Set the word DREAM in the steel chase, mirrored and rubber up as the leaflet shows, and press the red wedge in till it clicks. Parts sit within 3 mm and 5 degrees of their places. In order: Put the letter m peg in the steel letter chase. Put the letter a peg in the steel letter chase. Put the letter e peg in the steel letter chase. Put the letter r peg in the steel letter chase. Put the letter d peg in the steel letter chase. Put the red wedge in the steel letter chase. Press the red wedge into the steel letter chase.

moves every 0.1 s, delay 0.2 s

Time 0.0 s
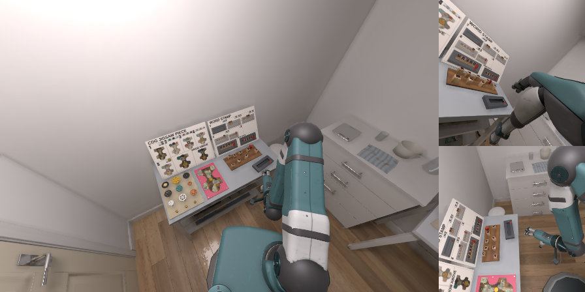C550 R566696346506588548520452586096t515488623i521606624m504606625e566580325

hold
B500500497
B501500489
B503500478
R501500500 B504500468
B505500458
R501500500 B506500448
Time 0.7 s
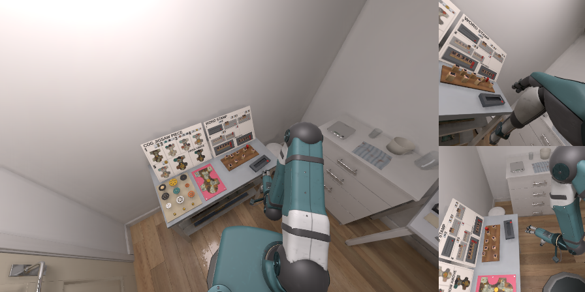C550 R566696346506588548520452586096t515488623i521606624m504606625e566580325

B507500440
B508500433
B509499428
B509499424
B509499422
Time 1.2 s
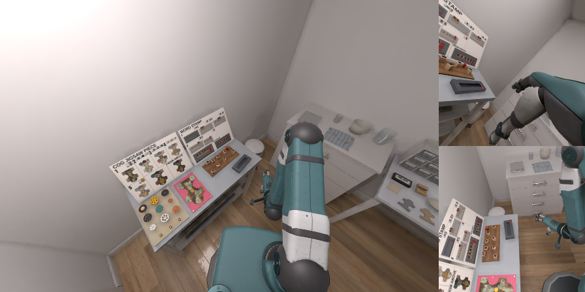C550 R566696346507588548520452586096t515488623i521606624m504606625e566580325

B509499420
B509499421
R501500500 B509499422
B509499426
B509499431
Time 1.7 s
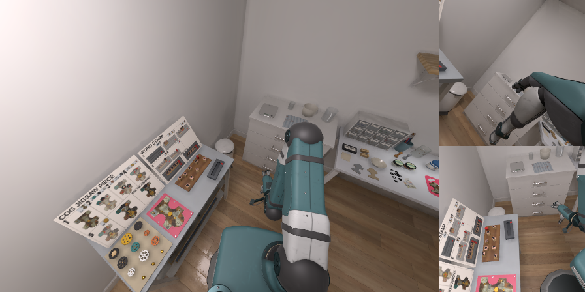C550 R566696346506588547520452586096t515488623i521606624m504606625e566580325

R500500500500500500500 B508499438
B506500445
B505500453
B504500462
B503500472
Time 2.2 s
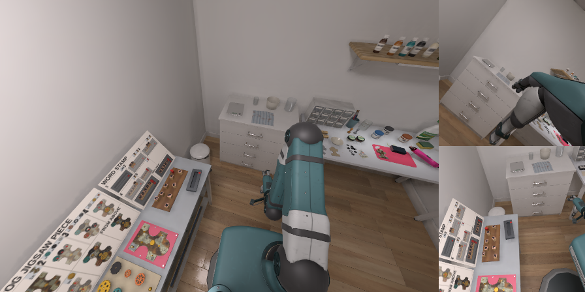C550 R566696346506588547520452586096t515488623i521606624m504606625e566580325

R499500500 B502500483
B502500494
B507500500
B518500501
B530500501
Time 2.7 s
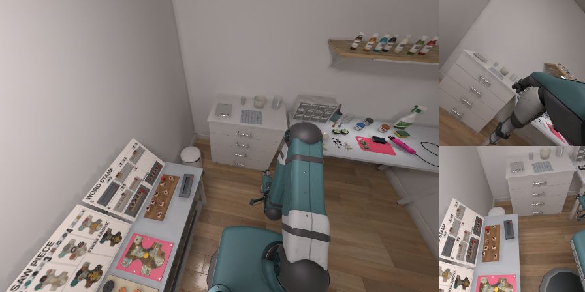C550 R566696347506588548520452585096t515488623i521606624m504606625e566580326

B541500501
B550500501
B557500501
B562500502
R500500501 B565500502
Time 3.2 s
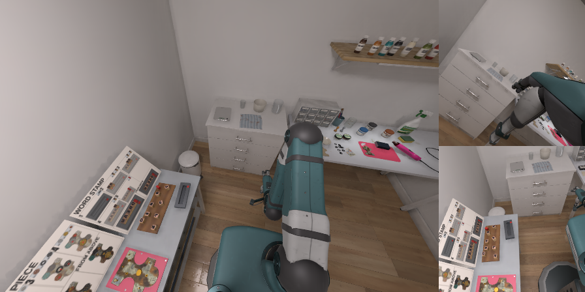C550 R566696346506588548520452585096t515488623i521606624m504606625e566580326

B566500501
B564500501
B560500501
B553500501
B545500500
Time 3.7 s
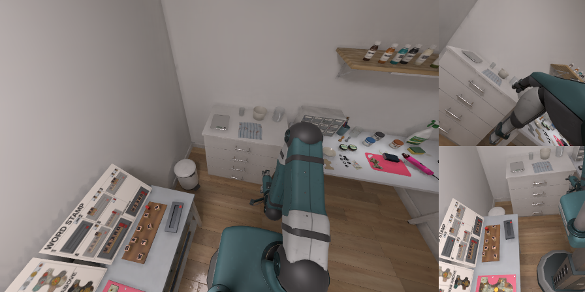C550 R566696346506588547520452586096t515488623i521606624m504606625e566580325

B535500500
B524500500
B512500500
B503500503
B500500510
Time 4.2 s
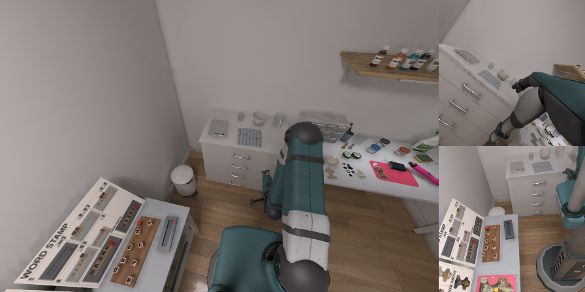C550 R566696346506588547520452586096t515488623i521606624m504606625e566580324

B502500519
B504500528
R499501501500500500500 B505500538
R499500500 B506500546
B507500554
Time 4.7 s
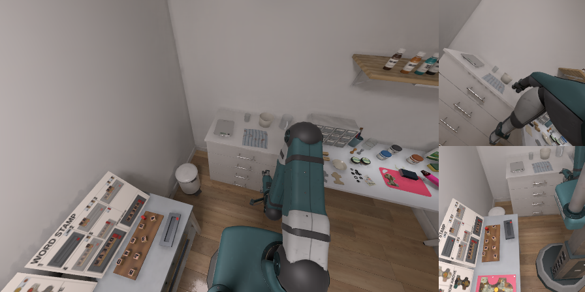C550 R566696346506588548520452586096t515488623i521606624m504606625e566580325

B507500561
B508501567
R499500500 B509501572
B510501576
B511501579
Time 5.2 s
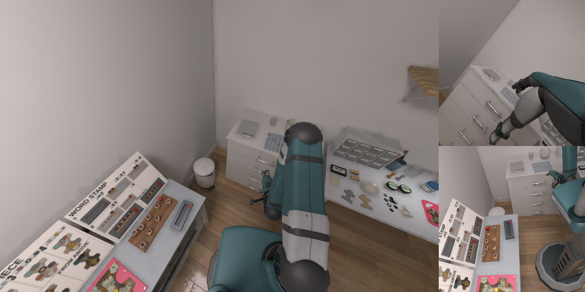C550 R566696346506588548520452586096t515488623i521606624m504606625e568580324

R500500500500500500500 B511501581
B511501582
B510501582
B510501580
B510501578
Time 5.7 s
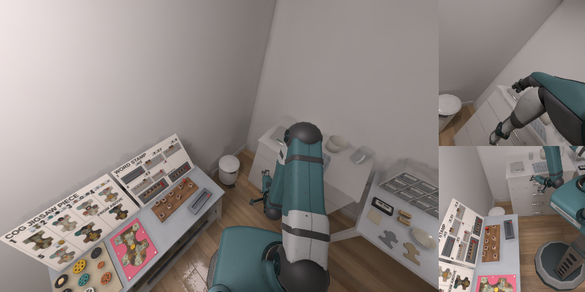C550 R565696346506588548520452586096t515488623i521606624m504606625e568580324

B510501574
B509501571
B509501565
B508501558
B507500551
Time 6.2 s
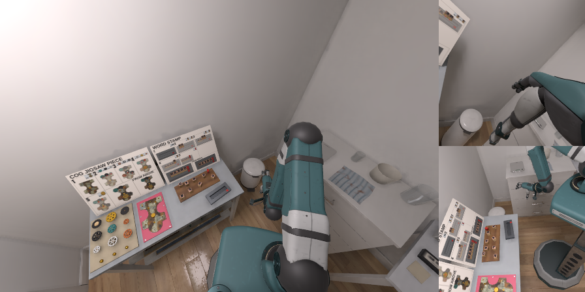C550 R566696346506588548520452586096t515488623i521606624m504606625e566580326

B505500544
B504500536
R500499499 B503500526
B502500517
R502500500 B501500508
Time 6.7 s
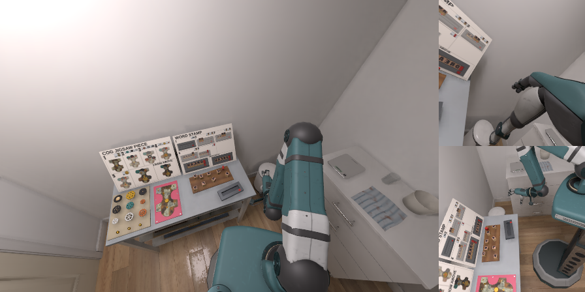C550 R566696346506588548520452586096t515488623i521606624m504606625e566580326

hold
hold
R500500500500500500500
Ri499500500m500496500
Ri497500500m500476497
Ri496500500m501450480
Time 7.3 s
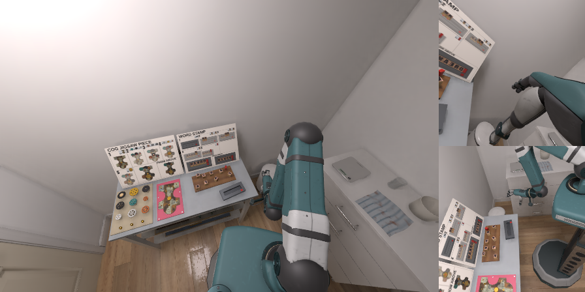C550 R566696346506588548520452586096t515488623i521606624m504605625e566580325

Ri495500500m502446456
Rm502467457
Rm501488474
hold
Rm500498495
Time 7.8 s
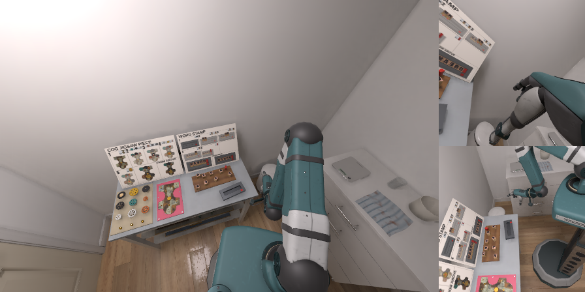C550 R566696346506588548520452586072t515488623i515605624m506545579e566580325

hold
R498500503499499500500t500509502i500485502m500500497
R495500509498498500500t500512502i500483502
R489499519496495499500t500513501i500485501
R480500533492491497500t500510500i500489500
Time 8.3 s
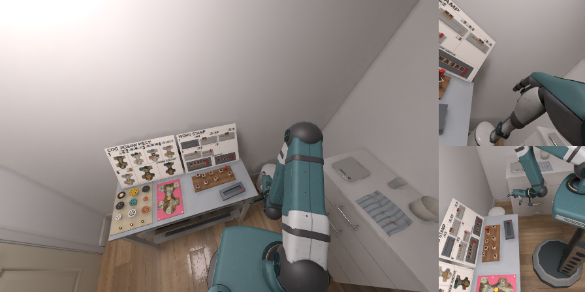C550 R565696347506588547519453586062t515493624i515596625m506543574e566580325

R471500543489488496500t500509500i500490500
R462501547487485495500t500510500i500489500
R455502546486483494500t500510500i500489500
R449503540486482492500t500509500i500495500
R445504533487481491500t500509500i500496500
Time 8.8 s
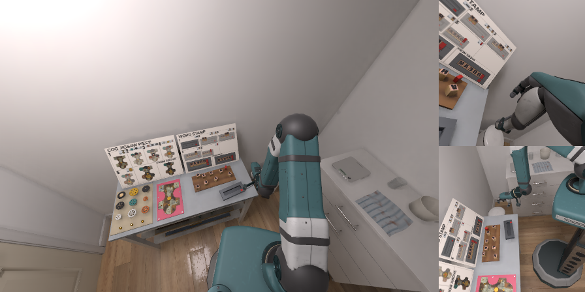C550 R549697369505596529494471596034t515511625i515576626m506544574e552567320

R443506523488480491500t500504500
R446507514490480491500t500506499i501489498m500500499
R455507505492483491500t500502499i500499499m501500500
R466506499494486493500t500509498i500492498m500500499
R478504497497491496500t500502500i499504501m500500501
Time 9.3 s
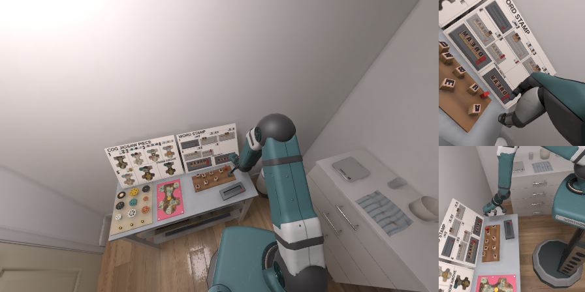C550 R522701380515598512457495590020t515521624i516567625m506543574e537567318

R487502497498495498500
Rt500498501
hold
hold
hold
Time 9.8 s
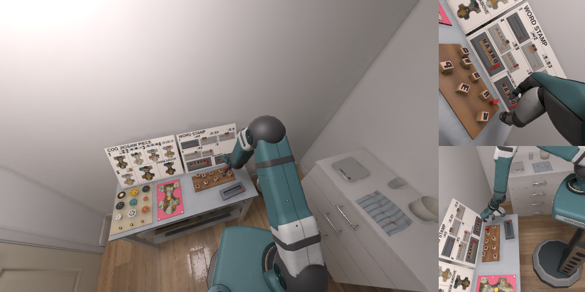C550 R516702379518598510449500586020t515523624i515571626m506543575e533568318

R493502497499501502500
R485506493498502504500
R474510488497504507500
R463514483496505509500
R458516480495506510500
R456516479495506511500
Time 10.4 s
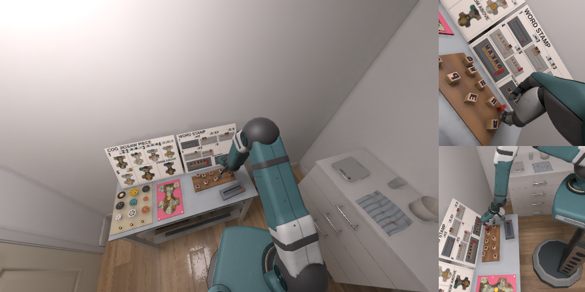C550 R505706373509599505454500589020t515523625i515571626m506543575e527571318

R456516478495506511500
R455516478495506511500
R455516478495507512500
R457517478496506512500
R464515481497505510500
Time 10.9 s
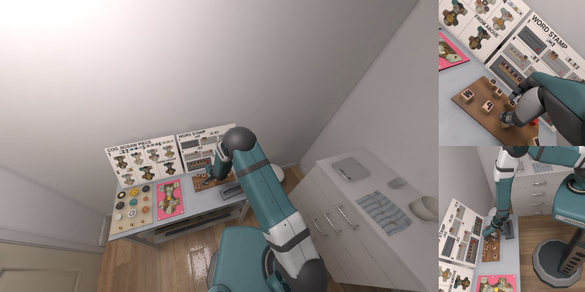C550 R481715362489599495465500594020t515523625i515571626m506543575e513579316

R472512485498504508500
R483509491499502505500
R493507496499501502500
hold
hold
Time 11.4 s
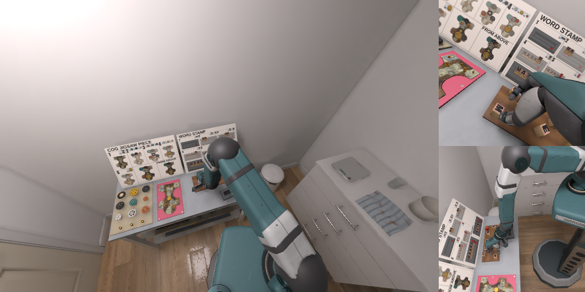C550 R469721356477597493470500596020t515523625i515571626m506543575e506586314

hold
R500502499
R499506499
R497510498500500501500
R496513498
R497513498
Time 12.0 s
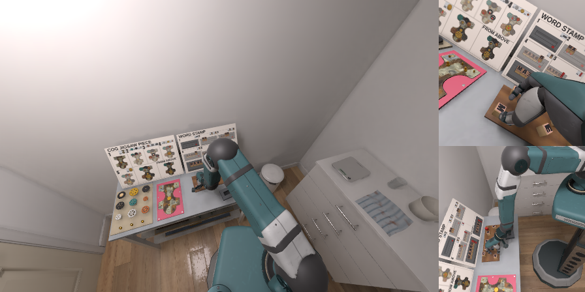C550 R468723355477597492470500596020t515523625i515571626m506543575e505588315

R498512498500500501500
R498509499
R499506499
R499502500
hold
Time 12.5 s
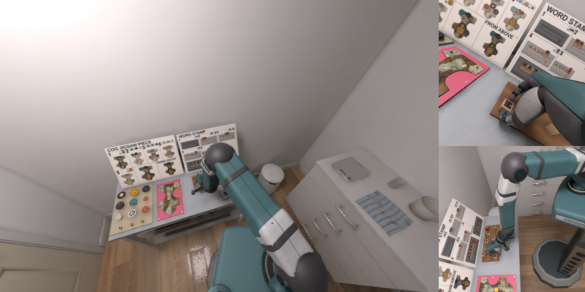C550 R466729354475597492471500596020t515523625i515571626m506543575e503593316

hold
R501499500t500506500i500494500
R502499500
Rt500506500i500494500
Rt500505500i501494500
Rt500504500i501494500
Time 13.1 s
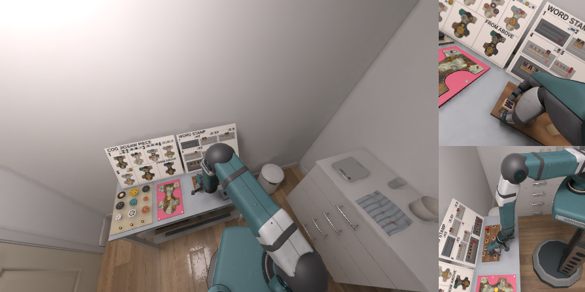C550 R467729354475597493471500596012t515527625i515566626m506543575e503593316

R500500500500499499500t500500499i500498500
R500500500501496497500t500504499i500495498m500500498
R499500499502491493500m500500497
R497499499505483489500t500506499i500495499m500500497
R497499499508477485500t500505499m500500497
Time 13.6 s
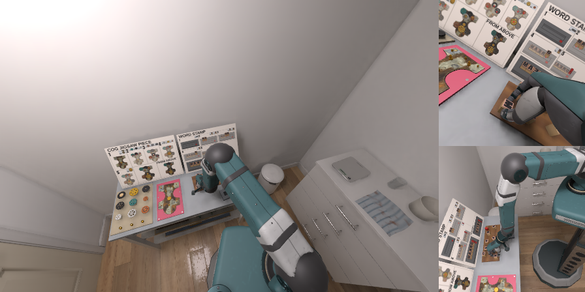C550 R467729354479597493466500594009t515529624i515563626m506544574e503593315

R497500499510473484500i501495499m500500497
R497501498512472484500m500500497
R498501497514472486500
R498501496515473487500
R499502496517473488500
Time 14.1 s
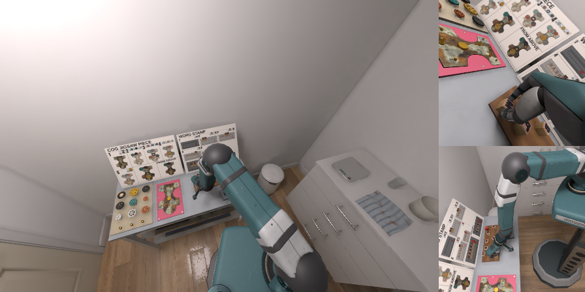C550 R466729354505600505432500573009t515529625i515562626m506544569e501592314

R499502495519474489500
R500502495519477491500
R500502496518481493500
R501503497514487496500
R501502499509493498500
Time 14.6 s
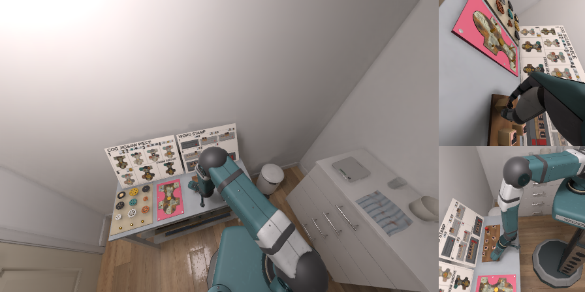C550 R466730354514588545405500530009t515529625i516562626m506544568e498595312

R501501499504497499500
hold
R500500500
R500500500500500500500
Rt501504499i500496499
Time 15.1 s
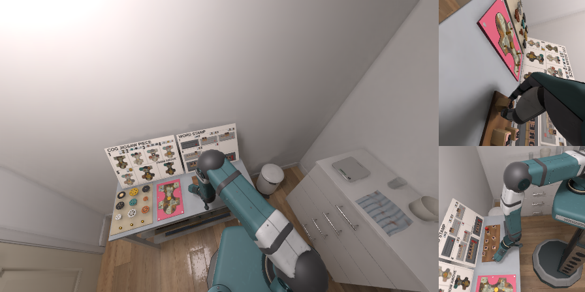C550 R466730353512582556402500520009t515529625i516562626m506544568e497597312

Rt500501500i500499500
Rt500499500i500501500
Rt500497500i500503500
Rt500495500i500505500
Rt500492500i500509500m500500502
Rt500496500i500506500m500499503
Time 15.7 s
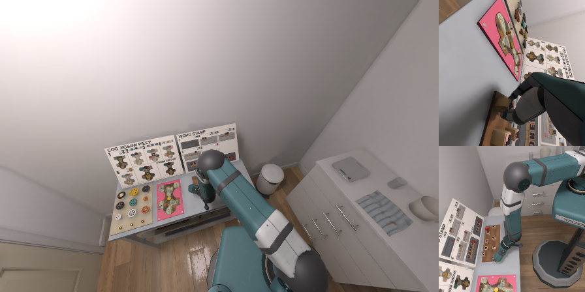C550 R466730353512582556402500520013t515526625i515565626m506544568e497597312

Rm500499504
Rm500500502
Rm500500502
Rm500501502
hold
R500499500499501500500
R500498501495504501500
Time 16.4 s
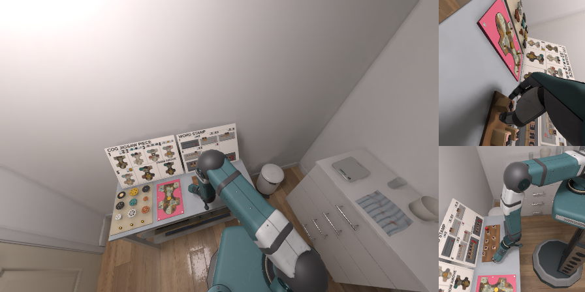C550 R466730353512582556402500520020t515522625i515572626m506543573e497597312

R500496502491508503500
R500493503484516506500
R500489504478523509500
R501489505477528511500
R502490504479530513500
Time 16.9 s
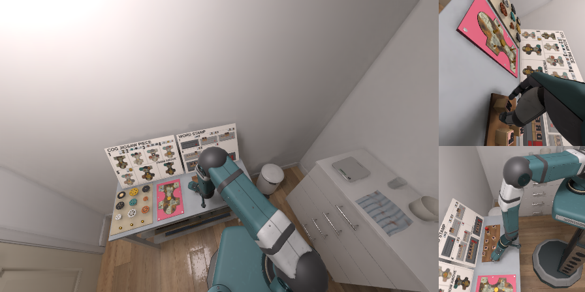C550 R466727354515593533409499542021t515522625i515572626m506544574e499591312

R503493503482531515500
R504496503484531516500
R505500502486532518500
R505503502489531520500
R506506501491531521500
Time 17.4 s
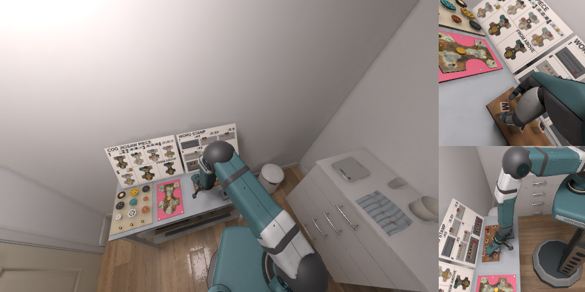C550 R467725354494600497448500585021t515522625i515572626m506544574e503588314

R506508500492529523500
R505509499495526524500
R505509498498522522500
R504506499499515517500
R503504500500509511500
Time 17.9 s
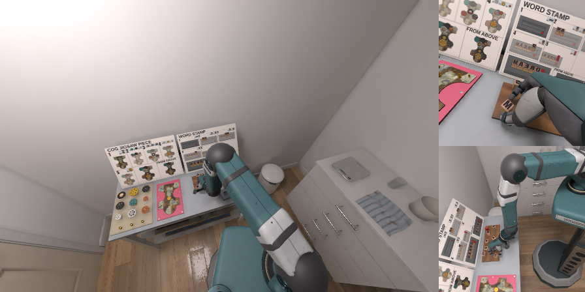C550 R468728354452588498496500600021t515522625i515572626m506544574e504596317

hold
R501501500500501502500
hold
hold
Rt501506500i500493500
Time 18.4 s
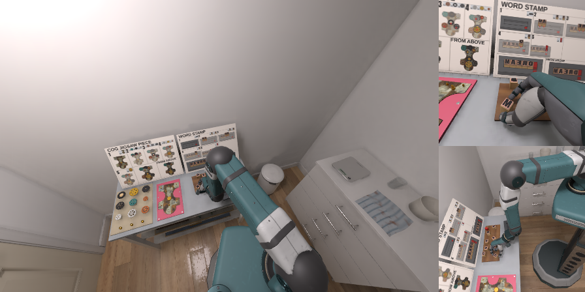C550 R468729354443582502504500600021t515522625i515572626m506544574e504600318

hold
Rt500506500i500493500
Rt500505500i500493500
Rt500501499i500497499
R500499500500499499500t500504499i500494498m500500499
R500499501500496495500m500500497
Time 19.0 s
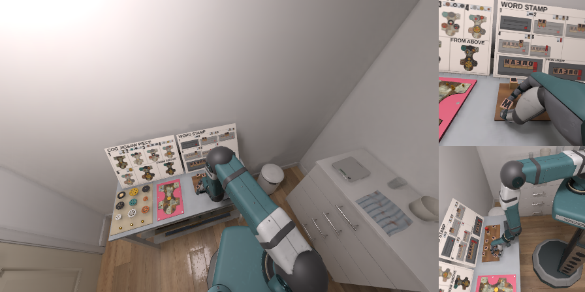C550 R468729354443582502504500600011t515528625i515564627m507544574e504600318

R499499501500491489500t501506499i501494499
R497499501501484482500i501495499m500500497
R495498501503478477500
R495499500505473476500t500505499m500500497
R496499500507471477500
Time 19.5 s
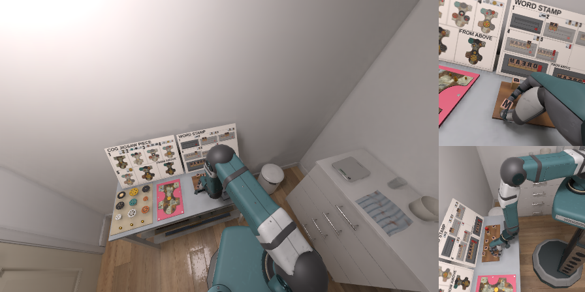C550 R468729354461592495486499599011t515528625i515563626m507544571e504595316

R496500499509471479500
R496500498510471482500
R497500497512472484500
R498500497512474486500
R498501498509481490500
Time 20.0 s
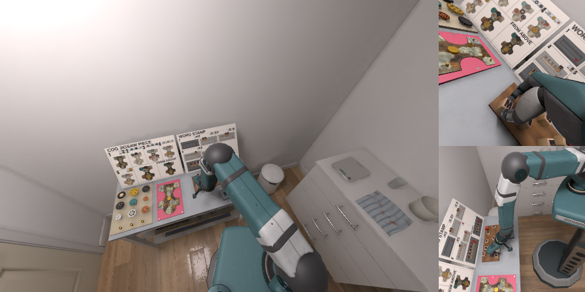C550 R467729354501600502437500578011t515528625i516563626m507544568e502592314

R499501499506489495500
R500501499503495498500
R500500499
hold
R500500500500500500500
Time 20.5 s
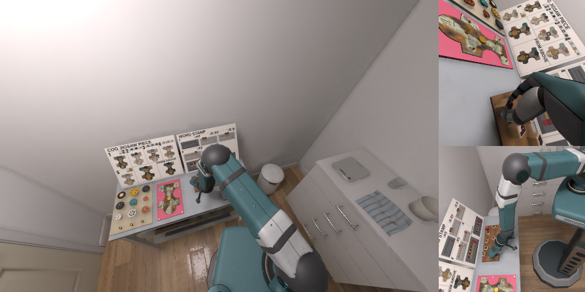C550 R467730354512598516420500560011t515528625i516563626m507544568e500592313

Rt501507498i501494498
R500495500t501508498i501493498m500500499
R500488500m500500498
R501478500m500500497
R504472499499501500500
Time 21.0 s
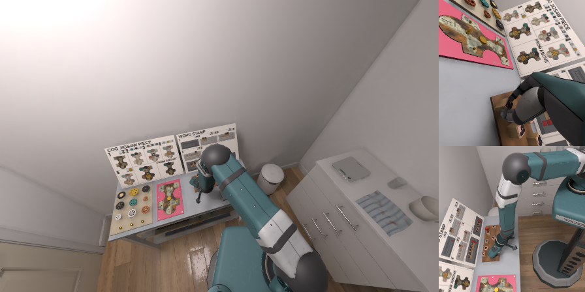C550 R467729354512598516420500560010t515528624i516563626m507544568e501591313

R519478497497507502500
R536488495496513504500
R545495493496515504500
R549499492496516504500
R550501492497516503500
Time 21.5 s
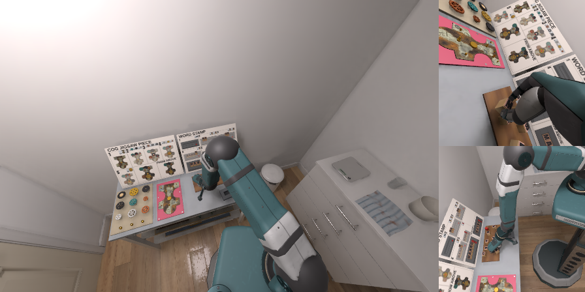C550 R477718352510599511428500570010t515528624i516563626m507544565e508579313

R550501492498514502500
R549502493499512501500
R547502493500510500500
R541502493500508499500
R532503495500506499500
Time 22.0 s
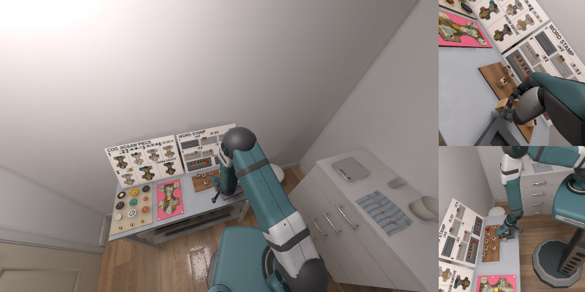C550 R503719347506600504448500586010t515528624i516563626m507544565e520578319

R519504498500504499500
R508504500
hold
R501501500
hold
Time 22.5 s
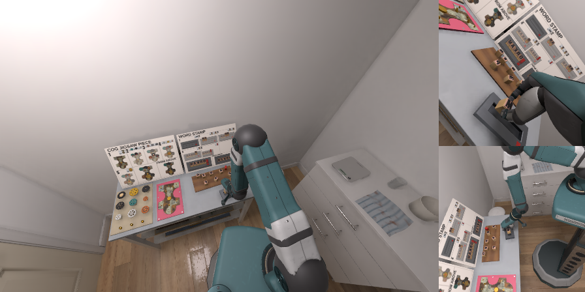C550 R514720345508600504455500589010t515528624i516563626m507544565e525579322

hold
R501504502496500498500
R501509505492500496500
R499513505489500496500
R497514503489500496500
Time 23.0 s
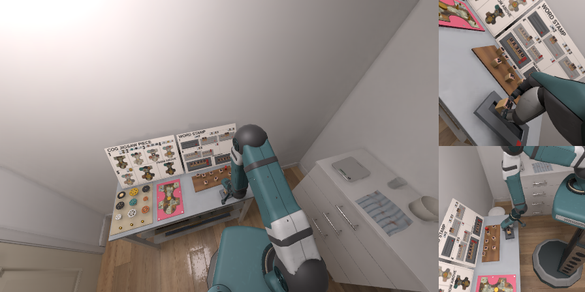C550 R514722346510599498455506589010t515528624i516563626m507544565e525580322

R497511502493500498500
R498506502
R499505498506499502500
R500506494512498504500
R500506493512499504500
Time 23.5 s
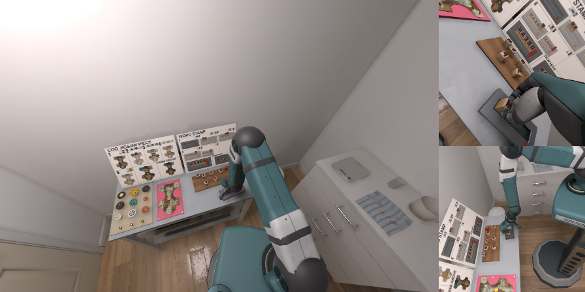C550 R513727347513598489456516588010t515528624i516563626m507544565e525582323

R500505495509499503500
R500503497
hold
hold
hold
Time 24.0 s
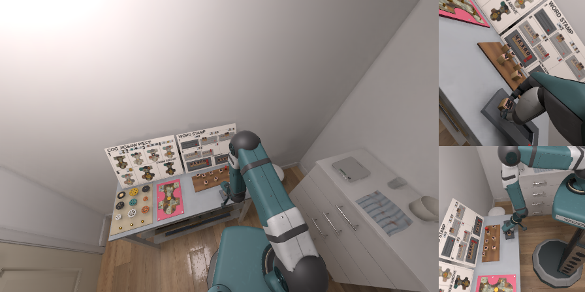C550 R513730345509600504453500588010t515528624i516563626m507544565e523589325

Rt501506499i501495499
Rt500502500i500498500
Rt500499500i500501500
Rt500497500i500503500
Rt500495500i500505500
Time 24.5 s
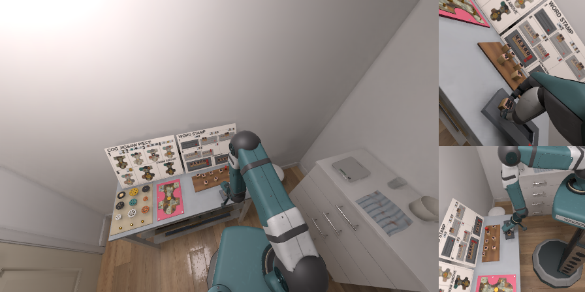C550 R513730345509600504453500588011t516528625i515564626m507544565e523589325

Rt500493500i500508500m500500502
R500500500t500497500i500505500
Rm500499507
Rm499500506
Rm499500506
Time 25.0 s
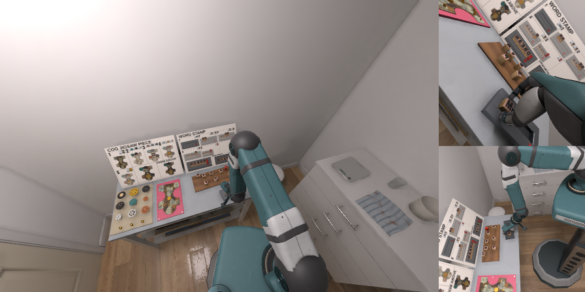C550 R513730345509600504453500588021t515522625i515572626m507544568e523589325

Rm500500502
Rm500500502
R500499500
R500494500
R500488500500501501500
R500478501500502501500
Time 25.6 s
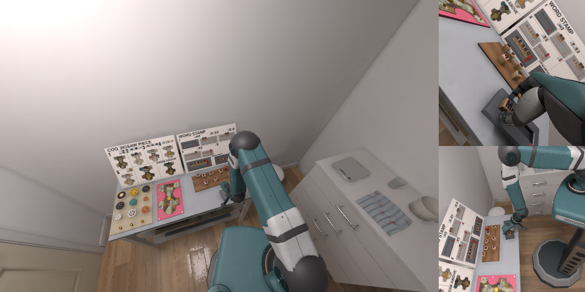C550 R513730345509600504453500588020t515522625i516572626m506543574e523589325

R501472505499505503500
R507479516497514507500
R513492528496523512500
R516499533496527515500
R517501533497528516500
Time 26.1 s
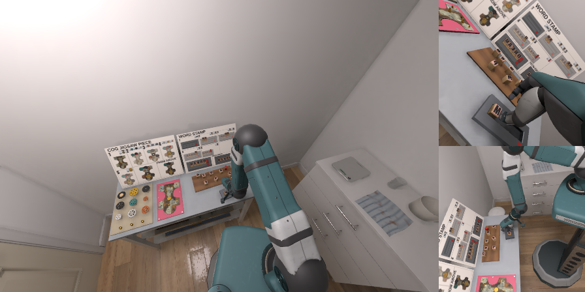C550 R515719350501600501467500595020t515522625i516572626m506543574e529578323

R518501532499528517500
R518501531502528518500
R518502530504527519500
R517503527505525519500
R514505522506521517500
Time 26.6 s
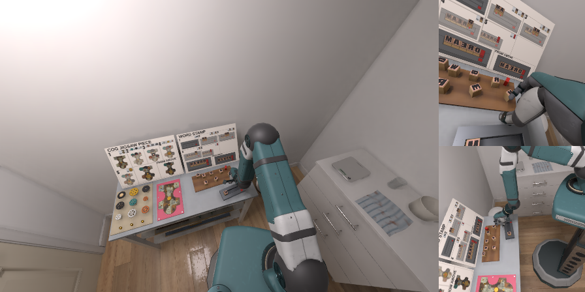C550 R521719365473596504515500599020t515522625i516572626m506543574e536582326

R511507516507516514500
R507507509505509508500
R503506503
R501504500
hold
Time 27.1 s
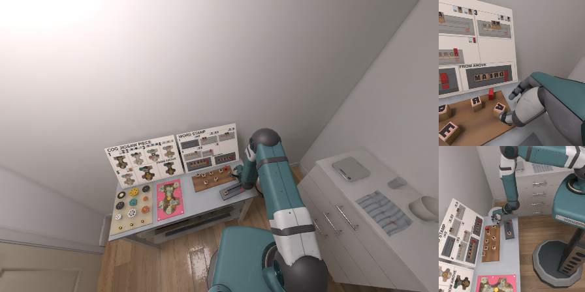C550 R526722377452584525547500588020t515522625i516572626m506543574e541592330

hold
hold
R499501500
R498504501500500501500
R495508503
R494511504501500502500
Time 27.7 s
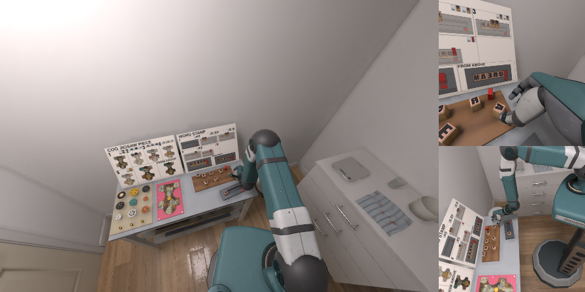C550 R526723377452584525547500588020t515522625i516572626m506543574e541593331

R494511503
R494509503501500501500
R496507502501500501500
R497504501
R499502500
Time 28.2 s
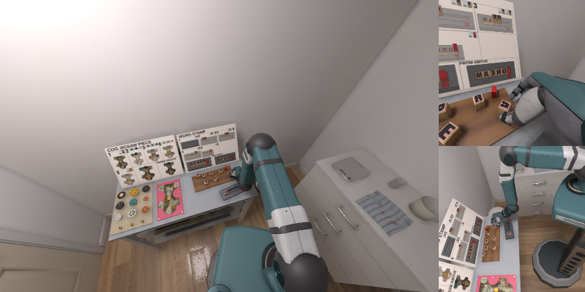C550 R523728378450583527547500588020t515522625i516572626m506543574e539599332

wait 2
R500500500
Rt500505500i500493500
hold
Rt500505500i500492499
Rt499505500i500492499
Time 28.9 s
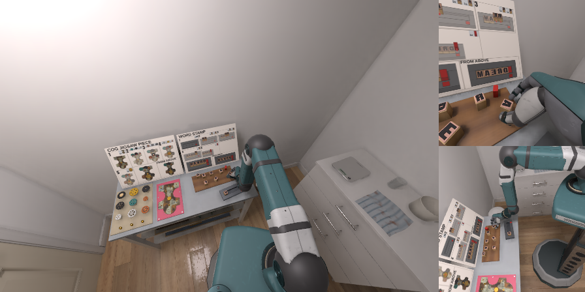C550 R522729379450582527547500588019t516523625i516570626m506543574e538600332

Rt499505500
Rt500501500i500499500
Rt500504499i500497499m500500498
Rm500500497
Rt501506499i501494499m500500497
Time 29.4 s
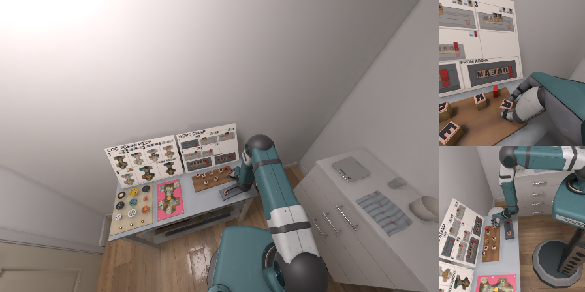C550 R522729379450582527547500588010t515528625i515563626m506543574e538600332

Rm500500497
Rm500500497
Rt500505499
hold
R499500500498497496500
R498499501496493492500
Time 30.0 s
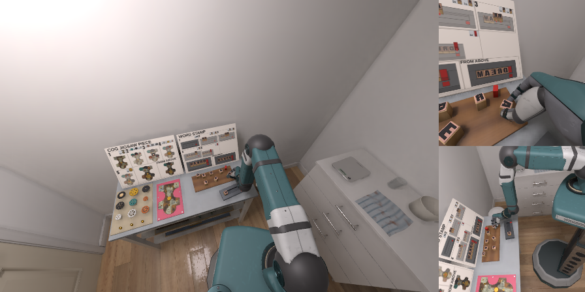C550 R522729379450582527547500588009t515529625i516562626m506544569e538600332

R498499502494487486500
R497499503493481480500
R497499503494476478500
R497499502495475478500
R496499501498474479500
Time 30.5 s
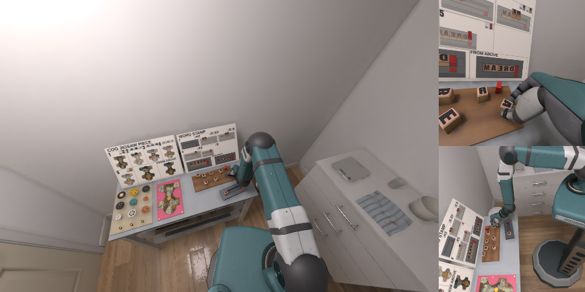C550 R522729379464592512529499596009t515529625i516562626m506544569e538595331

R496500501500473480500
R496500500502473480500
R496500499504472481500
R496501498506473481500
R497502497508473482500
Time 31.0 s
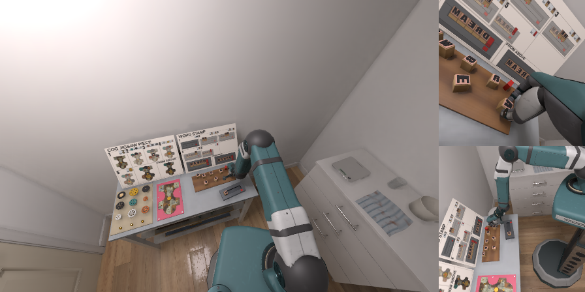C550 R521729379504600501475499597009t515529625i516562626m506544569e535592329

R497502497510474482500
R498502497512475482500
R498502496513478484500
R498502496513482486500
R499502497511487490500
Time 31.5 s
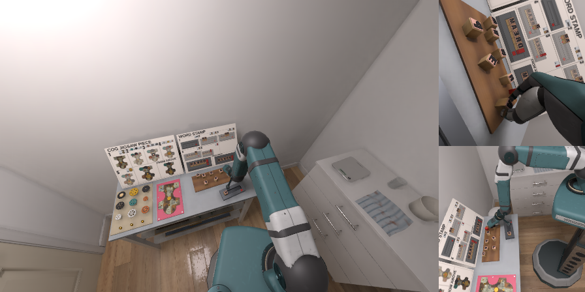C550 R521730379529593524435500576009t515529625i516562626m506544569e532593329

R500502498507493494500
R500501499503497498500
hold
hold
R501500500500500500500t501504499i500496499
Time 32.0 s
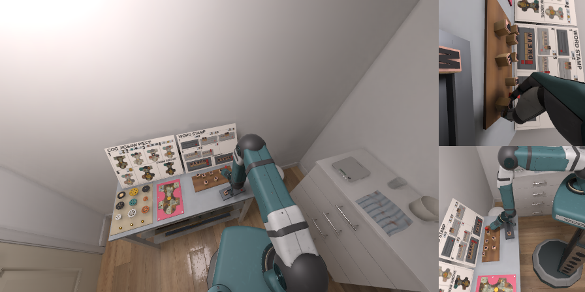C550 R521730378535582545421500561009t515529625i516562626m506544569e530597329

Rt500501500i500499500
Rt500499500i500501500
Rt500497500i500503500
Rt500495500i500505500
Rt500492499i500510499m500500502
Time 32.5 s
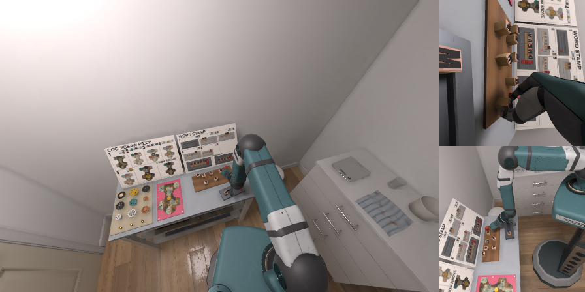C550 R521730378535582546421500561010t515528625i516563626m506544569e530597329

Rt500495499i499507499
Rt500498500m500500502
Rm500500502
Ri500499500m500500502
Rt500501500m500500502
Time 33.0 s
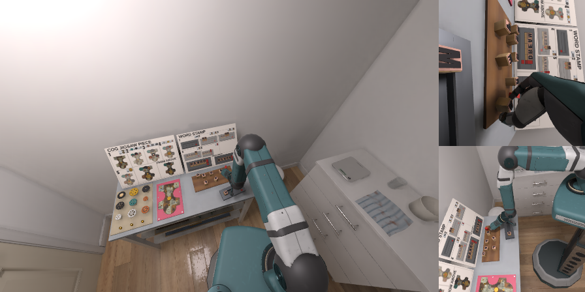C550 R521730378535582545421500561022t515521625i515572625m506544571e530597329

R500498501497504503500m500500502
R500496502492509507500
R501492503487516512500
R502489504484523517500
R503489503485528520500
R503491503487530521500
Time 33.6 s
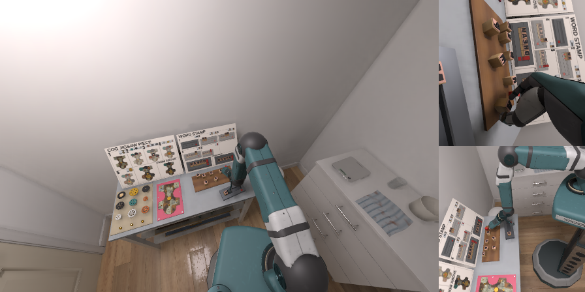C550 R521728378530591528433500574020t515522625i515571625m506543574e532591328

R504493502490531521500
R504496501493531521500
R504499500496532522500
R505502500498532523500
R505506498501531523500
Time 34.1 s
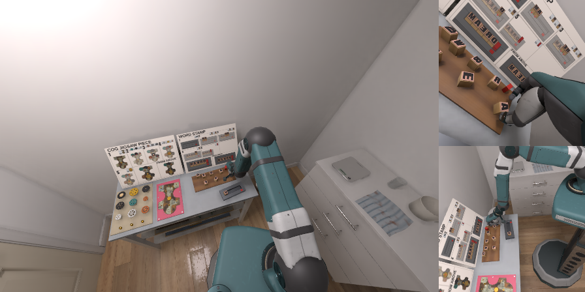C550 R521725378501600501478500597020t515522625i515571625m506543574e535587328

R505509497504529524500
R504509497506526523500
R504509497507521521500
R503507497506515515500
R502504498505509510500
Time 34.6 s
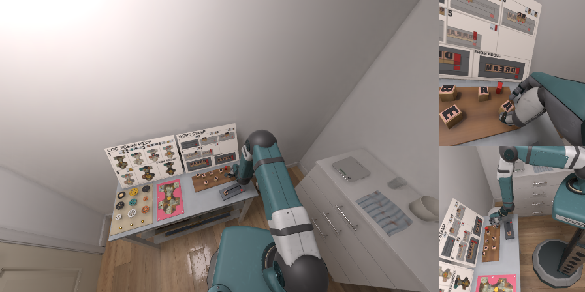C550 R522728378458589516536500593020t515522625i515571625m506543574e538596331

R501501499503504505500
hold
hold
R501500500t500506500i500495500
hold
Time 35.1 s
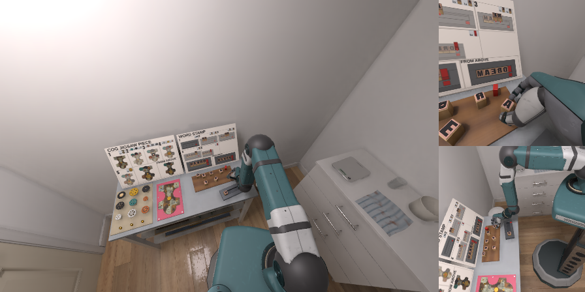C550 R522729378450582527547500588020t515522625i515571625m506543574e538600332

Rt500505500i500495500
Rt500505500i500495500
Rt500505500i500495500
R501500500500499499500t500501500i500499500
R500500500498497496500t501503499i501496499m500500499
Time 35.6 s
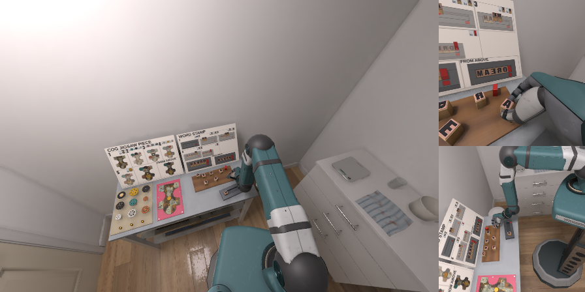C550 R522729378450582527547500588011t515529625i515566626m506543574e539600332

R499499501496493492500m500500497
R498499502494487486500t500506499i500494499
R497499503493481481500t500506499m500500497
R497499502494477479500m500500497
R497499502495475479500
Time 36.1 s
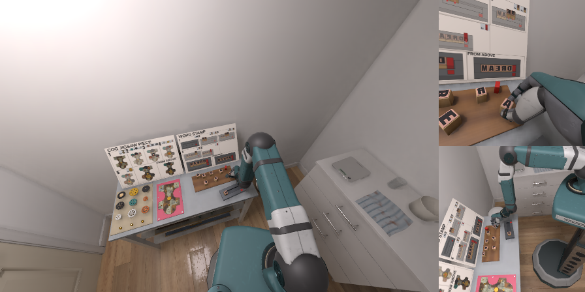C550 R522729378464592512530499596010t515529625i515565626m506543571e538595331

R496499501497474479500
R496500501500473480500
R496500500502472481500
R496501499504473481500
R497501498505475483500
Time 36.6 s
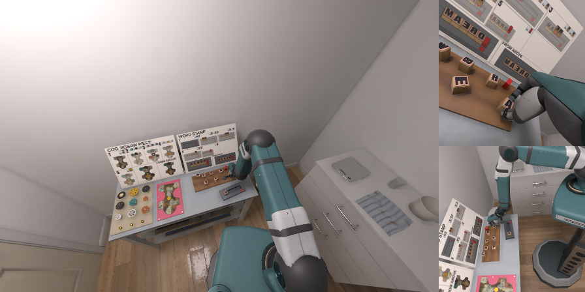C550 R522729378500600500481500598010t515529625i515565626m506544569e535591329

R497501498505479486500
R498501499504485490500
R499501499503491494500
R499501499502496497500
R500500499
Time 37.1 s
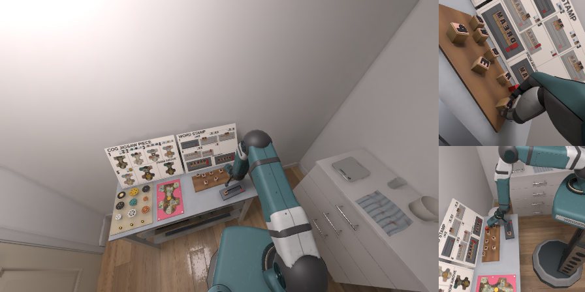C550 R522730378520597511450500587010t515530625i515565626m506544569e533592329

R500500500500500500500
R500500500
R500499500t500506498i501493498
R500496500t500507498i501492498m500501498
R500490500t500508498
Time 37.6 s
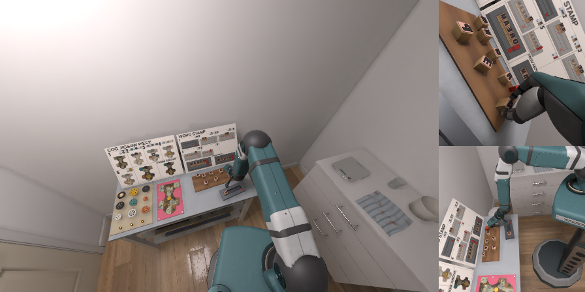C550 R522730378521597513448500585010t515530625i515564626m506544569e533592329

R500481500m500500497
R500475498m500500498
R500478486499502502500m500500498
R499485473497505504500
R498492464496506506500
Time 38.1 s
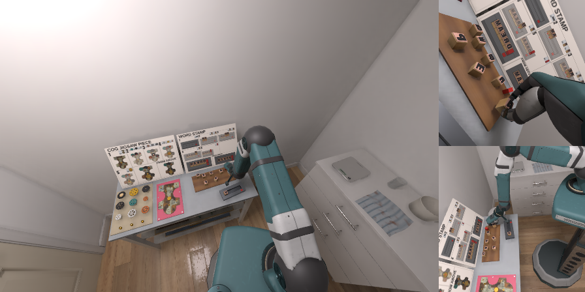C550 R521720375520597512449500586010t515530624i515564626m507544565e533583326

R497498459497506506500
R497501457498502504500
R497503459499498501500
R497503467499497500500
R497504475499498500500
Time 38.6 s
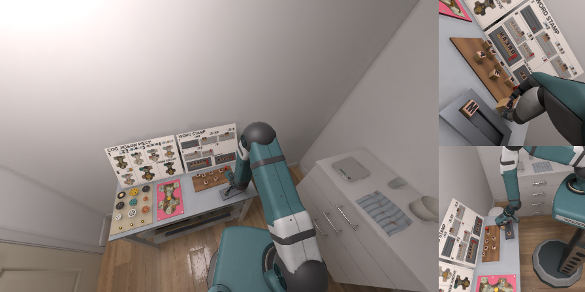C550 R520718356513599507454500589010t515530624i515564626m507544565e531578323

R498504486500499500500
R499504495
hold
hold
R500500500
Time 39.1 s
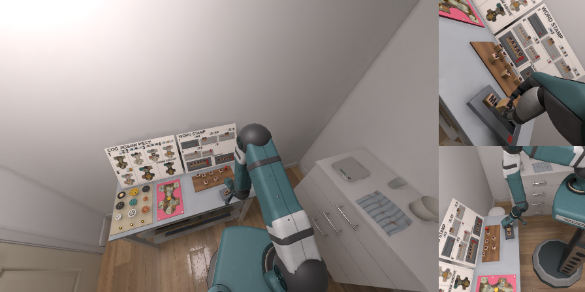C550 R519720347513599507452500588010t514530624i515564626m507544565e528580323

hold
R500501501499500500500
R501504503495501499500
R502509504491503499500
R500513504489503498500
R497515503488501497500
R496511502492500498500
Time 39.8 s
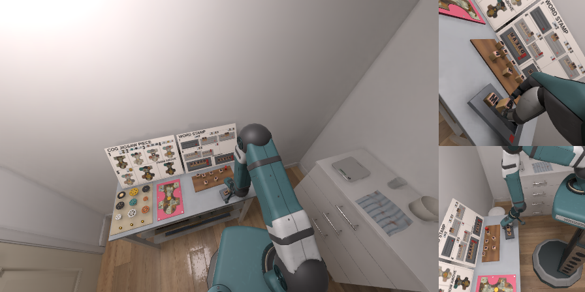C550 R519723348515599498454508589010t514530624i515564626m507544565e529581324

R497506501498500500500
R499504498506499502500
R499504494512498503500
R499505493512498503500
R499505495509499503500
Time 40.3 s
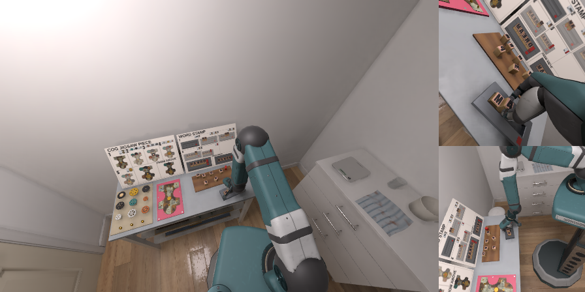C550 R518728348515599495454511588010t514530624i515564626m507544565e527585325

R500504497505500502500
hold
hold
hold
Rt501504499i501496499
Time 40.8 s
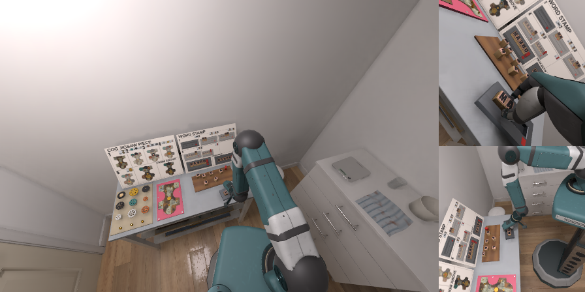C550 R518730347512599506453500588010t514530624i515564626m507544565e526589326

Rt501500500i500499500
Rt500498500i500502500
Rt500496500i500504500
Rt500493500i500507500m500500502
Rm500501504
Rt501497500i500503500m500499507
Rm500499507
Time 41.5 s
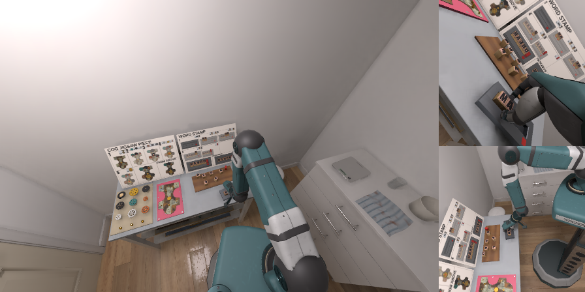C550 R518730346512599506453500588016t514525625i515569626m507544565e526589326

Rm500500502
Ri500499500m500500502
Rm500500502
hold
R500497500
R499492499
R498483499
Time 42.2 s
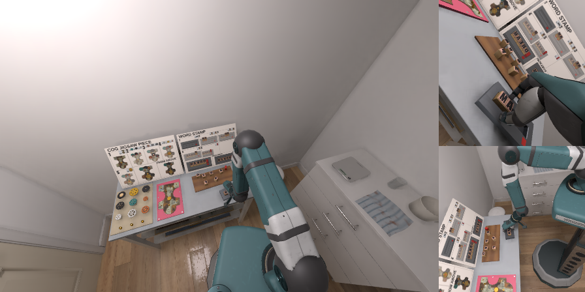C550 R518730346512599506453500588020t515522625i515572626m507543574e526589326

R497474500500499500500
R488476508501493497500
R474486520504484493500
R463496529508478490500
R459501532510475489500
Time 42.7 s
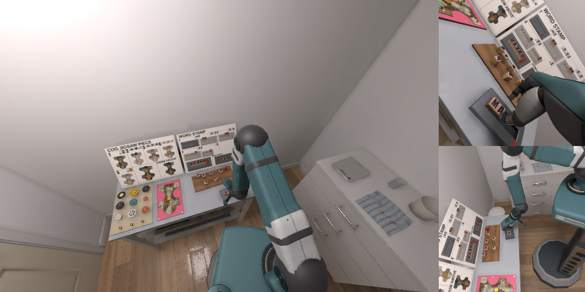C550 R515720348513599508449500586020t515522625i515571626m507543574e526580322

R462503529511477489500
R468504523511481491500
R478505514508487495500
R490505506504494498500
R497504501
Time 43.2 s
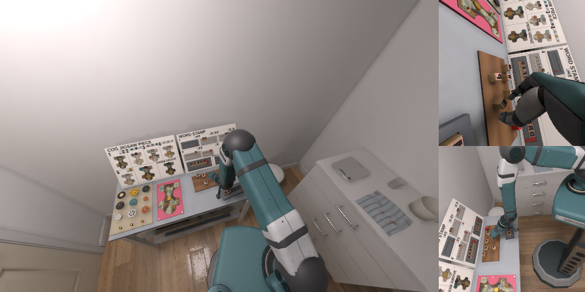C550 R496720365524591534417500556020t515522625i515571626m507543574e515585320

hold
R500501499
hold
hold
R501502500500500500500
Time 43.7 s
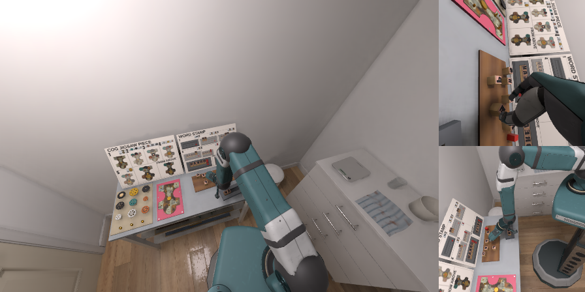C550 R494722366524590537416500554020t515522625i515571626m507543574e515586320

R502505502
R503509504501500499500
R503511505
R503512505
R503511504501500500500
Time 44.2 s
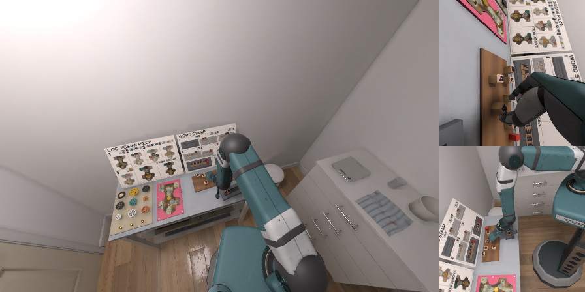C550 R495725367524590537416500554020t515522625i515571626m507543574e515590322

R502507503
R502504502501500500500
hold
hold
R500500500
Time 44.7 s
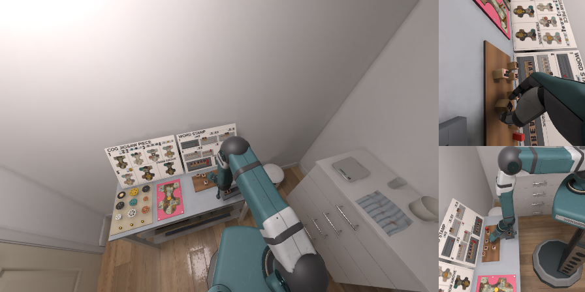C550 R496729368525589538416500554020t515522625i515571626m507543574e515593323

hold
Rt500506500i500493500
hold
Rt500505500i500492500
Rt500505500i501492500
Rt500505500i501492500
Rt500501500i501496499
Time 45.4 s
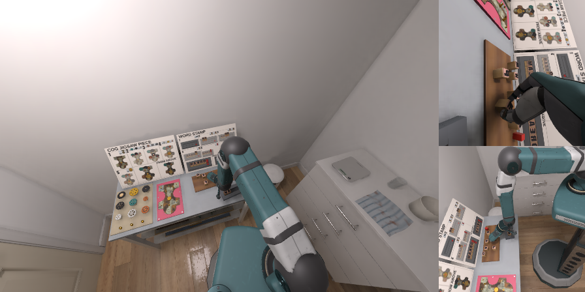C550 R496729369525589539416500554011t515528625i515564626m507543574e515593323

Rt501504498i501494497m500500498
Rm500500497
Ri500496499m500500497
Rm500500497
R500500500499500500500
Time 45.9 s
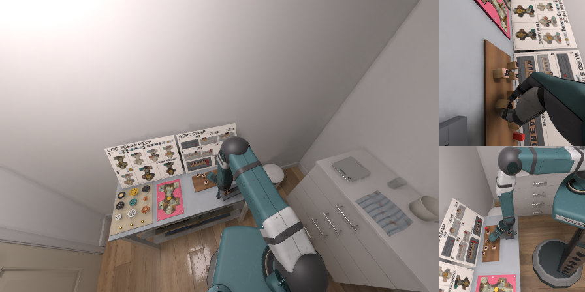C550 R496729368525589539416500554010t516528624i516561625m507544571e515593323

R500500501496504502500
R500499502493509505500
R501499503489516510500
R502499503486523513500
R502499503486526515500
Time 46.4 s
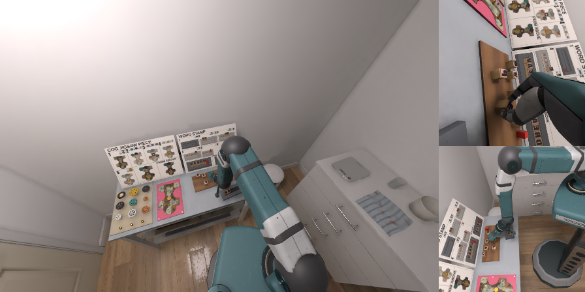C550 R496729369522594526424500565009t516528624i515562626m507544570e516592323

R502500503487528517500
R503500502489529518500
R504500501492528518500
R504501501494528519500
R505502500495528520500
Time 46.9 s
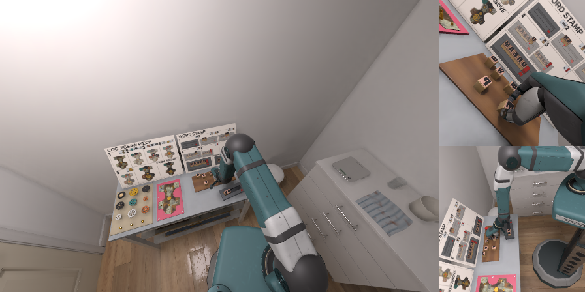C550 R496729369496600499466500594009t516528624i515562626m507544570e520591324

R505502499498528522500
R505502499500527523500t500504500m500500499
R504502498502523522500
R503502498503519520500
R503502499503513515500
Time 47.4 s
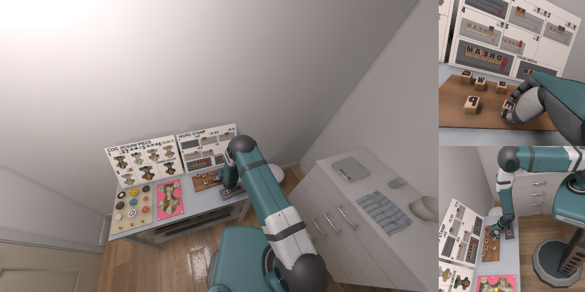C550 R497730369461592505512500599010t516528624i515561626m507544569e522595326

R502502499503508510500
hold
hold
R500500500500500500500
hold
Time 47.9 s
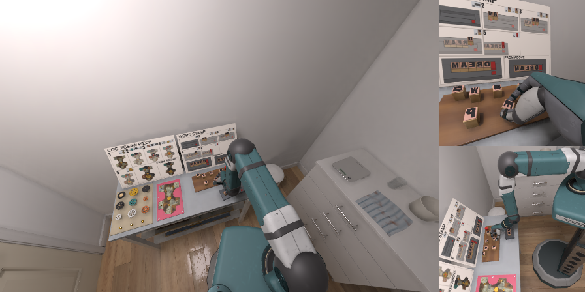C550 R497730369445582517529500596010t516528625i515561626m507544569e522601328

Rt500503499i501496499
Rt500501500i500499500
Rt500499500i500501500
Rt500497500i499503500
Rt500495500i499505500
Rt500492499i500511499m500500502
Rt500497499i500508499
Rt500499500
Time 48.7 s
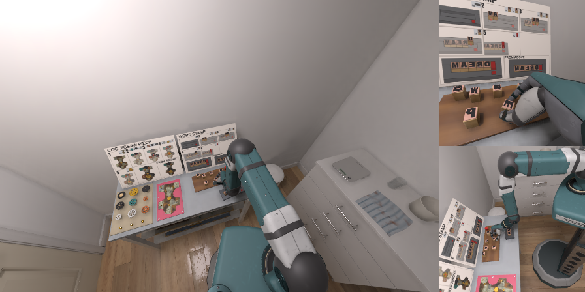C550 R497730369445582516529500596018t515523625i515567626m507544569e522601328

Ri500501500m499500504
Ri500499500
Rt500501500
R500498501499497496500m500500501
R499495501498492490500
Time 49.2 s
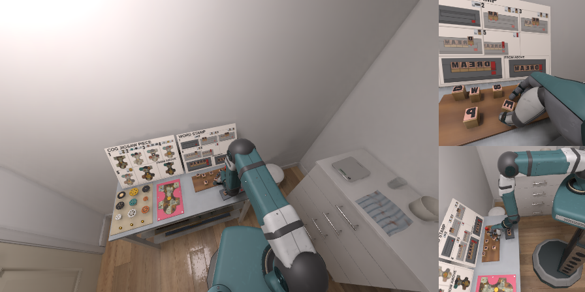C550 R497730369445582517529500596021t515522625i515572625m506544574e522601328

R497492501497484482500
R496490501497477476500
R495489501498472474500
R495490500501470475500
R496493499504469477500
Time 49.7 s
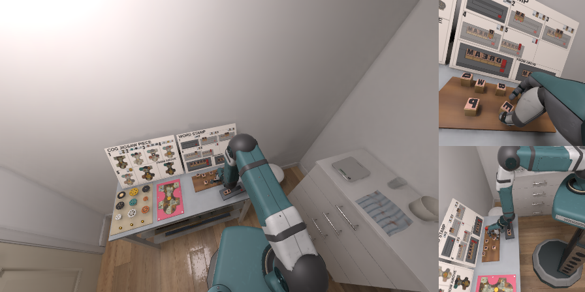C550 R497727369473596500496499600020t515522624i515572625m506543574e522591325

R496496498506469478500
R496499497508469479500
R496502496511468480500
R496506495514469482500
R497508495517470483500
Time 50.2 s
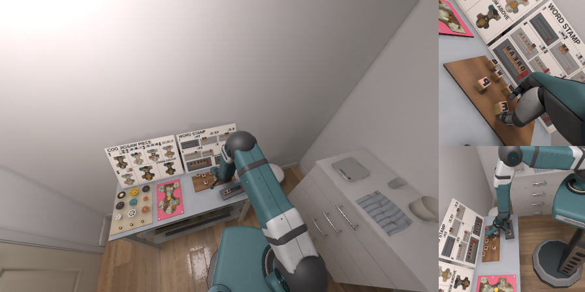C550 R496725368510599507446500584020t515522624i515572625m506543574e519587323

R498509495518473485500
R499509495517478487500
R500507496514485491500
R500504498509491495500
R500502499505496498500
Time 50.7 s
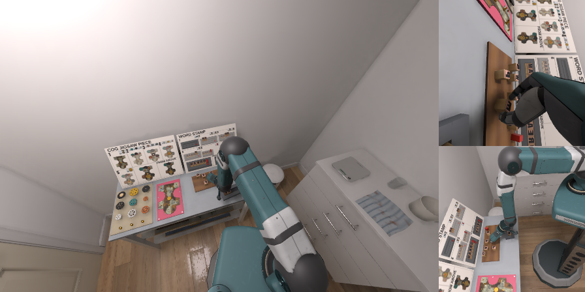C550 R496729367525585547412500547020t515522624i515572625m506543574e514594323

hold
R500500499500500500500
hold
Rt500505500i500495500
hold
Rt500505500i500495500
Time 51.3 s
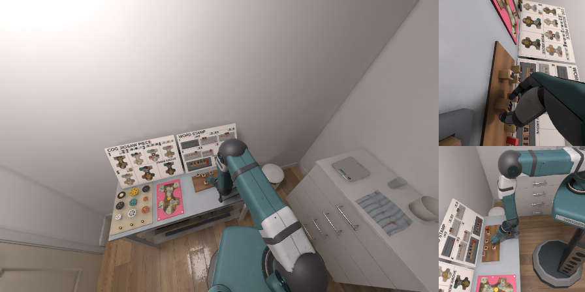C550 R496729367525582551410500544019t516523624i515571625m506543574e514596323

Rt500504500i500495500
Rt499504500i500495500
Rt499504500i500497500
Rt500503499i500497499m500500499
R501500500i501496499m500500497
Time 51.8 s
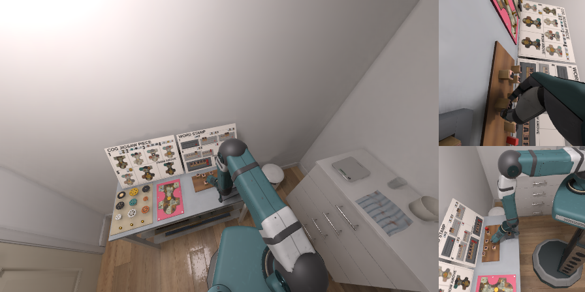C550 R496729367525582551410500544011t515529625i515565626m506543574e514596323

Rt501505499i501494499
Rm500500497
R500500500m500500497
hold
R500500500499501500500
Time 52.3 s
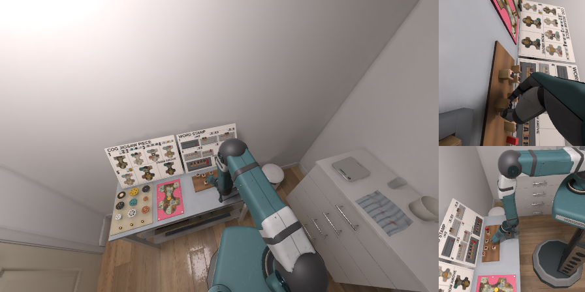C550 R496729367525582551410500544010t515529625i516564626m506544569e514596323

R500500501496504502500
R500499502491509505500
R501499504485516510500
R501499505482523514500
R502499504482527516500
R502499504483529517500
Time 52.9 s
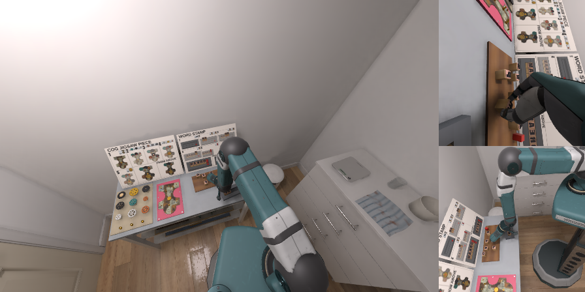C550 R496729367523592532420499559010t515529625i516564626m506544569e516592323

R502500503486528517500
R503500502490526515500
R503500501494519512500
R502501501497512507500
R501501500499505503500
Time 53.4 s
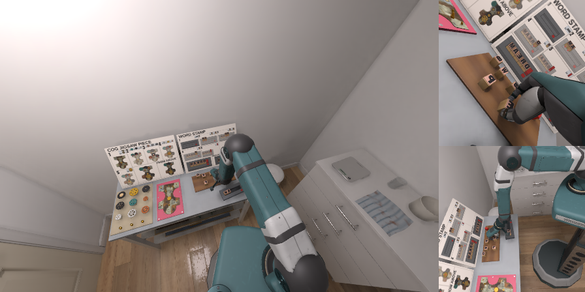C550 R496729368502600501458500591010t515529625i516564626m506544569e519591324

hold
R500500500500500500500
hold
R500499500t501507498i500494498m500500499
R500495500t502508498i501493498m500500498
R500490500m500500497
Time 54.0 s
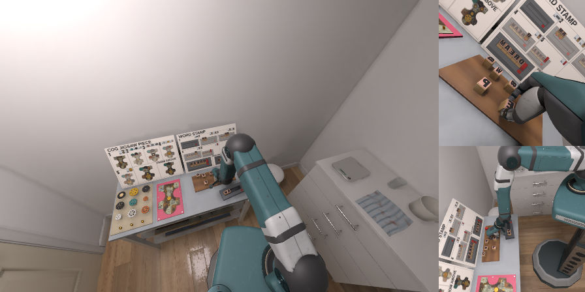C550 R496729368497600499465500594010t515529625i516564626m506544569e519591324

R500481500
R503474498m500501498
R513478491501499498500t500507498
R525486483501498496500
R533494477502497495500
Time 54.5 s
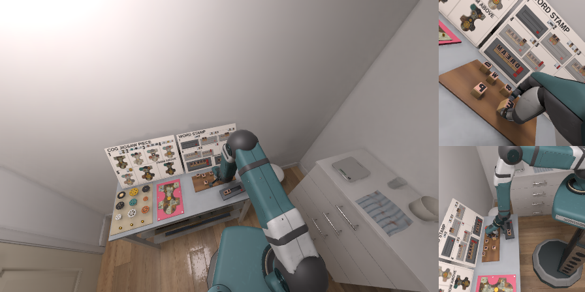C550 R497722367497600499465500594010t517529625i516564626m506544566e521584322

R536498475502498495500
R537501475501502496500
R537503476500505498500
R531503480500506499500
R523504486500504500500
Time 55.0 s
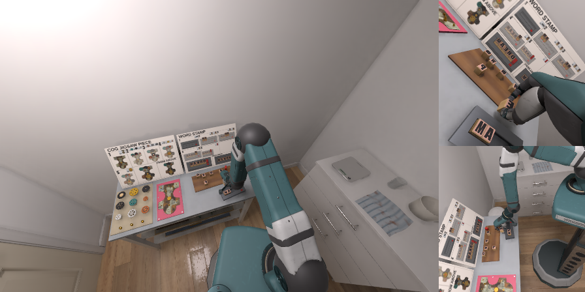C550 R516718355505600502464500593010t516529624i516564626m506545565e530578323

R513504492
R506504497499501500500
hold
R501501500
R501500500500500500500
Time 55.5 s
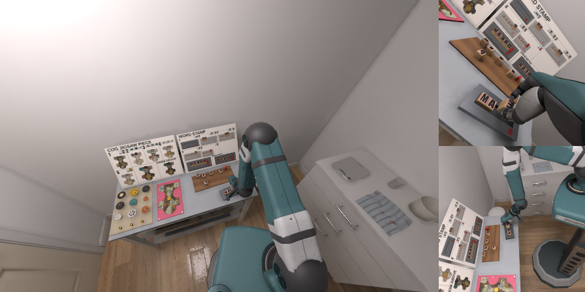C550 R524720349505600502469500595010t516529624i516564626m506545565e533579324

hold
R500500500499499499500
R499504502496497497500
R499509503493496496500
R498513504490497496500
R496514503489499497500
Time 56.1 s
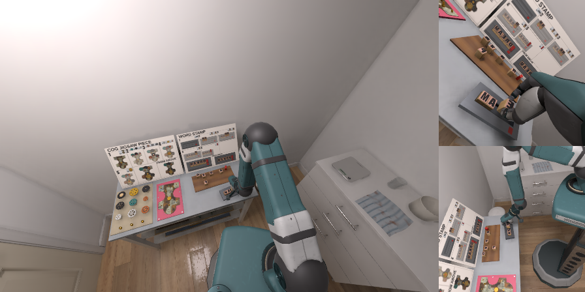C550 R524721349507600499467503595010t516529624i516564626m506545565e533579324

R497510503493500499500
R498506502
R499505498505501502500
R500506495511502504500
R501506494512501504500
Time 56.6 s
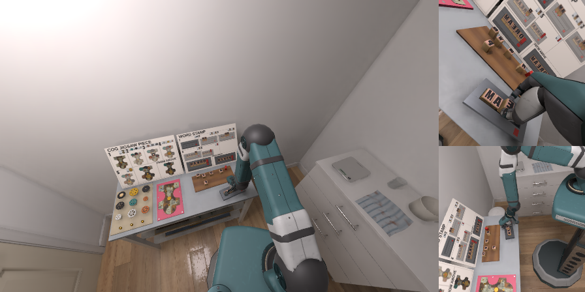C550 R523727350511599487466516593010t516529624i516564626m506545565e532583326

R500505495509501503500
R500503497505500502500
hold
R501501499500500500500
hold
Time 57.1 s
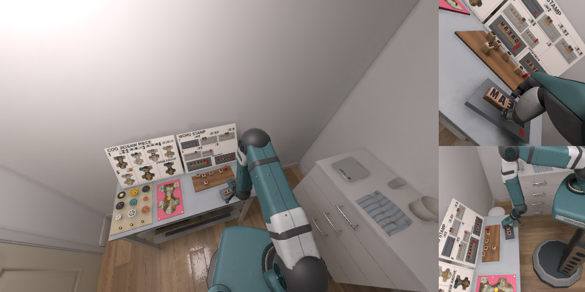C550 R522729349506600502467500594010t515529624i516564626m506545565e531589327

R500500500
hold
Rt501504499i500496499
Rt501500500i500500501
Rt500498500i500502500
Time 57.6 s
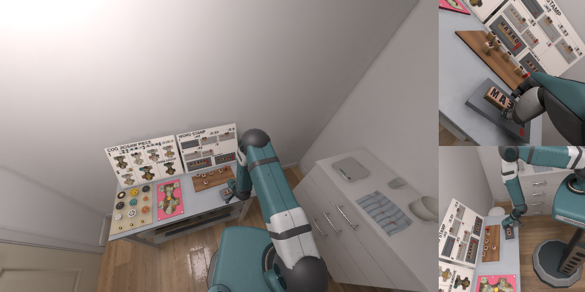C550 R522730349506600502467500594010t515529624i516564626m506545565e531589327

Rt500496500i500504500
Rt500493500i500506499m500500502
hold
Rt500497500m500499507
Rm500499507
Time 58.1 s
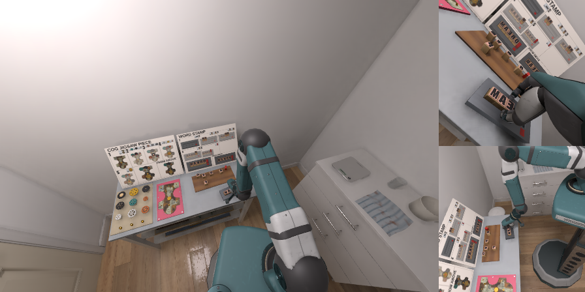C550 R522730349506600502467500594016t515525624i516569626m506545565e531589327

hold
Rm500500503
R500497500i500499500
R500493500
R500485500
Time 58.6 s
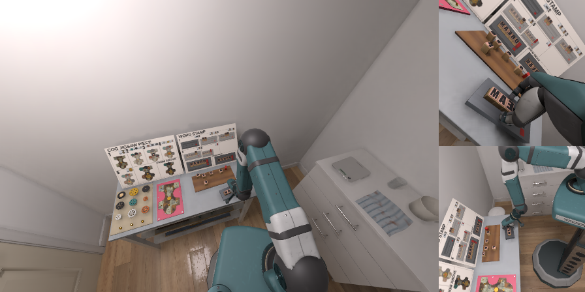C550 R522730349506600502467500594021t515522624i516572625m506543574e531588327

R499475500
R494475510500499500500
R487484526500498499500
R481493540500497499500
R478499545500496499500
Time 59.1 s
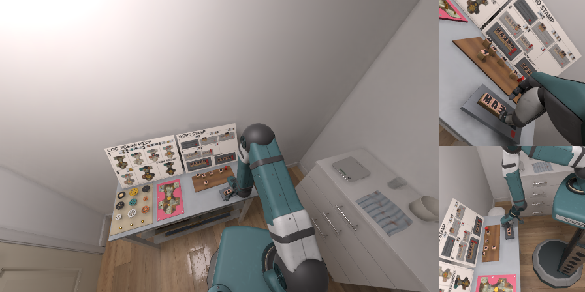C550 R520720352506600502466500594020t515522624i516571625m506543574e531579324

R478501546501496499500
R478501545501496499500
R480500541501496499500
R483501534501497499500
R488502524501498499500
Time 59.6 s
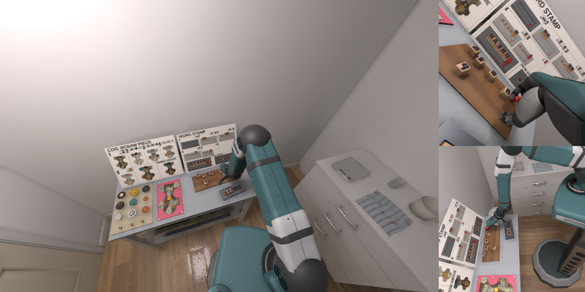C550 R509720376508600503459501591020t515522624i516571625m506543574e528583324

R494504512
R498503504
hold
hold
hold
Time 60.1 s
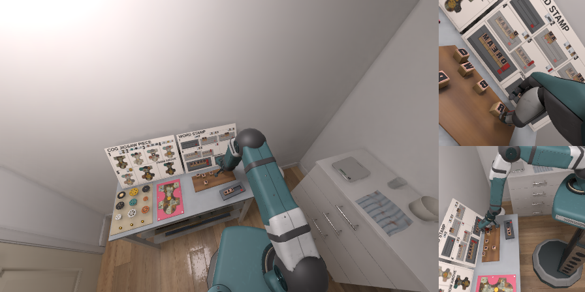C550 R505721385509600504457500590020t515522624i516571625m506543574e527587325

R500503500
R500506500
R501510500
R501512500
R502513500
R501512500
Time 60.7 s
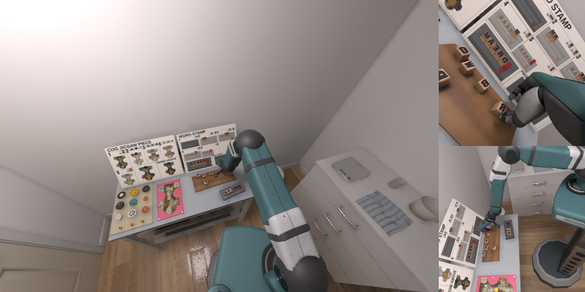C550 R505724385509600504457500590020t515522624i516571625m506543574e526590327

R501509500
R500505500
hold
hold
hold
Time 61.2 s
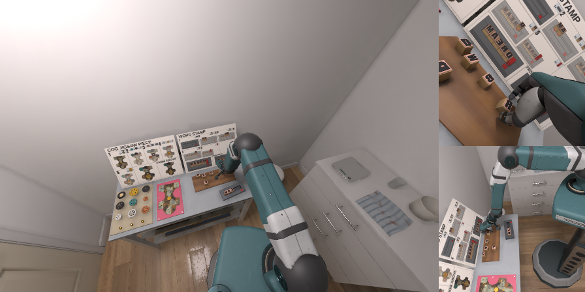C550 R506729385509599504457500590020t515522624i516571625m506543574e526594328

R501500500t500505500i500495500
hold
Ri500495500
Rt500504500i500495500
Rt500504500i500495500
Rt500504500i500495500
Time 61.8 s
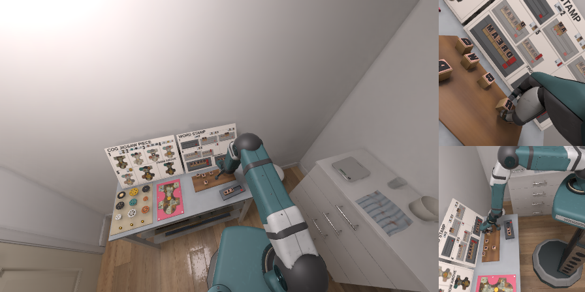C550 R506729385509599504457500590012t516527624i516566626m506543574e526594328

Rt500502499i500496499
Rt500503499i500496498m500500497
Rt500506499i501494498
Rm500500497
Rt500506499m500500497
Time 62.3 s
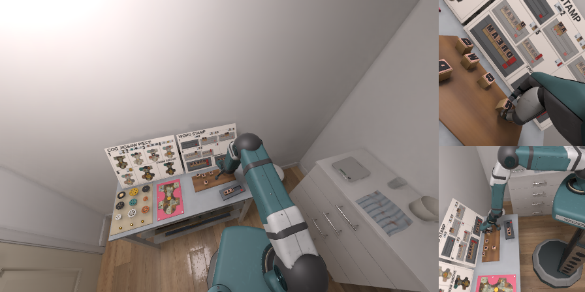C550 R506729385509599504457500590011t515528624i515563625m506544573e526594328

hold
R500500500501497498500
R499501500503492495500
R499501499504488493500
R499501498505487492500
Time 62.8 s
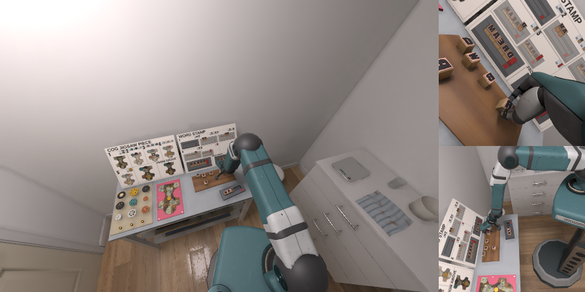C550 R506729385512599507452500588010t515529625i516564625m507544569e526594328

R499501499504490494500
R500501499502495497500
hold
hold
hold
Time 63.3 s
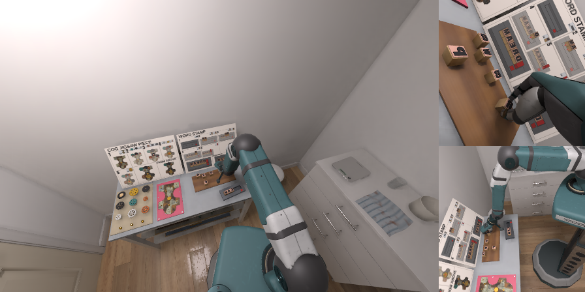C550 R506729385520597514440500580010t515529625i516564625m507544569e525595327

R500494500t501507498i501492498m500500498
R500487500t501508498m500500497
R501477499
R504471496500501501500m500501498
R513478483499504502500m500501498
R524490469497508503500
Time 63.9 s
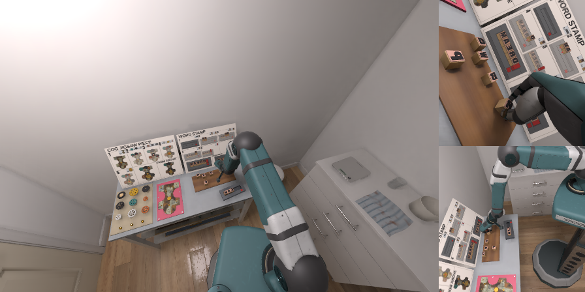C550 R506724384520597514440500580010t515529624i516563625m507544567e526590326

R530497461497509503500
R531500460498508503500
R531501459499507502500
R530502460499506501500
R526503466499504500500
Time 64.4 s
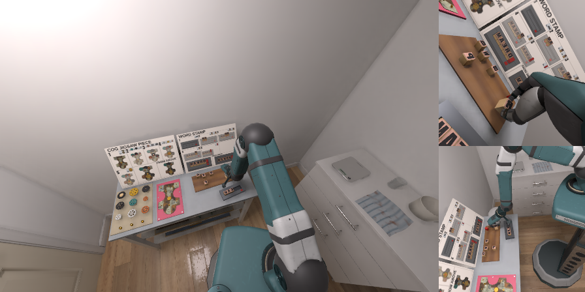C550 R519718366516598509452500588010t515529624i516563625m507545565e532578323

R520504474500503499500
R513504485
R506504494
R502503498
hold
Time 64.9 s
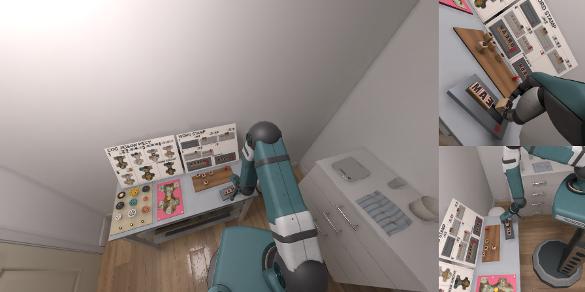C550 R529719352516598508457500590010t515529624i516563625m507545565e536579325

hold
hold
R500504503495501499500
R500509504491501498500
R498513504489500498500
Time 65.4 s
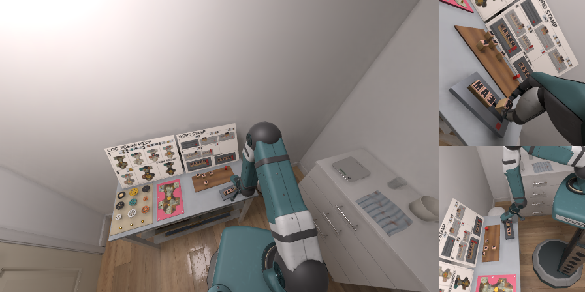C550 R529721352517598505458503591010t515529624i516563625m507545565e536579325

R496514504488500498500
R496510503492501499500
R498506502498501500500
R499505498506500501500
R500506494512499502500
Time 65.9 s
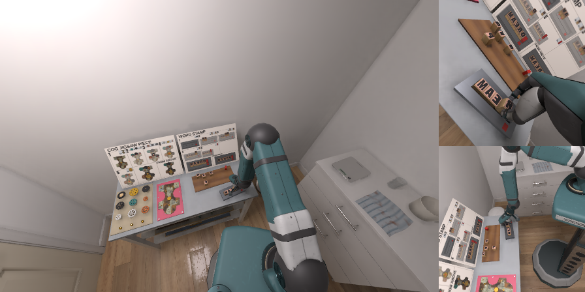C550 R528726353519598490459517589010t515529624i516563625m507545565e536582326

R500507494512500502500
R500506495509500502500
R500503497505500501500
hold
hold
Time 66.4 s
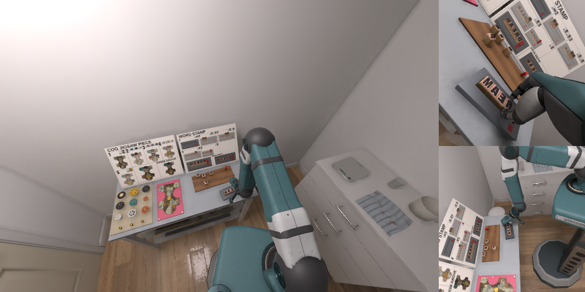C550 R528729352516599507458501591010t515529624i516563625m507545565e534589328

Rt501506499i500494499
Rt500502500i500498500
Rt500499500i500501500
Rt500497500i501503500
Rt500495500i500505500
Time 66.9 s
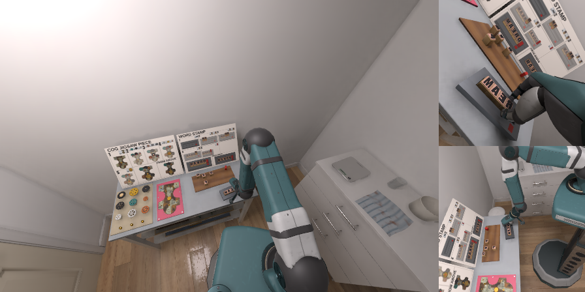C550 R528729351516599507458500591012t515528625i515564626m507545565e534589328

Rt500494500i500507500m500498503
Rt500496500i499505500m500499507
Rm500499507
Rm500500506
Rm500500502
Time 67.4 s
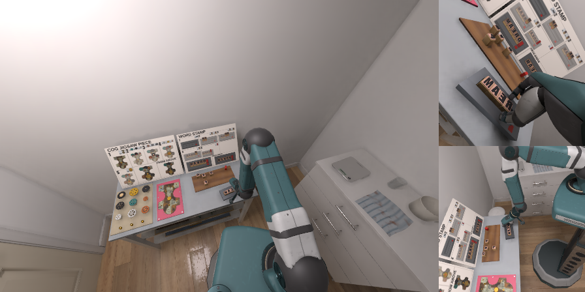C550 R528729351516599507458500591020t515522625i515572626m507543571e534589328

Ri500499500m499501502
hold
R500499500
R499495500
R499488499
R497479500500500501500
R492473501500500502500
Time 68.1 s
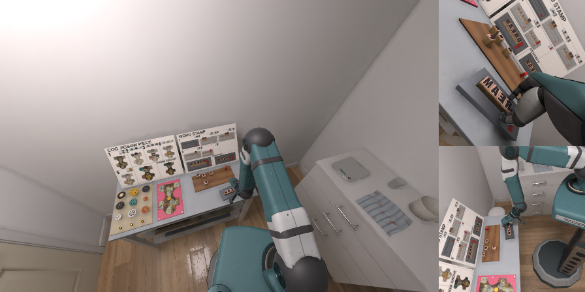C550 R528729351516599507458501591021t515522625i515571626m506544574e534588328

R477479508498500504500
R462490516497501506500
R454498521497501507500
R451500521497502507500
R450500520497502507500
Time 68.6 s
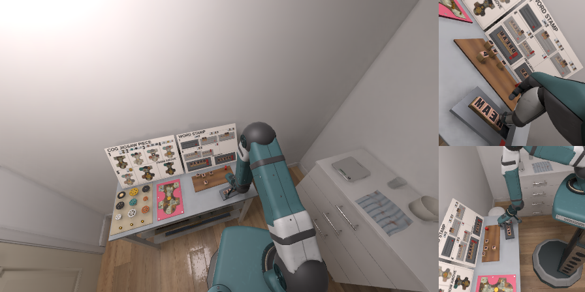C550 R518719355510599505458500591021t515522625i515571626m506544574e530578323

R450500520497501507500
R450501520498501506500
R450501520498501506500
R450501520498501506500
R452500520498502506500
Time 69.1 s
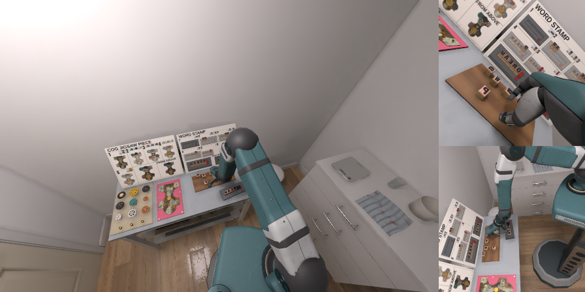C550 R489719367497600498461500592021t515522625i515571626m506544574e516583320

R458500517498502505500
R467501513499501504500
R480503508
R492504503
hold
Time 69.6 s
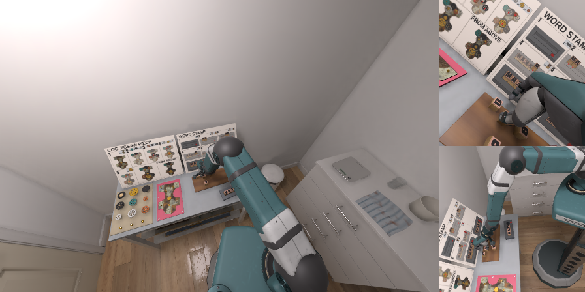C550 R467720376488599495463501593021t515522625i515571626m506544574e509591318

R500501499
hold
hold
R500502500
R500505500
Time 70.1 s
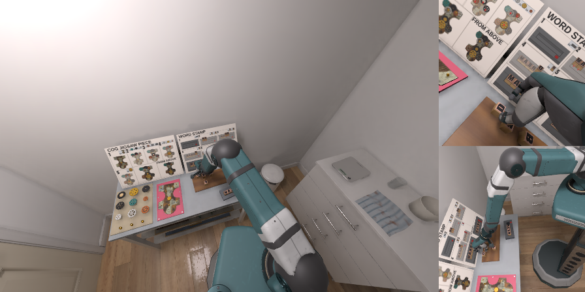C550 R466721376488599495463500593021t515522625i515571626m506544574e508591319

R499510499
R498513499
R498513499
R499512499500500501500
R499508499
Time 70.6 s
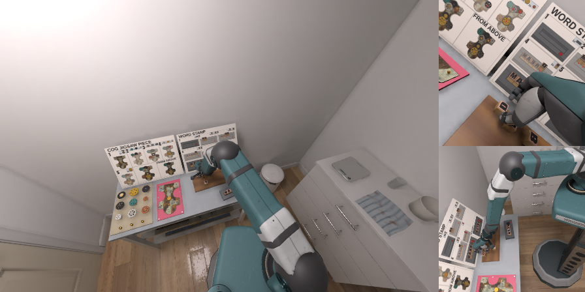C550 R465726376488599495463500593021t515522625i515571626m506544574e507596319

R500505500500500500500
hold
hold
hold
Rt500506500i500493500
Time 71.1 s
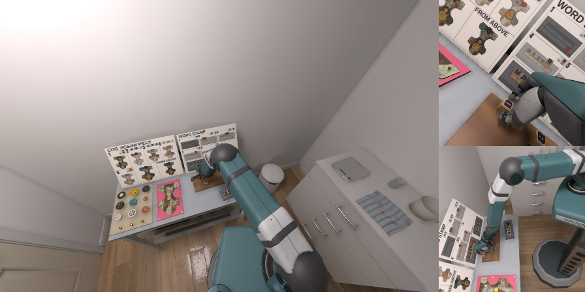C550 R465729376487599495463500593021t515522625i515571626m506544574e507599320

hold
Rt500506500i500493500
Rt500505500i501492500
Rt500505500i501493500
Rt500501500i500496499
R500500499t500504499i500494498m500500499
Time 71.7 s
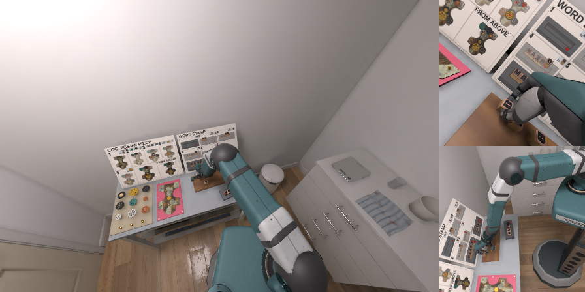C550 R465729376487599495463500593010t515529625i516563627m506544574e507599320

Rm500500497
hold
Rm500500497
hold
Rm500500497
R500499500
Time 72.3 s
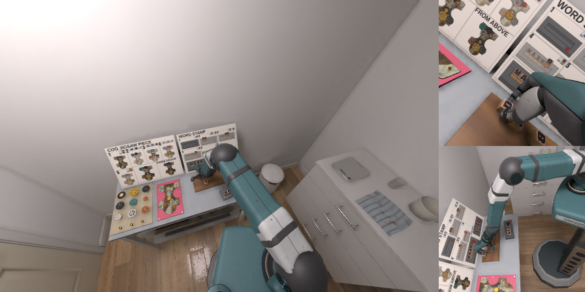C550 R465729376487599495463500593010t515528625i515562626m506544570e507598320

R499497499
R498497497501498499500
R497501494502494497500
R496503494504487492500
R496502496508478487500
R497501497511473484500
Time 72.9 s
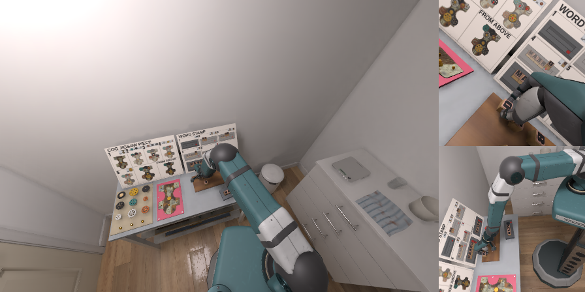C550 R464729374491600496457500590010t515528625i515562626m506544569e506598319

R497501497513471484500
R497501496515471485500
R499502496518473487500
R500502496519475488500
R500502495519477490500
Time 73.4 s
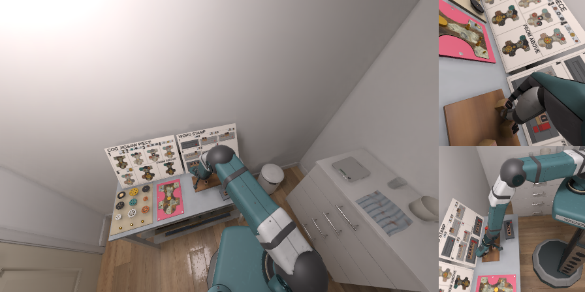C550 R464729374515596522418500557010t515528625i515561626m506544569e503598317

R500502496517482492500
R500502498512489495500
R500501499507495498500
hold
hold
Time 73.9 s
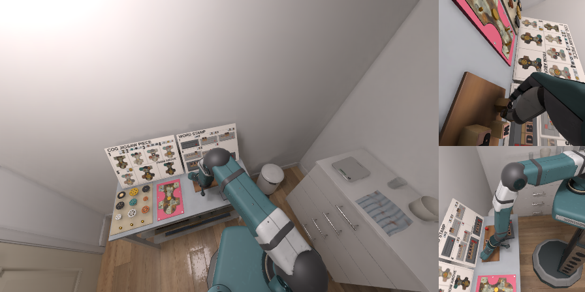C550 R464730373516583554404500528010t515528625i515561626m506544569e501601316

R500500500500500500500
hold
Rt500502499i500498499
Rt500501500i500500501
Rt500498500i500502500
Rt500496500i500504500
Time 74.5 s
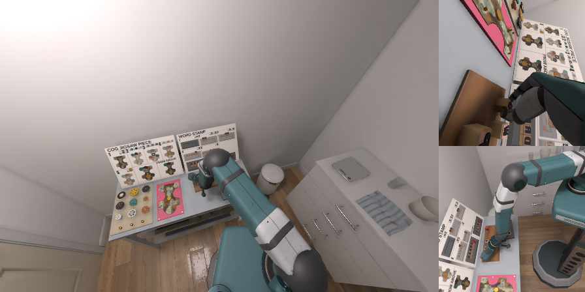C550 R464730373516582555404500527011t515528625i515562626m506544569e501601316

Rt500491500i499511499m500500502
Rt500494499i499510499
R501500500t500498499i500506499m500500502
Rt500501500i500501500m500500502
Ri500499500m500500502
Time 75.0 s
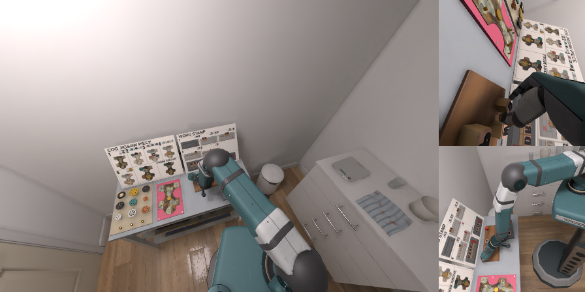C550 R464730373516582555404500527023t515521624i515572625m506544571e501601316

R500500500t500501500m500500502
R500499501497502501500m500500502
R500497501493506502500
R500494503487512505500m500500502
R500490504482519508500
R501489504479525512500
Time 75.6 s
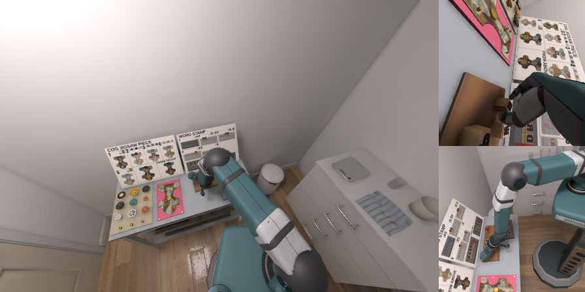C550 R464729373517588545407500536021t515522624i515572625m506544573e502599316

R502489504479529514500
R503492503481530515500
R503494503484531516500
R504498502487531518500
R504502501489532520500
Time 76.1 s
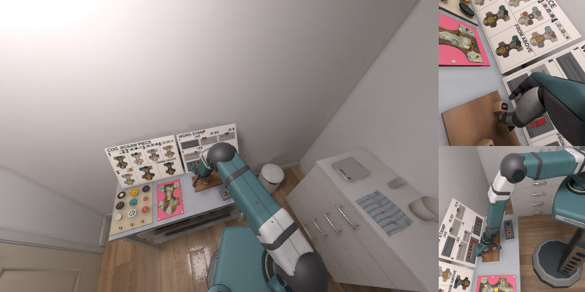C550 R464725374507600507434500575021t515522624i515572625m506544574e505594317

R505505501491531521500
R506507500493530523500
R506508499496528524500
R505509498498524523500
R504508499500518519500
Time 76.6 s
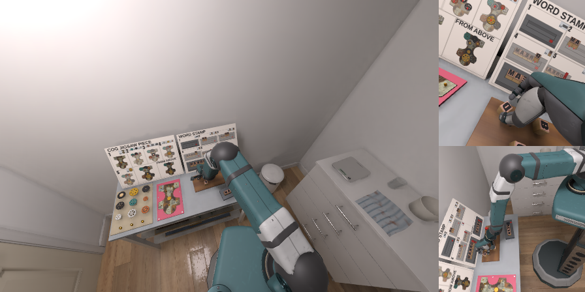C550 R465727373463593497490500600021t515522624i515572625m506544574e507597320

R503506499500511514500
R502503499501506508500
hold
hold
R500500501500500500500
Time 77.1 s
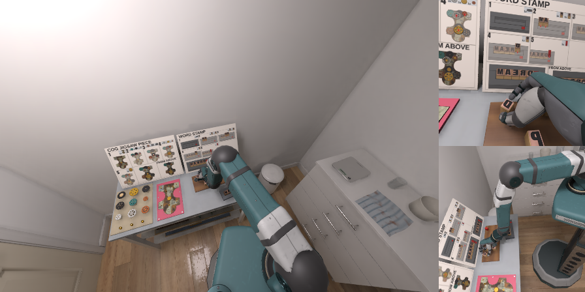C550 R465729373443582506510500600021t515522624i515572625m506544574e508603321

hold
Rt500504500i500495500
hold
R500499499t500504500i500495500
Rt500504500i500495500
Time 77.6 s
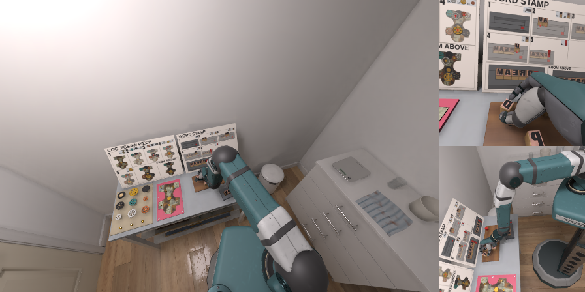C550 R465729373443582506510500600017t515525624i515568625m506544574e508603321

Rt500504500i500495500
Rt500504500i500495500
Rt500501499i500498499
Rt500503499i500496498m500500498
Rm500500497
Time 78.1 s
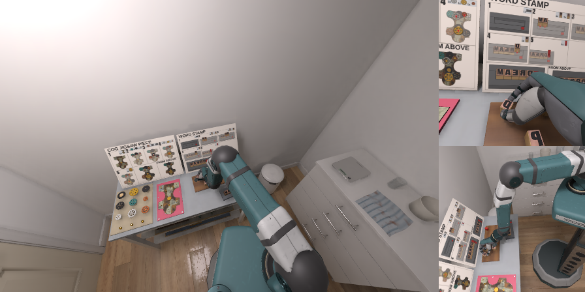C550 R465729373443582506510500600011t515528625i515565626m506544574e508603321

Rt501505499i501495499m500500497
R501500500m500500497
hold
R500500500500498497500t500504499m500500497
R499499501499495493500
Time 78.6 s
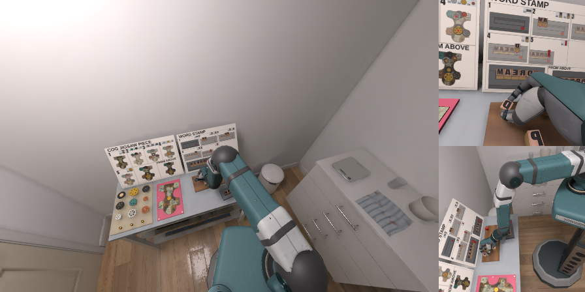C550 R466729373443582506510500600011t515528624i516563625m506544570e508603321

R497499501500489486500
R496499501501481480500
R496499501502476476500
R496498501504473476500
R496499499506472478500
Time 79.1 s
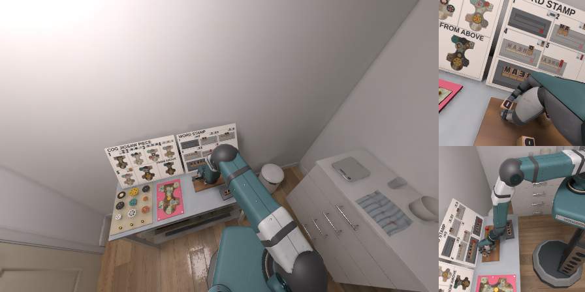C550 R465729373469595495483499599011t515528624i516563625m506544568e507599320

R496500498508471480500
R496500498510470481500
R497501498512470482500
R497501497514471485500
R498501496515474487500
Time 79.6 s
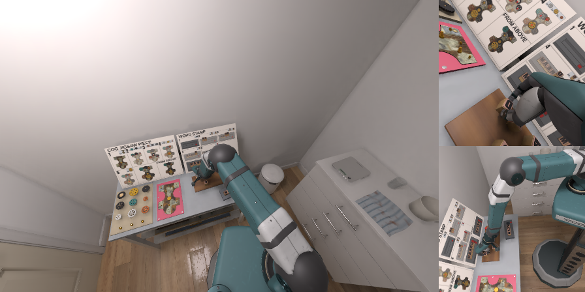C550 R465729373507600506434500575011t515528624i516563625m506544568e505598318

R499501497513479490500
R500501498509486493500
R500501499505493497500
R500501499502498499500
R500500499
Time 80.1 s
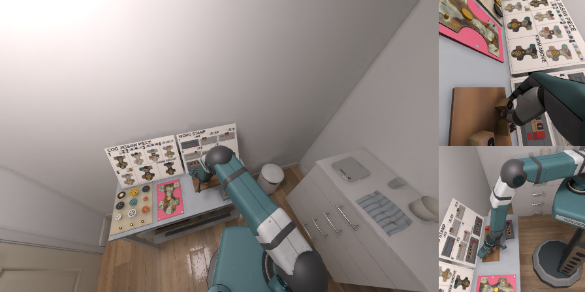C550 R465730373517594530413500550011t515528624i516563625m506544568e503598317

hold
R500500500500500500500
R500497500t501507499i500495499m500500499
R500492500i500494499m500500498
R501483500m500500497
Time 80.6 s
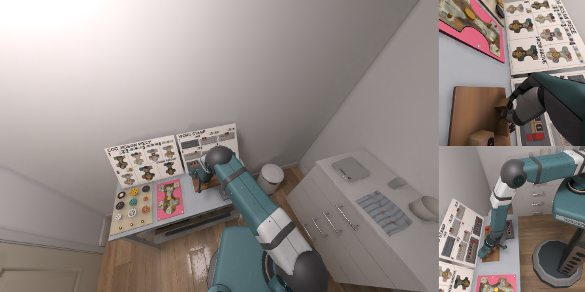C550 R465729373517594530413500549011t515528624i515563625m506544568e503598317

R502473499
R512473497498503501500i501493498
R529483493497508502500m500500499
R543493490496511503500
R549498489495513503500
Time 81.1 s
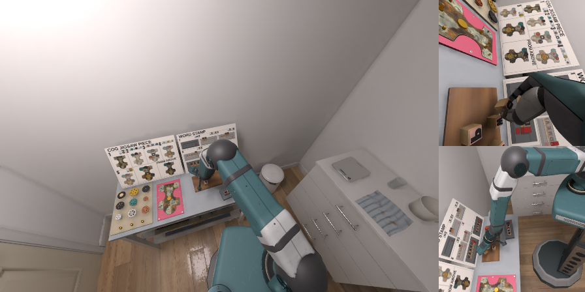C550 R470719371517595528416500554010t515528624i515563625m506544565e507587316

R550500489496513503500
R550500489497513502500
R550500489497513502500
R551501488498512501500
R551501488499511501500
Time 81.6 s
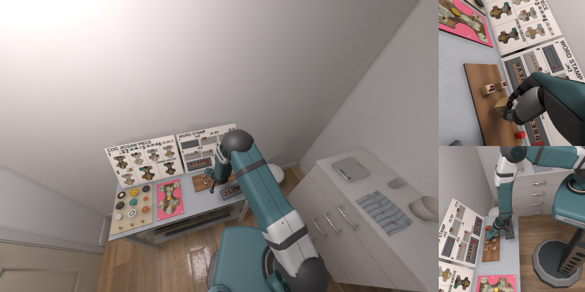C550 R496718364517597517431500573010t515528624i515563625m506544565e518580319

R551501488499511500500
R551501488499511500500
R551502488500511500500
R546502489500509499500
R538502491500508499500
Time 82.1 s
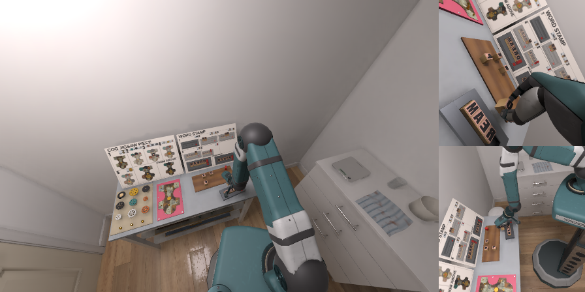C550 R520718358519597512446500584010t515528624i515563625m506544565e529579323

R526503495500505499500
R514504497500503499500
R506503499
hold
hold
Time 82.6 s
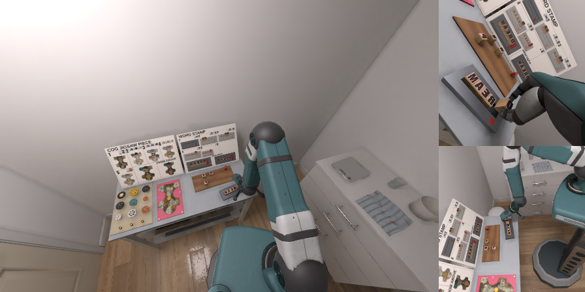C550 R534720354521597510455500589010t515528624i515563625m506544565e539580326

hold
hold
R500505503496498498500
R500510505492496496500
R499513505489497496500
R497514504488499498500
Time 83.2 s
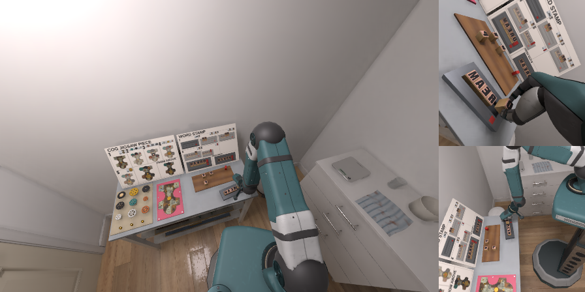C550 R534722355524597506453506588010t515528624i515563625m506544565e539581326

R497511502492500499500
R498506501498500500500
R499504498506499501500
R499505494513498501500
R499506493513499502500
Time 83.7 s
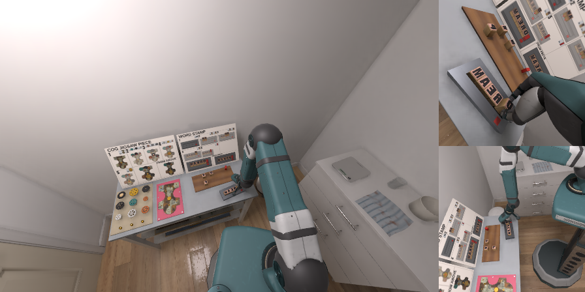C550 R533727356526597496452516586010t515528624i515563625m506544565e538583327

R499506495510500502500
R500504498506500501500
R500501499
hold
hold
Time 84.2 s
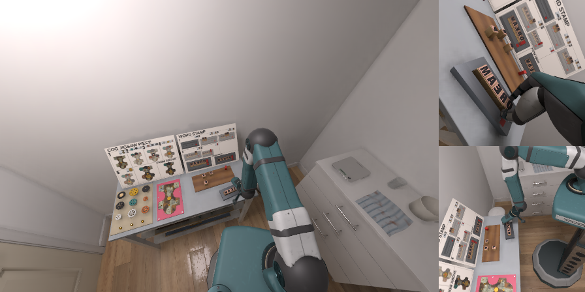C550 R533730354523596513451500587010t516528624i515563625m506544565e537590329

Rt500505499i501496499
Rt500502500i500499500
Rt500499500i500501500
Rt500497500i500503500
Rt500495500i500505500
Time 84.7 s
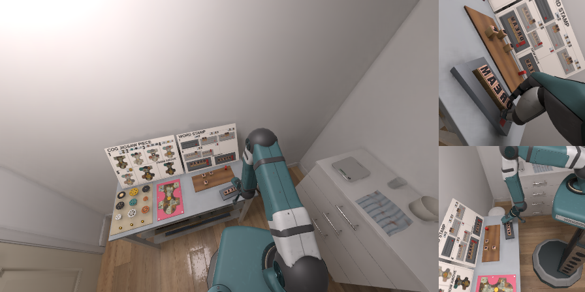C550 R533730354523596513451500587012t516527625i515564626m506544565e537590329

Rt500494500i500507500m500499503
Rt500497500m500498504
Rm500500506
Rm500500506
Rm500501505
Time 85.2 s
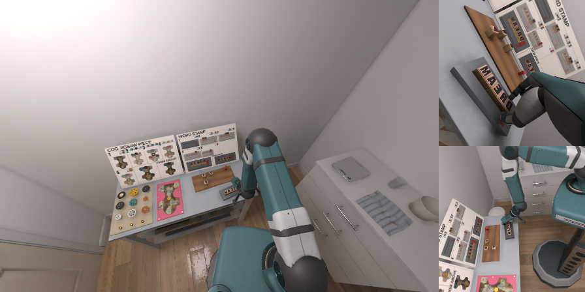C550 R533730354523596513451500587020t515522624i515571626m506543569e537590329

R500499500m500500502
R499495499m500500502
R498488499
R497478500499500501500
R495472504498502502500
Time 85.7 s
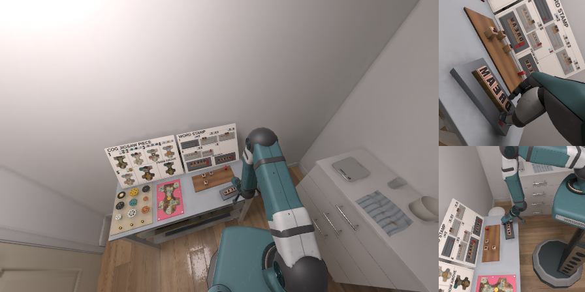C550 R533727354523596513451500587021t515522624i515572626m507543574e537587328

R490480521496509507500
R486491540495516512500
R483497551495519514500
R483500552495520515500
R483500551497520515500
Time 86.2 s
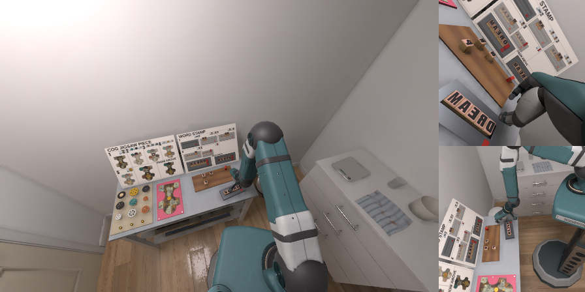C550 R526719368509600503469500595021t515522624i515572626m507543574e537580325

R484501549498519515500
R486503542499517513500
R490505532500513510500
R495505517501507506500
R499505505
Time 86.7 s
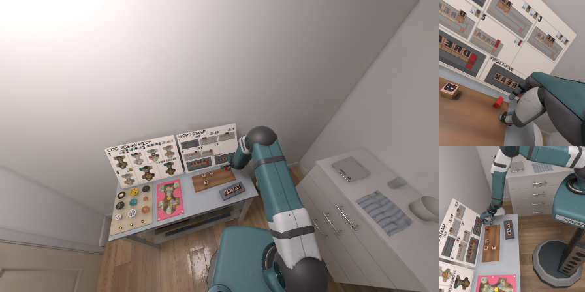C550 R517721391485599499501501600021t515522624i515572626m507543574e536588328

hold
hold
R500500500
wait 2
R500502500
R499505500500499500500
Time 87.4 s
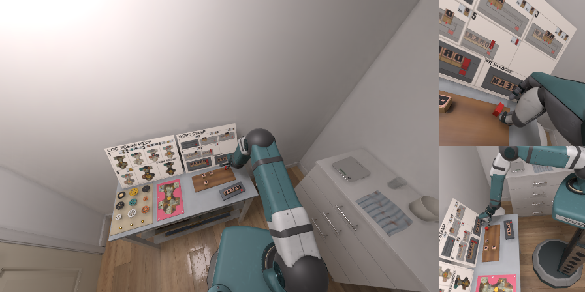C550 R517722393483598500503500600021t515522624i515572626m507543574e535590329

R498510500500499499500
R498513500500499499500
R498513500500499500500
R498512500
R498508500
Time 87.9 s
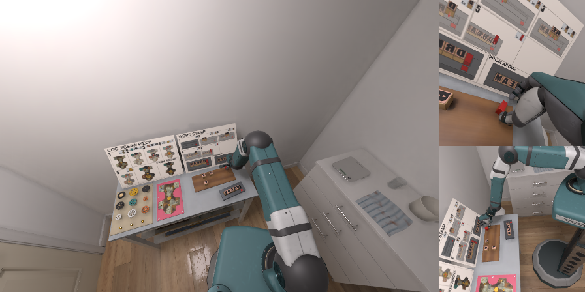C550 R516727393484599500501500600021t515522624i515572626m507543574e535595330

R499505500
hold
hold
hold
hold
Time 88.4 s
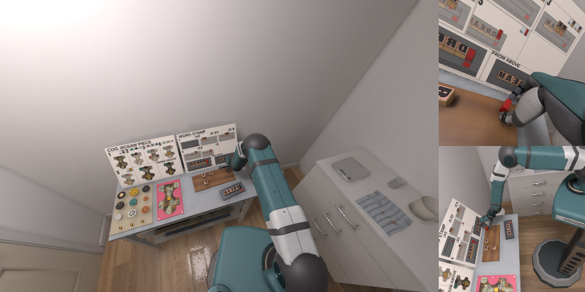C550 R515730393483599500501500600021t515522624i515572626m507543574e534597331

Rt500505500i500494500
hold
Rt500505500i500494500
Rt500505500i500494500
Ri500494500
Rt499500500i500498500
Rt500504499i501495498m500500499
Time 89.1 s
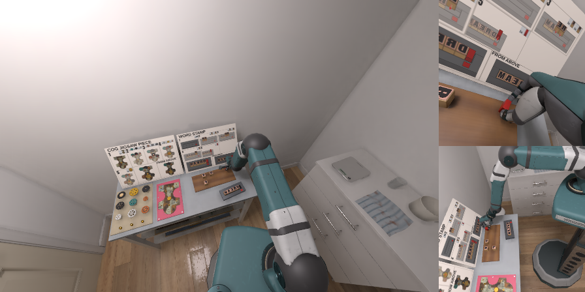C550 R515730393483599500501500600012t516528625i515565626m507543574e534597331

Rm500500497
Rt500506499i500494499
Ri500495499m500500497
Rm500500497
R500500500
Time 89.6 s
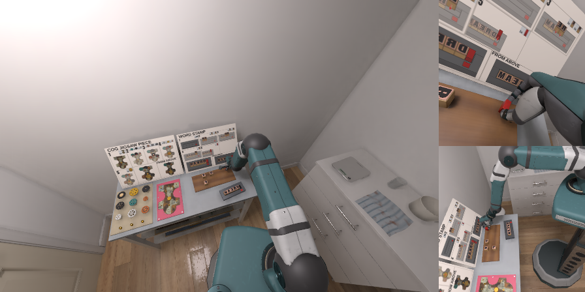C550 R515730393483599500501500600010t515528625i515563626m507543572e534597331

R500500500500499499500
R499500500500495497500
R499500500501490493500
R498501500502482487500
R497501499503475482500
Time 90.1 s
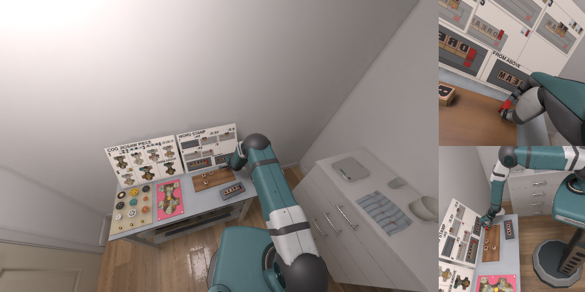C550 R515730393486599500498500600010t515528625i515563626m507543569e534597331

R496502498505471480500
R496502498507471480500
R497502498509473482500
R498502497510477484500
R498502497508484489500
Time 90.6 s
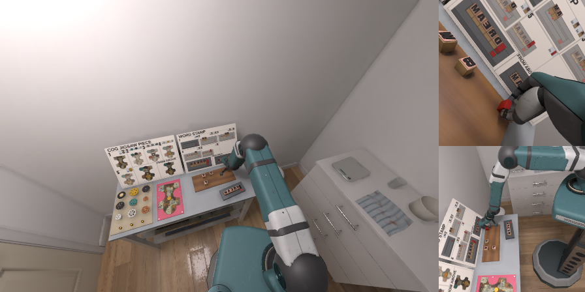C550 R515730393516598508454500589010t515528625i515563626m507543569e532597330

R499502498506490493500
hold
hold
R500501500500500500500
hold
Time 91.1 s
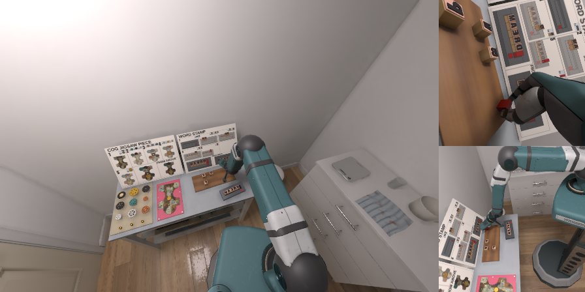C550 R514730393529592527432500573010t515528625i515563626m507543569e530598330

R500500500t501507498i501494498m500501499
R501496500t501508498i501493498m500501498
R501489500i501492498m500500497
R500480500t501508498m500500497
R501474498499501500500
R509477488498504502500m500501498
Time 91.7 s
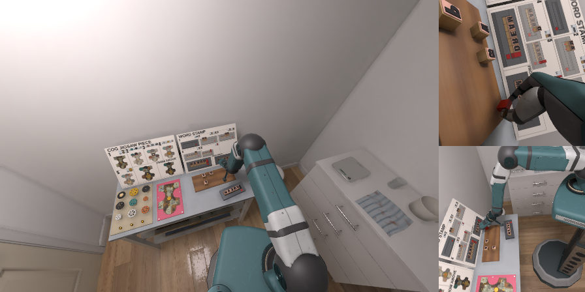C550 R514726392529592527432500573010t515529624i515563625m507544566e530594329

R518485475496508504500
R523493467495511506500
R525498463496512506500
R526501462497510504500
R526501462498508503500
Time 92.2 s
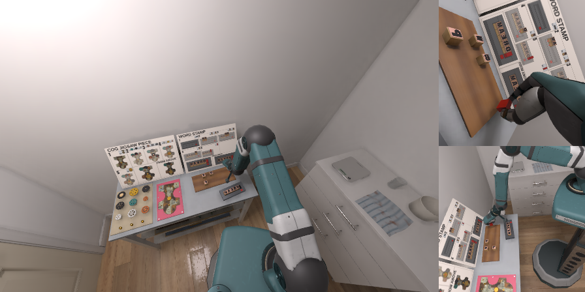C550 R523719379525595517444500583010t515529624i515563626m507545565e534583326

R526502462499506501500
R525503463499505500500
R520503470
R515503478500502499500
R509503487
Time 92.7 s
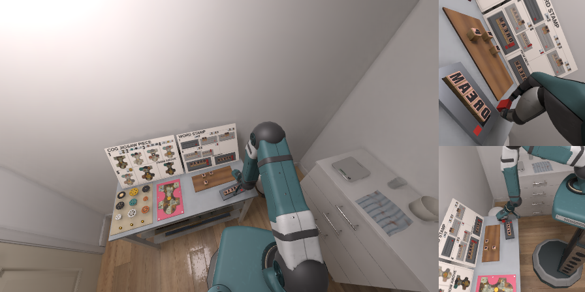C550 R535720359524596513453500588010t515529624i515563626m507545564e540580326

R505504495499501500500
R502503499
hold
hold
R501502502496501500500
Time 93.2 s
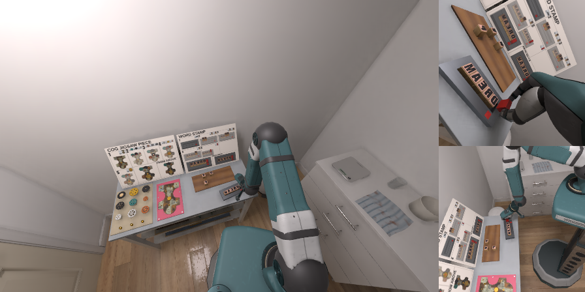C550 R538721356524596512454500589010t515529624i515563626m507545564e541581327

R502506504492501499500
R502510505488501499500
R500511504487501499500
R498507501491501500500
R496503499
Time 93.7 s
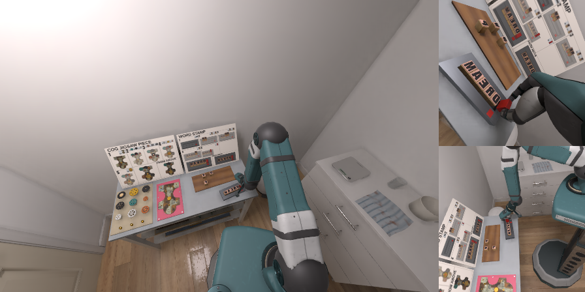C550 R538725357526597497456515588010t515529624i515563626m507545564e542582327

R497503498
R499505500
R499505502
R499504502501500500500
R500504498506500501500
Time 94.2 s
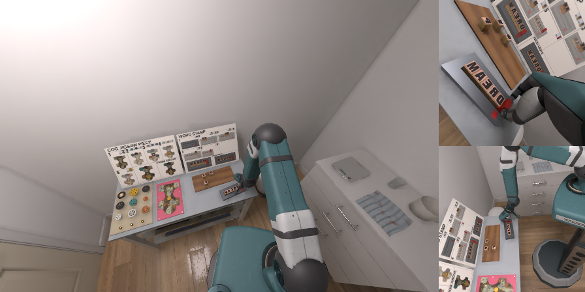C550 R537727357525597494456517588010t515529624i515563626m507545564e541583327

R501505495511499501500
R501506495513499501500
R501506495511500501500
R501504497506500501500
hold
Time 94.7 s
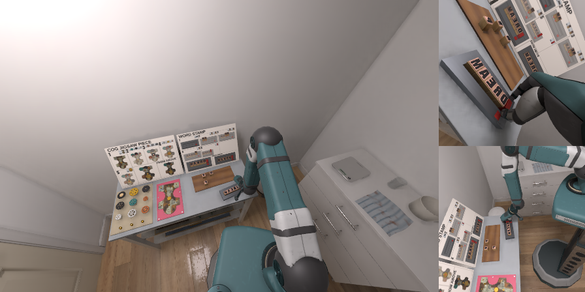C550 R537730356524597510455502589010t515529624i515563626m507545564e541590330

hold
Rt501506499i501494499
Rt500502500i500498500
Rt500499500i500501500
Rt500497500i500503500
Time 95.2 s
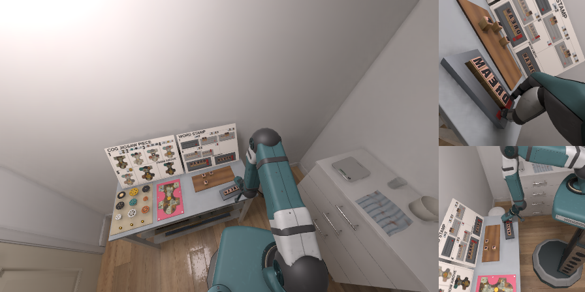C550 R537730356523597512455500589011t515529625i515564626m507545564e541590330

Rt500495500i500505500
R500501500t500494500i500507500m500500502
Rt500494500i500507500m500497505
Rm500499504
Ri500504500m499500506
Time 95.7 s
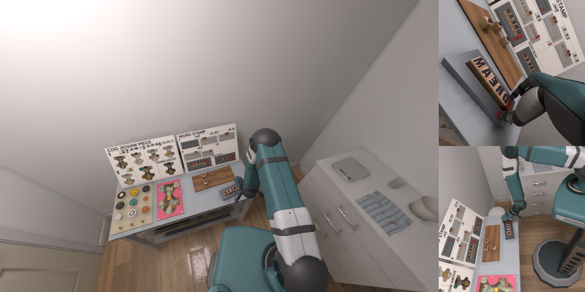C550 R537730356523597512455500589019t515523624i515569625m507544567e541590330

Rt501499500m499501505
Rt501501500i500501500m500500505
R500499500499502502500t501506499i501495499m500500501
R500498500498505503500t501508499i501492499m500500497
R501497500498506504500
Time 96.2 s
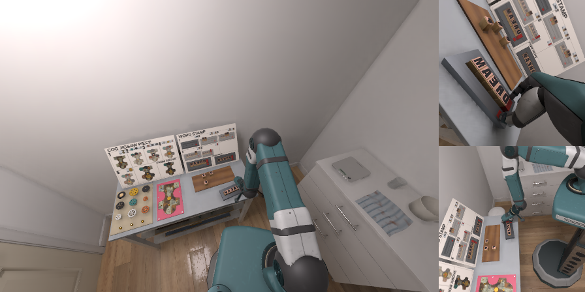C550 R537730355522597511456500590020t515523624i515571625m506543574e541590330

R501497500498506504500m500500497
R500498500t499496501i499504501m500500502
R500499500t499495501i499505501m500499503
hold
Rt500498500m500500502
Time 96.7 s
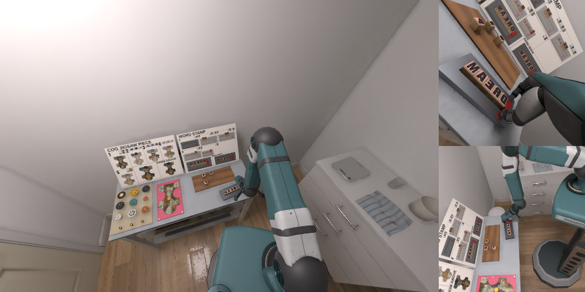C550 R537729355518598507463500593016t515525624i515569625m506543572e541589329

Rt500506500i500495500
Rt500506500m500501501
Ri500494500
Rt500505500i500495500
Rt501511497i501489497m500500499
Rt502522492i503478491m500500497
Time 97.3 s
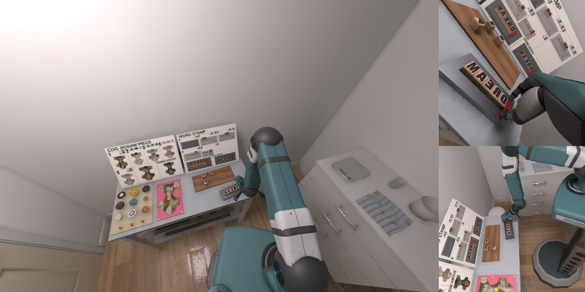C550 R537729355518598507463500593011t515529625i515566626m506543574e541589329

Rt503529488i505471487
Rm500500497
Rt503528488i505471487m500500497
Rt503528488m500500497
Rm500500497
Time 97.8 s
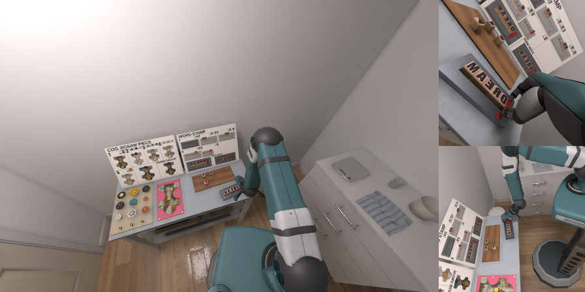C550 R537729355518598507463500593007t515532624i517564625m506544570e541589329

R500502499
R500504499t504528488m500500497
R500507499
R500511499m500500497
R500512499
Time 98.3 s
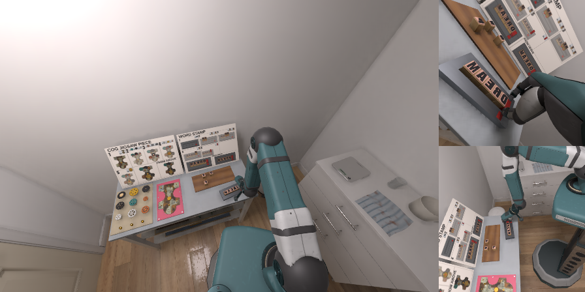C550 R537730356518598507463500593007t515532624i518564625m506544566e541589330

R500513499
R500513499m500501499
hold
hold
R500507498t502515495i501486495
R500503498t500501500i500500501m500499500
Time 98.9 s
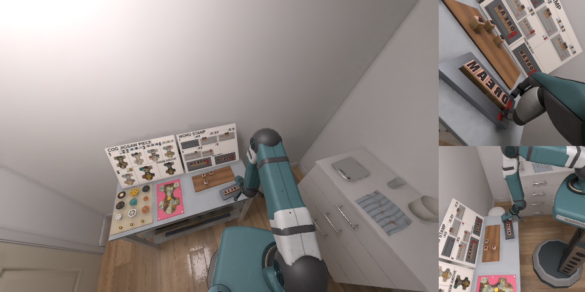C550 R537731357518598509463499593008t514530624i517562624m506545563e541591331

R500502499t500498500i500502500
R500501499t501497500i501502500
R500500499t501498500
Rt500498500
R500500500
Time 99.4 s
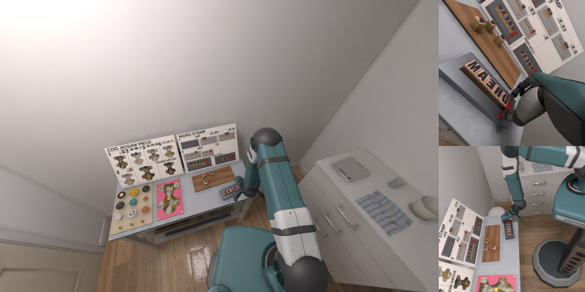C550 R537730355518598507463500593012t514528624i517566625m506544563e541590330

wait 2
Rt501503501i497503501m500500511
hold
Rt501504500i498503500
Rt501505500
hold
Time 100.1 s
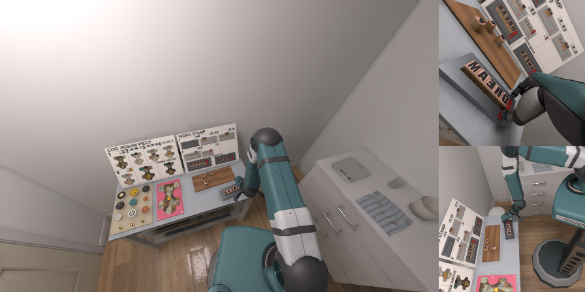C550 R537730355518598507463500593012t514529624i515569626m506543573e541590330

Rt501502499i500496499
Rt501502499i500495500m500500497
Rt501502499
Rm500500497
Rt500504499i500497499m500500497
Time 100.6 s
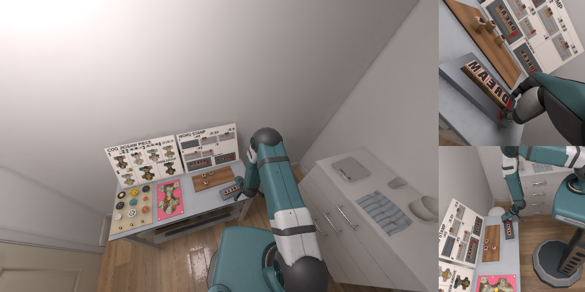C550 R537730355518598507463500593010t515530624i515567625m507544572e541590330

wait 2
Rt501504499
hold
R500499500
R500498500
R500496500
R500494500
R500493500
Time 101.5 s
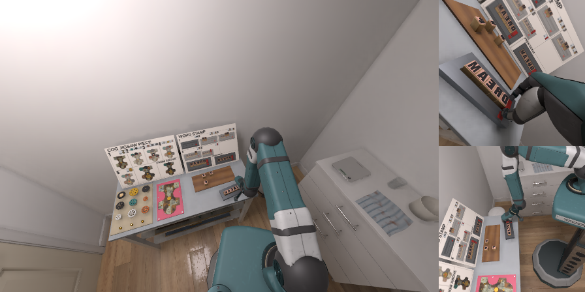C550 R537730355518598507463500593010t515530624i515566625m507544569e541589330

R500494500
hold
hold
Rt499500501i500499501m500500506
hold
Rt500501501i500497501
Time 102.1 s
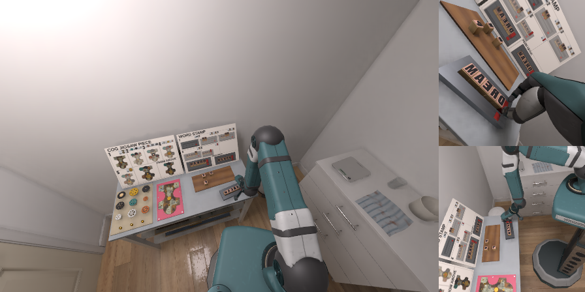C550 R537727355518598507463500593005t516534623i515564624m507544569e541587329

Rt500498500i500501500
R500496500t500485500i500511500
R499491499
R498483498499503503500t500489500
R499477498498507505500
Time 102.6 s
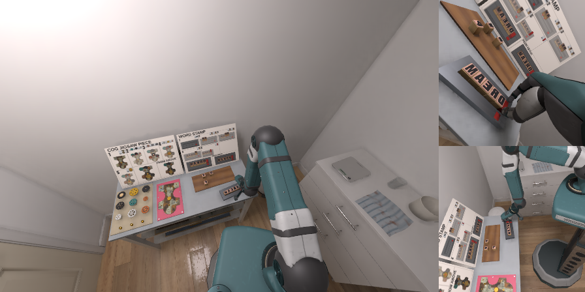C550 R537727355518598507463500593010t515530624i515566626m507544575e541586328

R501476498498511508500
R502479497498514509500
R503481498498515510500
R503483498498515510500
R503485497498513509500
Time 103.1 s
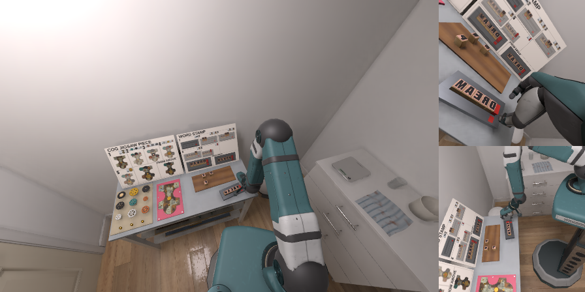C550 R537716354508600502477500597025t515519624i515574626m507544575e543575324

R503486498499511507500
R502490499500508506500
R501494499500506504500
R501497499
hold
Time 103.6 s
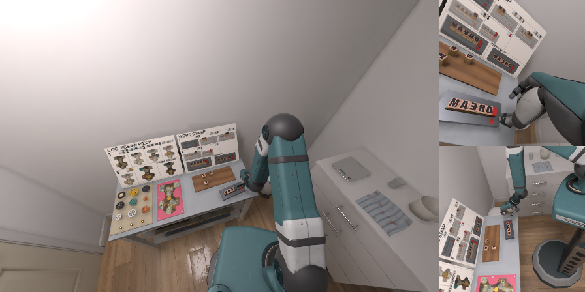C550 R537708353493600500500500600025t515519624i515574626m507544575e545568320

hold
R500503501500497498500t500503500i500497500
R499507501500494496500t500506499i500494499m500500499
R498512501500490493500t502519496i502482496m500500497
R497516502501487491500t501506499i501493499m500500499
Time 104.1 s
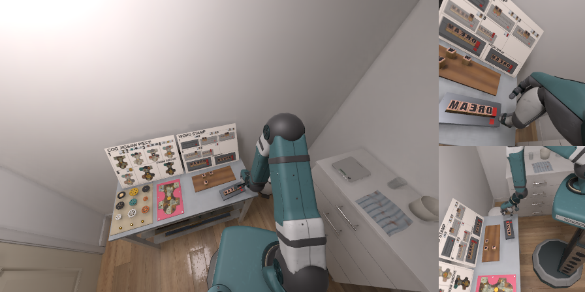C550 R537708353493600500501500600024t515520624i515574626m507544575e545568320

R497519502501485490500t501515497i502485496m500500498
R497519502502484490500t499491502i499509502m499500502
R497518502503484490500i498510502
R497519501503485490500
R497520501504486491500
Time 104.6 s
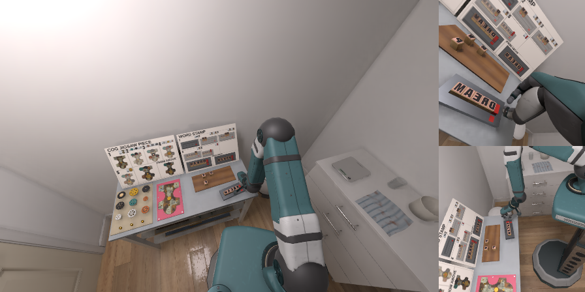C550 R537717354511599503474500597007t516531623i516563624m506543573e542578325

R498520501504488492500
R501518501502492494500
R502515501501497497500
R502511501
R502506501
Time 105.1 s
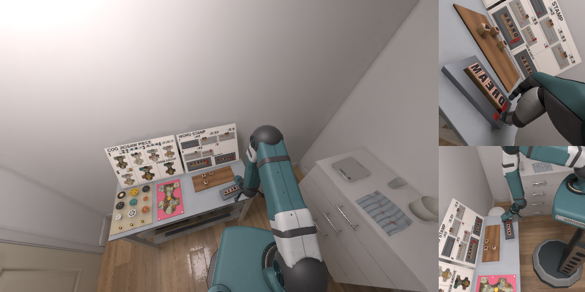C550 R537728355523597511454501589019t515523624i515570625m506544574e540588329

hold
R500500500
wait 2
Rt500505500i500496500
hold
Ri500495500
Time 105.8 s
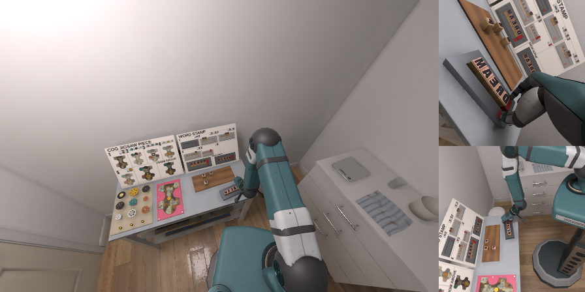C550 R537730355523597512455500589019t515523624i515570625m506544574e541590330

Rt500504500i500495500
Ri499500500
Rt500503501i500501500
Rt500499500i500497499
Rt500503499i501492498m500500498
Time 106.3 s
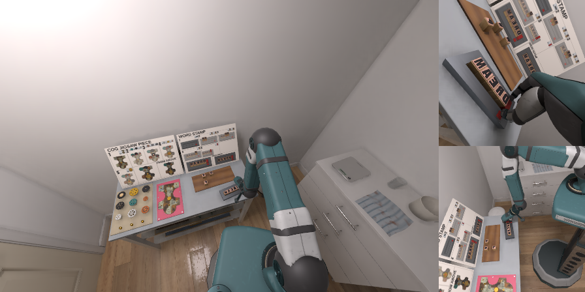C550 R537730355523597512455500589011t515529624i515567626m506544574e541590330

Rm500500497
Rt501504499m500500497
Rt500504499m500500497
Rm500500497
Rm500500497
Rm500500497
hold
R500500499500501501500
R501500500500502501500
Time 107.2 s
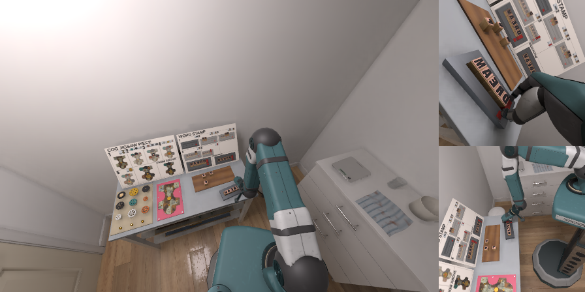C550 R537730355523597512455500589010t515530624i515565625m506544568e541590330

R501500500499504503500
R501500500498506504500
R501500500498506504500
R501500500498506504500
R501500500499505503500
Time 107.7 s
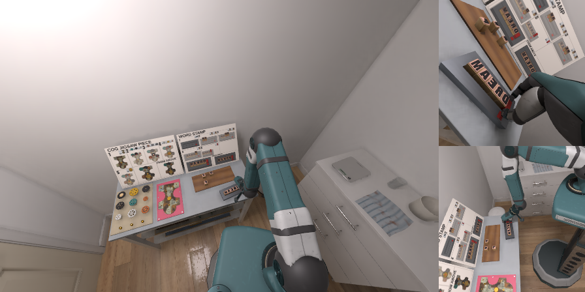C550 R537730355520598508461500592010t514530624i515565625m506544567e541590330

R501500500499503502500
hold
Rt503504499m500500499
hold
hold
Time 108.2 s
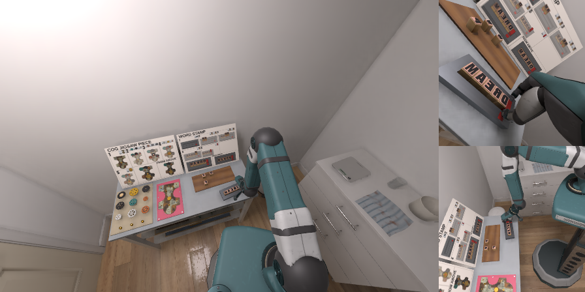C550 R537730355516599506466500594010t514530624i515565625m506544566e542589330

R501498499
R501497499t502503499i500495499
R501495500m500500501
R501493500
R501493499t501503500
R501495499t500502500
hold
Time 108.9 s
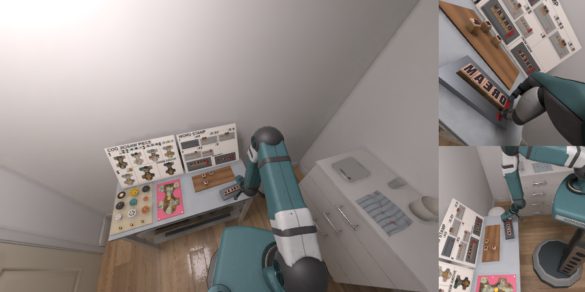C550 R537728355516599506466500594007t516531623i515563625m506544567e542587329

Rm500500501
Rt499502501i500499501m500500507
Rm500500507
Rt499503501i500498501
R499498500t500488500i500512500
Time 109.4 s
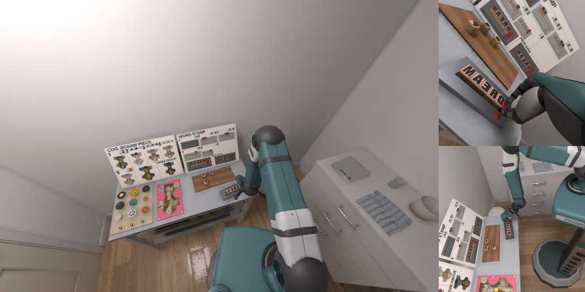C550 R537727355516599505466500594004t516533624i516561625m506543569e542586329

R499494500t500485500i499514500
R499488499500501501500i499513500
R499480498499505504500
R499475498498508506500i500502500
R501477498498511508500
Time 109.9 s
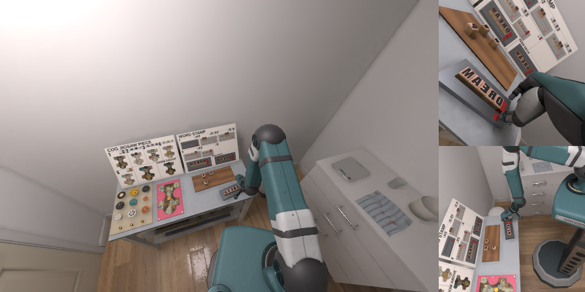C550 R537723355515599505468500595023t515520625i515573626m506544574e542581327

R502480498498513509500
R503482497498514509500
R503483497499514509500
R503485498499512508500
R503488499500509506500
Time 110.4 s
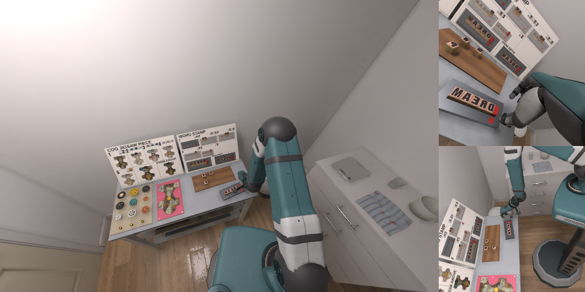C550 R537712353500600500490500599025t515519625i515574626m506544574e544570321

R502492498500506504500
R501496499500503502500
hold
R500500500
hold
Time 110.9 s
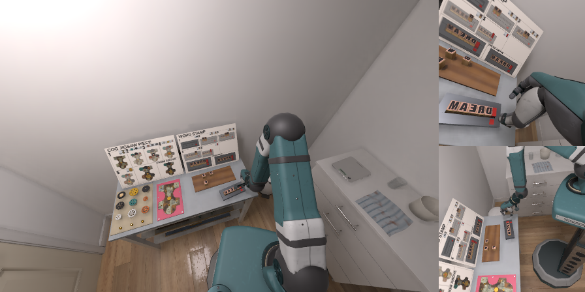C550 R537707353491600500502500600025t515519625i515574626m506544574e545567319

hold
hold
hold
hold
hold
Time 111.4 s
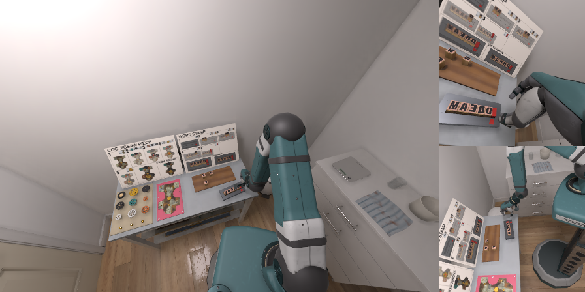C550 R537707353491600500502500600025t515519625i515574626m506544574e545567319

hold
hold
hold
hold
hold
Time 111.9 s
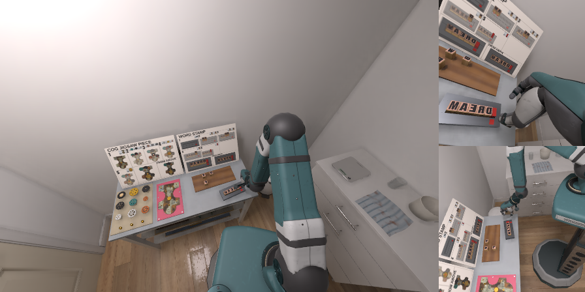C550 R537707353492600500502500600025t515519625i515574626m506544574e545567319

done
